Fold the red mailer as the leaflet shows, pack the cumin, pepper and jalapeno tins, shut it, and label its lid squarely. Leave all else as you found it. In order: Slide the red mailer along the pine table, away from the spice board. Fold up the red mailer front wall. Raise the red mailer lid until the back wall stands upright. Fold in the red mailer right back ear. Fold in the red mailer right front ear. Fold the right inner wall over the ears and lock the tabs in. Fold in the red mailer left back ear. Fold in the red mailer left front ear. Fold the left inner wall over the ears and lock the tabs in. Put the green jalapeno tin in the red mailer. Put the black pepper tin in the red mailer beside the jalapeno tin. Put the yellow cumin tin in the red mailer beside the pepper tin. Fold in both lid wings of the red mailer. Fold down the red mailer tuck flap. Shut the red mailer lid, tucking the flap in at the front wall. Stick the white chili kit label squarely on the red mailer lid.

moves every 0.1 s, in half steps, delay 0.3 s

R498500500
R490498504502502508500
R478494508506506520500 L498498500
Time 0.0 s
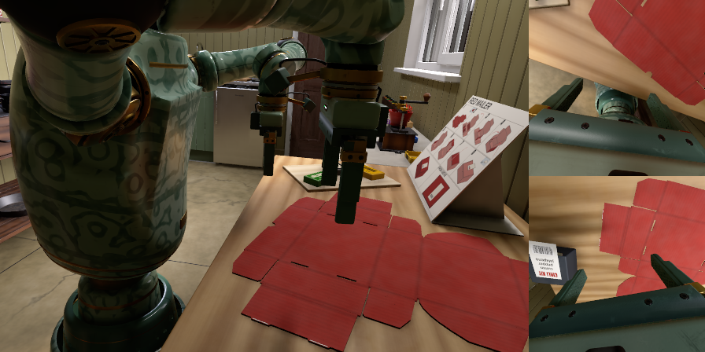C519 R524542353501600499504501600110e475488299 L505561443499600500496500400110e518498514

R468492510508508528500
R466490510508508530500
R466490512508508532500
R466490512508508532500
R466490512510508532500
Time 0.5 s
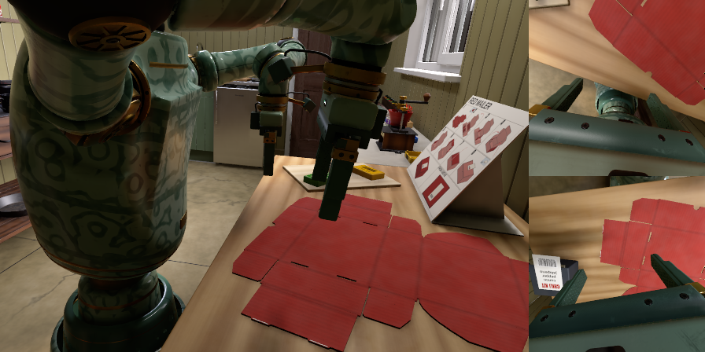C519 R519541355486599504508497600110e476488300 L505561443499600500496500400110e518498514

R466490512510508530500
R476492508506506522500
R488496504
hold
R498500500500500500500
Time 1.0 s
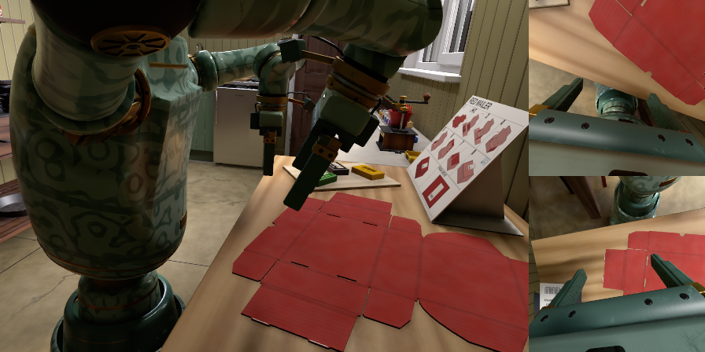C519 R511538358459590514517493598110e478488301 L505561443499600500496500400110e518498514

R500500500
R500494500 L500494500e496484502
R498480500e500498498 L498482500e486448498
R496464500e500492498 L496466500500500498500e476420496
R494454500e498482500 L496452500e470412496
R496454500e498476502 L498452500e472422496
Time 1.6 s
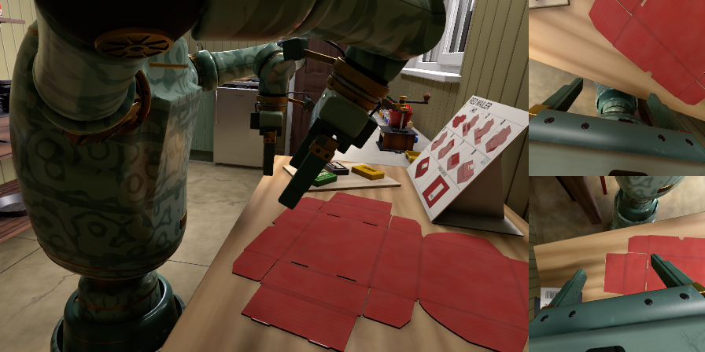C519 R510538358457589514518493598110e479488302 L505560443499600500496500400110e518497514

R500456500e496472502 L500454500e476432498
R500456500e496466504 L500456500e478434498
R498456500e496462506 L498456500e478436498
R500456500e496462506 L498456502e478440498
R500462500e498468504 L500462502e482448498
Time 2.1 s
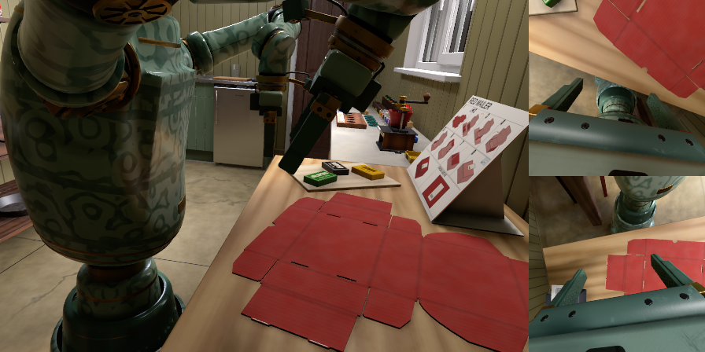C519 R509526358457589514518493598110e478483302 L505549443500600500496500400110e511476513

R500462500e498466504 L502462500e482446496
R500464500e498466506 L500462500e484446494
R500472500e498468504 L498470500e486450492
Re500484502 L500486500500500502500e492466492
R502498500 Le496486494
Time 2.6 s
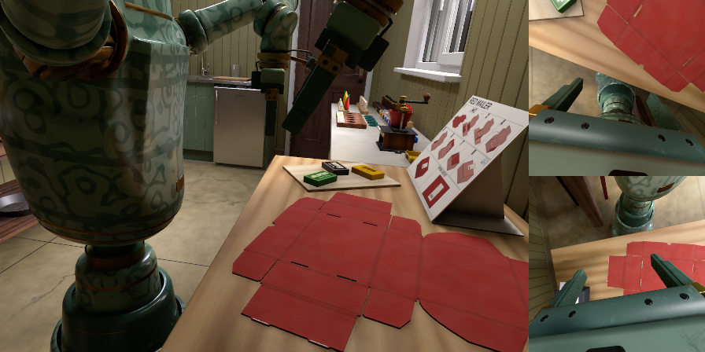C519 R510515358457589514518493598110e477473303 L505538443500600500496500400110e506460512

hold
hold
hold
hold
B497503498
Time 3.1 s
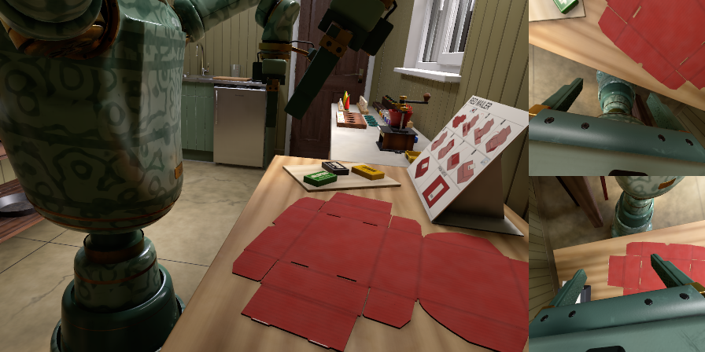C519 R510512358457589514518493598110e477470304 L505535443499600501497500400110e504453510

L500500500 B491510494
B483519490
B476526486
B472531482
B469535480
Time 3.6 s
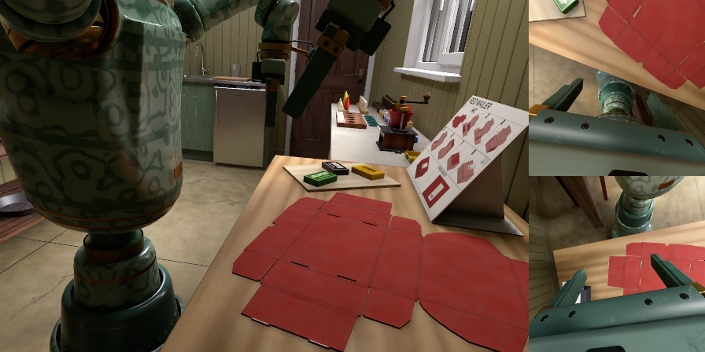C519 R509512358457589515519493598110e475470305 L504535444499600501496501400110e503453512

B467537479
B467536480
B470534481
B475529484
B480522488
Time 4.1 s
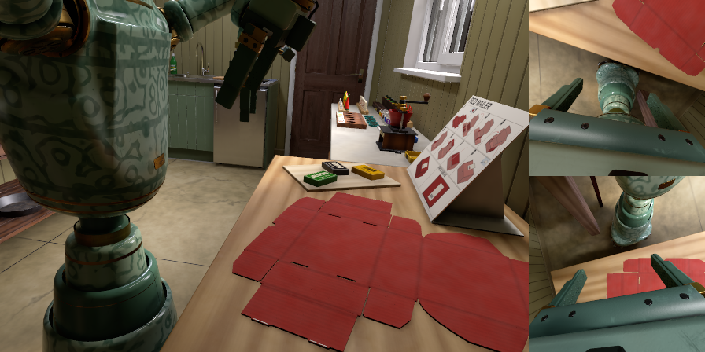C519 R489512371458589518525493597110e453470319 L490535456499600501489500401110e494453524

B487514492
hold
hold
hold
hold
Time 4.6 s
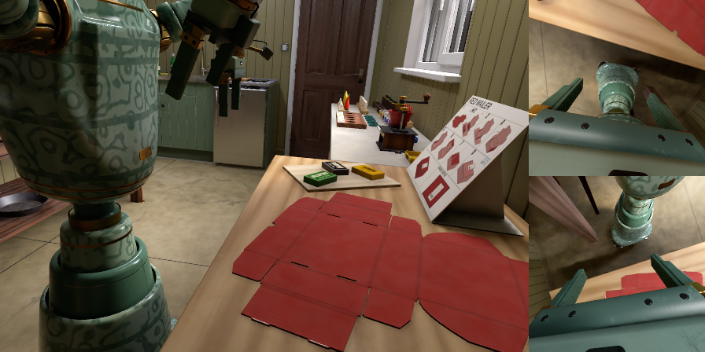C519 R474512382460589519530493595110e435470332 L480534467499600500484500401110e487453534

hold
R516514514500524500470 L520518496486492496460
R538534522500546502500 L544538490472484494460
R550542528500556502500 L556548490466482494460
R550540530502558502500 L556546490464482492487
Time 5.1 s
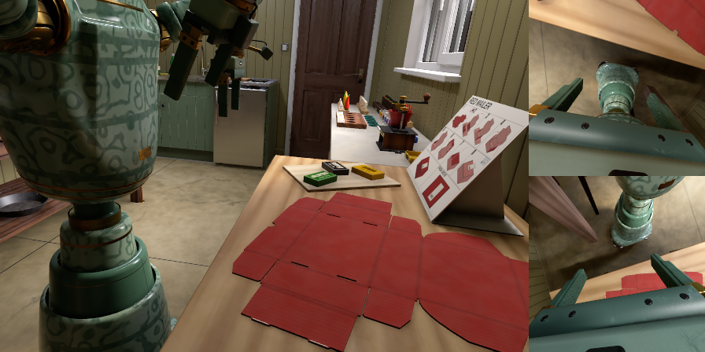C519 R474512382460589520530493595110e435470332 L480534467499600501484500401110e487453534

R550540528502558500500 L552542490464482492500
R550542524502558500500 L550540488464484492500
R554544524502558500500 L550540490464484490500
R556546524502558500500 L550540492462486490500
R558546524502556500500 L546536492462486492500
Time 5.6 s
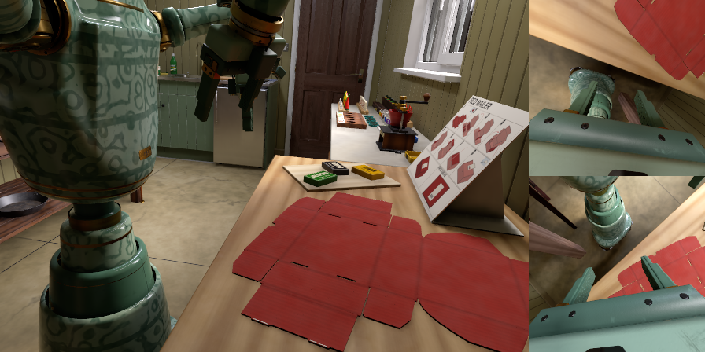C519 R485521388470588536567493574080e438479332 L492545464505597475497475403064e489469548

R560548522502556498500 L542534494462488492500
R564550518502558498500 L538530496462490492500
R566550518502558498500 L536528498460492492500
R566552518502558498500 L532524502460494492500
R570554516504558498500 L530522506460496494500
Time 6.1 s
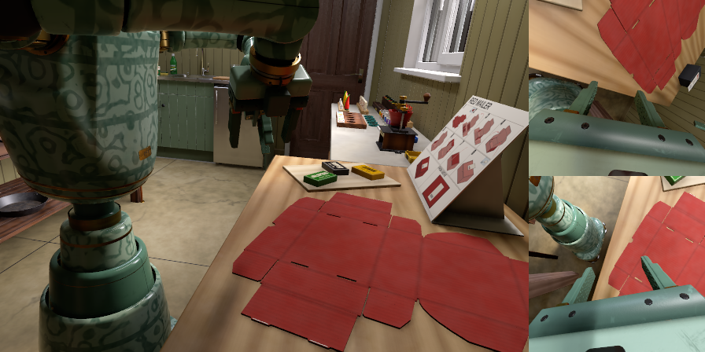C519 R500533395491587548595493530080e441488333 L504555462517583447507445417064e486488560

R572556512504558498500 L528518508460498498500
R572556510504556498500 L528516510460500500500
R562546508502546498500 L526512512468500500500
R550534508502534498500 L522508510476502500500e514488486
R542528506502528498500 L518506510480502502500e514492484
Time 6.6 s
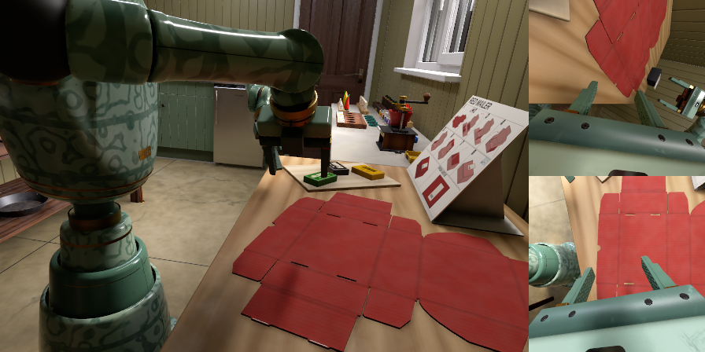C519 R520549400519586547596494472080e446498337 L514563462524555420508417445064e479502568

R540528504502528498500 L518506510480502504500e514496482
R538530504504528498500 L520506510480504504500e516500478
R538532506504528498500e518516522 L522508512482506506500e516504478
R538532506504528498500 L522508512484508506500e510514480
R538534506504528500500 L520508512484506506500e506522484
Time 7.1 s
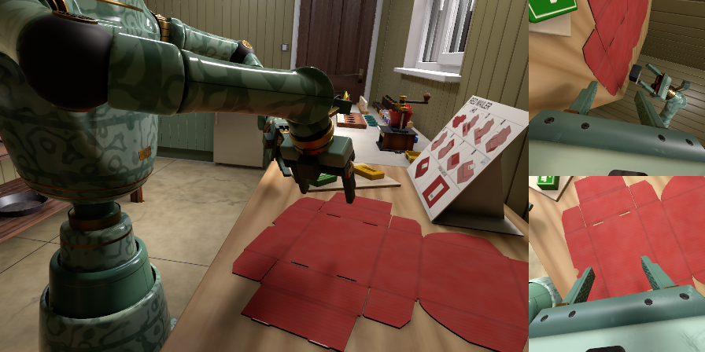C519 R534559402534585541581495442080e452504343 L520566465522535409509406466064e482500564

R532550506506530500500 L512504508490504504500e502516492
R526566504506530500500
R514560500504518500500
R504544500
R498522500
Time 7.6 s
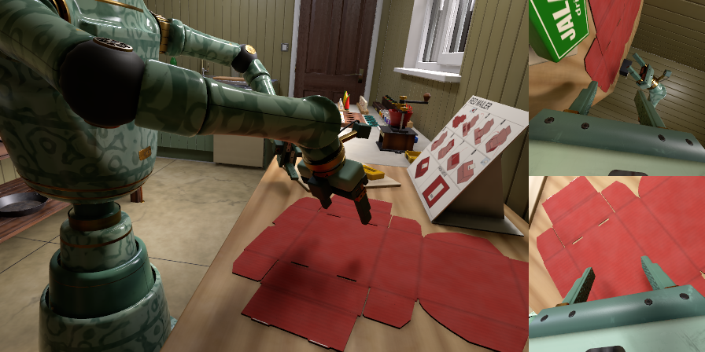C519 R543568403543583535565498424080e456510350 L525568468516523404512403479064e484503560

R498506500
hold
hold
hold
R498502500
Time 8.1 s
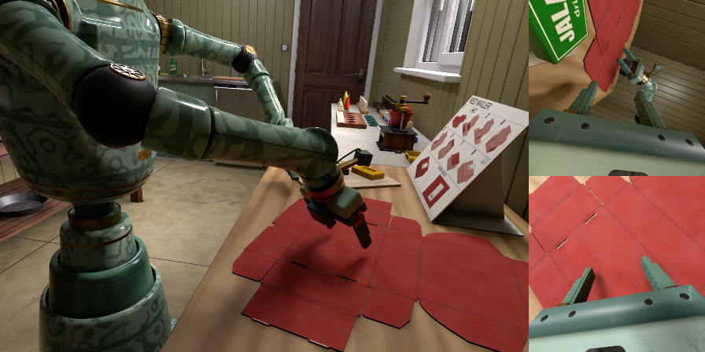C519 R546580404547582532557500418080e457516354 L525568467515523404512403479064e484503560

R498522500
R500542500
R500536500
R498524498
hold
R496522498
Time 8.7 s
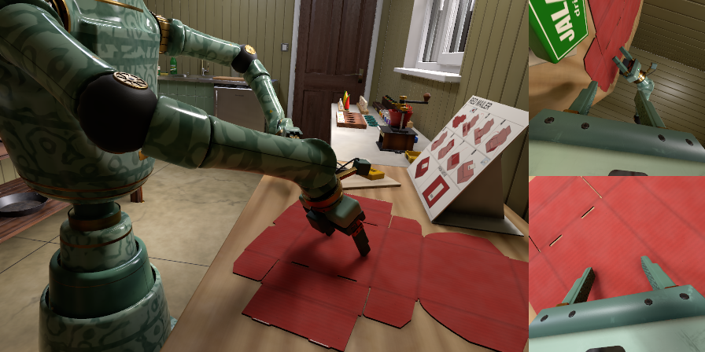C519 R546584404547582533557500418080e457518355 L525568467516523404512403479064e484503560

R486520498
R470520496498496502500
R450520494498490504500
R434520492496488504500
R428520492496486504500
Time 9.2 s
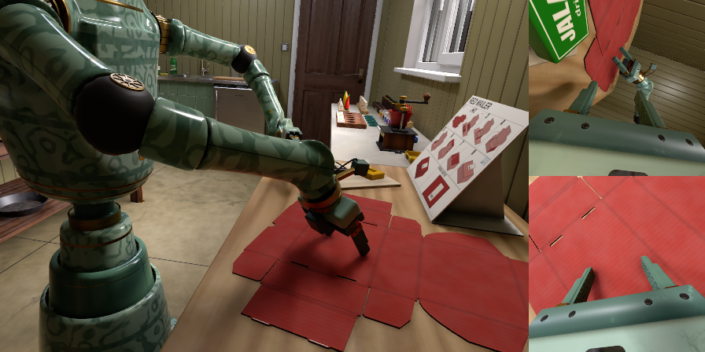C519 R546584404548581533557500418080e456518355 L525568468516523404512403479064e484503560

R428518494496484506500
R428518492496484506500
R428520492496486504500
R430518494496486504500
R428518494496484504500
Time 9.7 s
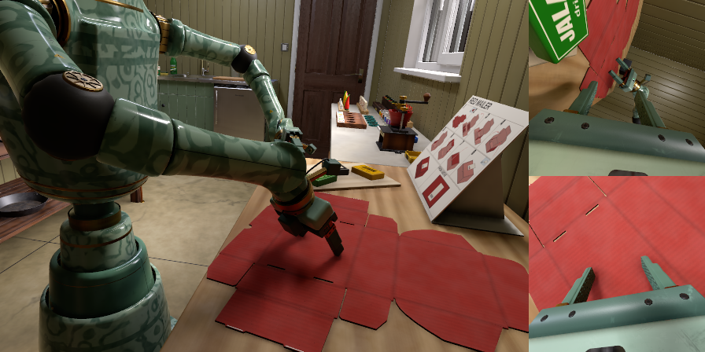C519 R531584402545581539565500424080e448518345 L525568468515523404512403479064e484503560

R428518494496484504500
R428518494496484504500
R428518494494484504500
R430518494494486506500
R440518494496488504500
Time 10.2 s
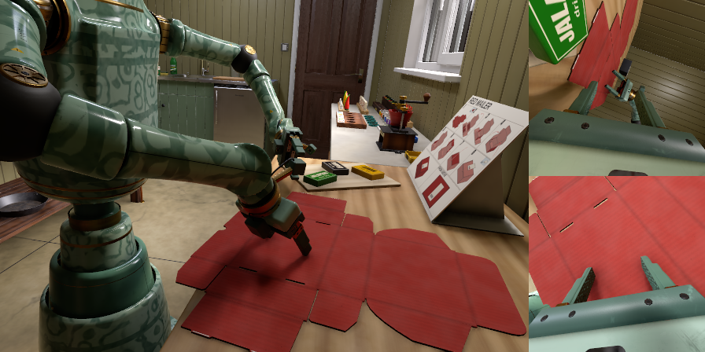C519 R515584401541580544573500431080e438516337 L525568468515523404512403479064e484503560

R452518494496490504500
R468518496
R482518498496496504500
R488518498
hold
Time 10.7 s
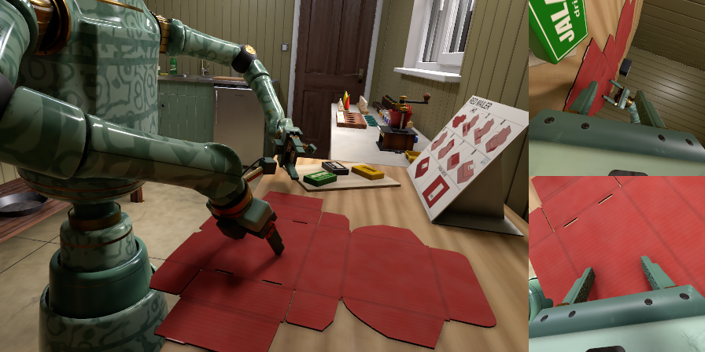C519 R502584400537581546579500438080e429514332 L525568468516523404512403479064e484503560

R490512500498498502460
R488482506504498494460
R484448516514498484460
R472428542530498474488 L500498500
R448434566544500472500
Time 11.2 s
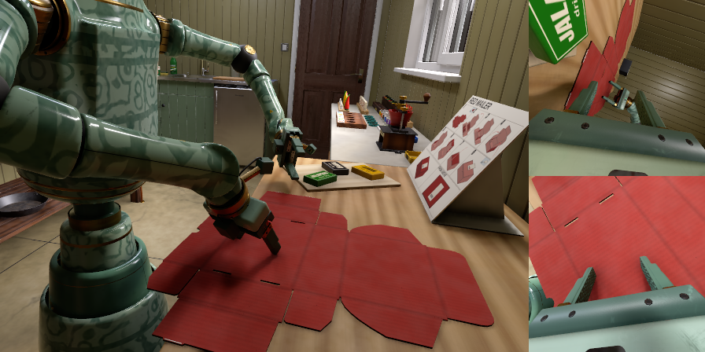C519 R501584400536581547579500439059e429514331 L525568468516523404512403479064e484503560

R432442572552502476500
R426446566556502484500e452494488
R440460544546504492500e488470488
R462476520534506498500e514460492
R472482510528506502500e518466494
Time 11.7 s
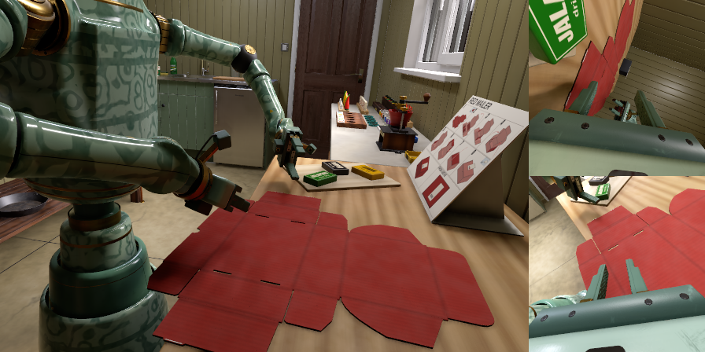C519 R489568413550551569579505439032e415513327 L525568468515523404512403479064e484503560

R468482510530504504500
R464482502538508506500
R458482490548512512500
R458486476554514516500
R464492468554518520500
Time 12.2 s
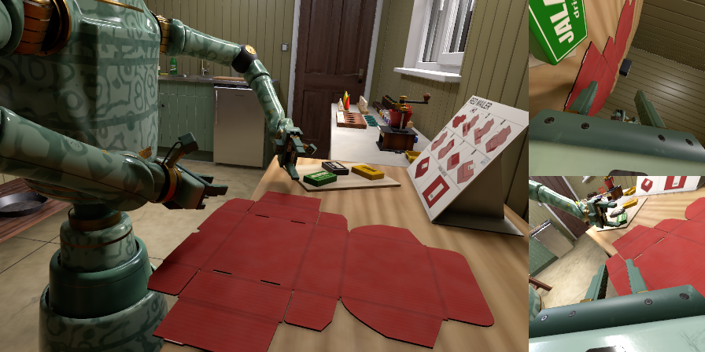C519 R479562418554527579576525440032e414506325 L525568468516523404512403479064e484503560

R470498464552522522500
R472502462552524524500
R474506464550526524500
R476510468546528526500
R476514470544532526500
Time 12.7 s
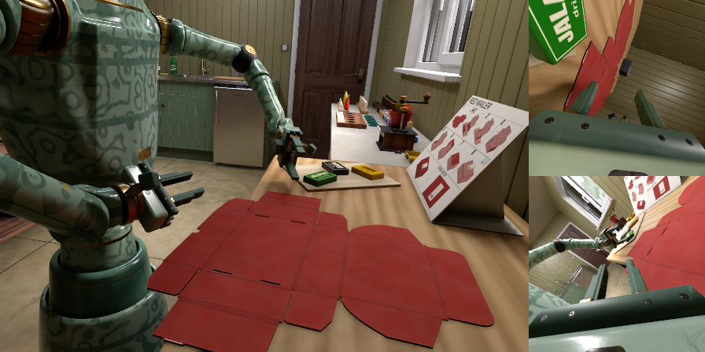C519 R469560410565500576558564450032e408507324 L525568468516523404512403479064e484503560

R474516474544532526500
R474518480542534526500
R474520482540536528500
R472520486540536528500
R470520486538538526500
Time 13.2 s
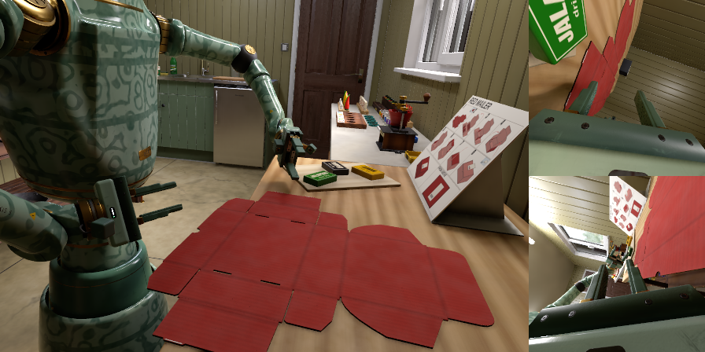C519 R462563402585490552527592473032e404514325 L525568468516523404512403479064e484503560

R478516492528530520500
R490508496
R498502500
R500500500500500500500
hold
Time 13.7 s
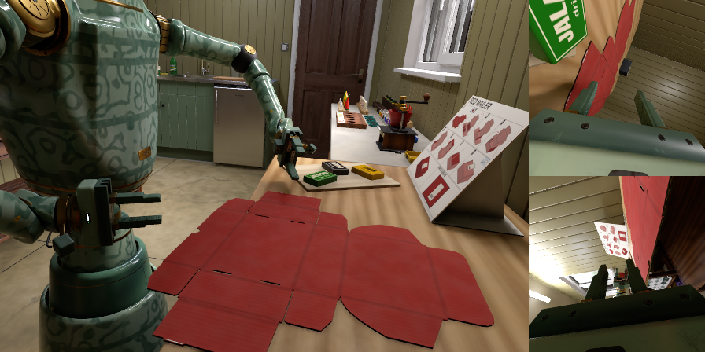C519 R456568398597499523501600499032e400522329 L525568468516523404512403479064e484503560

R502526500
R506570500e520544524
R524586496500502500500e528550530
R552572488500502502500e530538526
R562546482500502502500e528516514
R556518482500502502500
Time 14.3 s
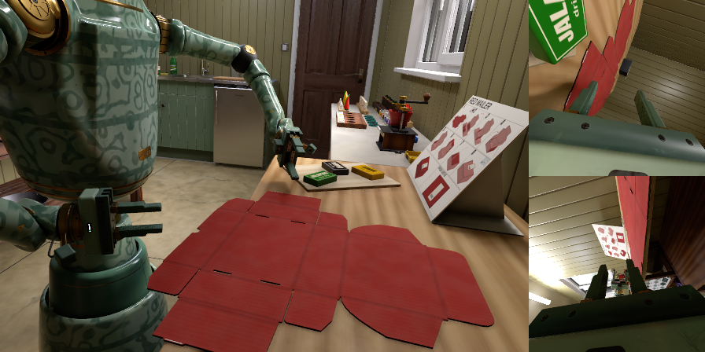C519 R457575398597499523501600500032e401527331 L525568468516523404512403479064e484503560

R534502488
R514500494
hold
R498498500500500500468
hold
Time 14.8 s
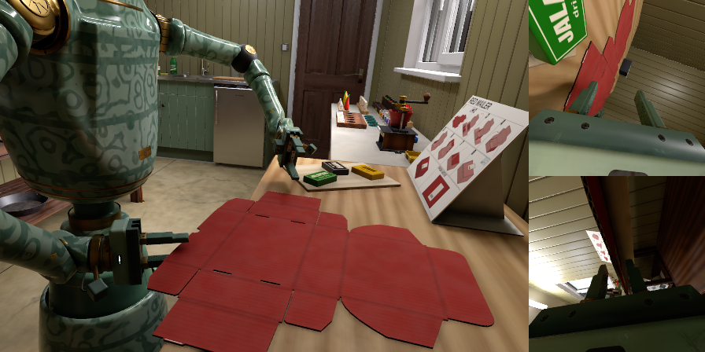C519 R470586395598499521501600500032e407532335 L525568467516523404512403479064e484503560

hold
hold
hold
R500496500502500510500
R500490500508500526500
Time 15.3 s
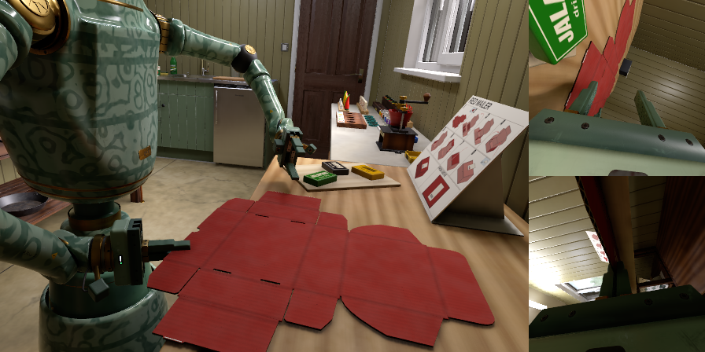C519 R470586395598500521500600500003e407532335 L525568467516523404512403479064e484503560

R500486498510500534500
R500484498510500536500
R498484498510498538500
R496484500510498540500
R494486500510496540500
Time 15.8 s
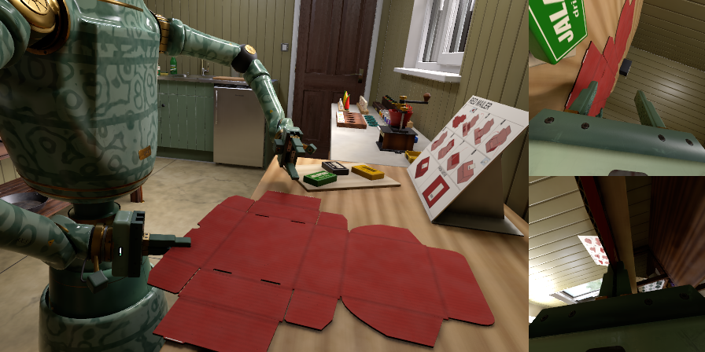C519 R470584394597513522486599505003e407526331 L525568467516523404512403479064e484503560

R492488498510494540500
R492488496508492540500
R492488498508492540500
R492488500508490538500
R490490500506490538500
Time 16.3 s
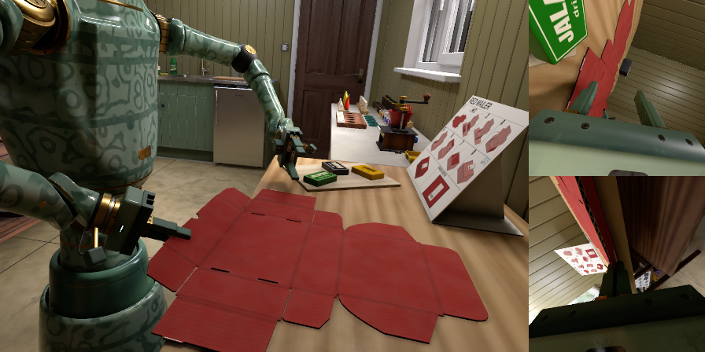C519 R469580394586542527453587513003e403512325 L525568467516523404512403479064e484503560

R490490498506490540500
R490492498506490540500
R492494502504490538500
R492496504504490536500
R490496504502488538500e528484498
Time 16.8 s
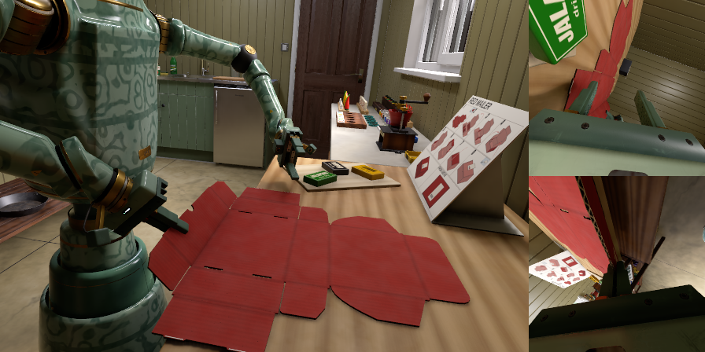C519 R467576394565566538426566513003e398500322 L525568467516523404512403479064e484503560

R490496504502486540500
R492496504502486540500
R492498504500488540500
R492498504500488540500
R494500506500488540500
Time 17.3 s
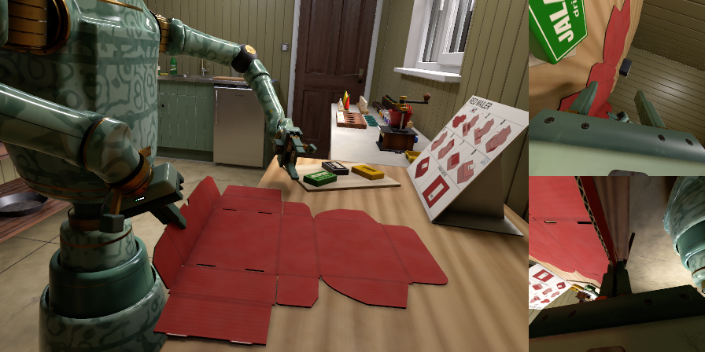C519 R466574394537581546408538507003e402495322 L525568467516523404512403479064e484503560

R496500508498488540500
R496498508498488540500e574488516
R496500506498490540500e576490522
R500500506498490538500
R500502508496492538500
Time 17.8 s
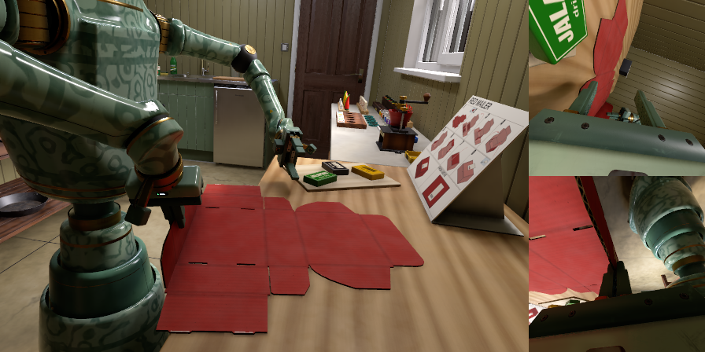C519 R465574395502587549400504497003e417493323 L525568467516523404512403479064e484503560

R502504508496492538500
R502506506496492540500e566518536
R504506506494494540500e558528536
R504506506494496538500
R506508504494496538500e550534540
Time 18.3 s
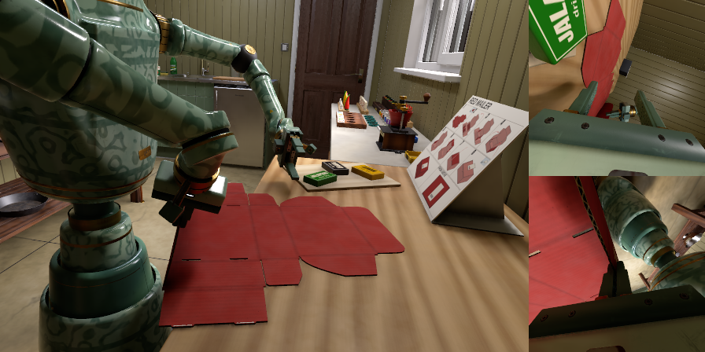C519 R465574396468583545405469489003e435491330 L525568467516523404512403479064e484503560

R508508504494498538500e546544542
R510510502494498538500e542548546
R508508502496500532500e528548538
R502506502498500516500e510530518
R496502498500500498500
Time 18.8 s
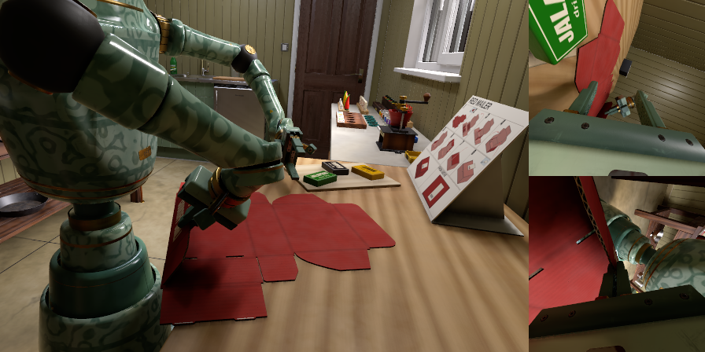C519 R467576398439568539423438488003e450500341 L525568468516523404512403479064e484503560

R490498498504500480500
R488496498506500470500
R486494498506500466500
R486494498506500466500
R486492498506500466500
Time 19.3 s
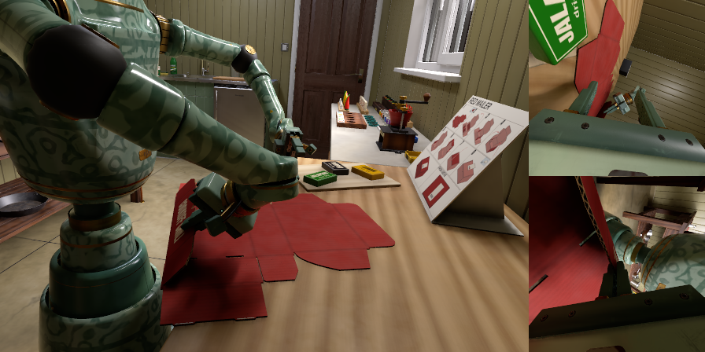C519 R467577398434564538428432489003e450505343 L525568468515523404512403479064e484503560

R486492498508500466500
R486494498508500466500
R486492498508500468500
R486488496512500468500
R486486494516500470500
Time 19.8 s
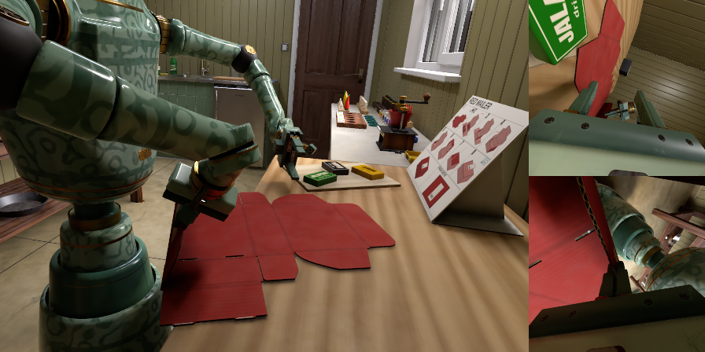C519 R464575397458580542409460486003e435502331 L525568468515523404512403479064e484503560

R486484492518502470500
R486482492520504472500
R486482492522504472500
R488484492522504474500
R490482490524506478500
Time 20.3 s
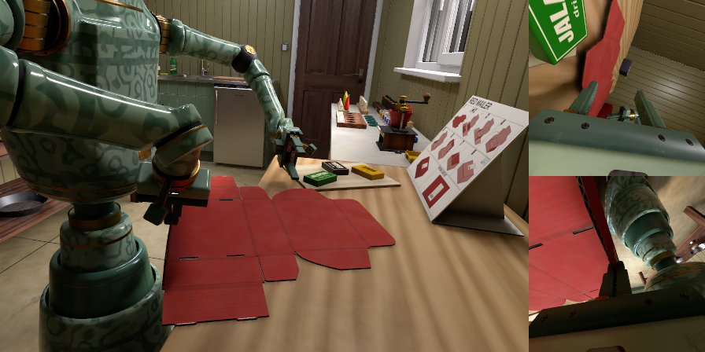C519 R461572396484584552402491483003e417500324 L525568467515523404512403479064e484503560

R494484490520504484500
R496492494
R498498498504502498500
hold
hold
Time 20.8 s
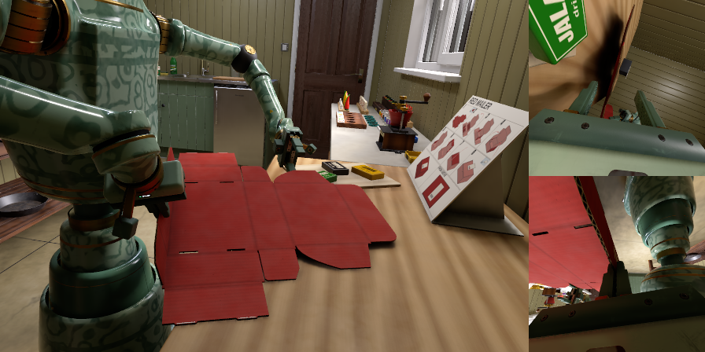C519 R458568393504574567402516487003e400496322 L525568468515523404512403479064e484503560

L504504466
L510510432
L512514418
L512512422
L510508436
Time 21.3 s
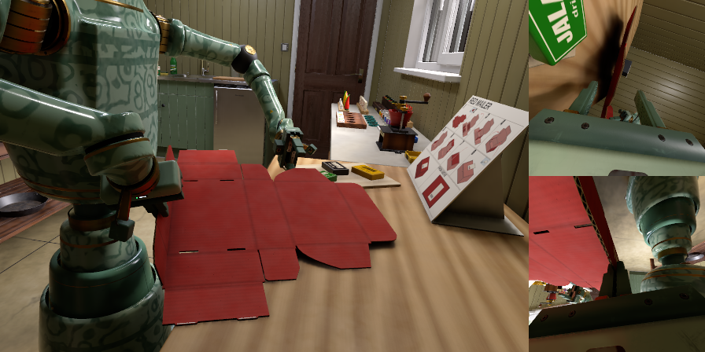C519 R458567393505573568402518488003e399496322 L526568465515523404512403479064e485504558

L508506456
L502504478
hold
L500498498
L500498500500500500460
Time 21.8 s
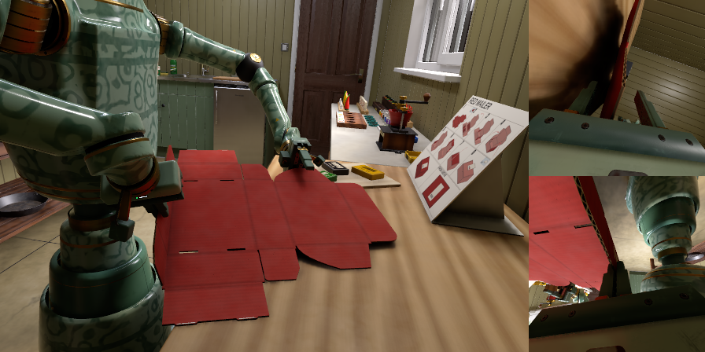C519 R458567393505573568402518488003e399496322 L529571447515523404512403479064e490510545

L500498500500500500460
L500500500500500500460
L500500500500500500472
hold
hold
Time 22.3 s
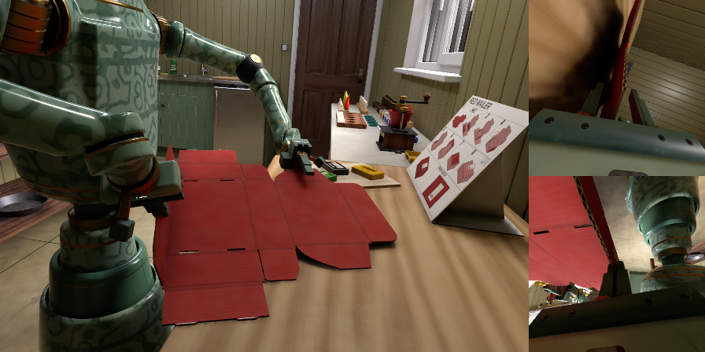C519 R458567393505573568402518488003e399496322 L529571446515523404512403479028e490510544

L498494500500500498500
R500494500 L498478496502502486500
R500490500 L500462492504506472500
R500486498 L498454490506508464500
R500486498 L494454488506508464500
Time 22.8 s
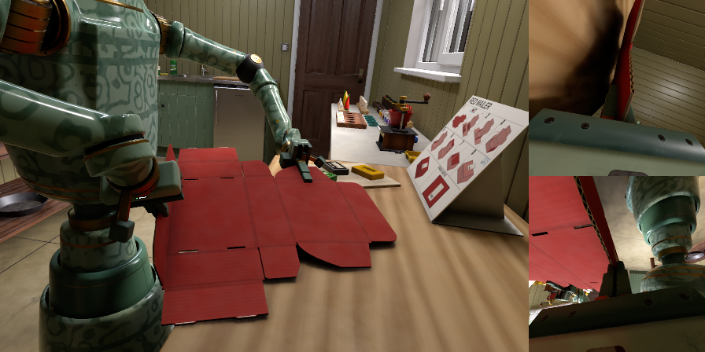C519 R458567393505573568402518488003e399496322 L529571446515523404512403479002e490510544

R502486498 L492454488506508464500
R502486500 L490456488506508464500
R502486500500502498500 L486456488506510464500
R504486500 L482458486506510464500
R506486498502502496500 L480460484506510464500
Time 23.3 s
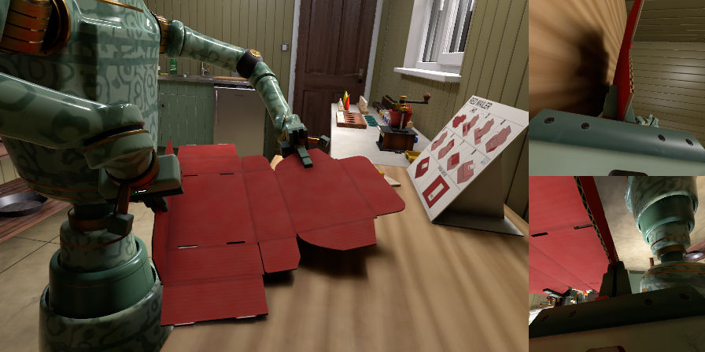C519 R458565392504573568402517488003e398495322 L528561443516523404484405475002e490506548

R508486498502504496500 L480462480506512464500
R510486500500506496500 L478468478504514464500
R510488502498508496500 L476476478502514464500
R512490504496508494500 L474484482500514466500
R514492506494508492500 L474490484498514466500
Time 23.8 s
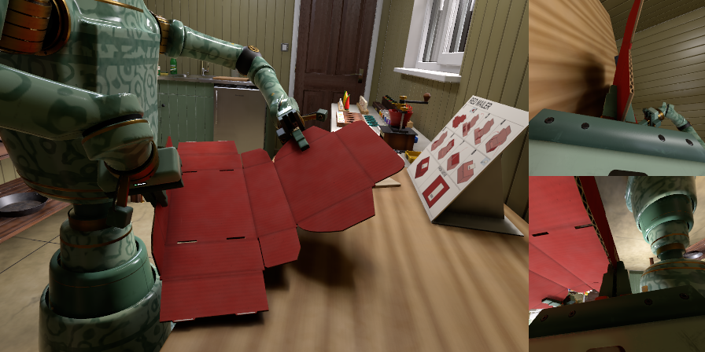C519 R458562391505573568402517488003e397494321 L525548440516522404449419473002e489504552

R514494506492508494500 L474496486496514466500
R512496508490508494500 L472502488494514468500
R512498508490508494500 L472506492492514468500
R512500508490508496500 L474510494492512468500
R514500508488508496500 L472512494492512466500
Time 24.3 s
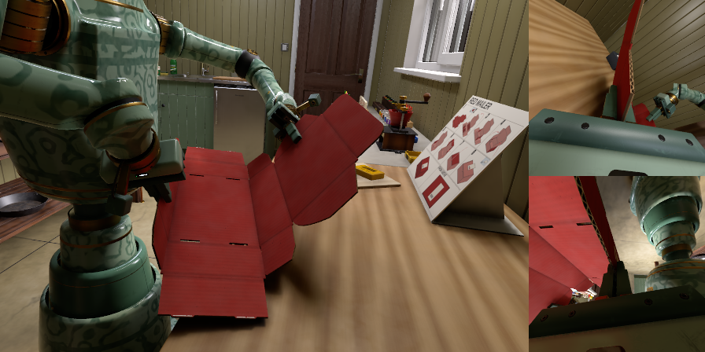C519 R460560392509577563402518492003e396493321 L520544436511516402422441481002e488508552

R516498508488508496500 L472512496492510466500
R514498506490508496500 L470514496492510466500
R514496506490508496500 L470514496494508466500
R514494504492508496500 L468512494494508466500
R514492502494506496500 L468512494496508466500
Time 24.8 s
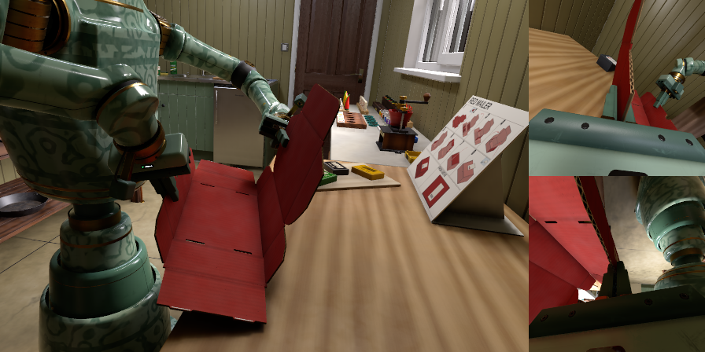C519 R463560394515583554402519497003e399494321 L514545434505505400405468494002e484517552

R514490500498506496500 L466508492498508464500
R514488500498506496500 L464504492500506464500
R512488500500506498500 L460506494500504464500
R510488500500504498500 L460510496500504464500
R510488500 L458512498500504464500
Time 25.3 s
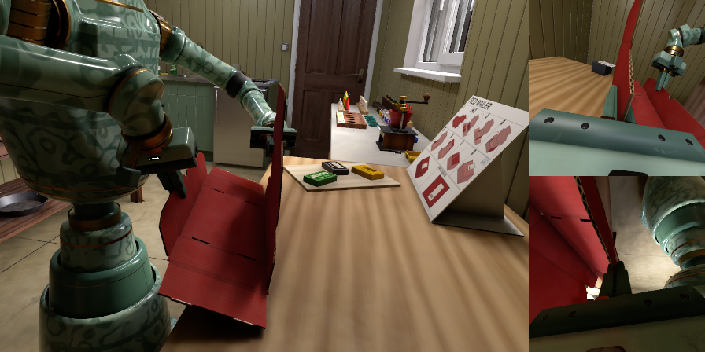C519 R466559395519585548402521502003e402495322 L506548433498499400400501502002e481524552

R508490502500504498500 L466512500500502468500
R504508514500506500500 L502500508502504492500
R502526528500508500500 L544484518502508516500
R508540542500512502500e548520506 L570482524504512526500e542438486
R516544550500514504500 L578488528504512526500
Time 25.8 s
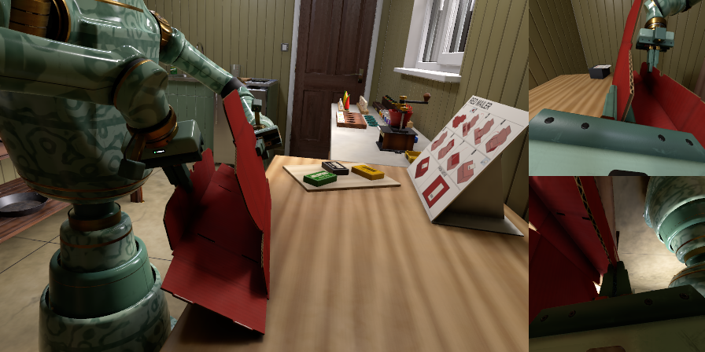C519 R469556395521585548402521505003e403494322 L496550432495499400406534504002e477529553

R520546550500512504500 L576494528504512524500
R518548544500510504500 L568500522506510524500
R512542528500508504500 L550502512506506520500
R504532512498504504500 L532504504504502514500
R500518504 L514502500
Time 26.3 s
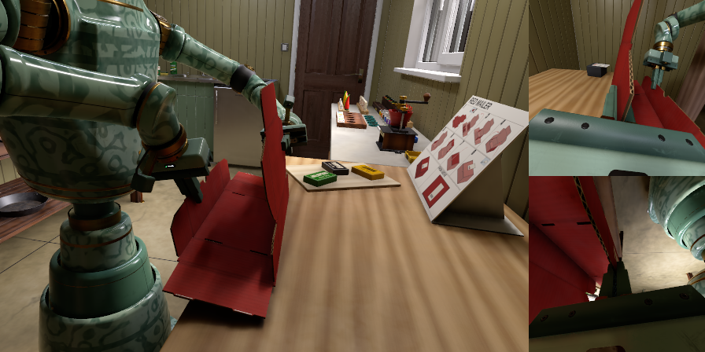C519 R472566406524585546403520515003e416501324 L512547439484499401402515516002e485518549

hold
hold
L500500500
L500502500
L500506500
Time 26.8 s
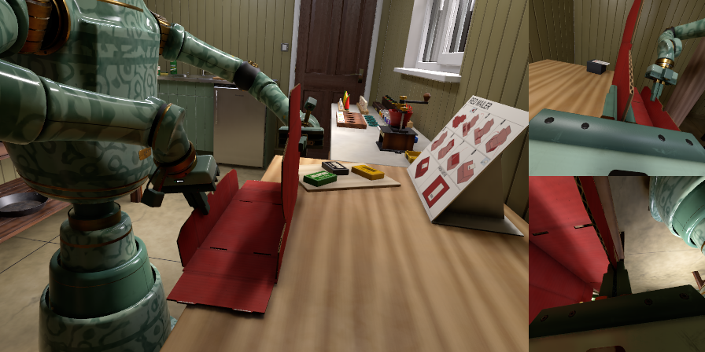C519 R474574410524586546403518519003e422506327 L520548440481499402402504519002e488516544

L498510500
L498514500502500500500
L500518502
L500520502
R500502498 L498522502
hold
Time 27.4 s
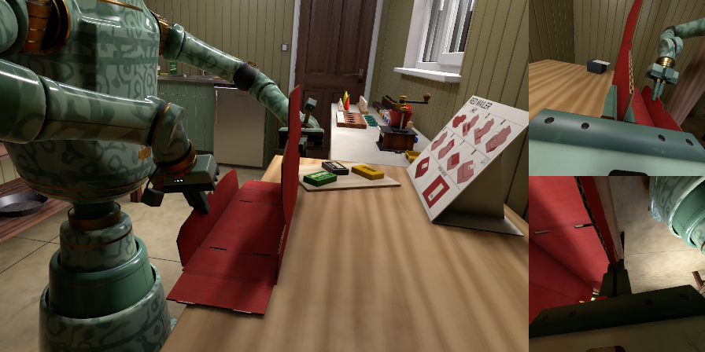C519 R474573410525586546403518519003e422506327 L520548440481499402402504519002e488516543

L498522502
hold
hold
R500502498498500502521
hold
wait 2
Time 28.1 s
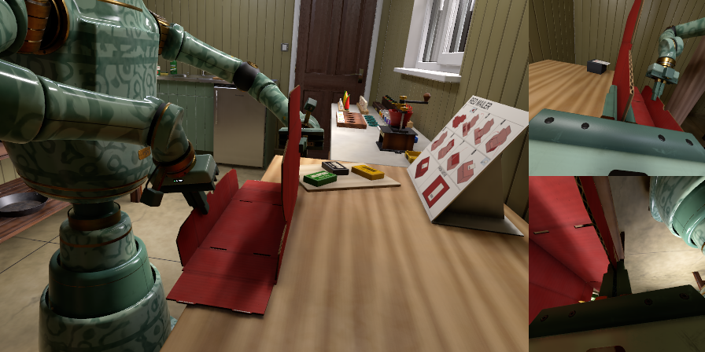C519 R474573410525586545403518519003e422506327 L520548440481499402402504519002e488516543

R498480490
R490444470502500500500
R496436448506504502500
R516460430510506504500
R538492422514508504500
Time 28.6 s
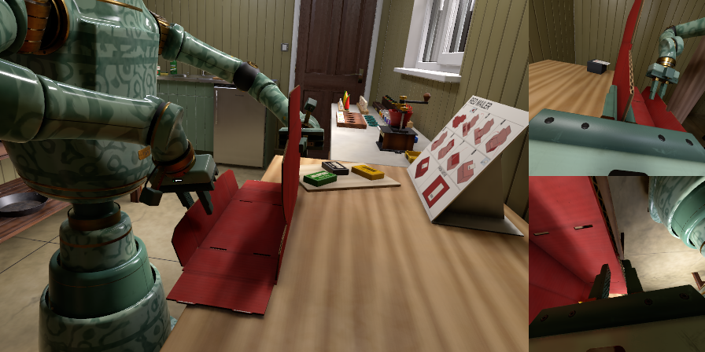C519 R473572409524586545403517519024e421505326 L521548440481499402402504519002e488516543

R552514420516510504500
R556524420516510506476
R558526422514510506500
R556526422514510504500
R556526422514510504500
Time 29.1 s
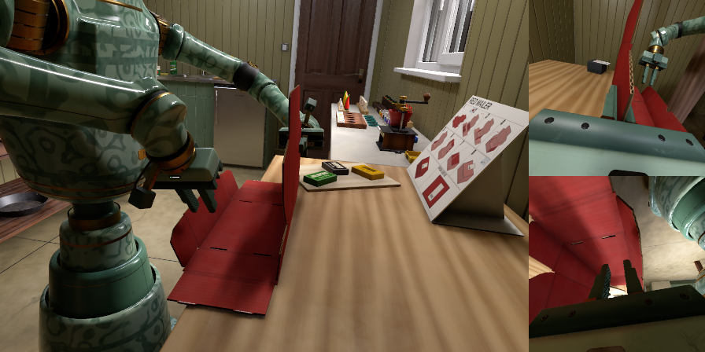C519 R479565391525582551404513526024e409498322 L520548440481499402402504519002e488516543

R556528422514510504500
R558528422514510504500
R546522438510508504500
R524510470504506502500
hold
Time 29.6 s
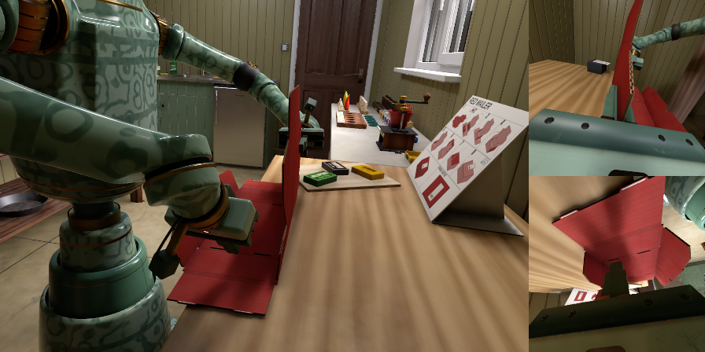C519 R494572370526576560406504535000e414502324 L520548440481499402402504519002e488516543

hold
R500500500500500500500
hold
hold
R530506494
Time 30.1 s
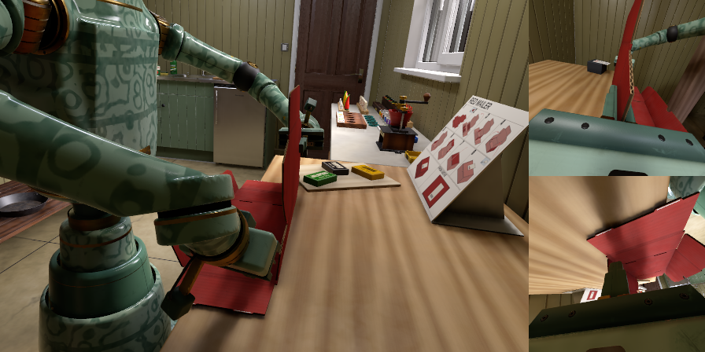C519 R499575362527573563408500539000e418505325 L521548440481499402402504519002e488516543

R558512488e556514520
R572514498
R568514512
R552512534e542526526
R532508550
R500506552
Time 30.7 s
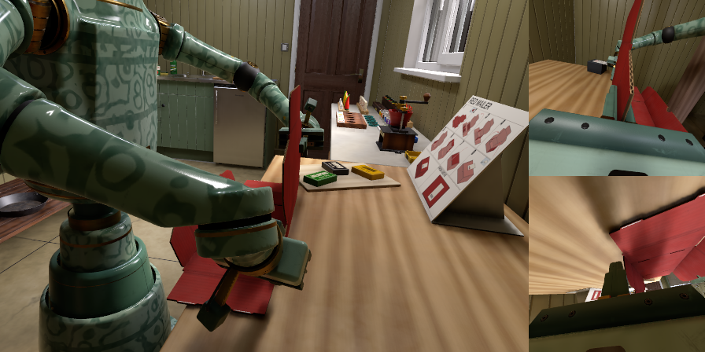C519 R509576361527573563408500539000e428508329 L521548440481499402402504519002e488516543

R474502546
R450502532
R438502522
R440502528
R448502542
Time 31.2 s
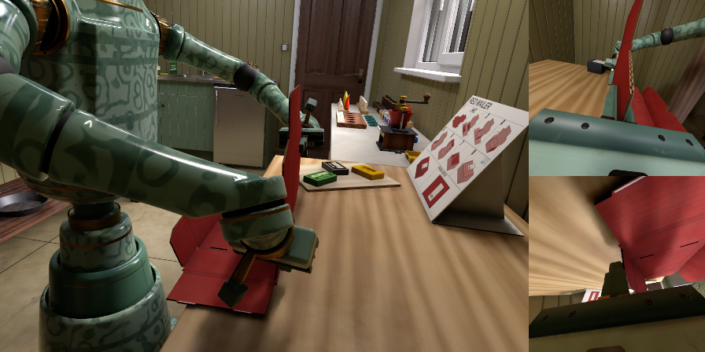C519 R512578373527573563408500539000e431511332 L521549440481499402402504519002e488517543

R462502556
R478500564
R496500566e520498506
R510500560
R518500548
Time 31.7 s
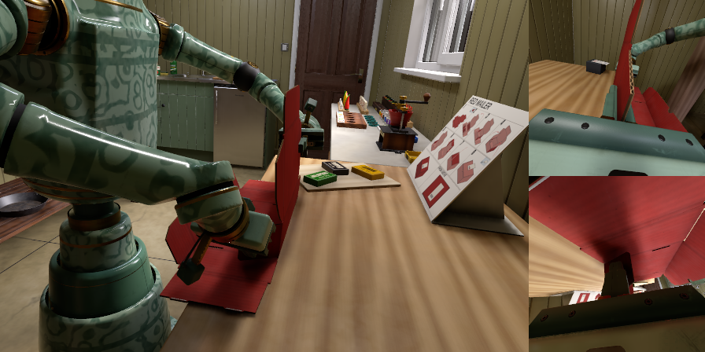C519 R498578384527573563408501539000e421508327 L520548440480499402402504520002e488517543

R516500530
R498498492
R478496456
R466494436
R464496434
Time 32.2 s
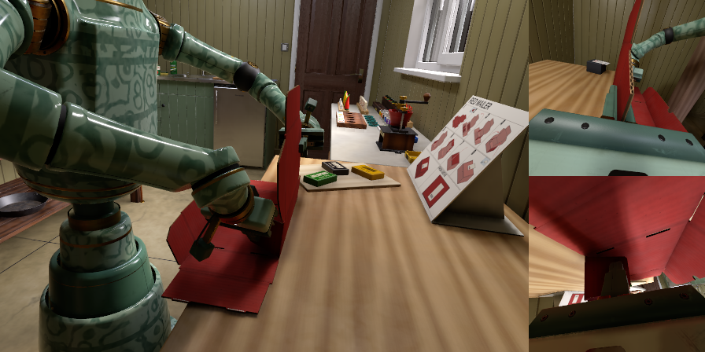C519 R500578396527573563408500539000e427509329 L520548440480499402402504519002e488516543

R462496438
R456496444
R450496450
R446496454
R440498462
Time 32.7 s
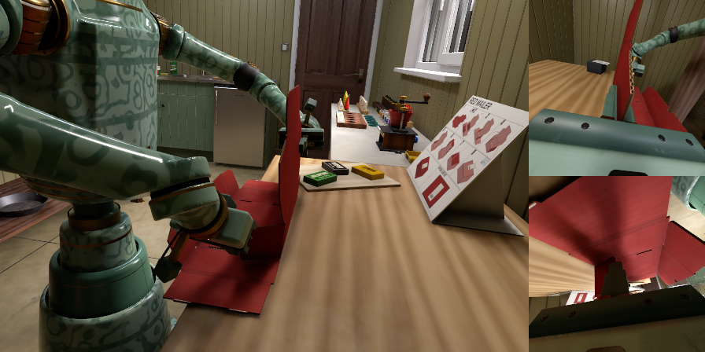C519 R491577380527573563408500539000e415505325 L520549440481499402402504519002e488516543

R436498468
R434500480
R432502492
R432506508
R436506524
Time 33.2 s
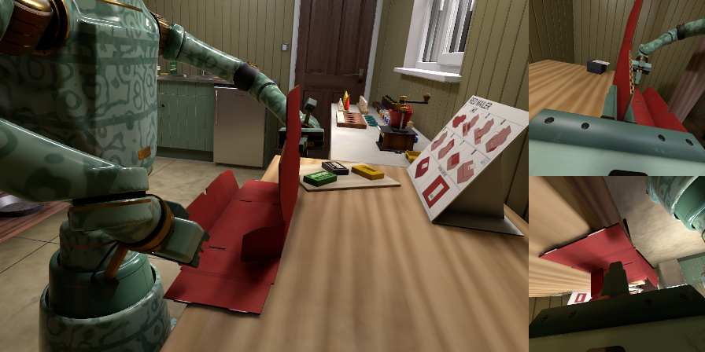C519 R474576369527573563408501539000e400498322 L520549440481499402402504519002e488517543

R454510544
R478516556
R508518558 L498524502
R534516546
R554500520
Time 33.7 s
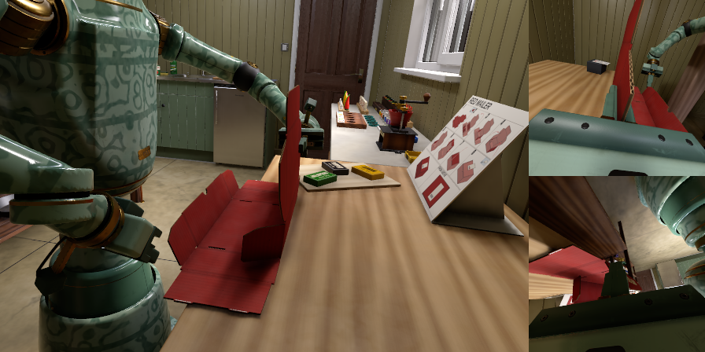C519 R459578375527573563408501539000e390492322 L520549440481499402402505519002e488517543

R564482496
R566474498
R566476514e544512502 L498524502
R560480534
R552484548
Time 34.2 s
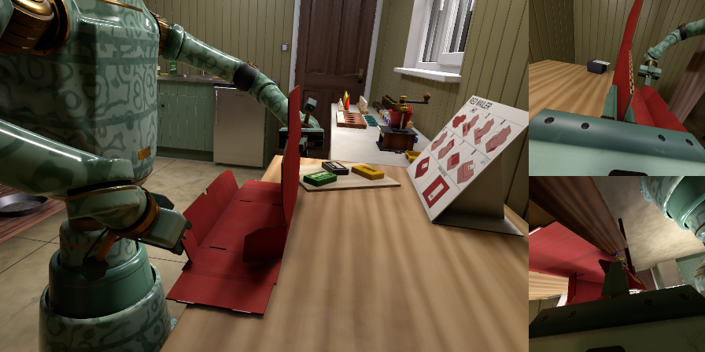C519 R470578382527573563408500539000e398498322 L521549440481499402402505519002e488517543

R534492558
R522498562
R510502554 L496522502
R502504542
R498502524
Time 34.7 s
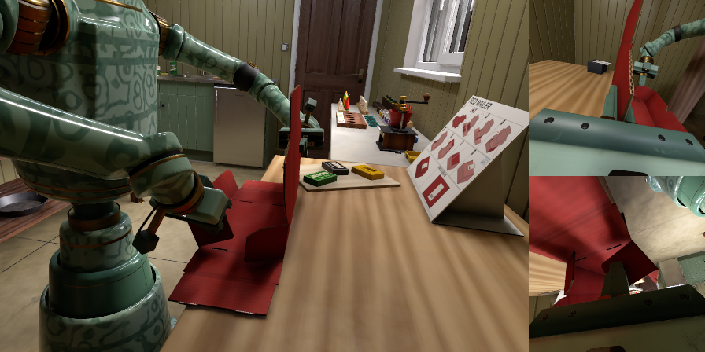C519 R482574393527573563408500539000e410503323 L521549440481499402402505519002e488517543

hold
R502500500
hold
R502502500 L498522502
hold
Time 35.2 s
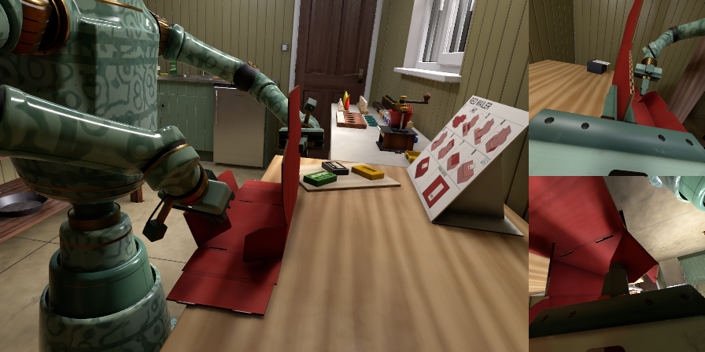C519 R482574400527573563408500539000e415505325 L520549440481499402402505519002e488517543

R502502500
R504504500
hold
R502502500
hold
hold
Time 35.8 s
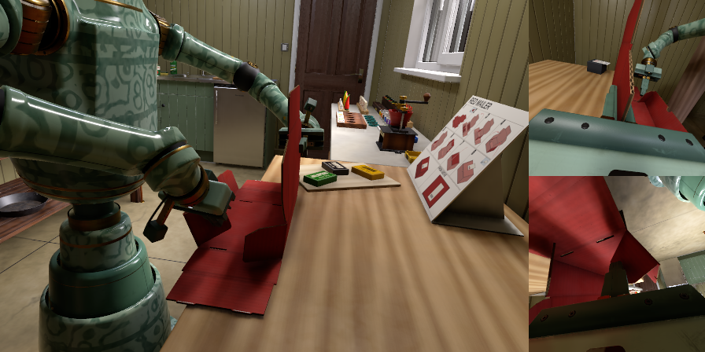C519 R483574400527573563408500539000e415506325 L520549440481499402402505519002e488517543

R490496456
R478490412
R472488400498498502500
R472494416492492506500
R462512450476482512500
R450532480460474516500
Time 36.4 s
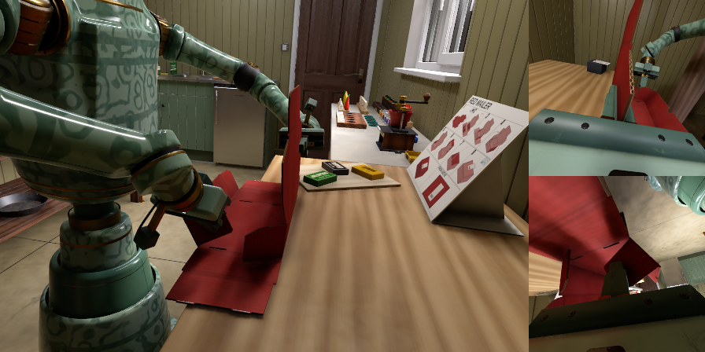C519 R480574391527573563408500539000e409502323 L521549440481499402402504519002e488517543

R444548482450474514500
R444560468444478508500
R454564452442484502500
R468560442442488496500
R484554440442490490500
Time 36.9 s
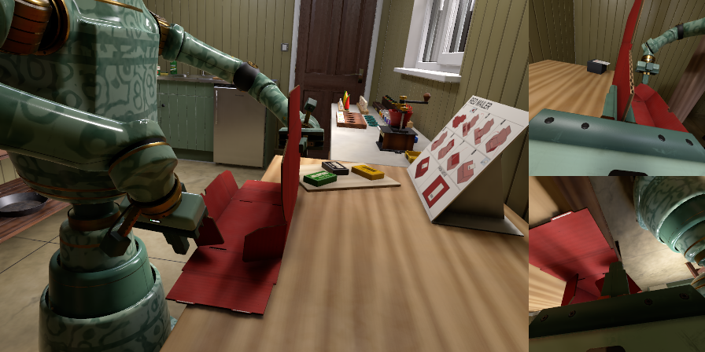C519 R468579378511589545403500524000e405499322 L521549440481499402402504519002e488517543

R496548442442492482500
R508538448444492476500
R516528458446492472500e524534510
R520520472450492466500
R524510484454490460500
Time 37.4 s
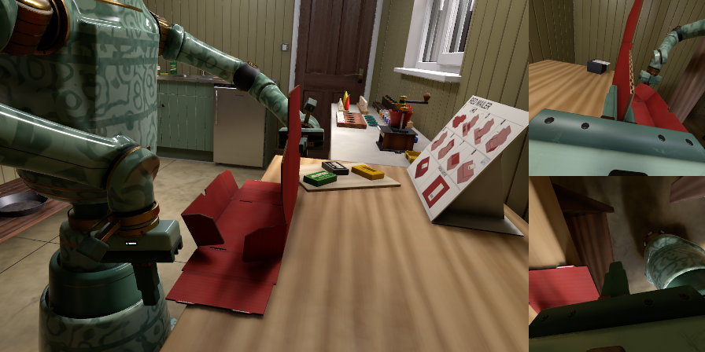C519 R461594363514599495402515510000e406504323 L521549440481499402402504519002e488517543

R522502496458488456500
R520496508464486454500
R516490518468484450500
R510488522472482450500
R502484526478478448500
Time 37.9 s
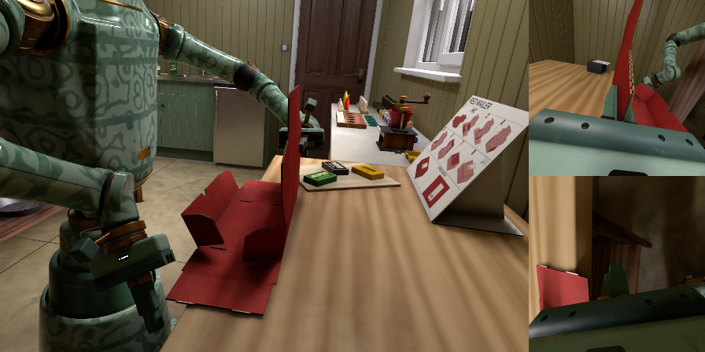C519 R465598356546578457412546489000e411515327 L520549440481499402402504519002e488516543

R496482526484474448500e492534518
R492482524488470450500
R490484520492466450500
R486490512498462452500
R484494506500462458500
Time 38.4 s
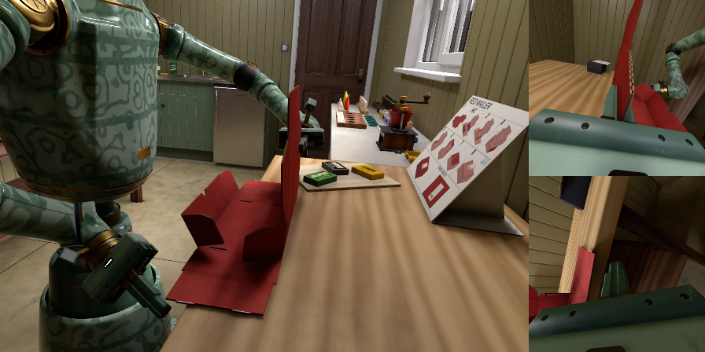C519 R467595361578541453441573465000e409527332 L520549440481499402402504519002e488517543

R490498502500476476500
R498500500500492492500
hold
hold
hold
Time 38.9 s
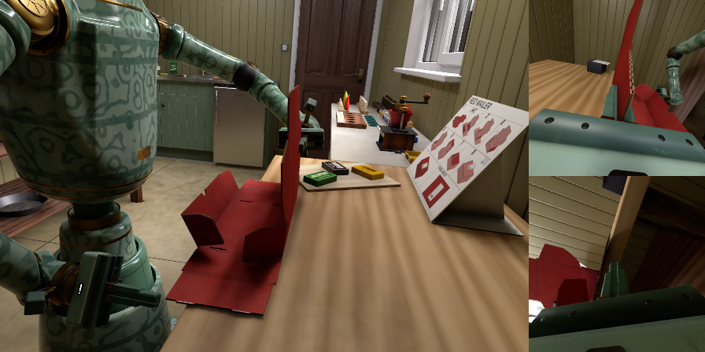C519 R463592365598500481490586451000e406531334 L520549440481499402402505519002e488517543

hold
R504498498
hold
hold
hold
R520500496
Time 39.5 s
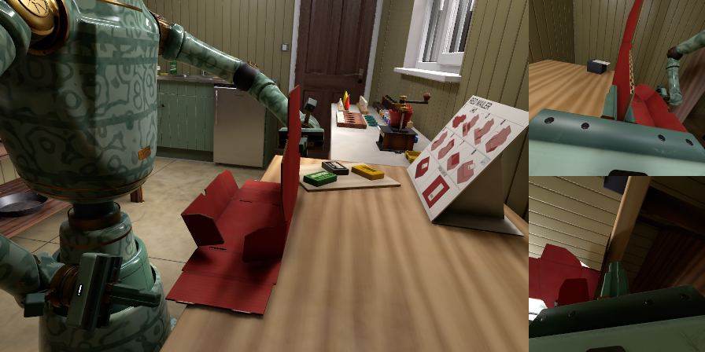C519 R463592365598500481491586451000e406531334 L520549440481499402402505519002e488517543

R540500492 L500522502
R548500490e526496500 L508522500504500510500
R544496490e526492500 L516522498506500516500
R530476496 L520522498506500520500
R514454502 L520522498506500518500
R506444504 L510522500504498512500
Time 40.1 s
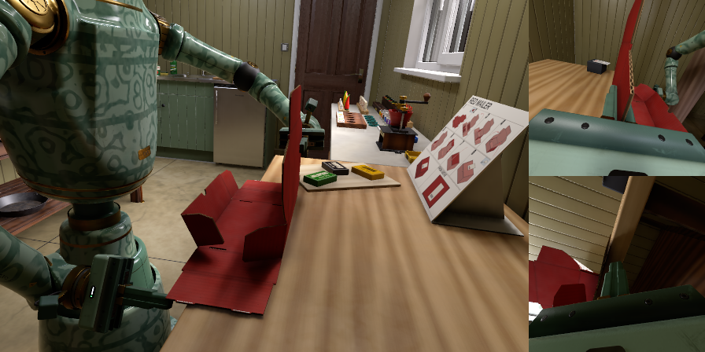C519 R469592363598500481491587451000e409531334 L521549440481499402402502519002e489516542

R508442506
R510442512
R512444516498500500510
R514448522494500500509
R514450530492500500515e510486494
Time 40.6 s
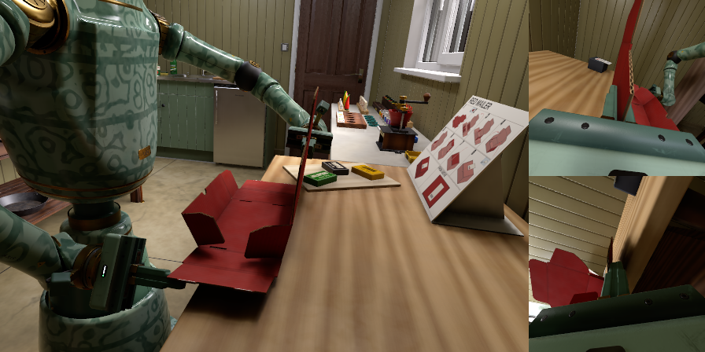C519 R474580363598501481490586451000e409523330 L526549439482499402402491518002e490516538

R514456538492500500500 L492520498
R512464546492500500522
R514476552490498500500
R514488556490498502519
R514498558490500502500
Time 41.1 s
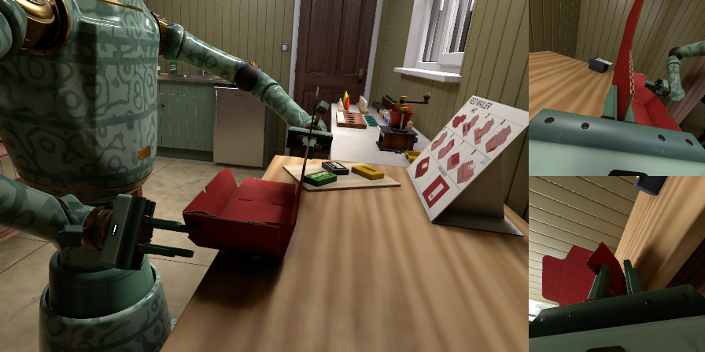C519 R477568369598500481489584447024e410518328 L526549439482499402402491518002e490516539

R514502558492500502509
R516506558492500502500e538540534 L490520504502502498500
R520510552492500502503 L486518504502502496500
R536510534492500502500 L486520504500502494500
R552508514492500502500 L486520502502500494500
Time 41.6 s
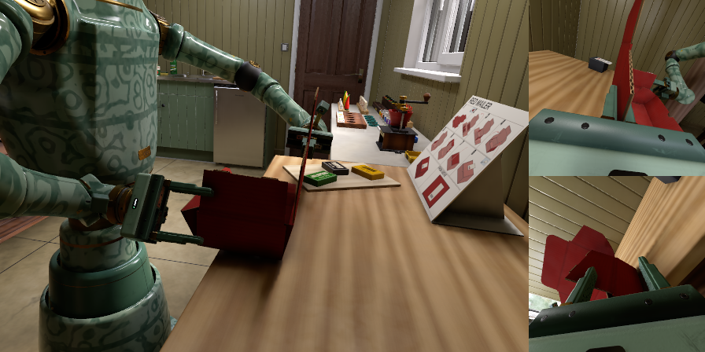C519 R480563385598500481488579440072e417526333 L526549439482499402402491518002e490516538

R560508502488500504500 L486520502502502498500
R556512498484500506500 L492520502
R534522500478500514500
R516528504472498522495e526492506
R506528506472498528500e524486502
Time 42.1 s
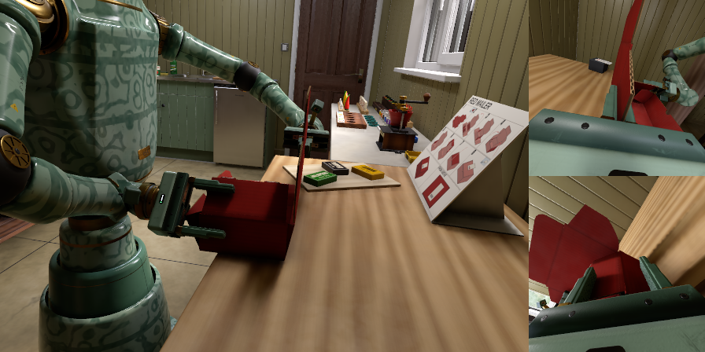C519 R488565392598499481488574434075e426531339 L524549440482499402402496518002e489516541

R502526504476498532495
R502522500476496532500
R502516500474494532493
R502512500474494532500
R500510500476492532493
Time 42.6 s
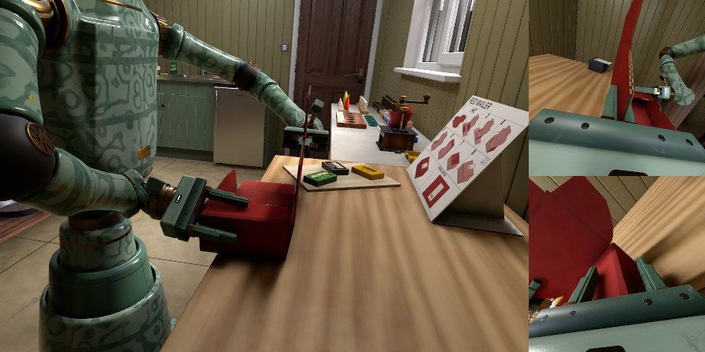C519 R494570394597514482477554419066e432528340 L523549440482499402402496518002e489516541

R500510500476490532500
R500508498476490532496
R500508496478490532500e520466494
R502506494480488532497e522458492
R504502494484488534500
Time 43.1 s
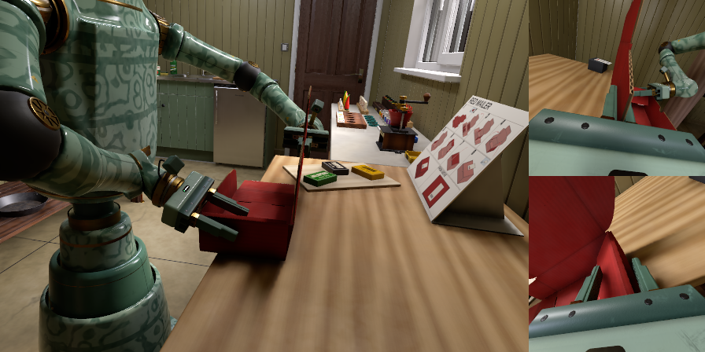C519 R494572394592536483473526407052e435521338 L523549440482499402402496518002e489516541

R506498494488490536500
R510502494494492538500
R512510492500496538500
R518522492504500538500
R526530492506502540500
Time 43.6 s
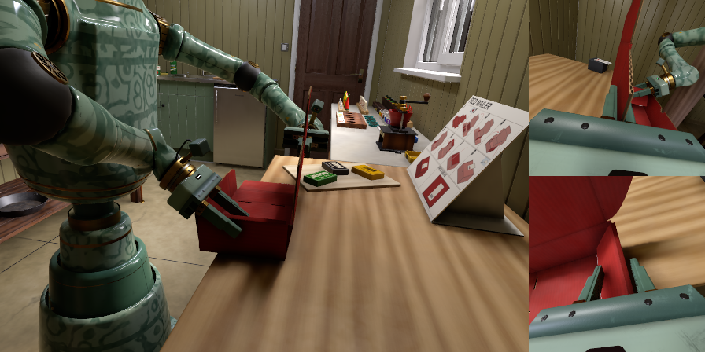C519 R494573394580559485480503402046e440511337 L523549440482499402402496518002e489516541

R528532492508502540500
R524530490508502536495e524470512
R514522488504502522500
R506510484502502508490
R500506482 L492520502502502496500
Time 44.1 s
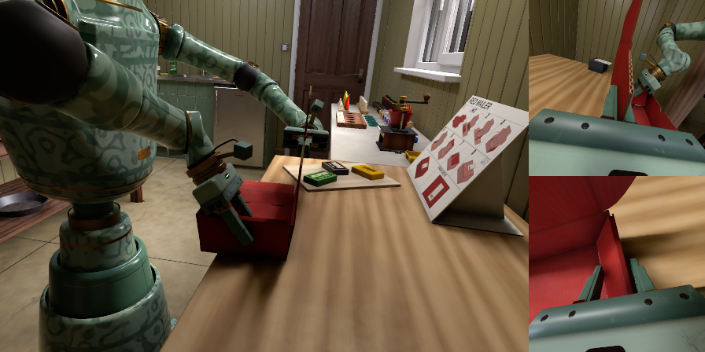C519 R499578393555583490482500402046e445501337 L523549440482499402402496518002e489516541

R498504478498502500490 L488520504502502492500
R498504480496502500486 L486522504502504492500
R498504480496502500490 L486522506502504492500
R500504482496502502490
R500504484494504502490 L492522504
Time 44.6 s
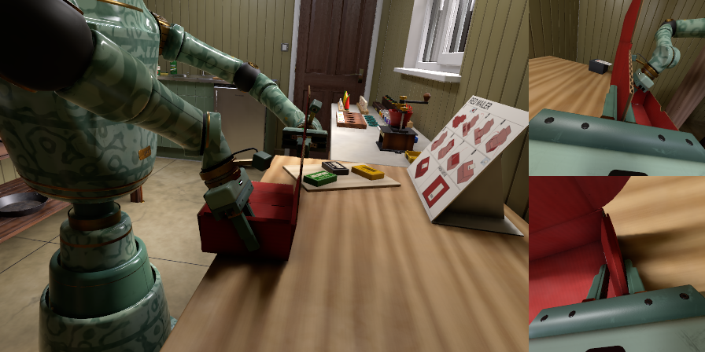C519 R501580392546588493482502402027e446498337 L523549440483498401401498517003e489517542

R500504486494504500490
R500502488494504500491
R500504486494504500491
R500504488494504500492
R502504488496504500493
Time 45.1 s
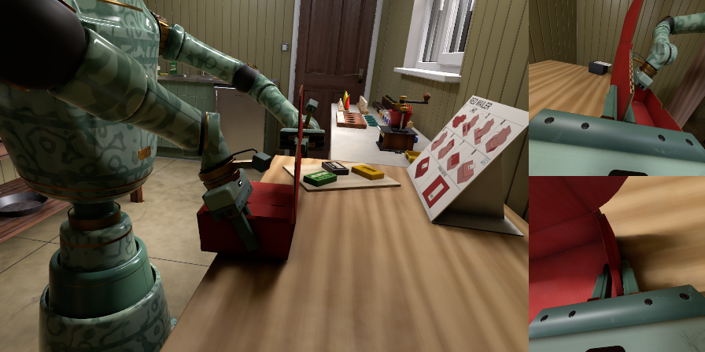C519 R501580391546589494483503402017e445498337 L521549440483498402402503517003e488517543

R502502488496504500493
R502502490496504500494
R502500492496504498495
R502502494498504498495
hold
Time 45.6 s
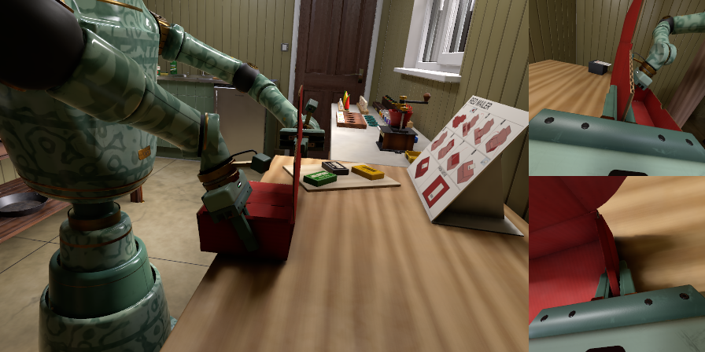C519 R500580390546589493483501401010e445498336 L521549440482498402402503517003e488517543

hold
R504506494498506498509
R504518494
R504524494
R504524496498504500509
R504526494
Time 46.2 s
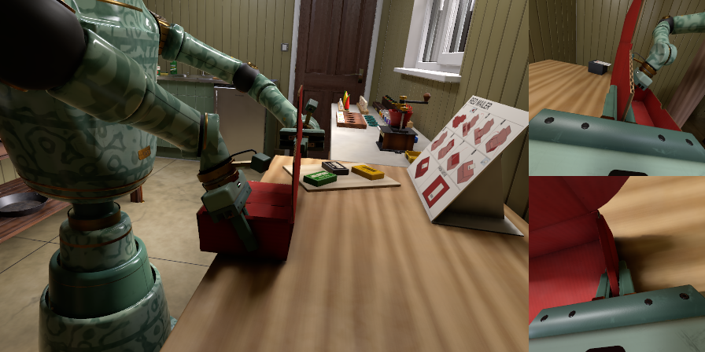C519 R500581390546589493483501401009e445498337 L521549440482498402402503518002e488517542

R504524494
R506524494
R506524494
R506524494
hold
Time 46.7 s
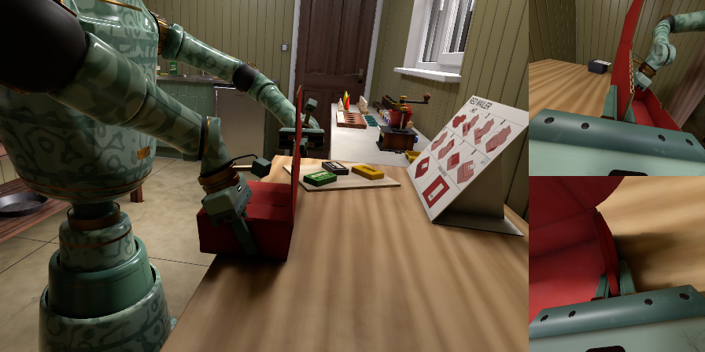C519 R500582390544589493482501402011e445499337 L521549439482499402402503518002e488517542

hold
R508506494494504488513
R508490494492504486530
R508492500
R508504506
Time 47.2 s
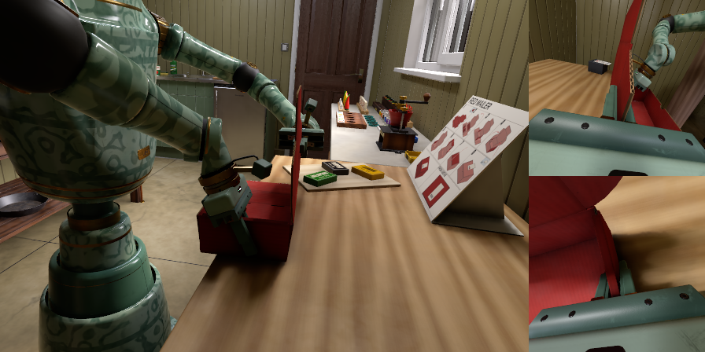C519 R500583390543590493482501402011e446499337 L521549439482499402402503518002e488517542

R506510506
hold
R504506502
R504504500498504496491
R502504496
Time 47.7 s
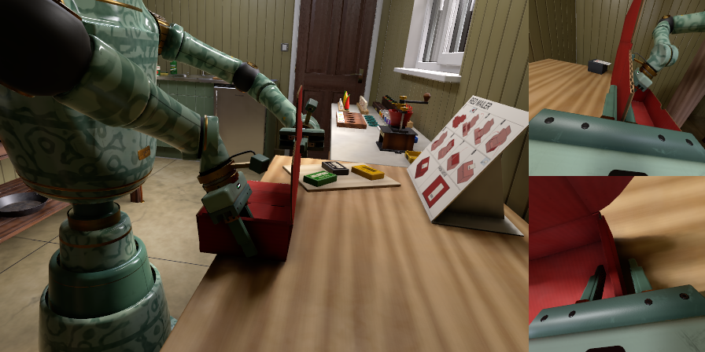C519 R500581390547588490482499402041e446500338 L521549439482499402402503518002e488517542

R502504490498502496488
R500504488
R500506490500502498481
hold
R502508492
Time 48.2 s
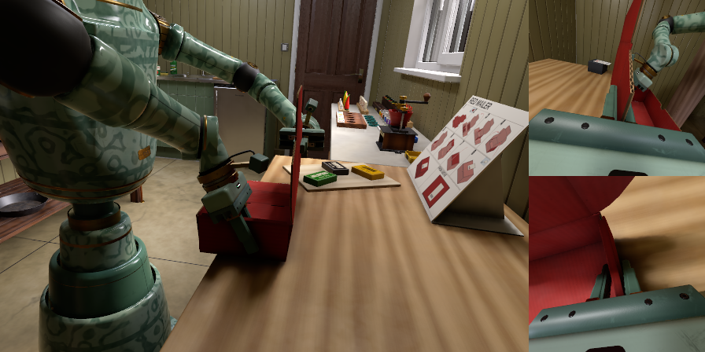C519 R500581390548587490481499402020e446500338 L521549439482499402402503518002e488517542

hold
hold
hold
R502514490496506498509
R502524492
R502530492
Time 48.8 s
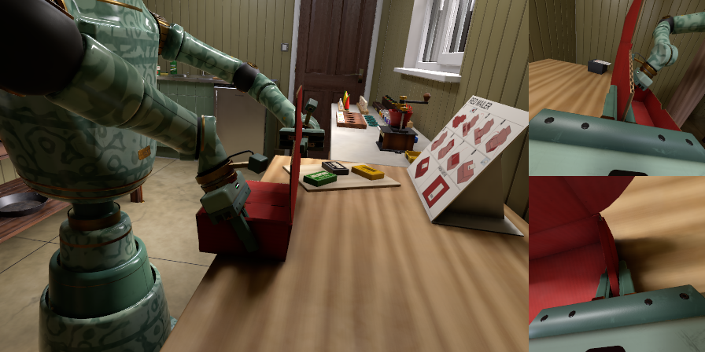C519 R500581390548587492483501401009e445500337 L521549439482499402402503518002e488517542

R502530492496506500509
hold
R504526492
R504526492
R504528492
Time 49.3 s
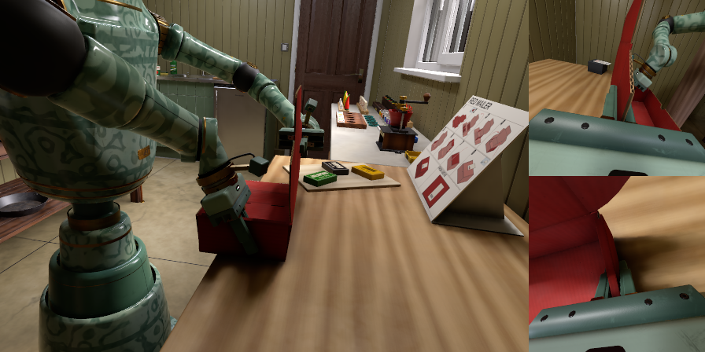C519 R500582390547588492482501402011e445500337 L521549439482499402402503518002e488517542

hold
R506528492
hold
hold
R506526492494504490490
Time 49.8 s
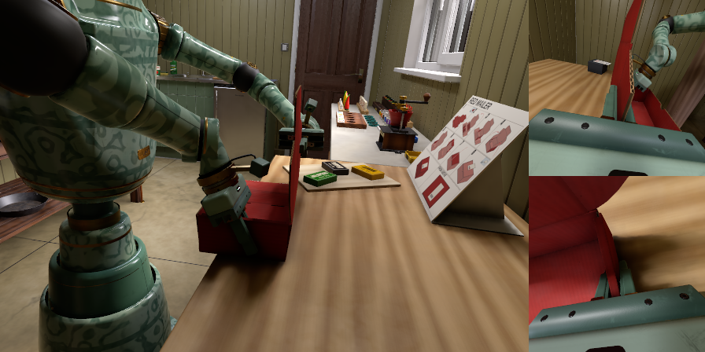C519 R500583390545589492482500402011e445500337 L521549439482499402402503518002e488517542

R506524492
R506522492
hold
hold
hold
hold
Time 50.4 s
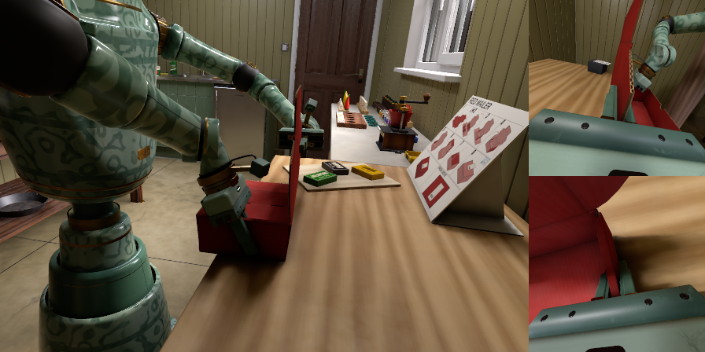C519 R500583390545589492482500402011e446500337 L521549439482499402402503518002e488517542

hold
R508522492 L502522508
R512522494 L506522510 B499498500
R516522498494506490500 L510522514 B496495501
R520522502 L516522518 B494493501
R524522504 L518522520 B493491501
R526522506 L520522524 B492490501
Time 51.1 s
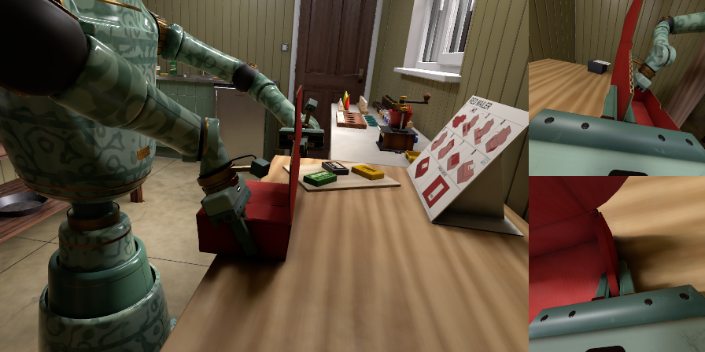C519 R500583390545589492482501402009e445500337 L521549439482499402402502518002e488517542

R526522506 L522522524 B492489502
R526522506 L522522522 B492489502
R526522506 L520522522 B492490502
R524522502 L516522520 B493492501
R518522500 L512522516 B495494500
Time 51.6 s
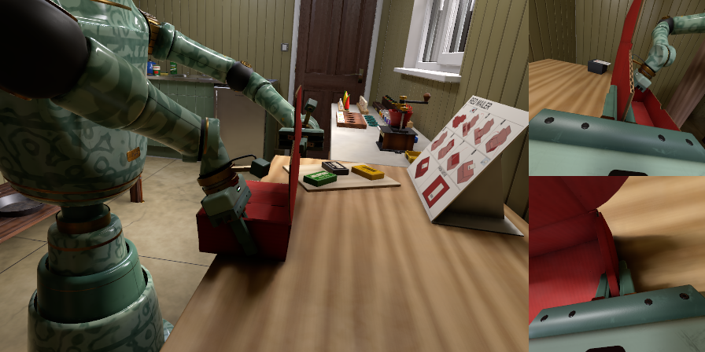C519 R500583390545589493482501402009e446500337 L521549439482499402402503518002e484516537

R514522496 L508522512504502502500
hold
hold
L506504500500500500500
hold
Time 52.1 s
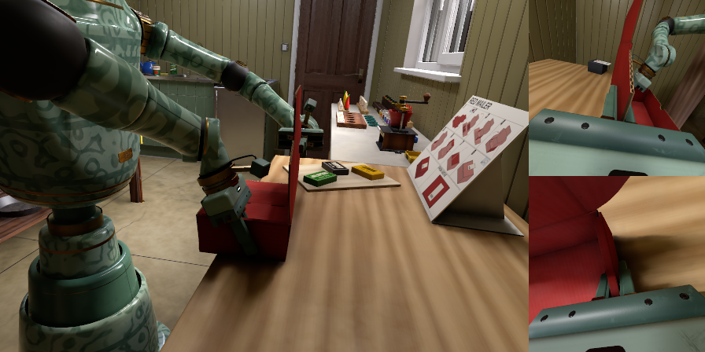C519 R500583390545589493482501402009e446501337 L521549439482499402402503518002e480516534

hold
hold
hold
L504502500500500500500
hold
hold
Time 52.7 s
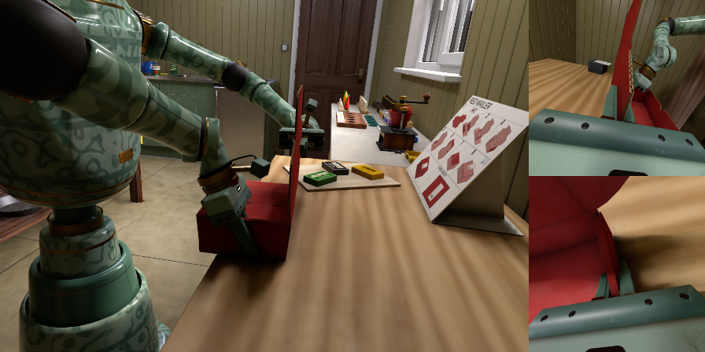C519 R500583390545589492482501402009e446501336 L521549439483499401401502517002e480516534

L502502500
L502502500500500500500
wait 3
L504502498500500500521
hold
hold
L502502500
hold
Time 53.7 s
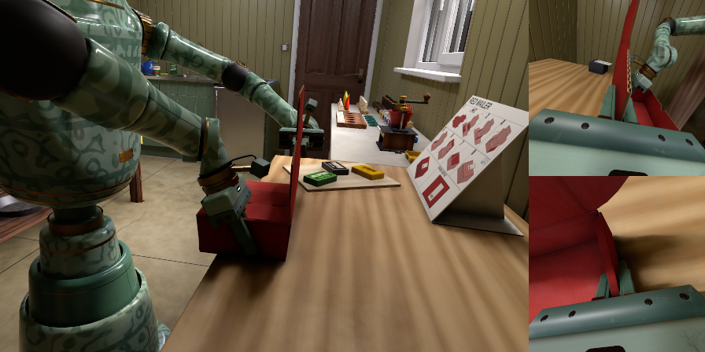C519 R500583390545589492482501402009e445501336 L521549439483499401401502517007e480516534

L506502526500502500500
L512504568
L518504598
L520504604
L516502582492490498500
L510502552482474496500
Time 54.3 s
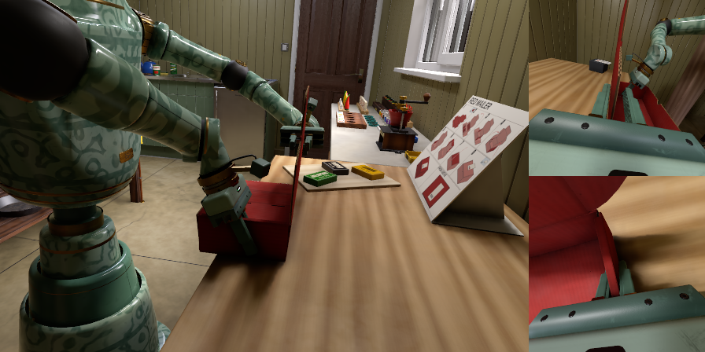C519 R500583390545589492482501402009e446501337 L522549446483499402402502517023e479516537

L500502530476460496500
L490504522478450500500
L484506522486446504500e428524574
L484510526496446508500
L488516528508448514500
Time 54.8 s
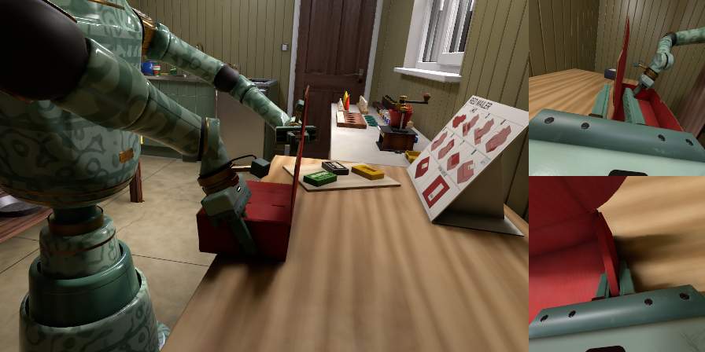C519 R500583390545589492482501402009e445501336 L525549465500488401400506500023e471519551

L494520530518452520477
L496522526524464522500
L500524518524480520500
L504524514522488518500
L506522512520490516500
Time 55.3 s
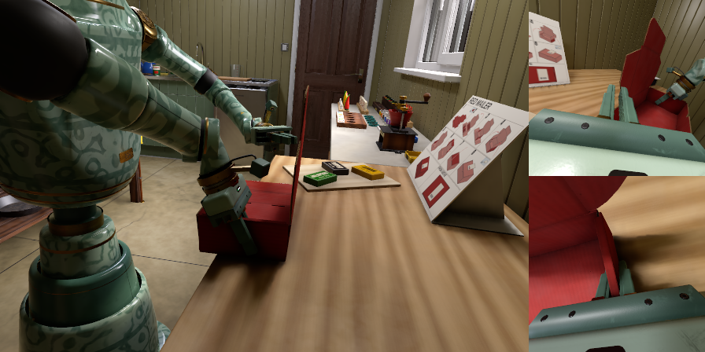C519 R500583390545589492482501402009e445501336 L521552473550495414414498450000e452523568

L502528510528494520500
L500540510538500526500
L494548504544510528500e528468502
L488548498546520526500e548454494
L488546494544528522500
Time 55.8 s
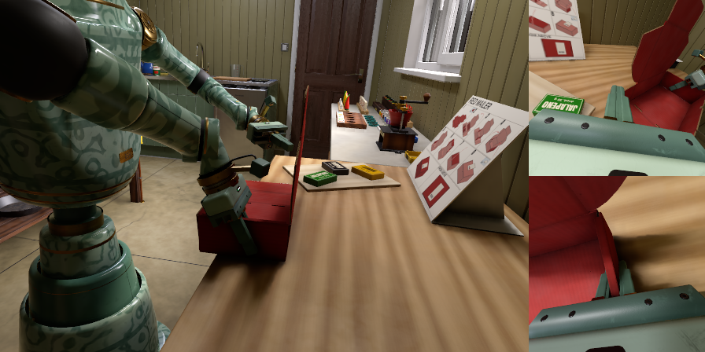C519 R500583390545589492482501402009e445501336 L520559477556524421419496441000e445524572

L490540490540534518500
L502538490536542516500
L518536492534546512500
L520524494522536508500
L510510496510516504500
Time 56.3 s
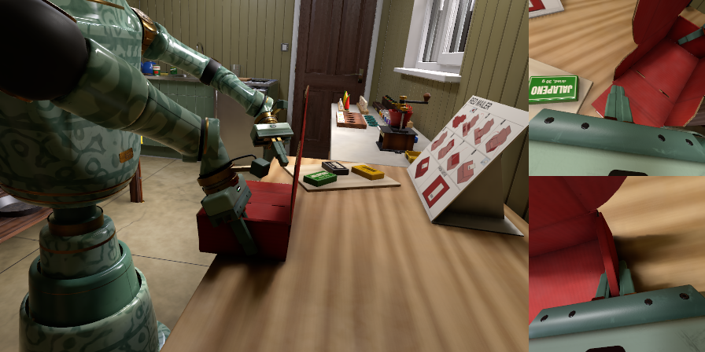C519 R500583390545589492482501402009e445501336 L517569476534560428409500457000e455515570

hold
hold
hold
L504502500
L510502500
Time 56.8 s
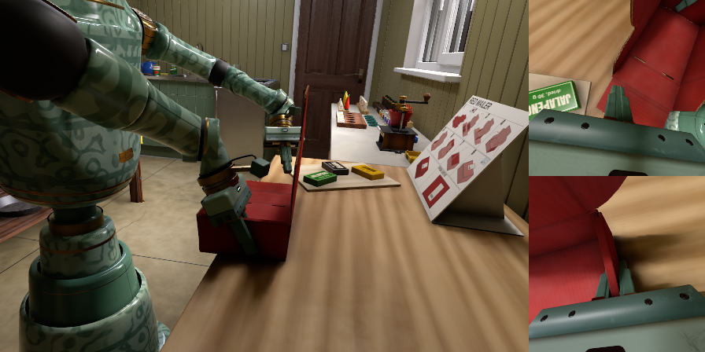C519 R500583390545589492482501402009e445501336 L520574475513573433402500481000e464515562

L534506496
L558512488
L564514476
L556514464
L536512450
L512510442
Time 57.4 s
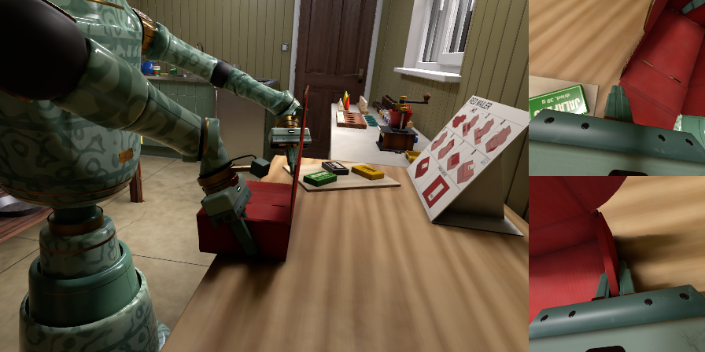C519 R500583390545589492482501402009e445501336 L526576474513573433402500481000e467517558

L484506450
L460504466
L442502488
L434502500
L436502492e484490532
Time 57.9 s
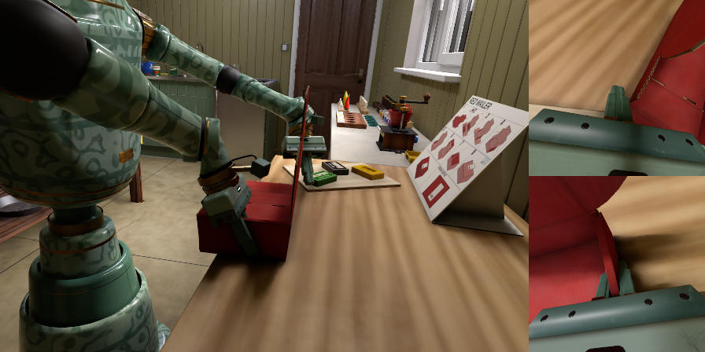C519 R500583390545589492482501402009e446501337 L533578463513573433402499481000e473520546

L440502476
L448502458
L458502444
L476500438
L490500440
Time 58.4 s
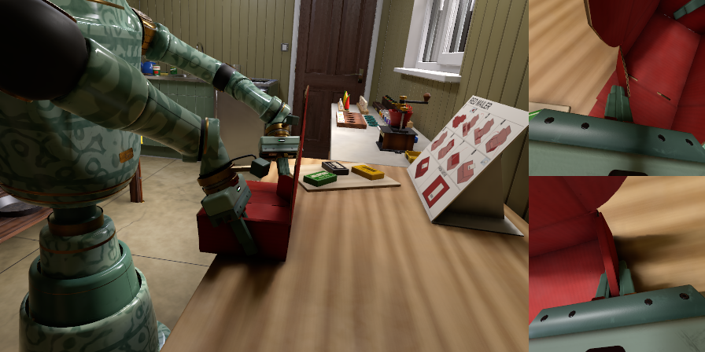C519 R500583390545589492482501402009e445501336 L515578458514573433402500480000e470519553

L502502450
L504500470
L500498516
L494496556
L490498574
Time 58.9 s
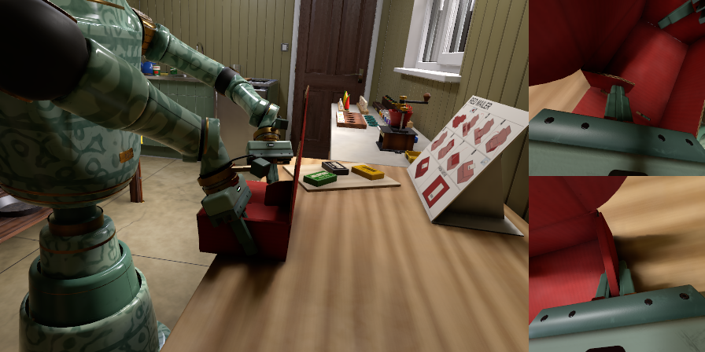C519 R500583390545589492482501402009e446501337 L509578444513573433402500480000e473521545

L488498574
L482498572
L476498572
L468498568
L460498562
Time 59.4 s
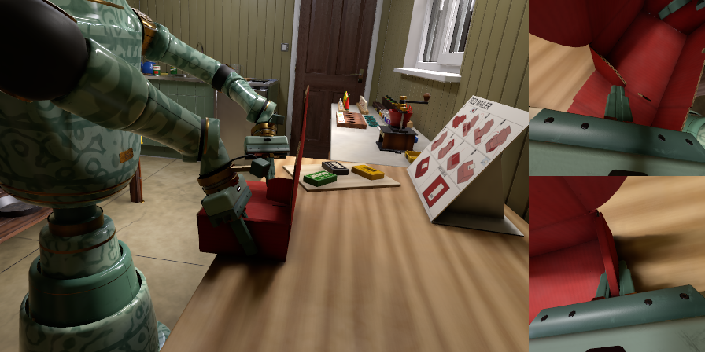C519 R500583390545589492482501402009e445501337 L507577457513573433402500480000e468519556

L452498556
L448500550
L440506536
L434508518
L434510492
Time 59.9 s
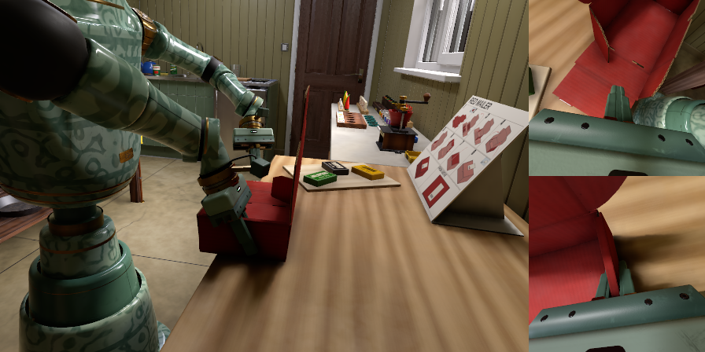C519 R500583390545589492482501402009e446501337 L497576475513573433402500480000e455513571

L444510466
L468510444
L498508436
L536504452e542520464
L564500474
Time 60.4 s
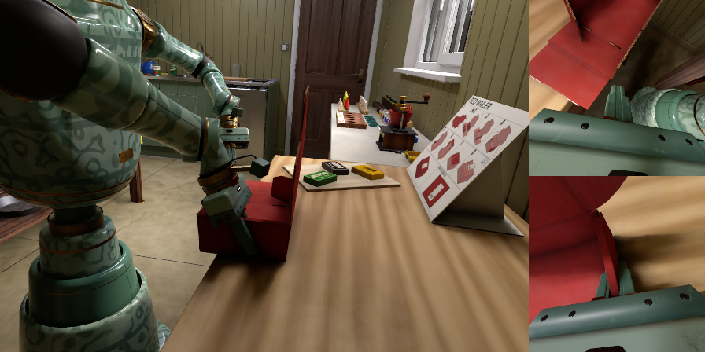C519 R500583390545589492482501402009e445501336 L480577477513573433402500480000e447512576

L572496476
L568496466
L556496448
L538498436
L516500430
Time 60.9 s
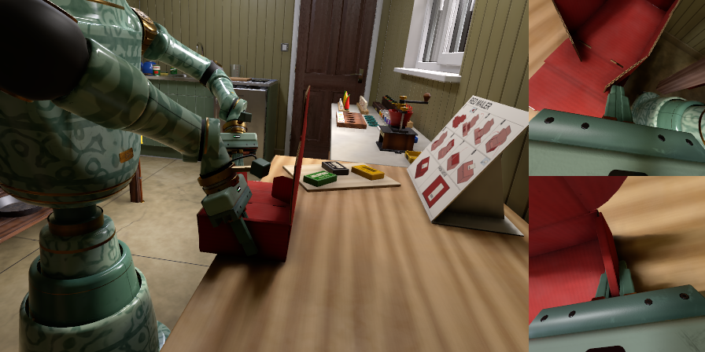C519 R500583390545589492481501402009e446501337 L489578465513573433402499481000e457517567

L500500432
L490500442
L488500458
L492502480
L498502494
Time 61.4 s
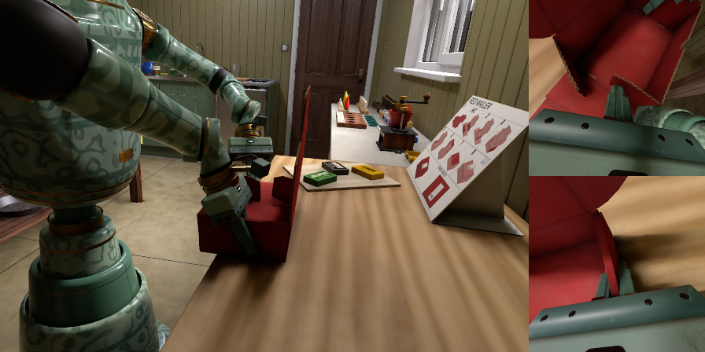C519 R500583390545589492481500402009e446501337 L496578449513573433402499481000e467522553

hold
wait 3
L504502498
hold
hold
L504502506
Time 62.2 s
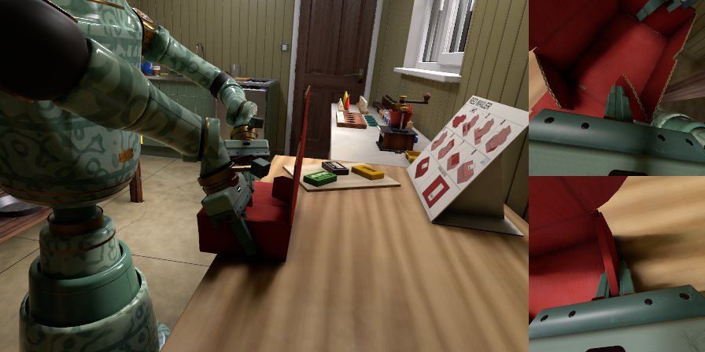C519 R500583390545589492481500402009e446501337 L494577444513573433402500480000e468525550

L506496542
L510492580
L512490598502502498500
L512492590504502494500
L512498556514504478500
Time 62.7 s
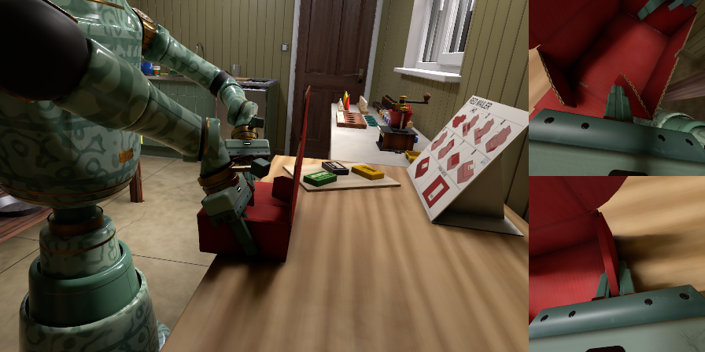C519 R500583390545589492481500402009e446501337 L495577447513573433402500480000e467523553

L512506522524508462500
L514510504528510454500
L514510500528508452500
L514510500526506450500
L514510502526508450500
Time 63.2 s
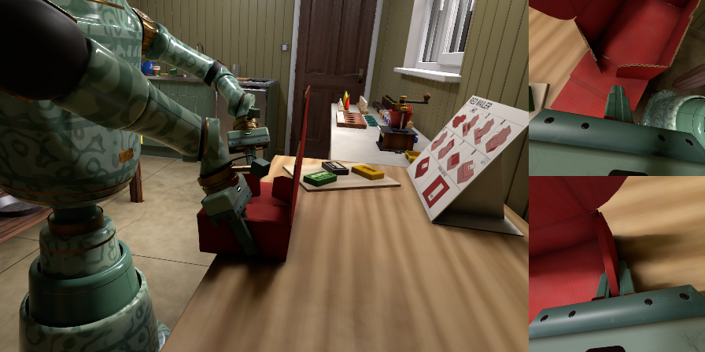C519 R500583390545589492481500402009e446501337 L497576466523576440403517485000e460517565

L510510506526508450500
L506510508526506450500
L502508514526506450500
L500504520526506450500e478528498
L494500528524504450500e472522504
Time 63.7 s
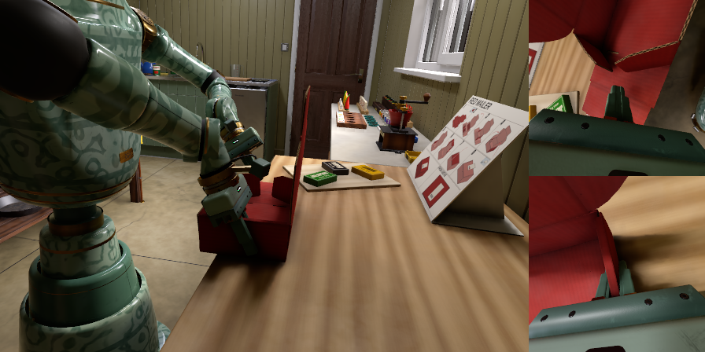C519 R500583390545589492481500402009e446501337 L500578467550573454418557500000e458525562

L488498534524504448500e466520510
L480496544524504448500e462516516
L474496550524502448500
L468498556524500448500
L464504554522496448500
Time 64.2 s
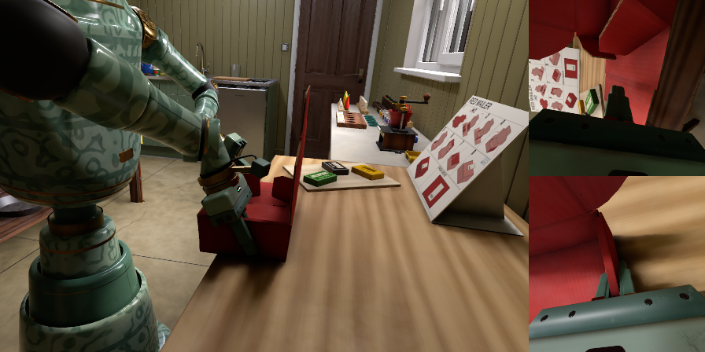C519 R500583390545589492481500402009e446501337 L499579473580549466456587522000e451532562

L462528540522490452500
L462550518520486456500
L470560496514486470500
L482558482510486484500
L494538484
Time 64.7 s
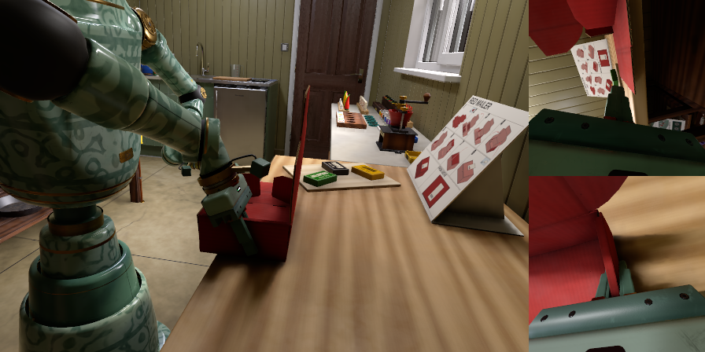C519 R500583390545589492481500402009e446501337 L491579486595517473495592540000e440539564

L500514494502496500500e502510484
hold
hold
L524502496496500502500
L546502494492500502500
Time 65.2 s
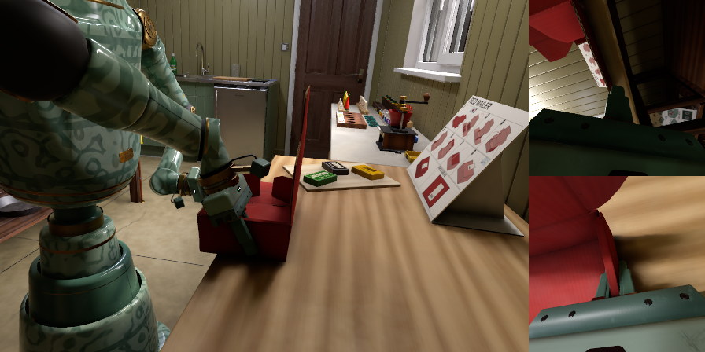C519 R500583390545589492481500402009e446501337 L484591485599500484508587549000e434551553

L554500494490500502500
L548496496490500502500
L532476500
L516456502498500502510
L508444502500500500506
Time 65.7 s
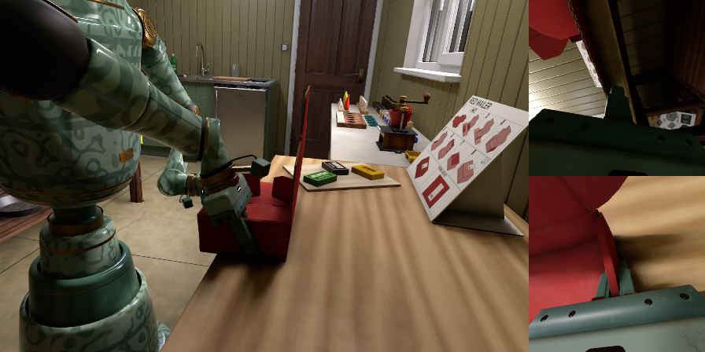C519 R500583390545589492481500402009e446501337 L492592484599500485507589545000e437550552

L506444498502500500513e514478520
L504452490
L502460480500500500535
L498472470
L496484462498500498530
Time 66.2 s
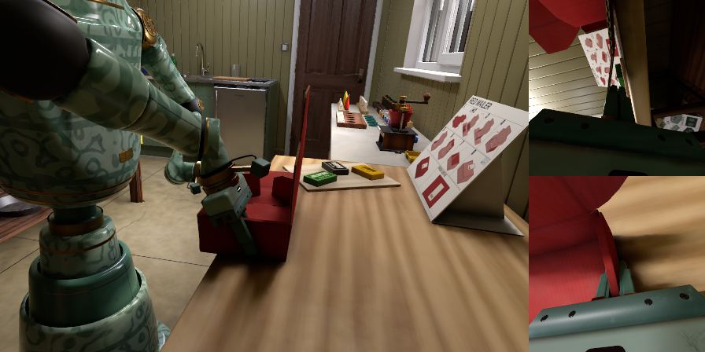C519 R500583390545589492481500402009e446501337 L496582484599500485507590543002e440545556

L496506454496500500500
L494522450494500502520
L494530448488500502500
L494528450484500502492e498528452
R506522492 L494518454
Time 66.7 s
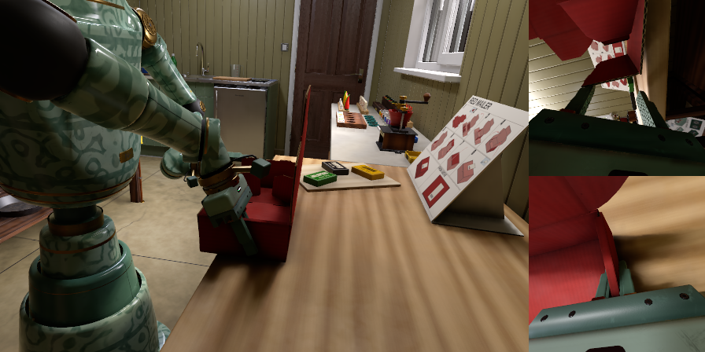C519 R500583390545589492482501402009e446501337 L495574477599500485507590543070e441548552

L496502460498502502469
L498478474514502500500
L500460486528500498488
L502450490534500494500
L504448486534500494500
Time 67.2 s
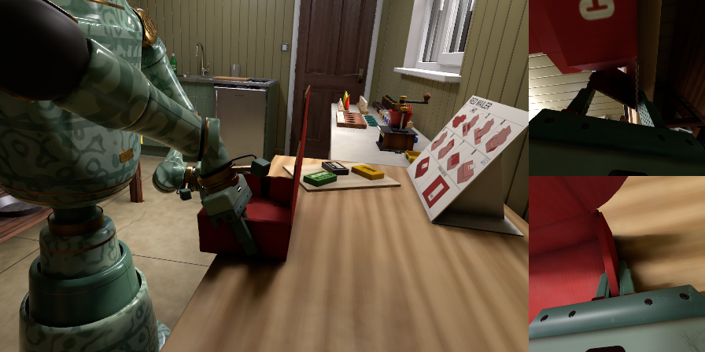C519 R500583390545589492481500402009e446501337 L493579464599500485506594534055e441555540

L510456472528500496500
L518466458520500496512e530498464
L528482452514500496500
L534494450514500498512
L536506456520500502500
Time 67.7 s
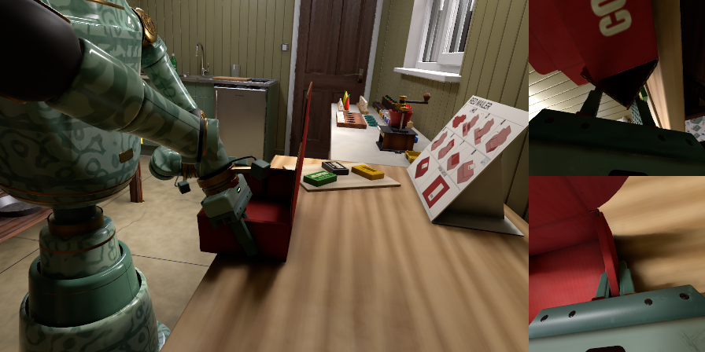C519 R500583390545589494481503402009e445501336 L494568459599501485509581558044e445553538

L534514466528500504500
L526522478532502508500
L514526488532502512500
L504526494532504518500
L502520496532504520495
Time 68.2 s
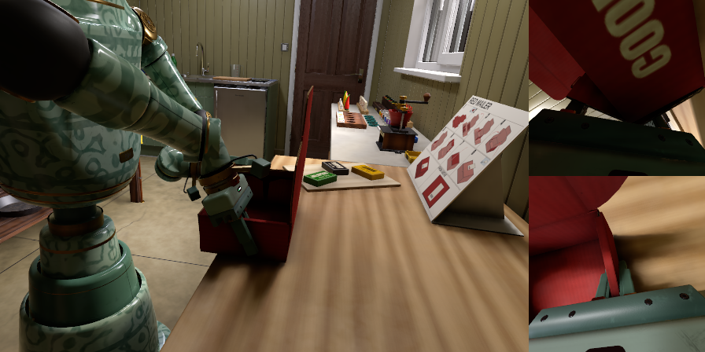C519 R500583390545589491480500402009e446501337 L501567448599503485509569572069e452553528

L502514496532504520500e518488498
L500510496532506520489
L500510496532508520500
L502506496532508520493
L504506498534508520500
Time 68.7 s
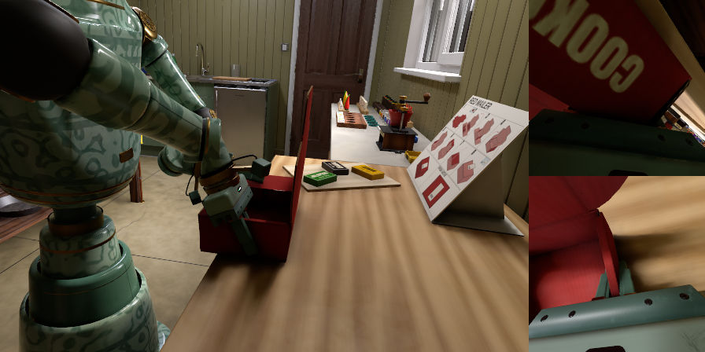C519 R500583390545589491480500402009e446501337 L503571446597519485504548588065e456551526

L506504500534508520495
L508504500532510520497
L510502500530512522500
L514500500526510526497
L516500500520508530495
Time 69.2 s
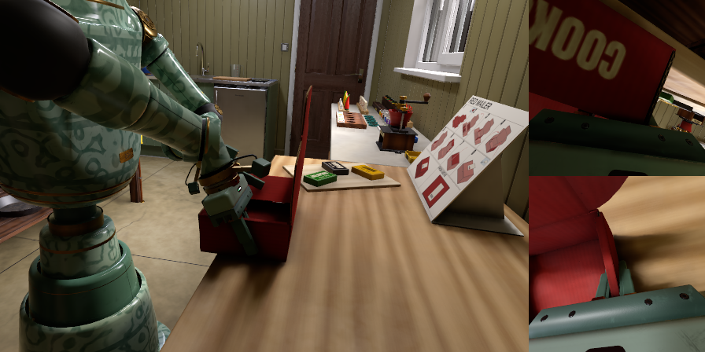C519 R500583390545589492481500402009e446501337 L503573446590541485508518598047e460548526

L516504500514504534500
L518512500510502536500e522480490
L524522500506500536500
L530528498506498538500
L528532498506498538500
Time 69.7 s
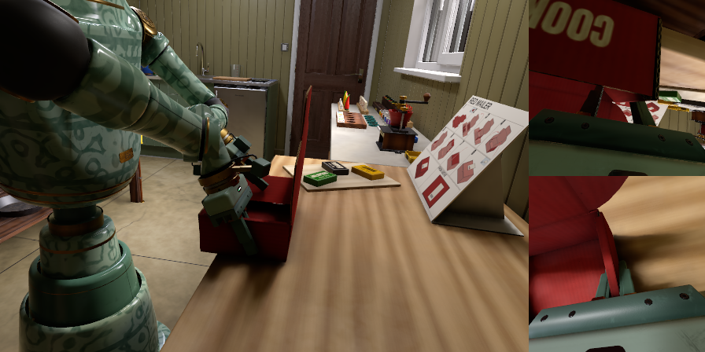C519 R500583390545589492481500402009e446501337 L505572445577562487515501599044e465543524

L524530498506498536497
L518522506504498522500
L512510512502498508490
L508506514
L506502514500498498487
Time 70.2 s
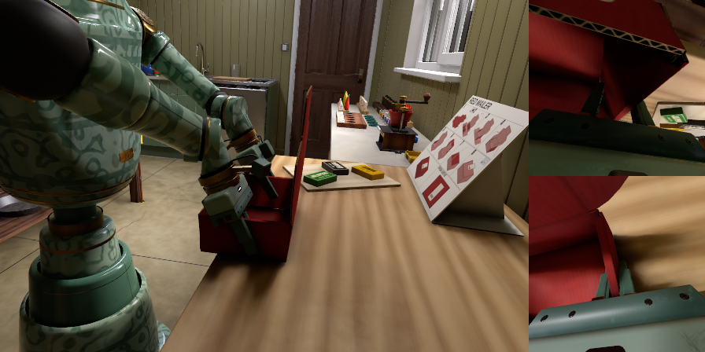C519 R500583390545589492481500402009e446501337 L510579445549587492516500599041e470538520

L506502514
L510502516504498498490
L510502514506498498490
L510502512506498498490
L508504510506498498491
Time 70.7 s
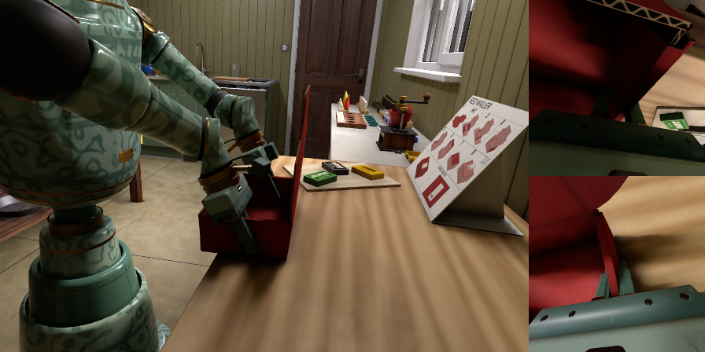C519 R500582390545589492482500402009e446501337 L511580446546588491516502599023e470538522

L508504510506496498492
L508504508506496498493
L506504506506498498494
L506506506
L506514504
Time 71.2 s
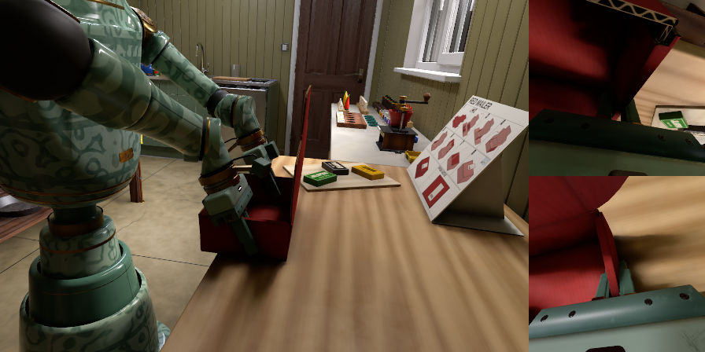C519 R500583390545589492481500402009e446501337 L511580447546588490516502599012e470538523

L506526502502496500500
L506532502502496500509
L504532502
R504524490 L504530502502496500509
L504520502
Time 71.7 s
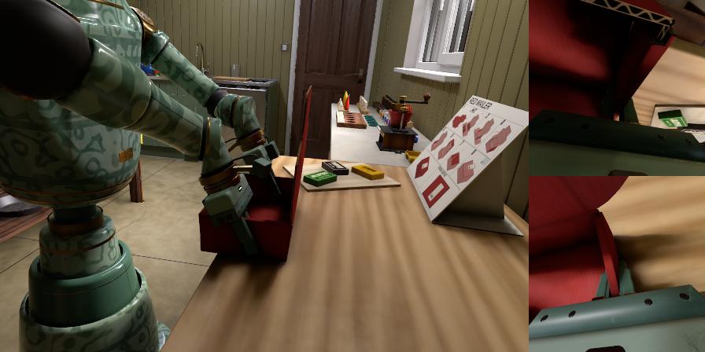C519 R500583390544589492481500402009e446501337 L512580447546588492517501599009e471537522

L504520502
R504522488 L506524502
L506528502
L506528502
hold
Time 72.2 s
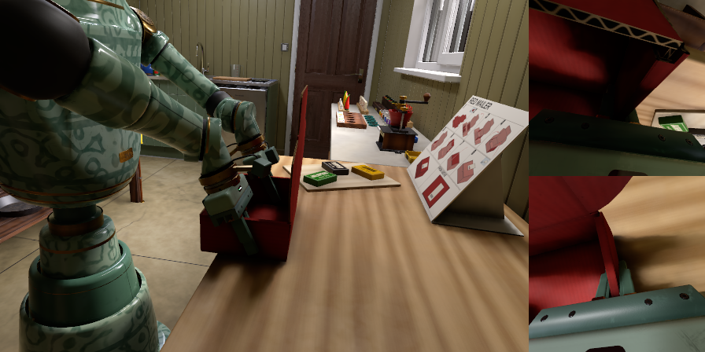C519 R500583390545589492481500402009e446501337 L511583447545589492516500599010e470538522

R504524488
hold
hold
R530506496494504490500 L536506508500500490490
R554492502 L562490514
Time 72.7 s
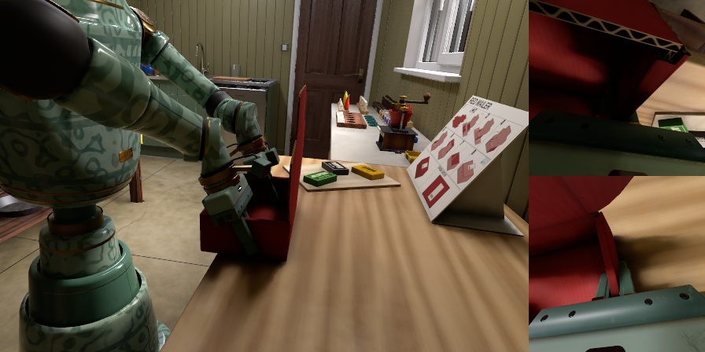C519 R500583390545589492481500402009e446501337 L511584447543590493516500599010e470538521

R572488508496506490500 L578488520500500492500
R568492510496506496500 L576492522
R562500508496506498500 L568498520502500498500
R556508506 L562506518502500500500
R544514502496506498500 L550512516502500500500
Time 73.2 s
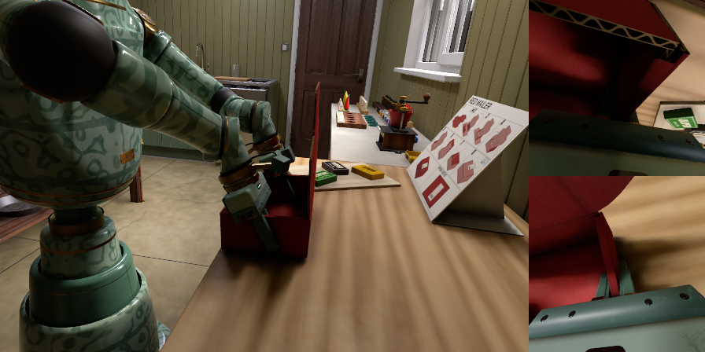C519 R509581392548587491480501402009e450501341 L521583449546589491518501598009e472536522

R532516500496506496521 L536514512502500498521
R518516496 L522514510
hold
hold
hold
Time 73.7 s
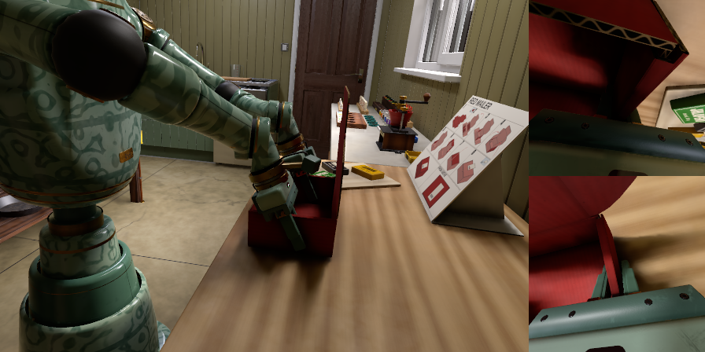C519 R522582395547588490478500402030e456502349 L535584452545589491519501598028e475531520

hold
R486476500498502496510 L488470508
R466438504 L468428512
R456408508498502494500 L456400512498496496500
R452408508500506496500 L452406520496488500540
R468438502508522504500e496454490 L462440550492470504540
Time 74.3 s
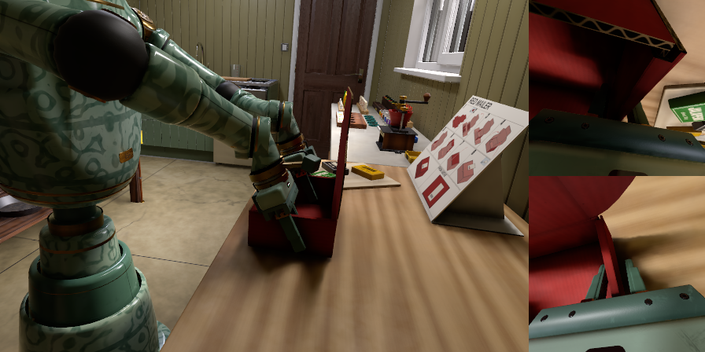C519 R521580395546588489478499403035e456501349 L534582453544589492519500598030e476531522

R486466496518540514500 L472474584490452508540
R494476492522548516500 L472494608492442510500
R494470488522550516500 L468500614496440508500
R494464484524550516500 L464506614500438508500
R498458482526548516500 L462510614502436508500
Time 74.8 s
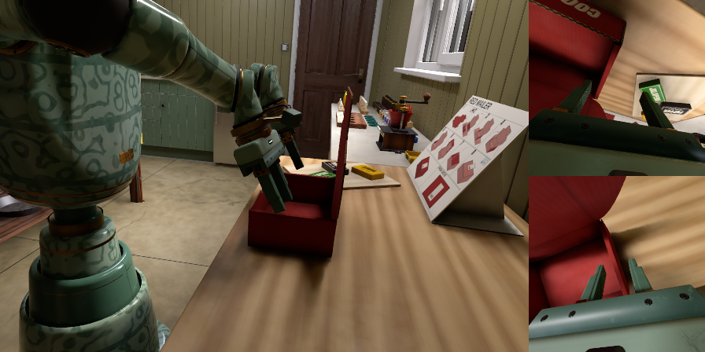C519 R512562396542590488463505407040e454489344 L524563464544590496499505600084e476527533

R498456480526546518500 L462512616502436508500
R498452480526546518500 L462514616504438506500
R498448480526546518500 L460516616506438506500
R498446478528546518500 L462514606506442504500
R500442476528544520500 L476508568506462502500
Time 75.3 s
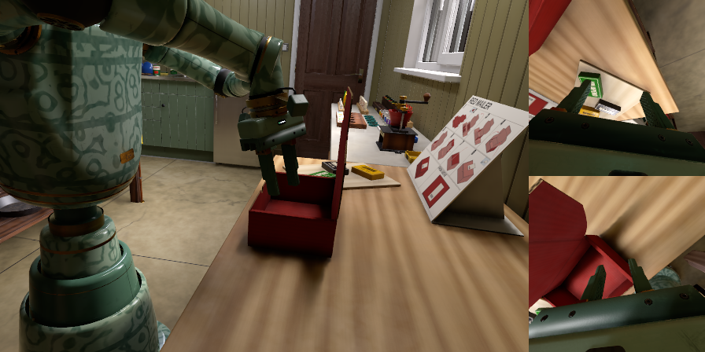C519 R512552392523597495425514435040e452483342 L515565494534593517446505584084e469522551

R500438476528544520500 L490504526504484502500
R502432474530542522500
R502436476528538522500 L500500500
R502458486518524514500
R500484496
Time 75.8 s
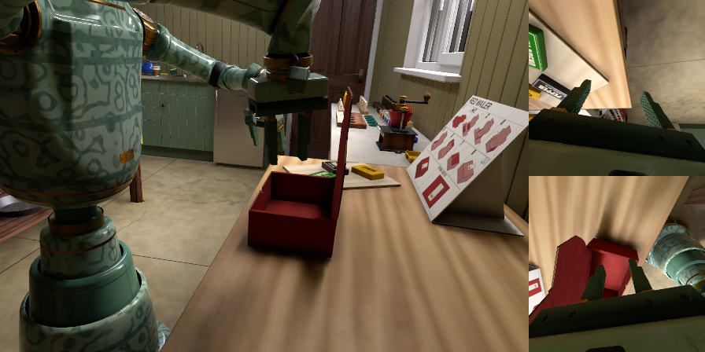C519 R512537386507599514404510476040e447477338 L508567515521593531418500557084e463517562

hold
hold
hold
hold
R496502502 L498498500
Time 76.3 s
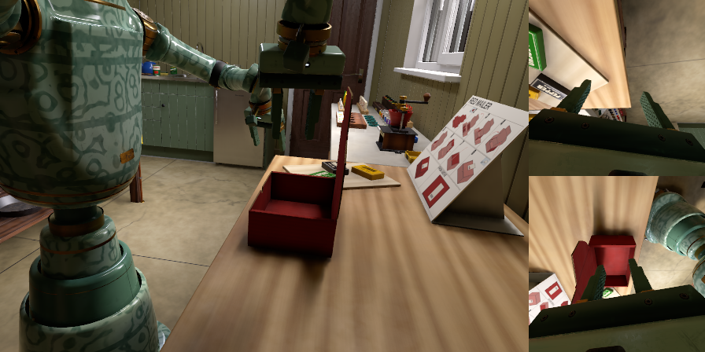C519 R512528383501596527400502495040e446474337 L508568515521592532418499557084e464517562

R494502502
L498498502
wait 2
L498500500
B502504492
B507511476
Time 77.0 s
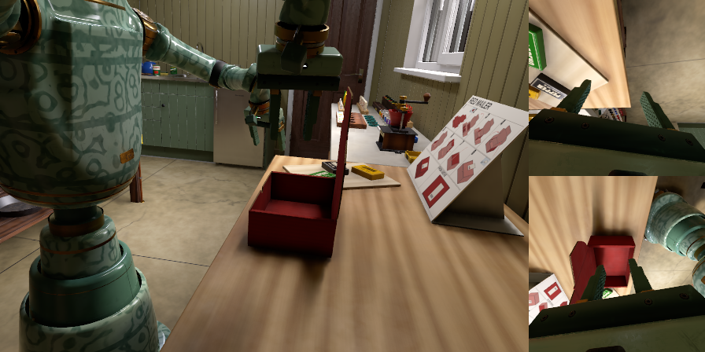C519 R511528383501596527400502495040e445475337 L508567515521592532418499557084e464516562

B512519458
B516525445
B517528441
B516526444
B513521455
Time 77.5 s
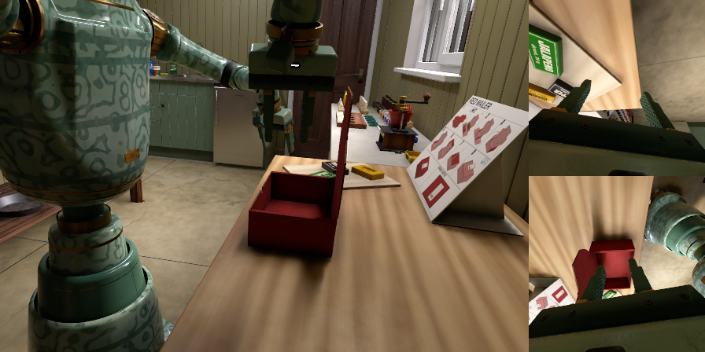C519 R509528377503596526400502503040e441475337 L517567509524592530423499564084e474516561

B508513472
hold
hold
hold
hold
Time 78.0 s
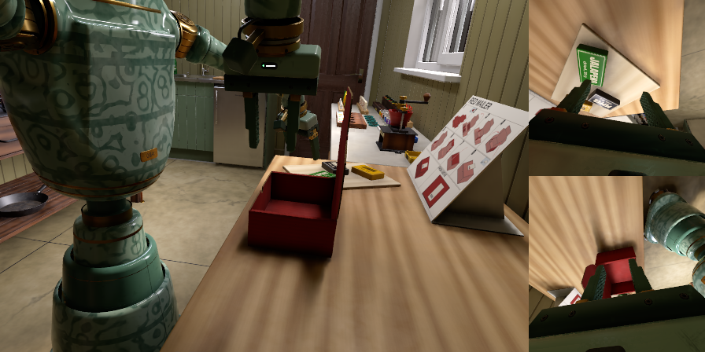C519 R504528368507596526402502519040e428475339 L533568496528592526434499575084e501516553

hold
L524510486498498502500
L546520474496496504500
L554530468494496504500
L550536470
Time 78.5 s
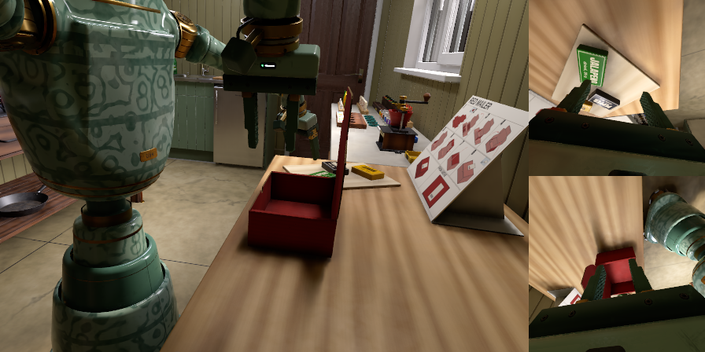C519 R504528368507596526402502519040e428475339 L533568496528593526434499575084e501516553

L534544480498500500500
L516548492
L504544498
L500532500
L498516498
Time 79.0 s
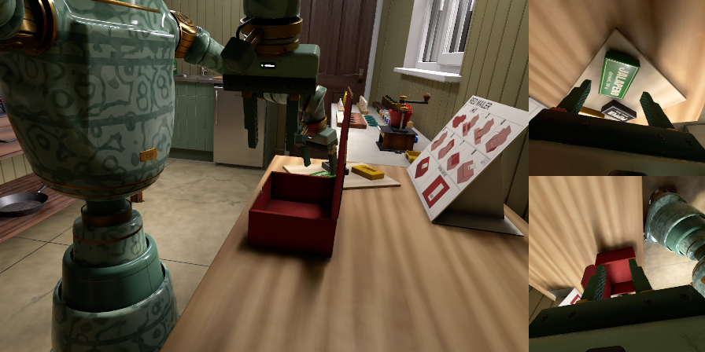C519 R504528368507596526402502519040e428475339 L545577490525594524432499573084e503522544

hold
L500500500
L500500502498500500460
hold
L498498500500500500500
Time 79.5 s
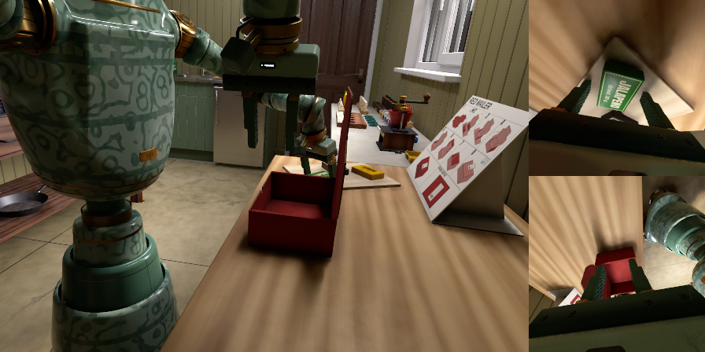C519 R504528368507596526402502519040e428475339 L545583489525594524432500574084e501526542

hold
hold
hold
L494458490498510498500
L488418476498520498500
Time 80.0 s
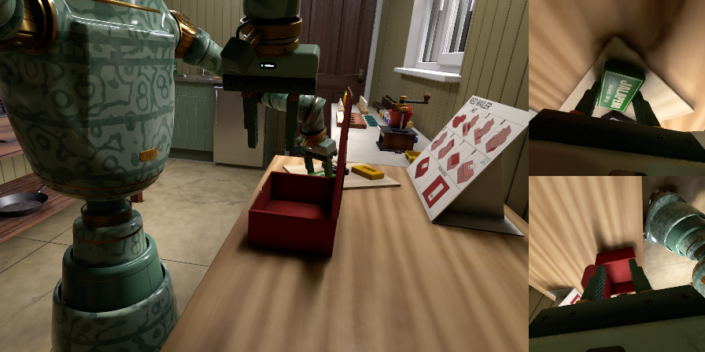C519 R504528368507596526402502519040e428475339 L545583489525594523432500574054e501526543

L474412454500528498500
L460430432500534498500
L454444418500536496500
L452452412498534498500
L452462406500534498500
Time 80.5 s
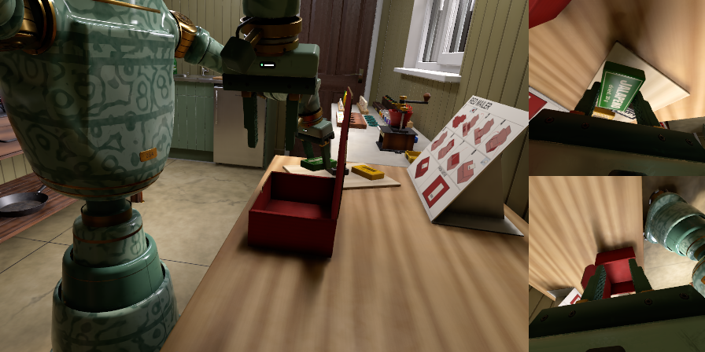C519 R504528368507596526402502519040e428475339 L542571484529594519442502582054e504521543

L456474400500536498500e514504424
L464488396500536500500e506514416
L472498394502534500500e498518412
L476506392502530500500
L478512392500528500500
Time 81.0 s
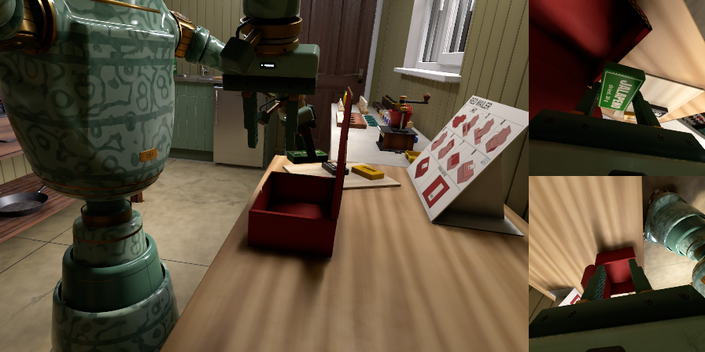C519 R504528368507596526402502519040e428475339 L529559457536593507475503597054e509519527

L480514392500526500500
L482514392500524500500
L480516392500526502500
L480522400500526502500
L486550434500520502500
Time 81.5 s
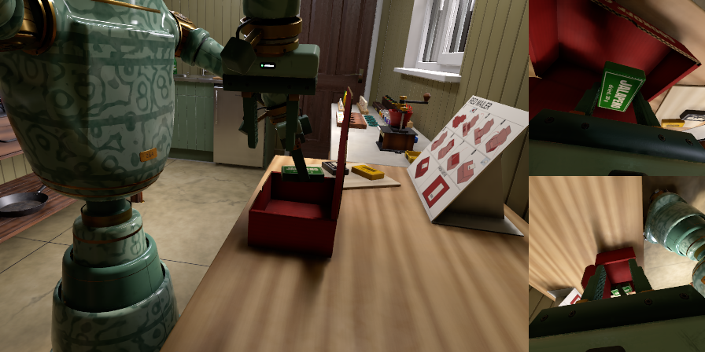C519 R504528368507596526402502519040e428475339 L523562428536593499502500600054e506523503

L494578472500512500500
L500584494
L502570500498502500500
L500552498
L498534496
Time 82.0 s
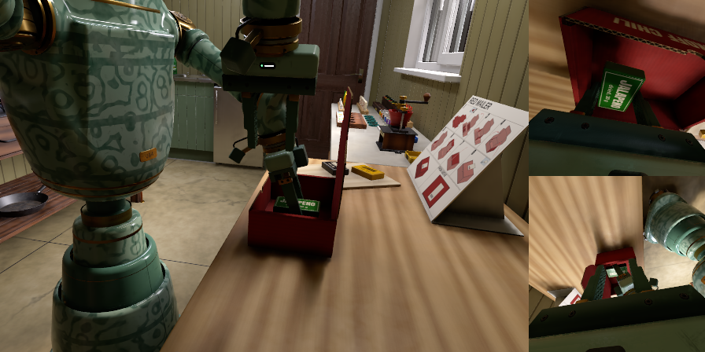C519 R504528368507596526402502519040e428475339 L519575410534594494519499598054e499526486

L500516496
hold
hold
hold
L498500502500500500510
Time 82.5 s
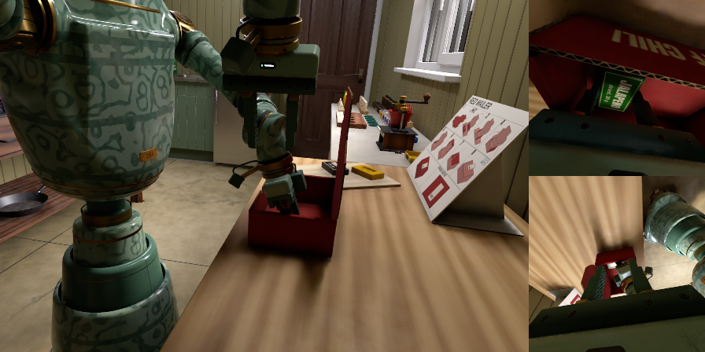C519 R504528368507596526402502519040e428475339 L519585409533594494519500598054e495530485

L498500502500500500508
hold
hold
L500474500
L500432500
L498404500500498500500
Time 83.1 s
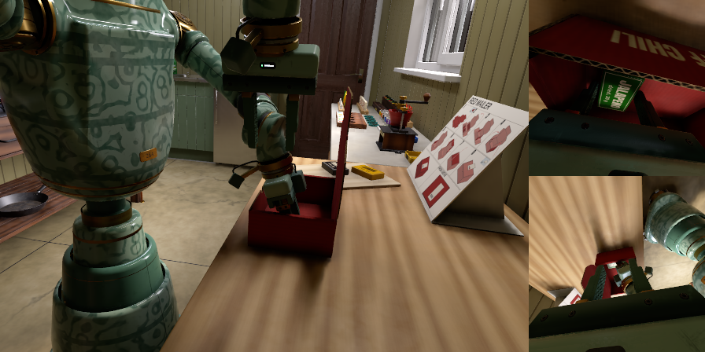C519 R504528368507596526402502519040e428475339 L519585409533594493519500598062e495531485

L498400502498494502500
L502420526494484506500
L508450562488468510500
L512472590484460514500
L512482604486458516500
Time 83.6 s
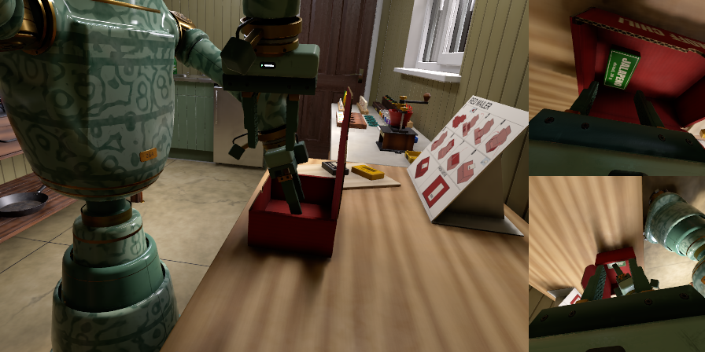C519 R504528368507596526402502519040e428475339 L519568409533594493517501598062e499525485

L512488608488458514500
L512492608486458514500e512504606
L514496608486458516523e504504608
L518498608486456516500e498498606
L522504606486452518500e490496604
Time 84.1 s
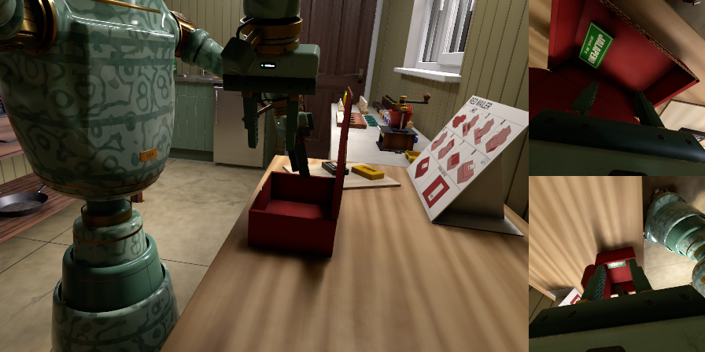C519 R504528368507596526402502519040e428475339 L522559431525596491483514598062e506524507

L526506604486450518500e482496602
L530508602486448518500
L534510600486448516500
L540512596486448516500
L546512594486448516500
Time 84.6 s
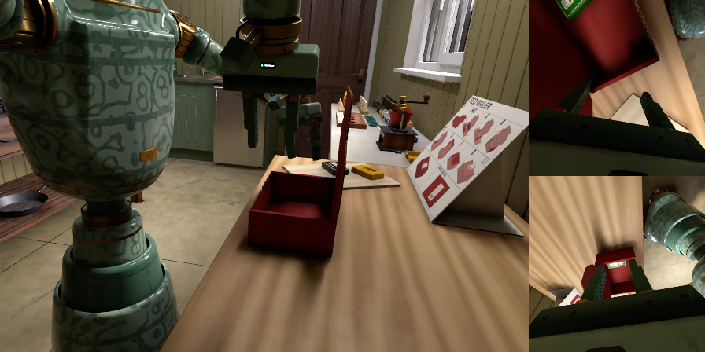C519 R504528368507596526402502519040e428475339 L527559456517598486447520582085e505524535

L550512592486448516500
L552512590486448516500
L554512588486450516500e472490544
L556512586486450514500
L558512584486450514500
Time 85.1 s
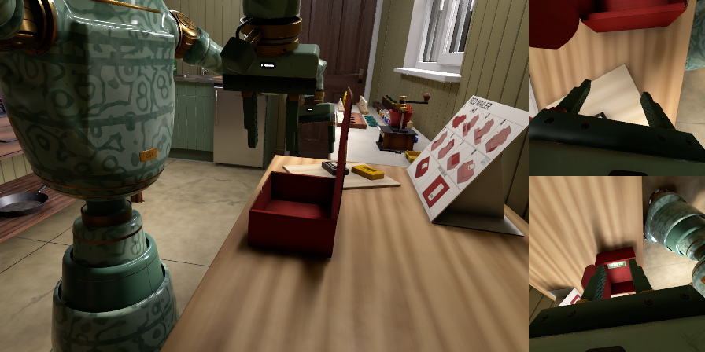C519 R504528368507596526402502519040e428475339 L539563485509597479410517540085e496521557

L558510582486452514500
L552508572488458512500
L540506556492466508500
L524502536496478504500
L510500516498490502500
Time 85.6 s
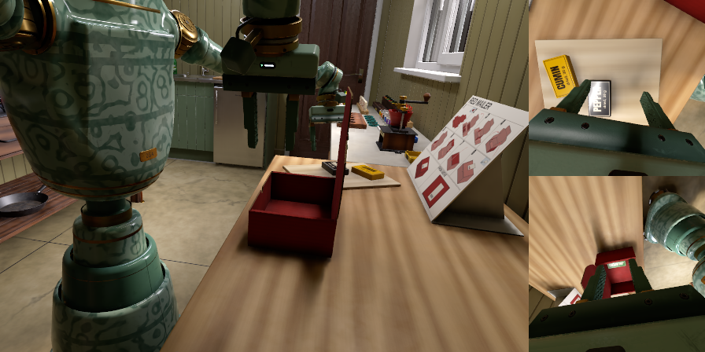C519 R504528368507596526402502519040e428475339 L554566508507595469400505493085e491518566

hold
hold
L498500498
hold
hold
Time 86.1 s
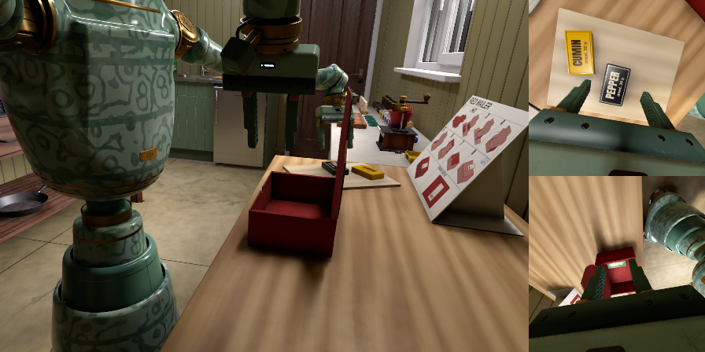C519 R504528368507596526402502519040e428475339 L561567516508594466403499475085e491517567

L498500498
hold
hold
hold
L500526496
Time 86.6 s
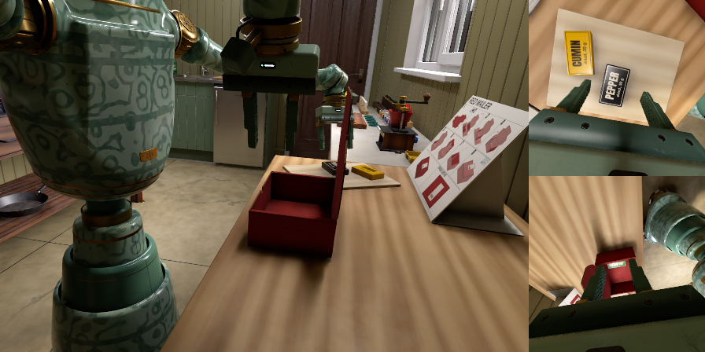C519 R504528368507596526402502519040e428475339 L560567516508594467403500475085e491517567

L502554492500502500500
L502564494
L500556498
L498542500
L498528500
L500516502
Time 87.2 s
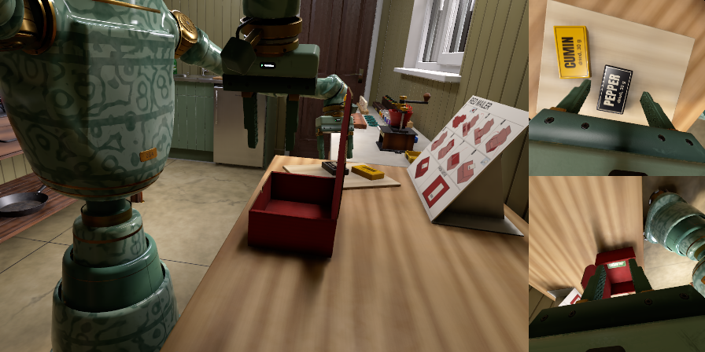C519 R504528368507596526402502519040e428475339 L561577514508594466403499476085e491521564

L500504500
hold
L500498500500500500460
hold
hold
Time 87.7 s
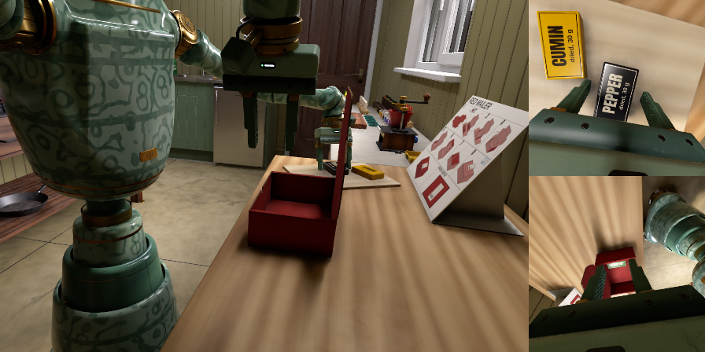C519 R504528368507596526402502519040e428475339 L561584514508594466403500476085e490524562

L498498500
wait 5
L500496500
hold
L500498502
hold
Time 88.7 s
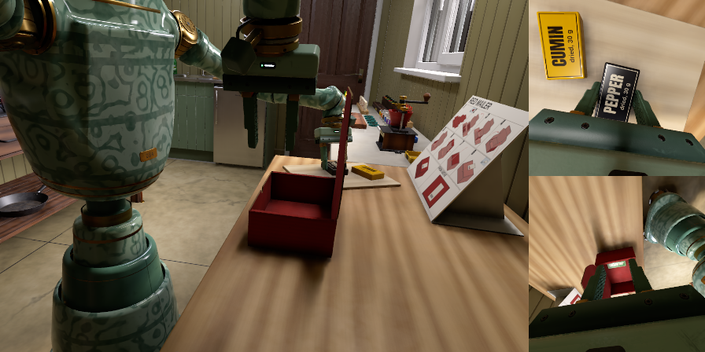C519 R504528368507596526402502519040e428475339 L561584514508594466403499476054e491524562

hold
L492462488500494500500
L480428472498488502500
L462430450496482502500
L448452430496480502500
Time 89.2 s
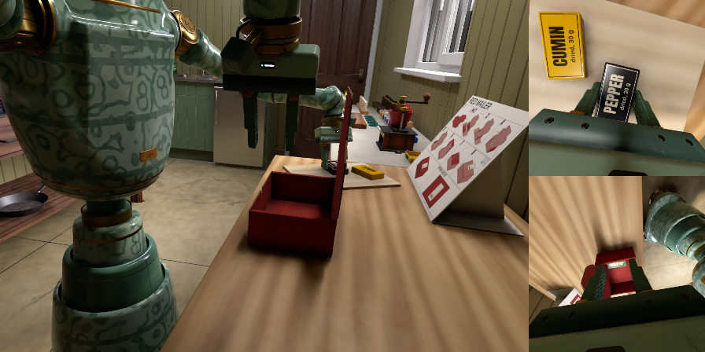C519 R504528368507596526402502519040e428475339 L561583515508594466403499476054e491524562

L444464418498480504500
L444468416498480504500
L444470414498480502500
L446470414498480502500
L448472414498478502500
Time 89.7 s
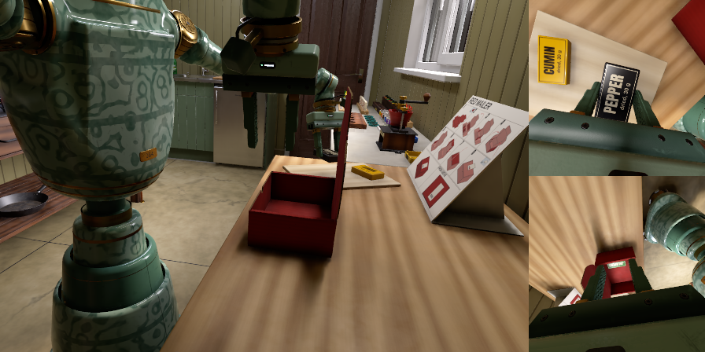C519 R504528368507596526402502519040e428475339 L551569500512593467408498461054e490519566

L452474412498474502500
L456478408500472502500
L458480406500472502500e534522422
L462486404500470502500
L468492404500468500500
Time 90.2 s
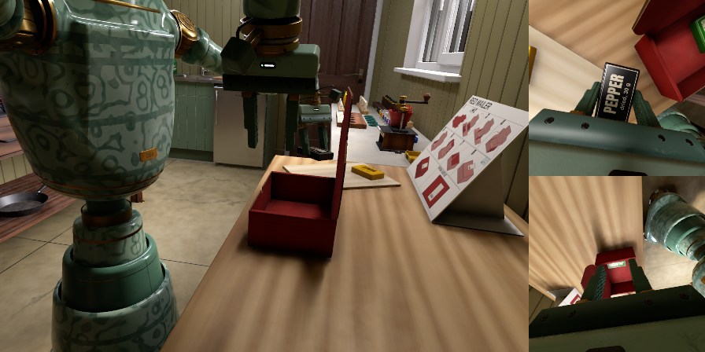C519 R504528368507596526402502519040e429475339 L537561477517593469418496443054e495521558

L472500402500466500500
L474506402500464500500
L478512402502462500500
L482518404502458498500
L484522418502452498500
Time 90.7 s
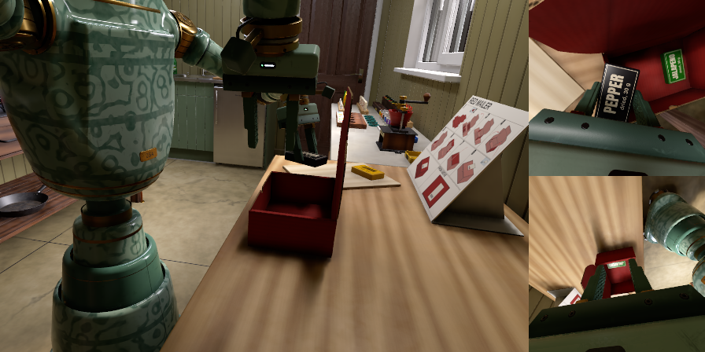C519 R504528368507596525402502519040e429475339 L528559454524594475435496424054e504525534

L488530436502450498500
L492556464502466498500
L498580490500484498500
L500582504
L500570504
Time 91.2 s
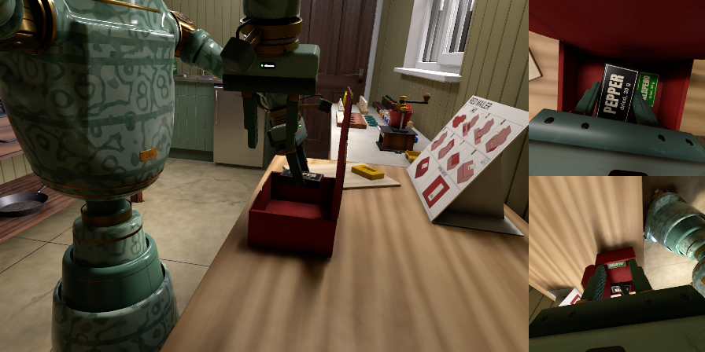C519 R504528368507596526402502519040e429475339 L523564429532594489469499405054e505526504

L498550496
L496532490
L496516494
hold
L500500502
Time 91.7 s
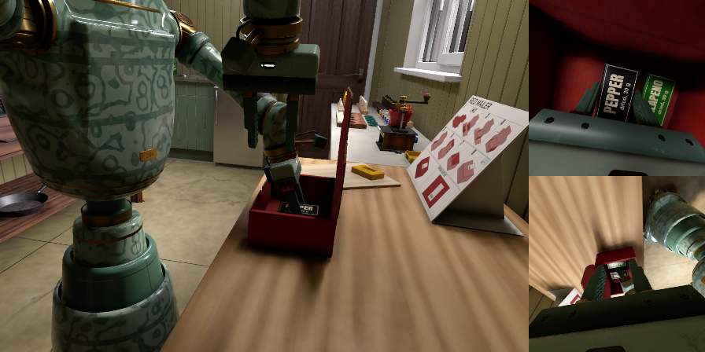C519 R504528368507596526402502519040e428475339 L523583426534594493481500402054e500534502

hold
L500500500500500500510
L500500500500500500508
hold
hold
L500492502
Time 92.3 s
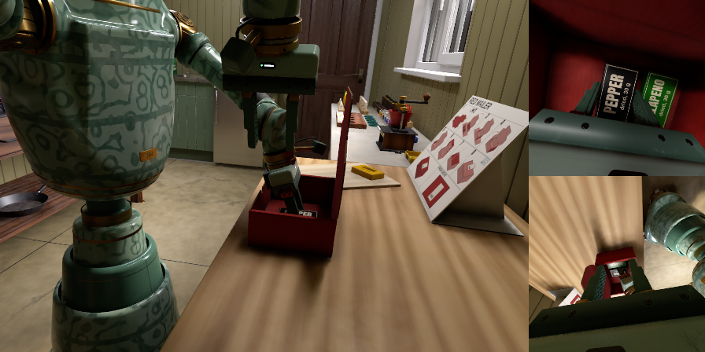C519 R504528368507596526402502519040e428475339 L522585425533594493481500402063e499534501

L500454502
L500412500
L498396500500504500500
L498404506498508502500
L504434522496514502500
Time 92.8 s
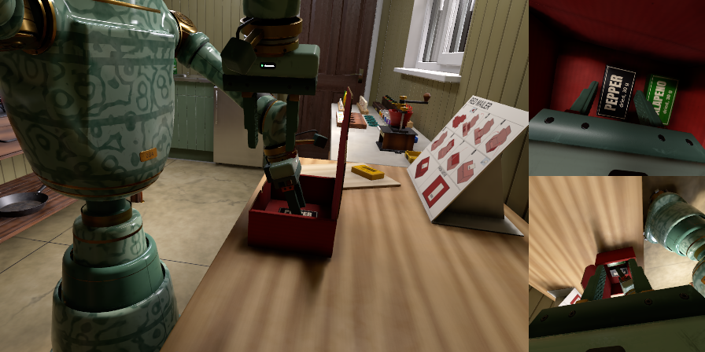C519 R504528368507596526402502519040e428475339 L523579425533594493481500402062e500533501

L508466538494518502500
L510484546494520502500
L512488550494522502500
L520492568494524502500
L530494588496526502523
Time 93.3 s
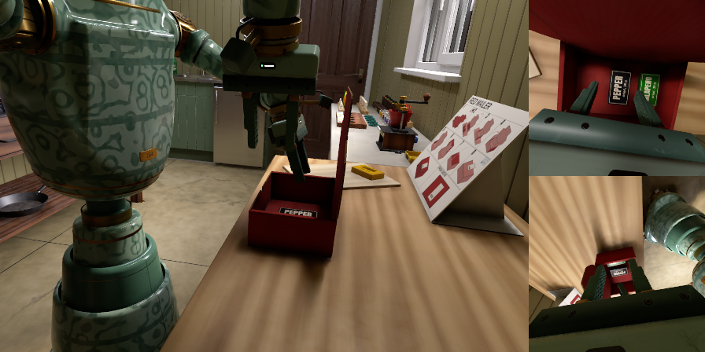C519 R504528368507596526402502519040e428475339 L524561430531594486470496405062e505526507

L540498598496526500500
L548502596496526500500e478500600
L554504592498524500500e476498586
L558506586498522498500
L562508584500522498500
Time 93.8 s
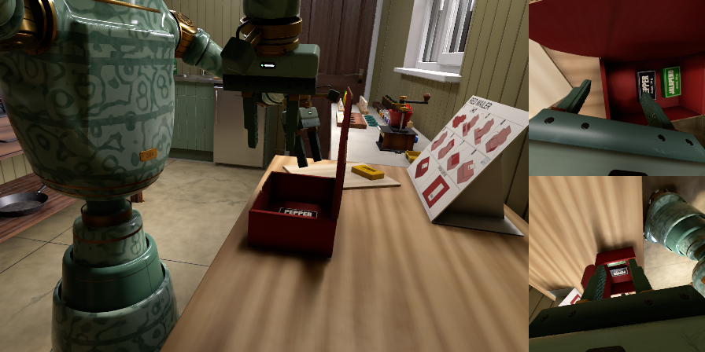C519 R504528368507596526402502519040e428475339 L532560451526593474449491415085e504526531

L568508582500522498500
L572508578500522496500
L576510574502522496500
L578508572504522496500
L580508572504520496500
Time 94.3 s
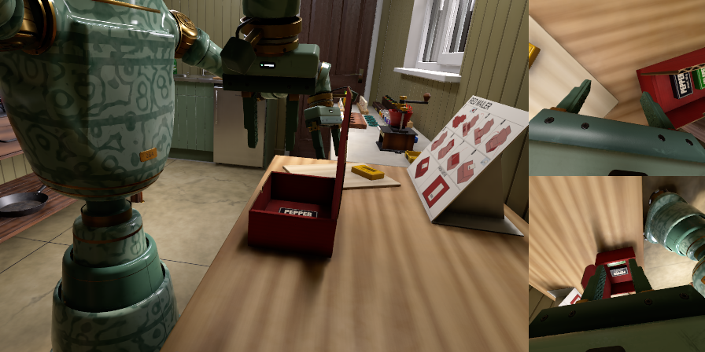C519 R504528368507596526402502519040e428475339 L549562474520592468432490428085e499524550

L580510572506520496500
L578510570506518494500
L576508568508518494500
L572508566508516494500
L558506552506512496500
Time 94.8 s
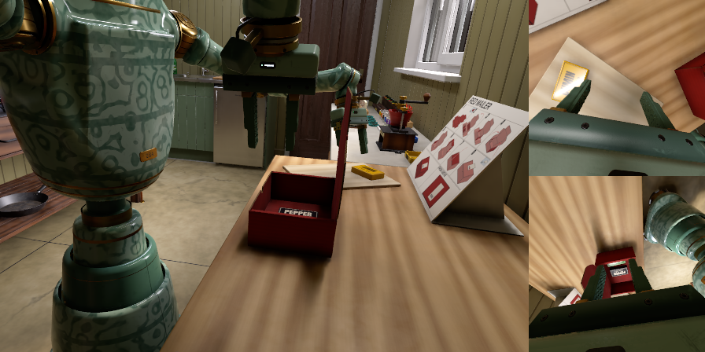C519 R504528368507596526402502519040e428475339 L570565494517593467419494442085e500521551

L540504536506508496500
L520500518
hold
hold
L500528502502502500500
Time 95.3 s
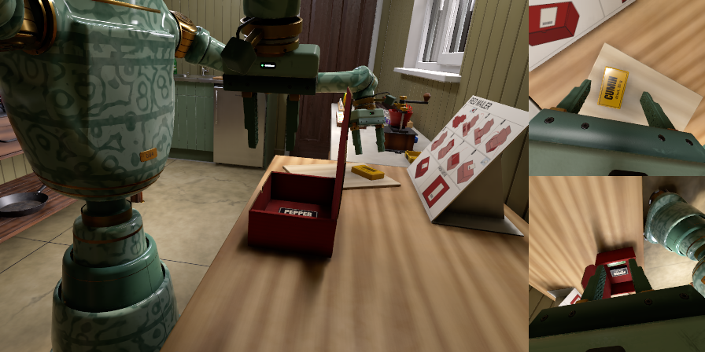C519 R504528368507596526402502519040e428475339 L586567507516594469413499451085e506517542

L500556502
L498564500
L498556500
L498542500
L500528500
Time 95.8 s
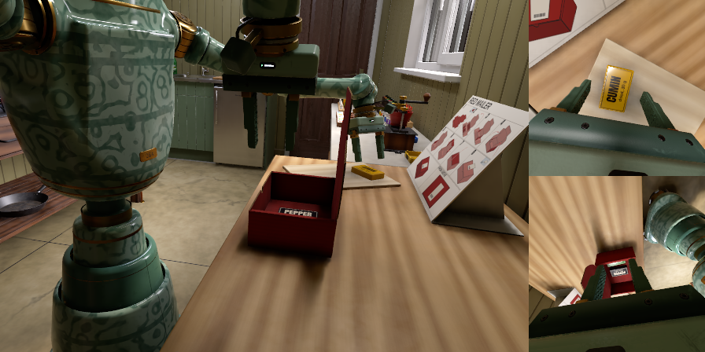C519 R504528368507596526402502519040e428475339 L586575508516594470412500452085e506518540

L500514500
hold
hold
L498498500500500500460
hold
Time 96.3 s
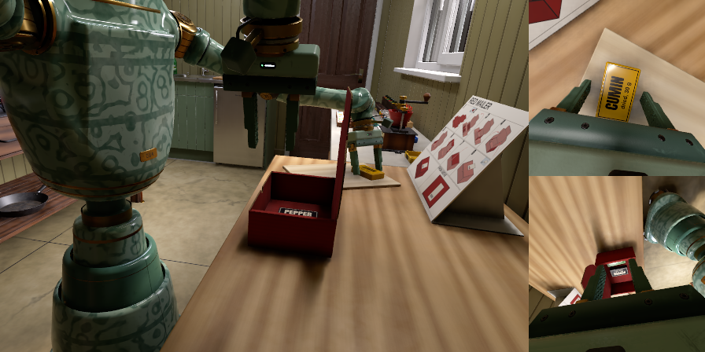C519 R504528368507596526402502519040e428475339 L586583508516594470412500452085e506521536

hold
hold
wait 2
L484462494498494504500
L466428486496486508500
L438428474498482510500
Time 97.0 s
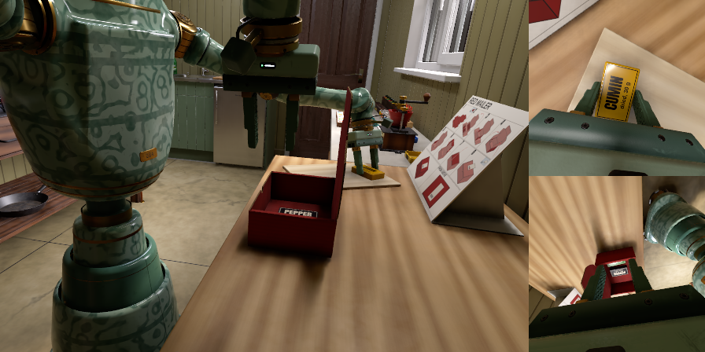C519 R504528368507596526402502519040e428475339 L586583508516594470412500452054e506521536

L414450462498482512500
L402466454498482512500
L400472450498482510500
L400474446500482508500
L402474444500482508500
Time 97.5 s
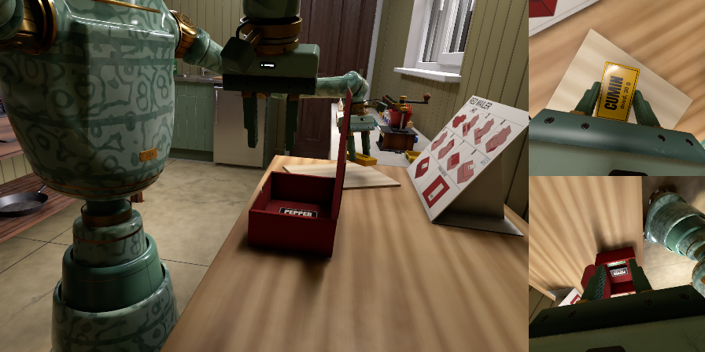C519 R504528368507596526402502519040e428475339 L574570502514595471419494442054e501522549

L408476438500480506500
L414476432502478504500
L422478424502476504500
L430480416502476502500
L442482408502474500500
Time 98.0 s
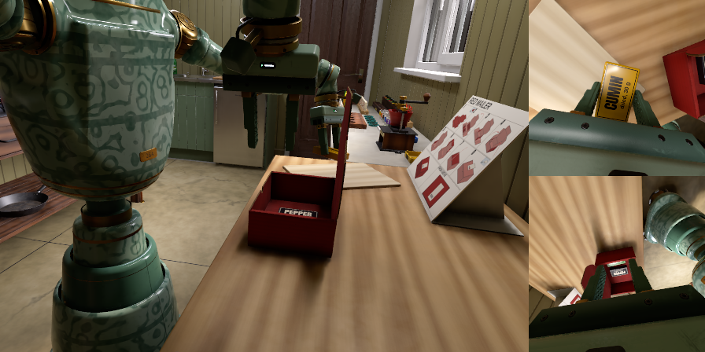C519 R504528368507596526402502519040e428475339 L549564488514595473431490428054e496521558

L452486402504472498500
L460492398504470496500
L468498400502470492500
L480506422502474492500e514512412
L486514444502476492500
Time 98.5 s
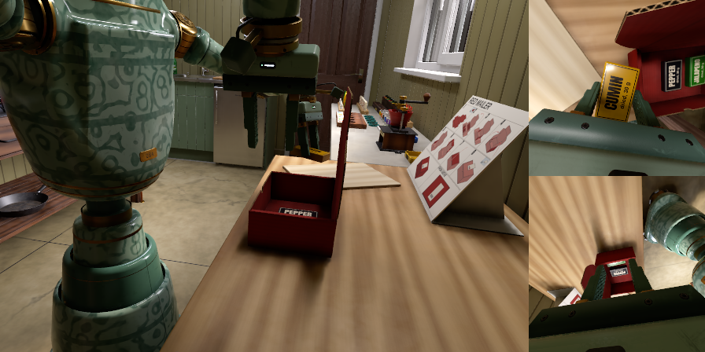C519 R504528368507596526402502519040e428475339 L532559465519596480450492414054e503521544

L490520454502478492500
L492526458502480492500
L496556472502482494500
L498586490500488496500
L500588500500494496500
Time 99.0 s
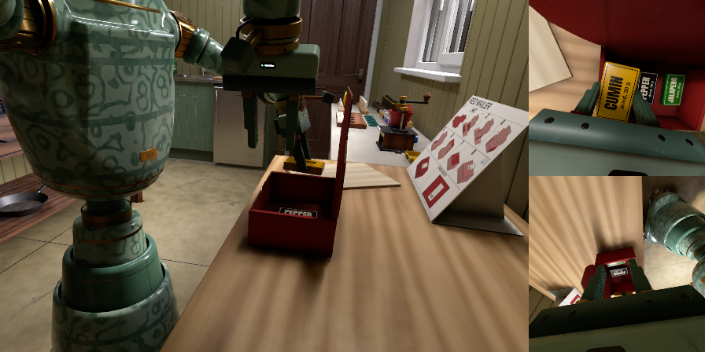C519 R504528368507596525402502519040e429475339 L526562445529595489472498404054e507524522

L500574502
L498552502
L498532502
L498516502
hold
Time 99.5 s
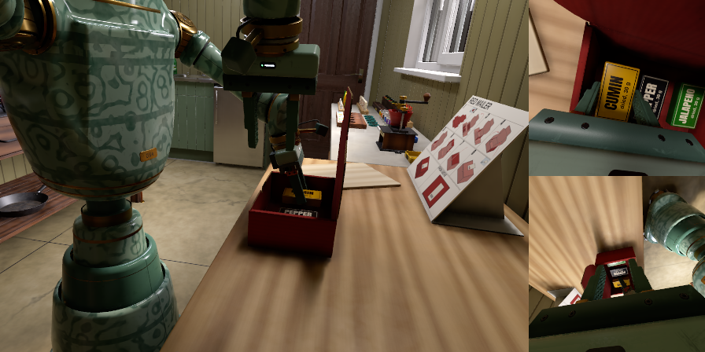C519 R504528368507596526402502519040e428475339 L526579441534594494481500402054e502533517

hold
L500498500
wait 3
R538498504488502492504 L498500500500500500510
R576498508478506484500 L498492500500500500508
R594496516478506486500 L500458502
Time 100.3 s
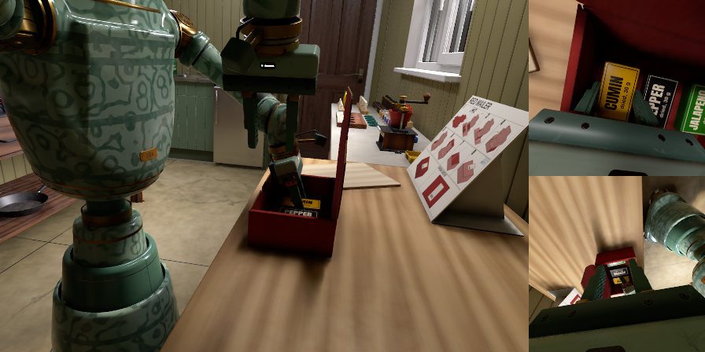C519 R504528368507596526402502519040e428475339 L526585441534594494481500402054e501535517

R592494520486504490500 L502418504
R586492528498500494500 L502402504498504502500
R576494536510498500500 L504406508494510504500
R550496538516496504500 L510432518490516504500
R522496534516496506500 L516460528488522504500
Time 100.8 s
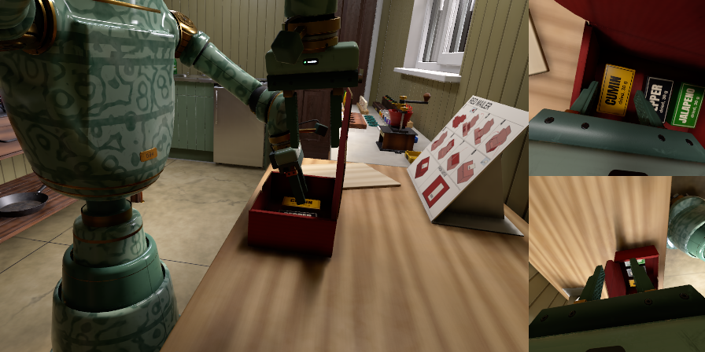C519 R522528371516598513403513521044e441474348 L526576442534594493481500402062e503531517

R508494528516496506500 L516476534486524502500
R504496524516498506500 L516478534486524502482
R502498516510498504500 L516480534486524500500
L514484534488526498500
L512488534488526498500
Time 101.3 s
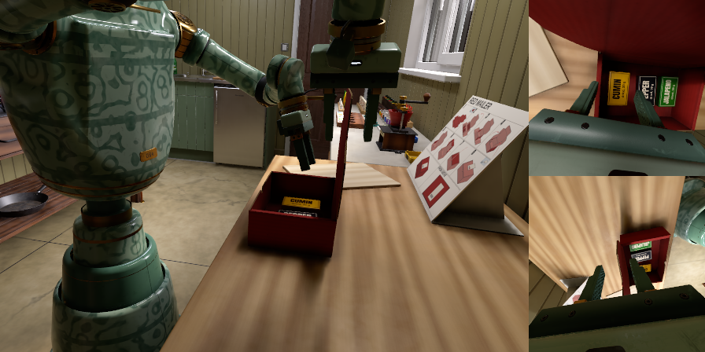C519 R533526379511596525402506519044e454478362 L529560447529593479466490406062e506525528

L512488532486524498500
L514488530486524496500
L514488530488524494500
L512490530488526494500
L512490528488526494500
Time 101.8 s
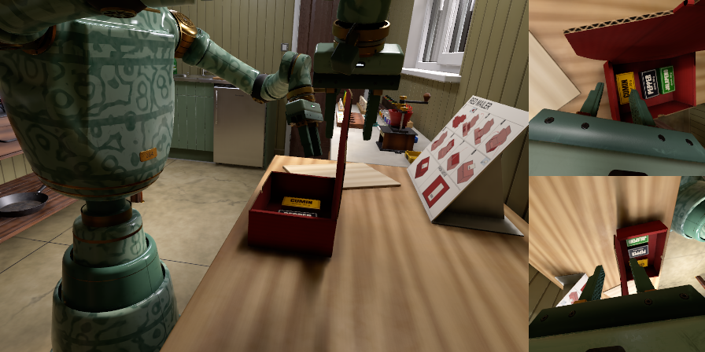C519 R533526381509595529402504519044e455479364 L533556456523589462445479419044e501525544

L512490526488524494500
L512490522488524492500
L514490522488524492500
L514490522488524490500
L512490520488524490500
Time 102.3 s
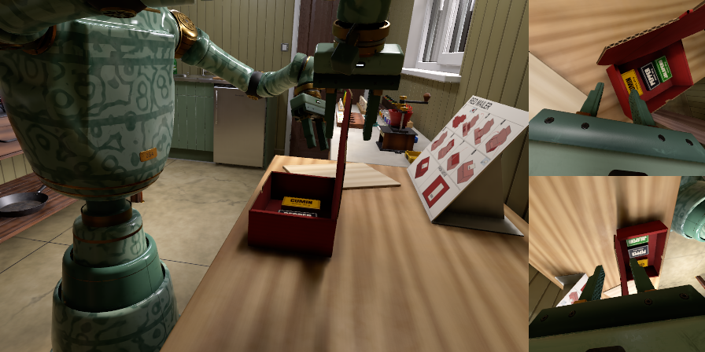C519 R533526381509595529402504519044e455479364 L537554463517583447427474436044e496524556

L512490516488524490500
L514488514488524490500
L514488514486524488500
L520482514482532484500
L526474512478540480500
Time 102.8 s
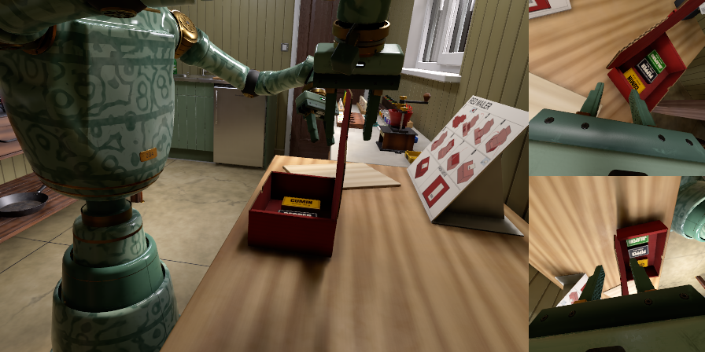C519 R533526381509595529402504519044e455479364 L541551469511575435413475457044e492523561

L528470504476544476500
L526470496476544472500
L522472486476544472500
L516476482478540474500
L508484486486524484500
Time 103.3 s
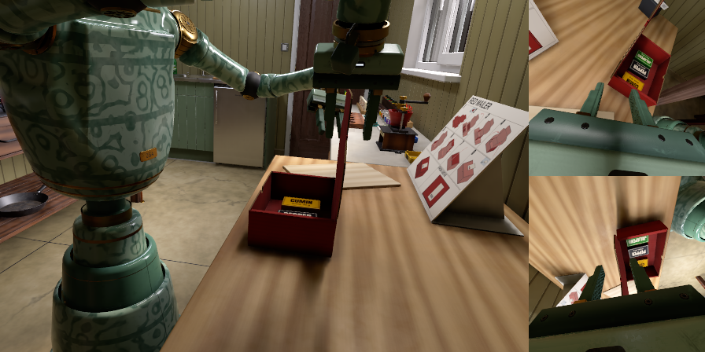C519 R533526381509595529402504519044e455479364 L547546472498561421402485491044e492525560

hold
L498498500500502498500
L498500502
hold
hold
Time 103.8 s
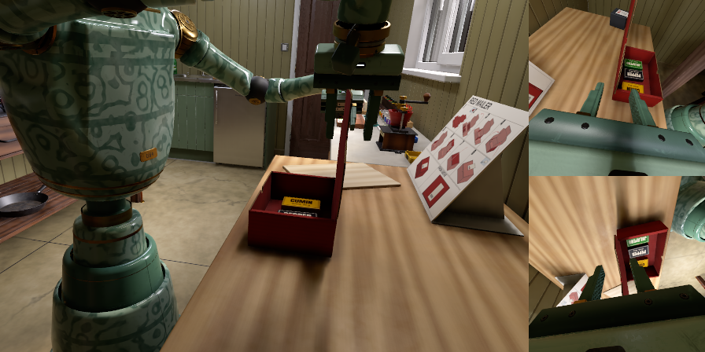C519 R533526381509595529402504519044e455479364 L551541468485550414402503519044e497527550

hold
L498500502
R500498500
hold
R498498500
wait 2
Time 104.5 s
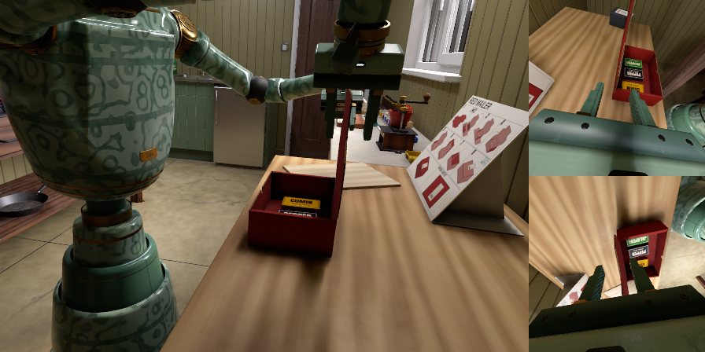C519 R533526381509595529402504519044e455479364 L550541469485550415402504519044e497527551

R496534506500502500500 L496510476
R494566510 L492520454
R496570512500502500500 L490528442500502500500
R500552514500502500500 L490526448
R500526510 L492522460
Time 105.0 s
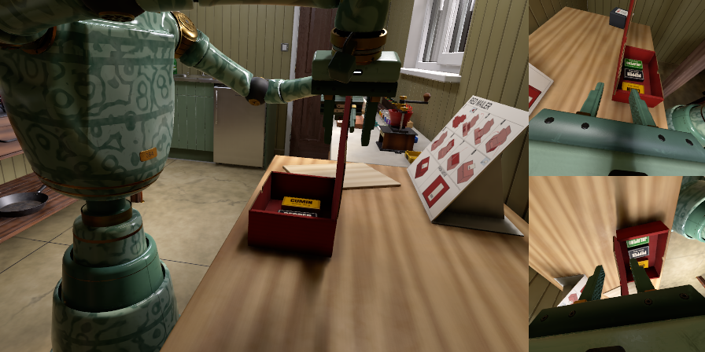C519 R533531382509595529402503519044e455480363 L550543466485550415402503519044e497528549

R500508504 L492516472500500500500
hold
L498500496
hold
R498498502500500500460 L500500500500500500460
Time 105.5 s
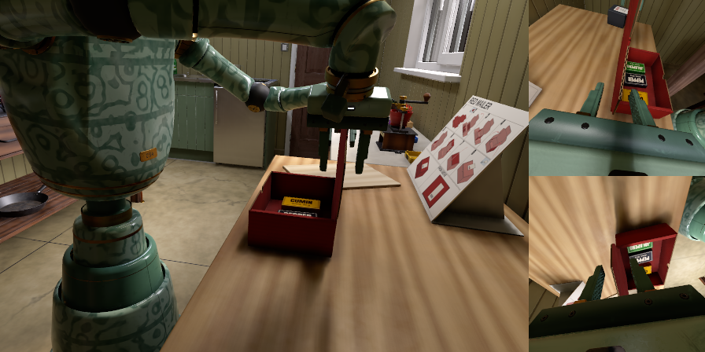C519 R533540384509595529402503520044e455486362 L548549454484550415402503521044e498532542

R498498502500500500460 L500500500500500500460
R500498500500500500464 L498498500500500500467
hold
R496498502500510500500 L496498502500492500500
R490500502502524500500 L494498502500478498500e474520524
R486500504502534500500 L490498502500466498500
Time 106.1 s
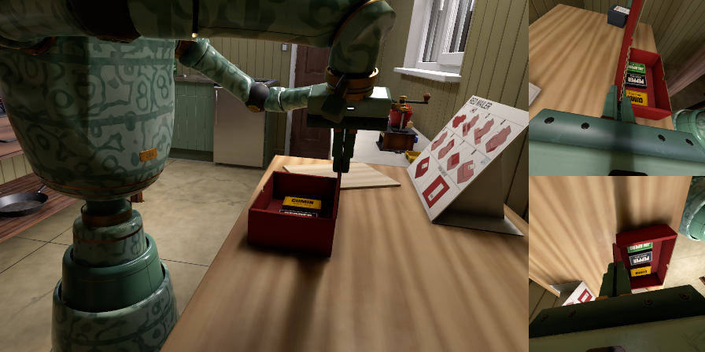C519 R533540384509595529402503520002e455486362 L548549454484550415402503520002e498532541

R486500504502538500500 L490500500498462500500
R488500504502540502500 L490502500498462500500
R490500506502540500500 L492500500500462500500
R488500506502538500500 L490500498500462500500
R488500506502538502500 L490500498500462500500
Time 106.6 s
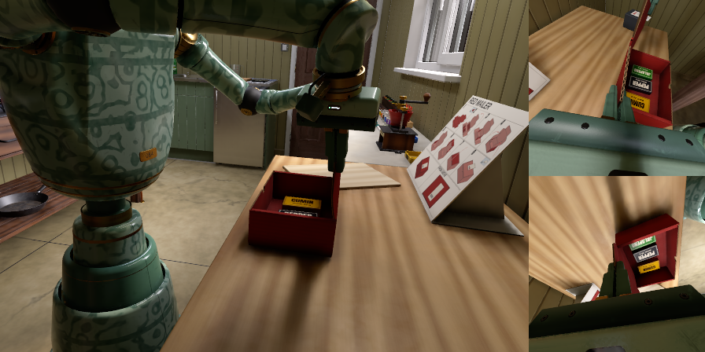C519 R531540385516595527409504542002e450484356 L546549455503549413400503499002e491537548

R490500508502538500500 L490502498500462498500
R488500508500538496500 L490502496498462496500e462538490
R486500508500538494500 L488502496498462494500e456550474
R484502510500538494500 L488502496498464492500e450556464
R486502510502538494500 L488504496496464492500
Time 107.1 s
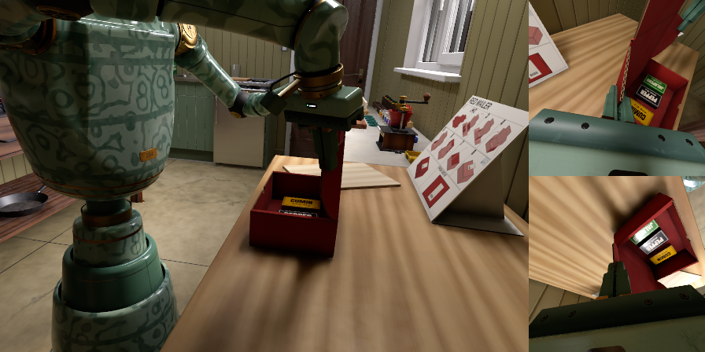C519 R528541387526594521429503571002e446480351 L544549454533548419407503464002e483541554

R486502510502538492500 L488504496496462492500
R486502510502538492500 L490504496496462492500
R488502510502538492500e500470508 L490504496494464492500
R490502510502538492500e502474510 L490504496494464492500
R490502512504538492500e504478512 L490504496494462492500
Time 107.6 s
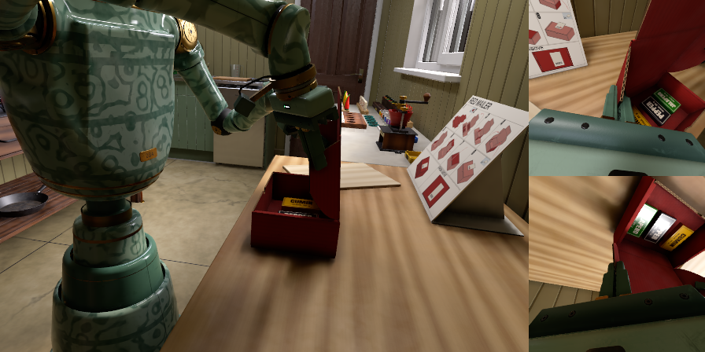C519 R525541390538592511458506591002e442475349 L540549453562542434425506434002e468556543

R490502510504540492500e508482512 L490504496494462492500
R492502510504540492500 L490506496492464492500
R494502510504538492500 L492506496492464492500
R494502510506538492500 L492506496492462494500e442496428
R490504506506536488500 L492508496492466492500e462494454
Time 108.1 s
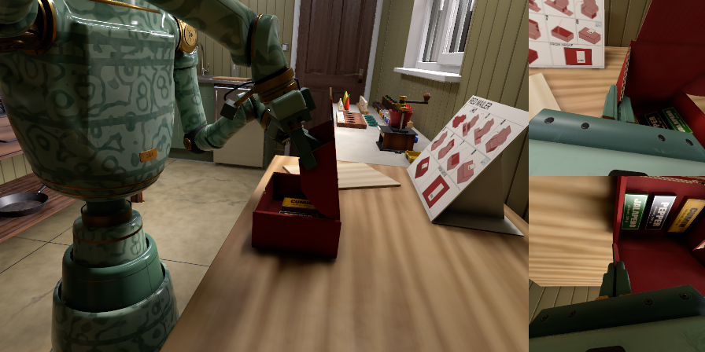C519 R522543394548588500492505600002e442469351 L538550451584534457452505412002e450566522

R486508504502528482500 L490510500492474486500e474496484
R482514502498518474500 L488514504492484476500e476502512
R476518500494508470500 L484518508494494468500e478502536
R474524498490500466500 L484520510496500464500e484502548
R474526498488498464500 L484522512498502462500e492500548
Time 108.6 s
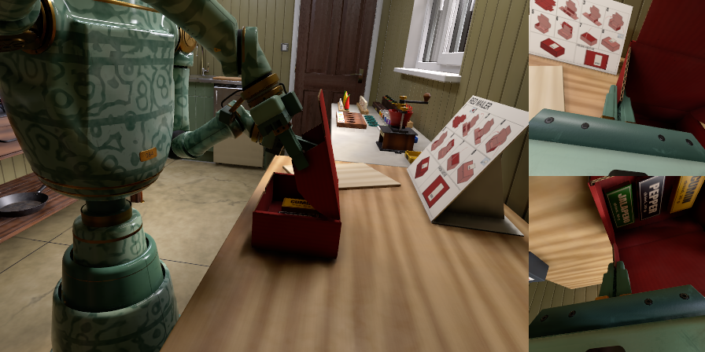C519 R519544397556582489521499598002e445467354 L535551449595523480480498402002e437566509

R480520498490500472500 L488518510500502470500
R490508496496502486500 L496512506500500486500
L500506504500498496500
L502502504
hold
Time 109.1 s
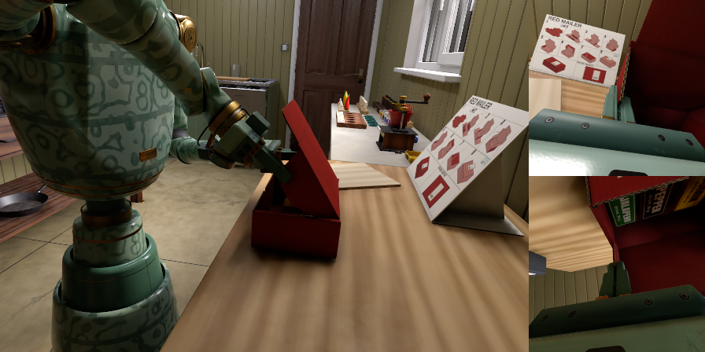C519 R513550398577562485520500598002e445478351 L531555451597493478478499402002e434567520

R500496496500502500522
R498494496
R478482504
R448460512
R442454516494496506500
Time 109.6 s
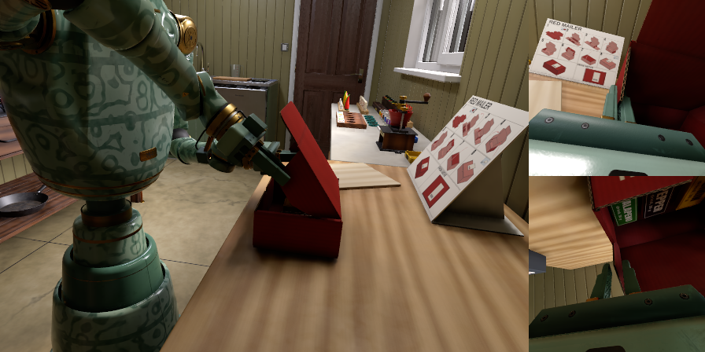C519 R513550398578560484520500598024e444479350 L531556451597491479479500402002e434567520

R466472514488490518500
R486486514482484526500
R492488520482482530500e510442530
R490484524484480530500e508442532
R488478530486480528500
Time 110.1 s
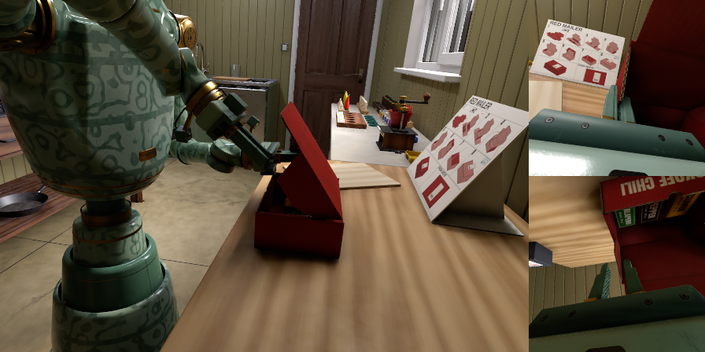C519 R503543400575564484517505598024e441472349 L531556451597491479479500402002e434567520

R484474532488478528500
R482472534488478528500
R482468534490476528500
R480466534492474528500
R478464530492474528500
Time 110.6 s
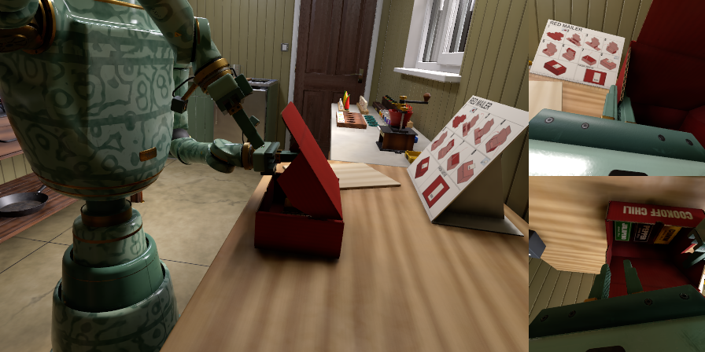C519 R499538408557581486492522597024e443458357 L531556451597491479479500402002e434567520

R478462528492474526500
R482462524492472524500
R488464518492470524500
R496464514494470522536
R506464510494468520500
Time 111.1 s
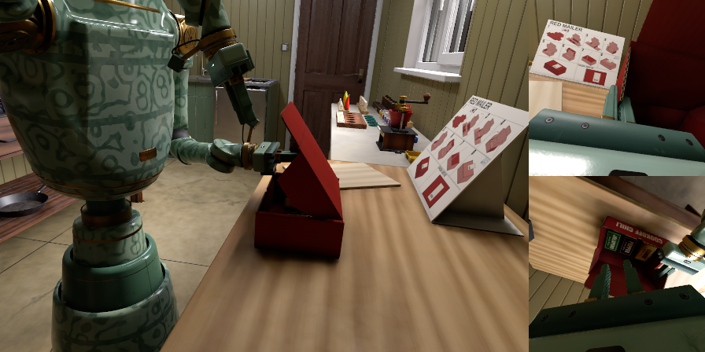C519 R494528416538592490464525590024e441448362 L531556451597491479479500402002e434567520

R520464504494466518500
R532468498494466516500
R546472496494466514500
R560474494494464512500
R572480492494464510500
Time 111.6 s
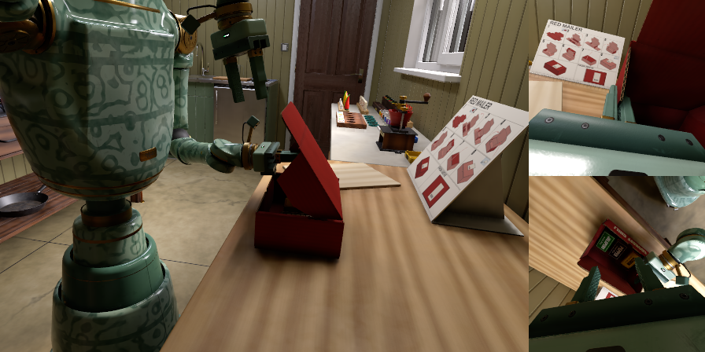C519 R495519418524597493437521575060e442447364 L531556451597491479479500402002e434567520

R580488492494464506500
R582498492494462502500
R578508494496462498500
R562524496496464496500
R542544496496468496500
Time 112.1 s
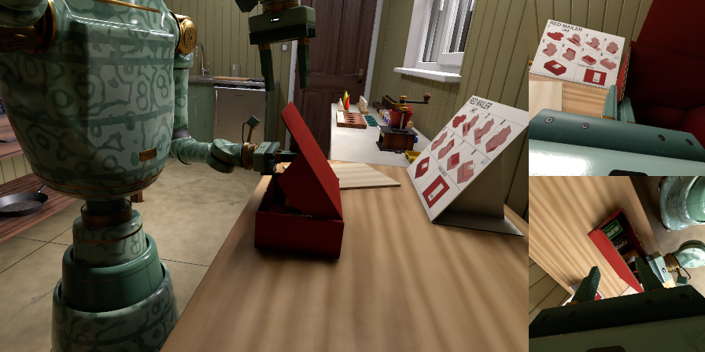C519 R513513417515599495413516546060e450454370 L531556451597491479479500402002e434567520

R516550500496478496500
R488538504498490496500
R472526508
R468524508
R470528508
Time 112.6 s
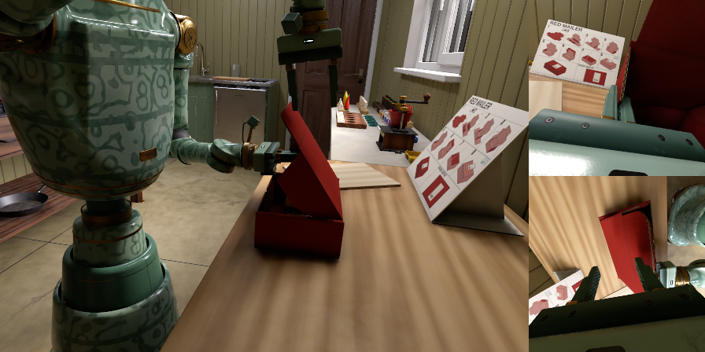C519 R524522416518598496404518521060e458466373 L531556451597491479479500402002e434567520

R474532506
R478538504
R482542504
R488542502
R496542500
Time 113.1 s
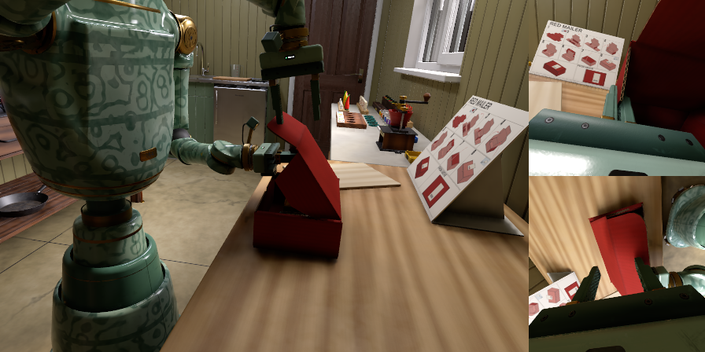C519 R517529418519598496404519520059e456467369 L531556451597490479479500402002e435567521

R504544498
R510544496
R518540494498500500495
R526532492
R522524494500500500488
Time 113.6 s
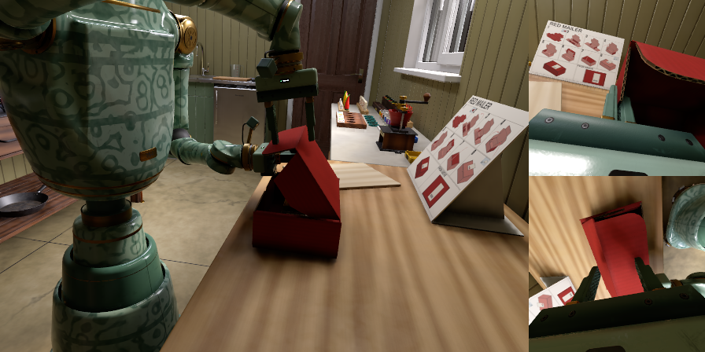C519 R516538418519598496404519521060e457473368 L531556451597490479479500402002e435567521

R508514498
R496510500500500500490
R492508502500500500490
R492508502500502500490
hold
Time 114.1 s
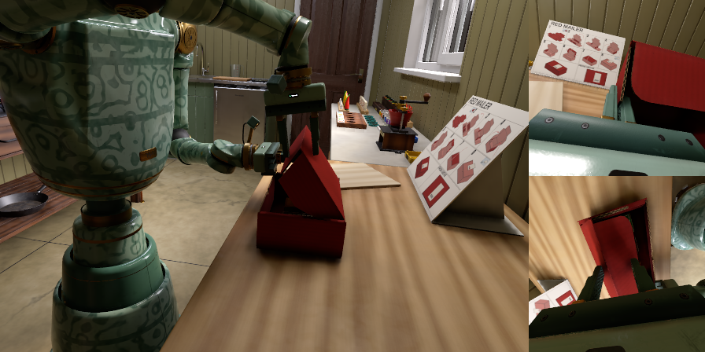C519 R521544417519598496404519520040e458478369 L531556451597491480479500402002e435567520

R494508502500500502507
hold
R498506500
hold
hold
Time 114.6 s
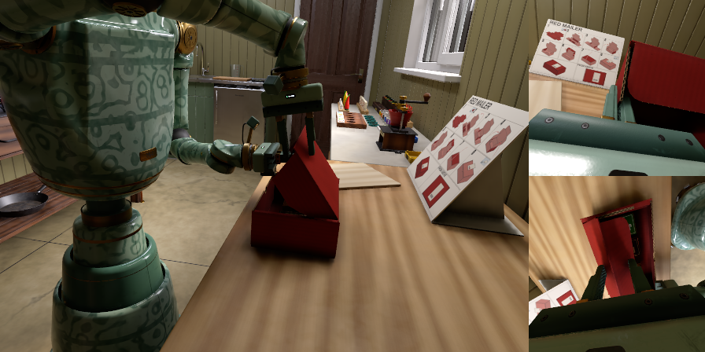C519 R520545417520598496404520521040e458478369 L531556451597491479479499402002e435567521

L498500500502498500522
L490500502
R498506500500500502500 L460500508
L432500514
L430500518
R500506500500500500500e500494502 L446500524
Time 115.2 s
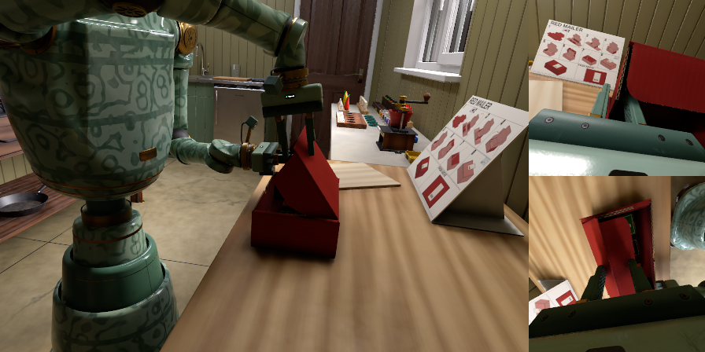C519 R520545417519598496404520521040e458478369 L529556451597491479479500402024e434567521

R496514500496500488500e496494494 L474496542
R490526502494500476500 L498492560500502500500
R484532504492500470500 L514494552508510500500
R482534504492500468500 L520496532518518502500
R484534502492500468500 L528496514524524502500
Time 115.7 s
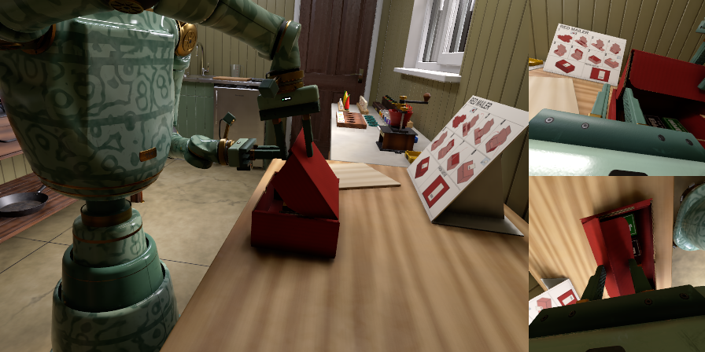C519 R519546417525597494406526520040e458477368 L516555460597491479479500402024e422564529

R484534502494500470500 L534496502526524502500
R486536502494500470500 L542496496528524502500
R486536502492500468500 L546498492528524504500
R488538502492500468500 L548498492528524504500e610466554
R490534502494498474500 L546498490528522506500e614454550
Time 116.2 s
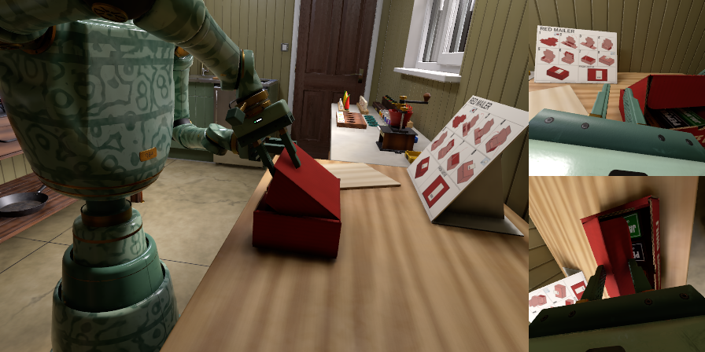C519 R514554418552584489417554518040e456480364 L523554465592498461462517409024e431561546

R494520502500498498500 L544496490530522506500
R496504500504500524506 L542494490530520506500
R494498500508502536500 L538496490530520508500
R492494502508500538510 L534494490530520510476
R488496502508500538500 L528492492530520510500
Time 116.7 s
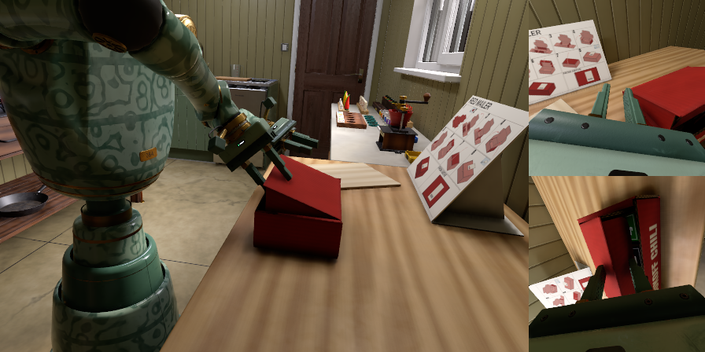C519 R512561419567573486429568515040e456488364 L534554463582513445444536425024e459551559

R486496504508500538528 L520490492530520510500
R474506506508500534500 L514490494530518512500
R468512508508500528500 L510490494530518512500
R474522506504500518500 L504488494532518514500
R486530502 L498488496532516514500
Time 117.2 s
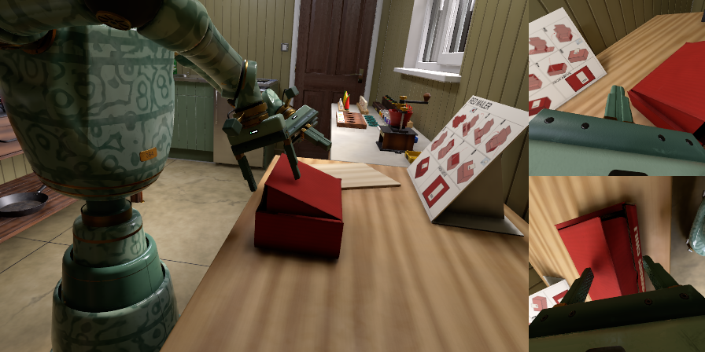C519 R509561420535593492409536519085e456482365 L543552460568537437428550451000e481534564

R492534500 L494486494530516516500
R494534500 L492486494528516516500
R496528500 L492484492528516516500
R498524500 L490486492528516518500
R498514500 L488486490528516520500
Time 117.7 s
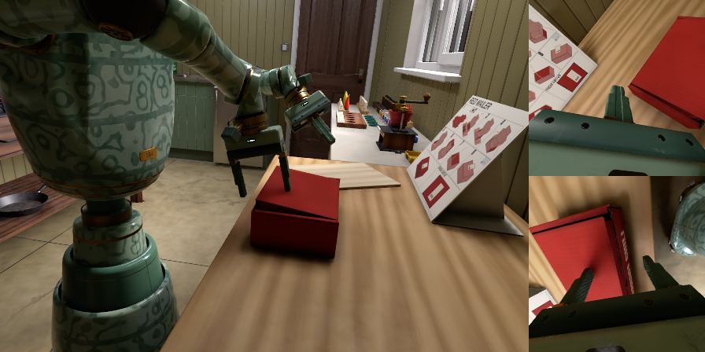C519 R504567421526596494405526519085e457485365 L544548459553562442417551478000e494520561

L488484490526516518500
L492490494518510512500
hold
hold
hold
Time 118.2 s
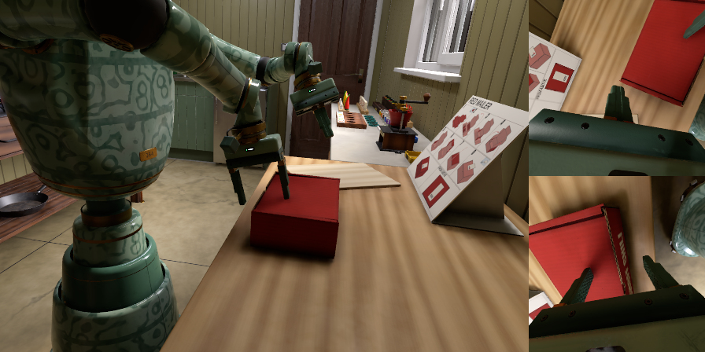C519 R504571421526596494406527520085e457488366 L541545457534582453408540503000e503512552

R496466490500498498500 L496492494510506508500
R494434476498494494500 L494486490522512518500
R492436442496494486500 L492482486526514522500
R486462412494496480500 L490484488524514520500
R486476394494502476500 L492488492514510512500
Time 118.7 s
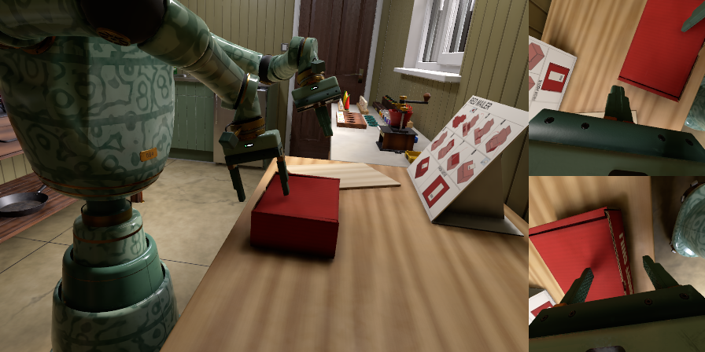C519 R504566419528596494406529518085e457486365 L541544456528586458407535508000e505510549

R490478392494506476460
R496480392494508476460 L500500502502500500500
R500480390494510474460
R502482388492514472477e420510450
R502482388490516470500
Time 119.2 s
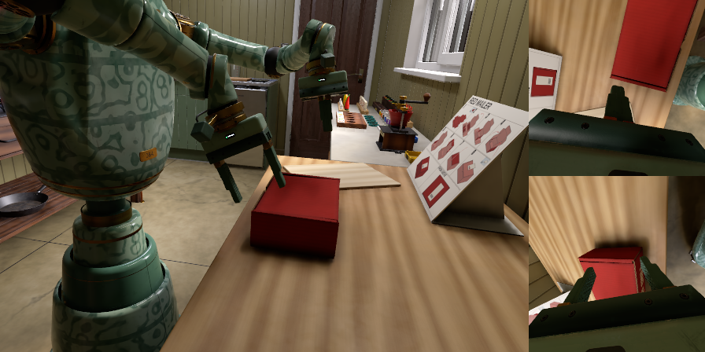C519 R501557394546588490413547517061e440481346 L539541454514594469404521520000e511504539

R504480388488520468500
R504480386488524464500
R502480384484526460500
R500478384482526458500
R500478384478528458500e458530490
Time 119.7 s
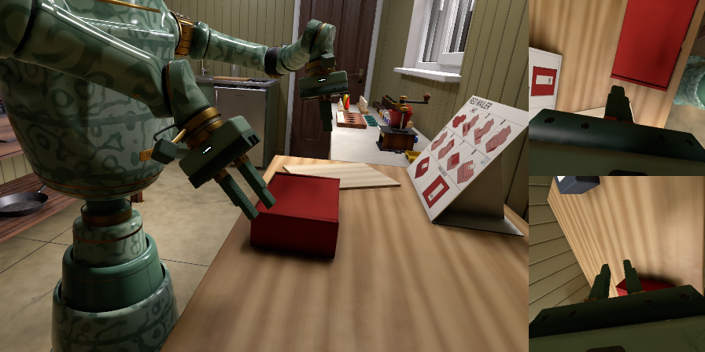C519 R503552364566571475433570523024e419485333 L540541454515594469404521520000e511504539

R498480384474530458500e476530496
R498482384472530458500e488534500 L500498500
R498486384470528460500e500536504
R502488394470524466500e512532506
R506490412474520472500e522530508
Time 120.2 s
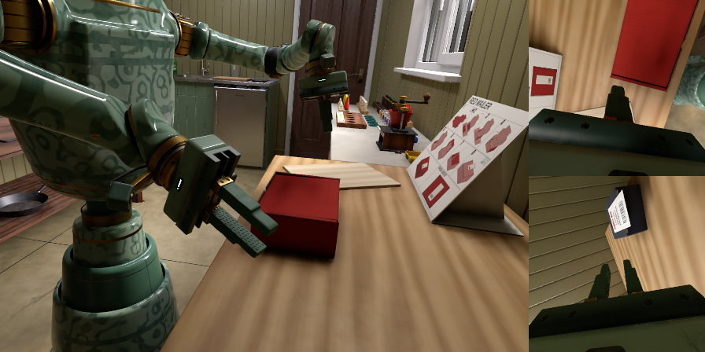C519 R503547336576540449467592522024e405493329 L540541454515594469404521520000e511504539

R504494448484514484500
R502498484
hold
hold
hold
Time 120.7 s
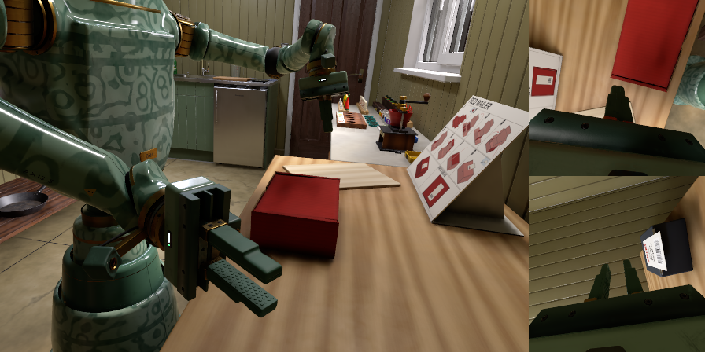C519 R504545311570505429496600504024e407501330 L540541454515594469404521520000e511504539

hold
hold
R500500502
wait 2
R500498500
hold
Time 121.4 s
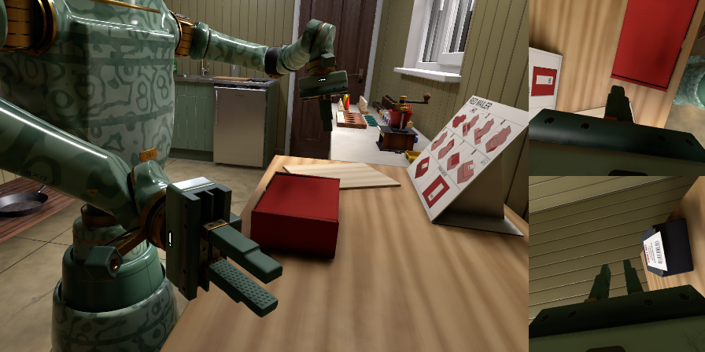C519 R504545311570505429496600504024e408501331 L540541454515594469404521520000e511504539

R496514506
R488544514
R486568516
R490574510
R500570500e526536518
R510562488e532530520
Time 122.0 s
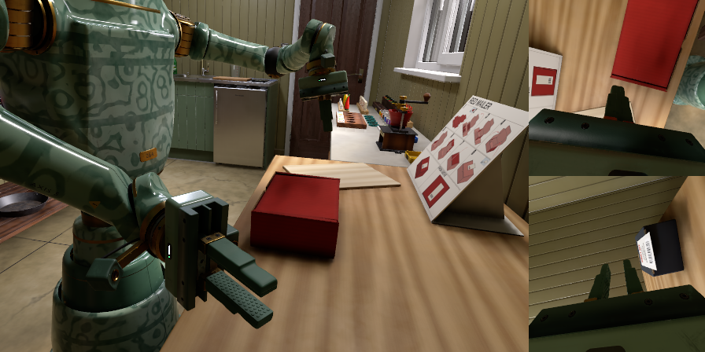C519 R503549312570505429496600504024e408504331 L540541454515594469404521520000e511504539

R520544478e532522518
R526522472e528510512
R528502472e524500508
R524498476
R514498484
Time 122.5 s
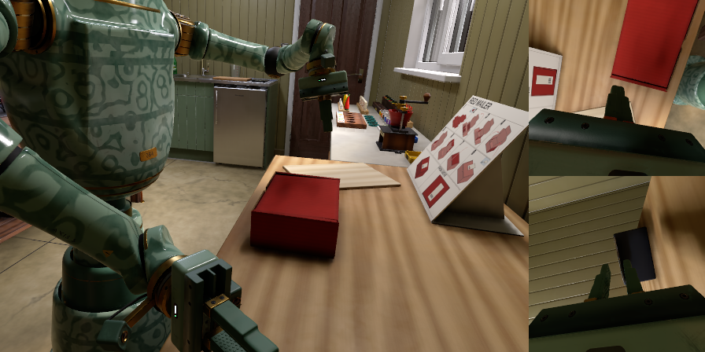C519 R505567310570505429496600504024e415513336 L540541454515594469404521520000e511504539

hold
R500498498
R500498500500500500476
hold
hold
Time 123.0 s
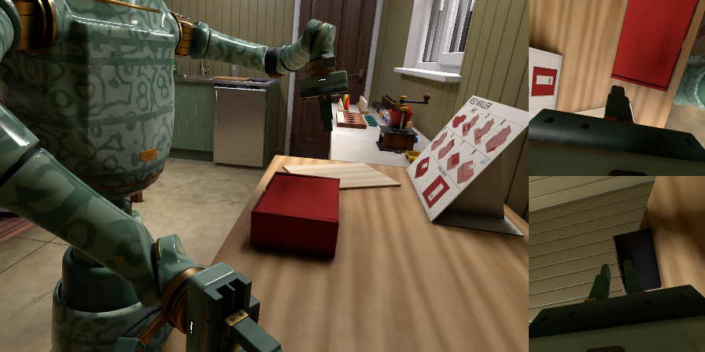C519 R510567306570506429496600504024e419513337 L540541454515594469404521520000e511504539

hold
hold
hold
R498488500 L490500456
R498472502 L482500412
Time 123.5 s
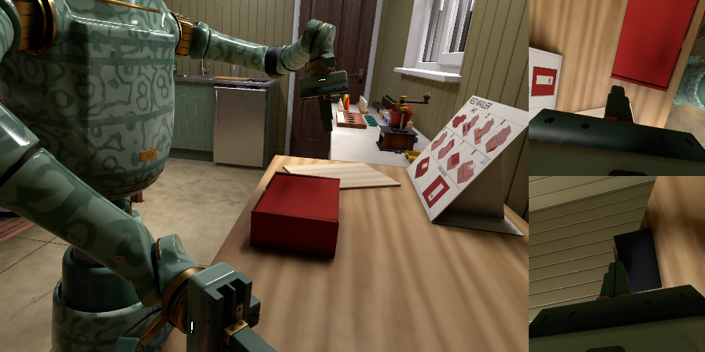C519 R510567306570505429496600504000e419513337 L540541454515594469404521520000e511504539

R500448510500498498500 L480498398500502500500
R500426526500494498500 L480496410
R502440562500492498500e486468486 L484498434
R506466594500492498500 L490498454
R508482610500492498500 L496500476
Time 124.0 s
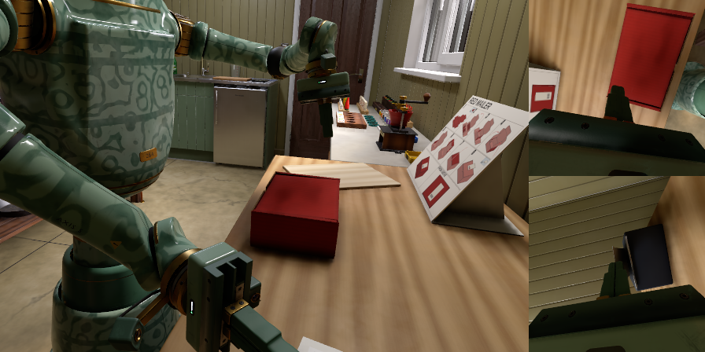C519 R510561306570505429496600504000e417510335 L537541440514594469404521521000e514504526

R506486612500492500500
R502490614500494500500e526520516
R502490614500494498500e532524522
R504492612500494498500e534530526 L500498502
R504494612500494500500e536538530
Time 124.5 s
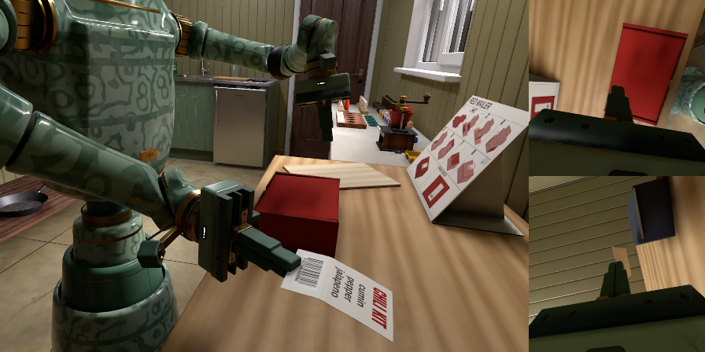C519 R511551333576505435497600504000e417508335 L535541429514594469405521521000e514504516

R504494612498494500500e538542536
R502496612e540546544
R502500612500496498500e540550550
R502504612500494498500e538552558
R504506610e536554564
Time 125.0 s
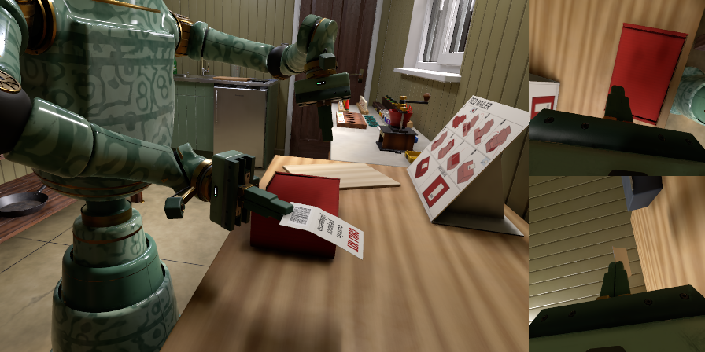C519 R511549363579505439497600504000e426517342 L535541429514594469405521521000e514504516

R504506610498496500500e534552572
R502510612e532552578
R502510610500496500500e530546584
R504514610e526542588
R504516606e522536588
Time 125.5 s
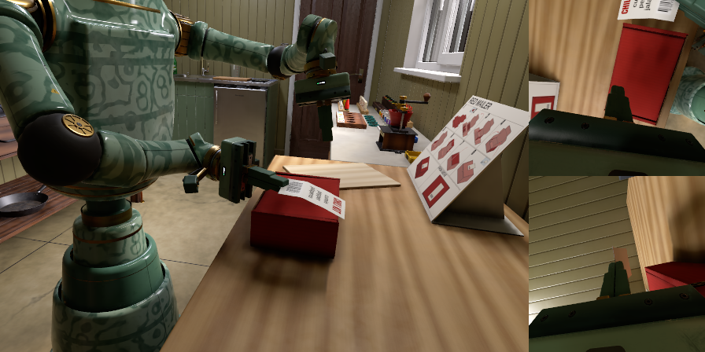C519 R512551393581504441497600503000e436531358 L535541429514594469405521521000e514504516

R502522584500498502500
R502526556
R500518526
R500506508500498500500
hold
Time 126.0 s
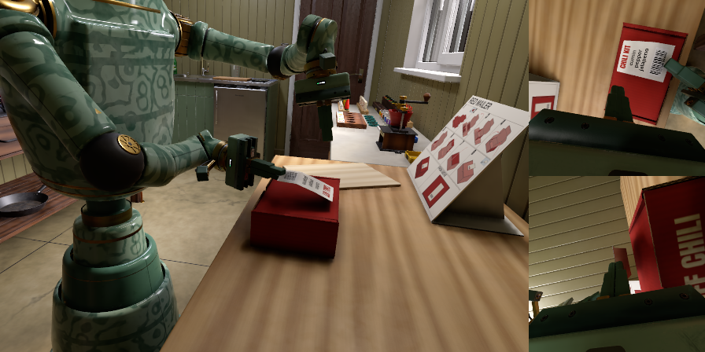C519 R513556419582505443496600503000e442542381 L535541429514594469405521521000e514504516

hold
R498500498
hold
R496504502 L498516488
R490512506 L492544468
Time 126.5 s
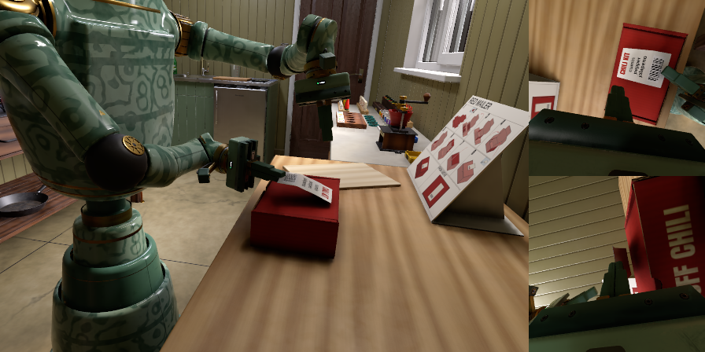C519 R513557421582505443496600503000e443543384 L535541429514594469405521521000e514504516

R488520506 L488564454
R492522502 L488570450
R496518502 L490572458
R498510502 L494572474
L496562488
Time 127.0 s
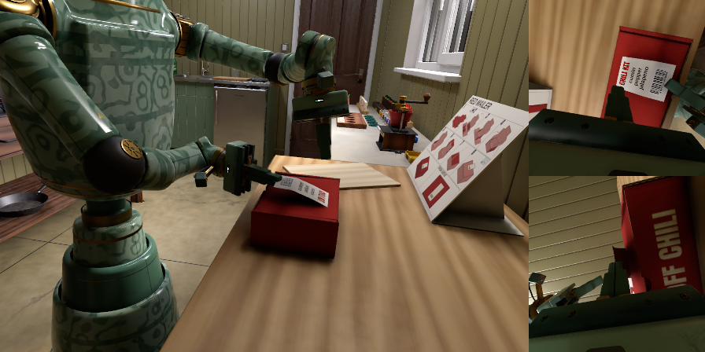C519 R511561421582505443496600503000e441544385 L533551422514594469405521521000e513508511

L498546496
L500528498
L500512500
hold
R498498500
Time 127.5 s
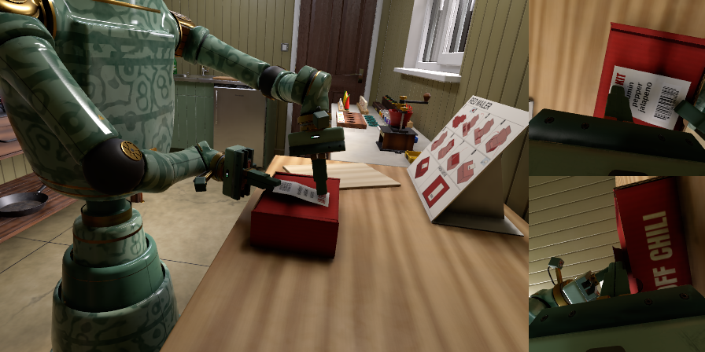C519 R511563422582505443496600503000e441545386 L532566417514594469405521521000e509517505

hold
L500502500
L500504500
hold
L500506500
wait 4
R498496500500500500513
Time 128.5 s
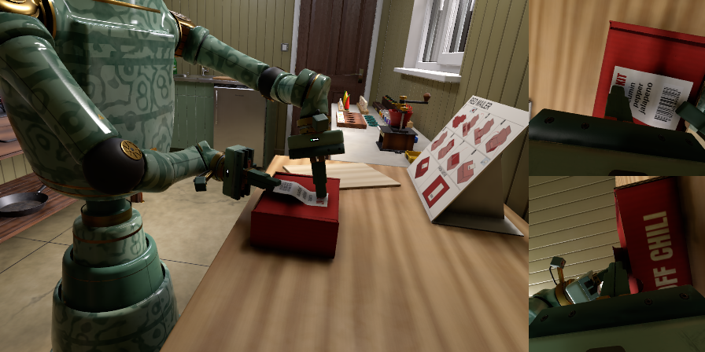C519 R511562421582506443495600503000e441545386 L532568417514594469405521521000e509518505

hold
hold
R498498502
R480496514
R462492526500500498517 L498502502
R452488522 L484488504
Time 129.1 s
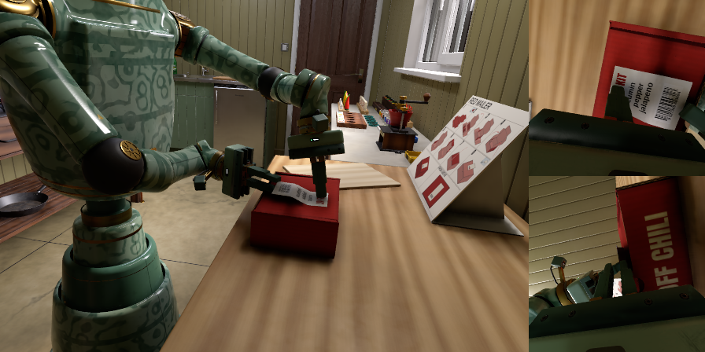C519 R511562421582506443495600503013e441545386 L532568417514594469405521521000e509518505

R450484510500500500500 L468476508
R462470484 L456480510
R478460464 L452500510
R492472468 L468518506
L488526502
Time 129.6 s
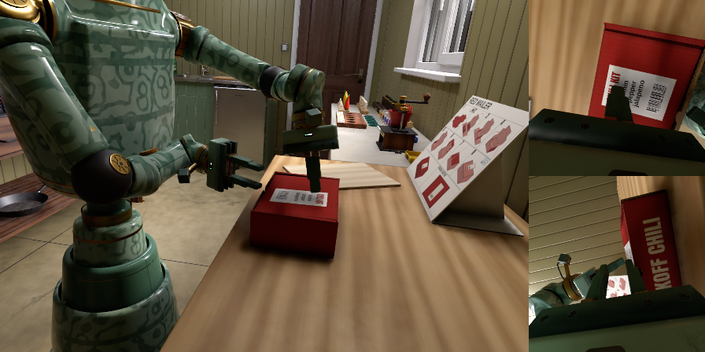C519 R500559425582506443495600503030e435550387 L528565418514594469405522521000e509517506

L498518502
L498502502
L484488504
L468474508
L456480510
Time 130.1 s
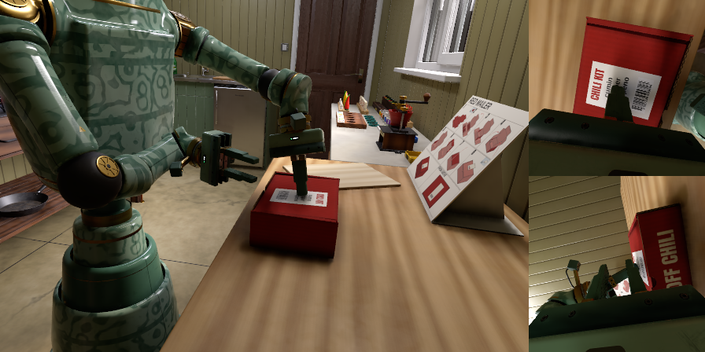C519 R499554420582505443496600503030e433549381 L522568419514594468405522521000e509520508

L452500510
L468518506
L488526502
L498520500
L500500502
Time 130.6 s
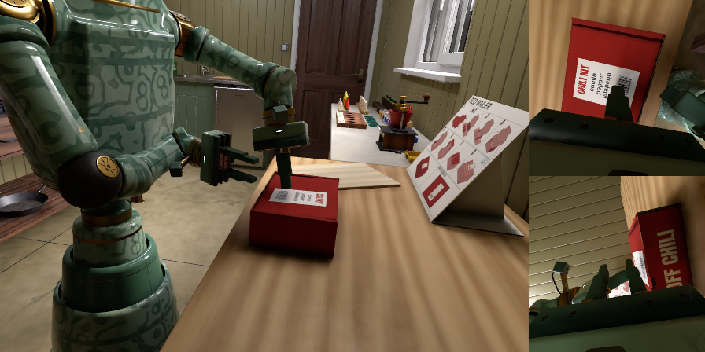C519 R499554420582505443496600503030e433549381 L513566421514594469405522521000e509519510

L502468506
L504434512500500500530
L506422530
L510430550
L512436562
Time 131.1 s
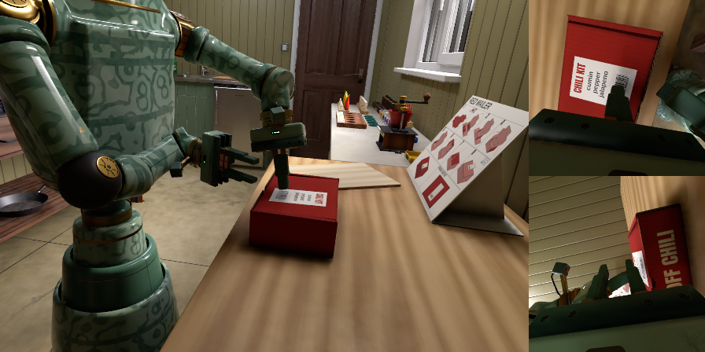C519 R499555420582505443496600503030e433550381 L513564422514594469405521521000e509519511

L512444560
L508466538
L502488514
hold
hold
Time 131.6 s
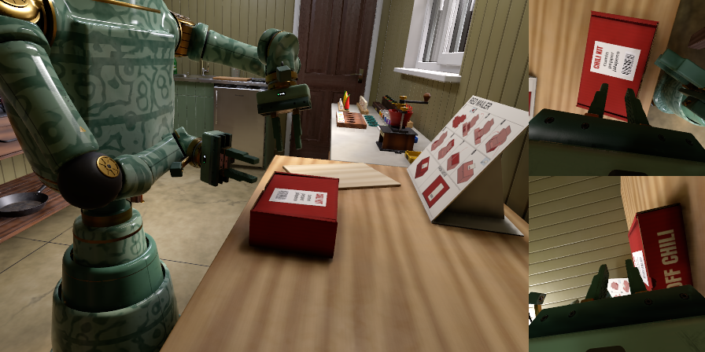C519 R499554420582505443496600503030e433549381 L516547435515594468405522521030e513508523

hold
hold
hold
hold
hold
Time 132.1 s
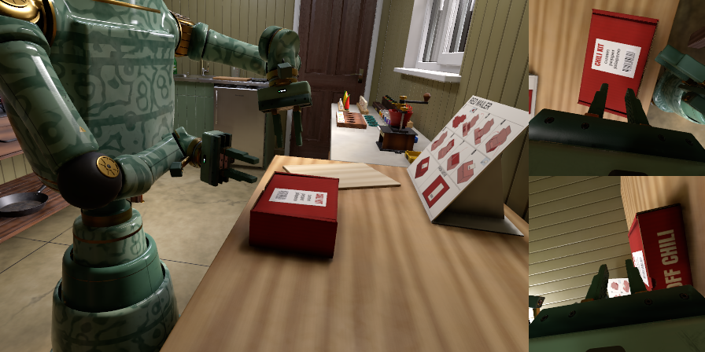C519 R499554420582505443496600503030e433550381 L516547436514594469405521521030e513507524

hold
hold
hold
hold
hold
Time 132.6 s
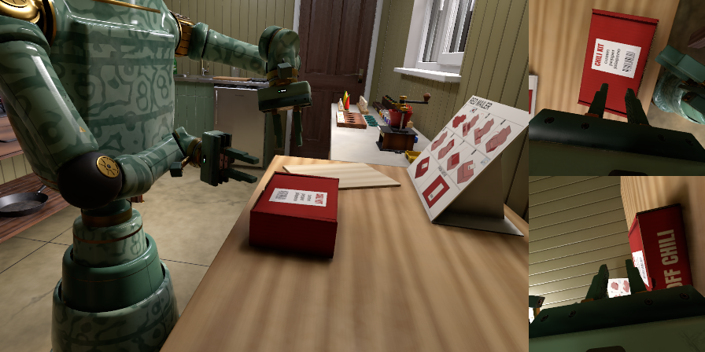C519 R499554420582505443496600503030e433550381 L516547436514594469405521521030e513507524

done
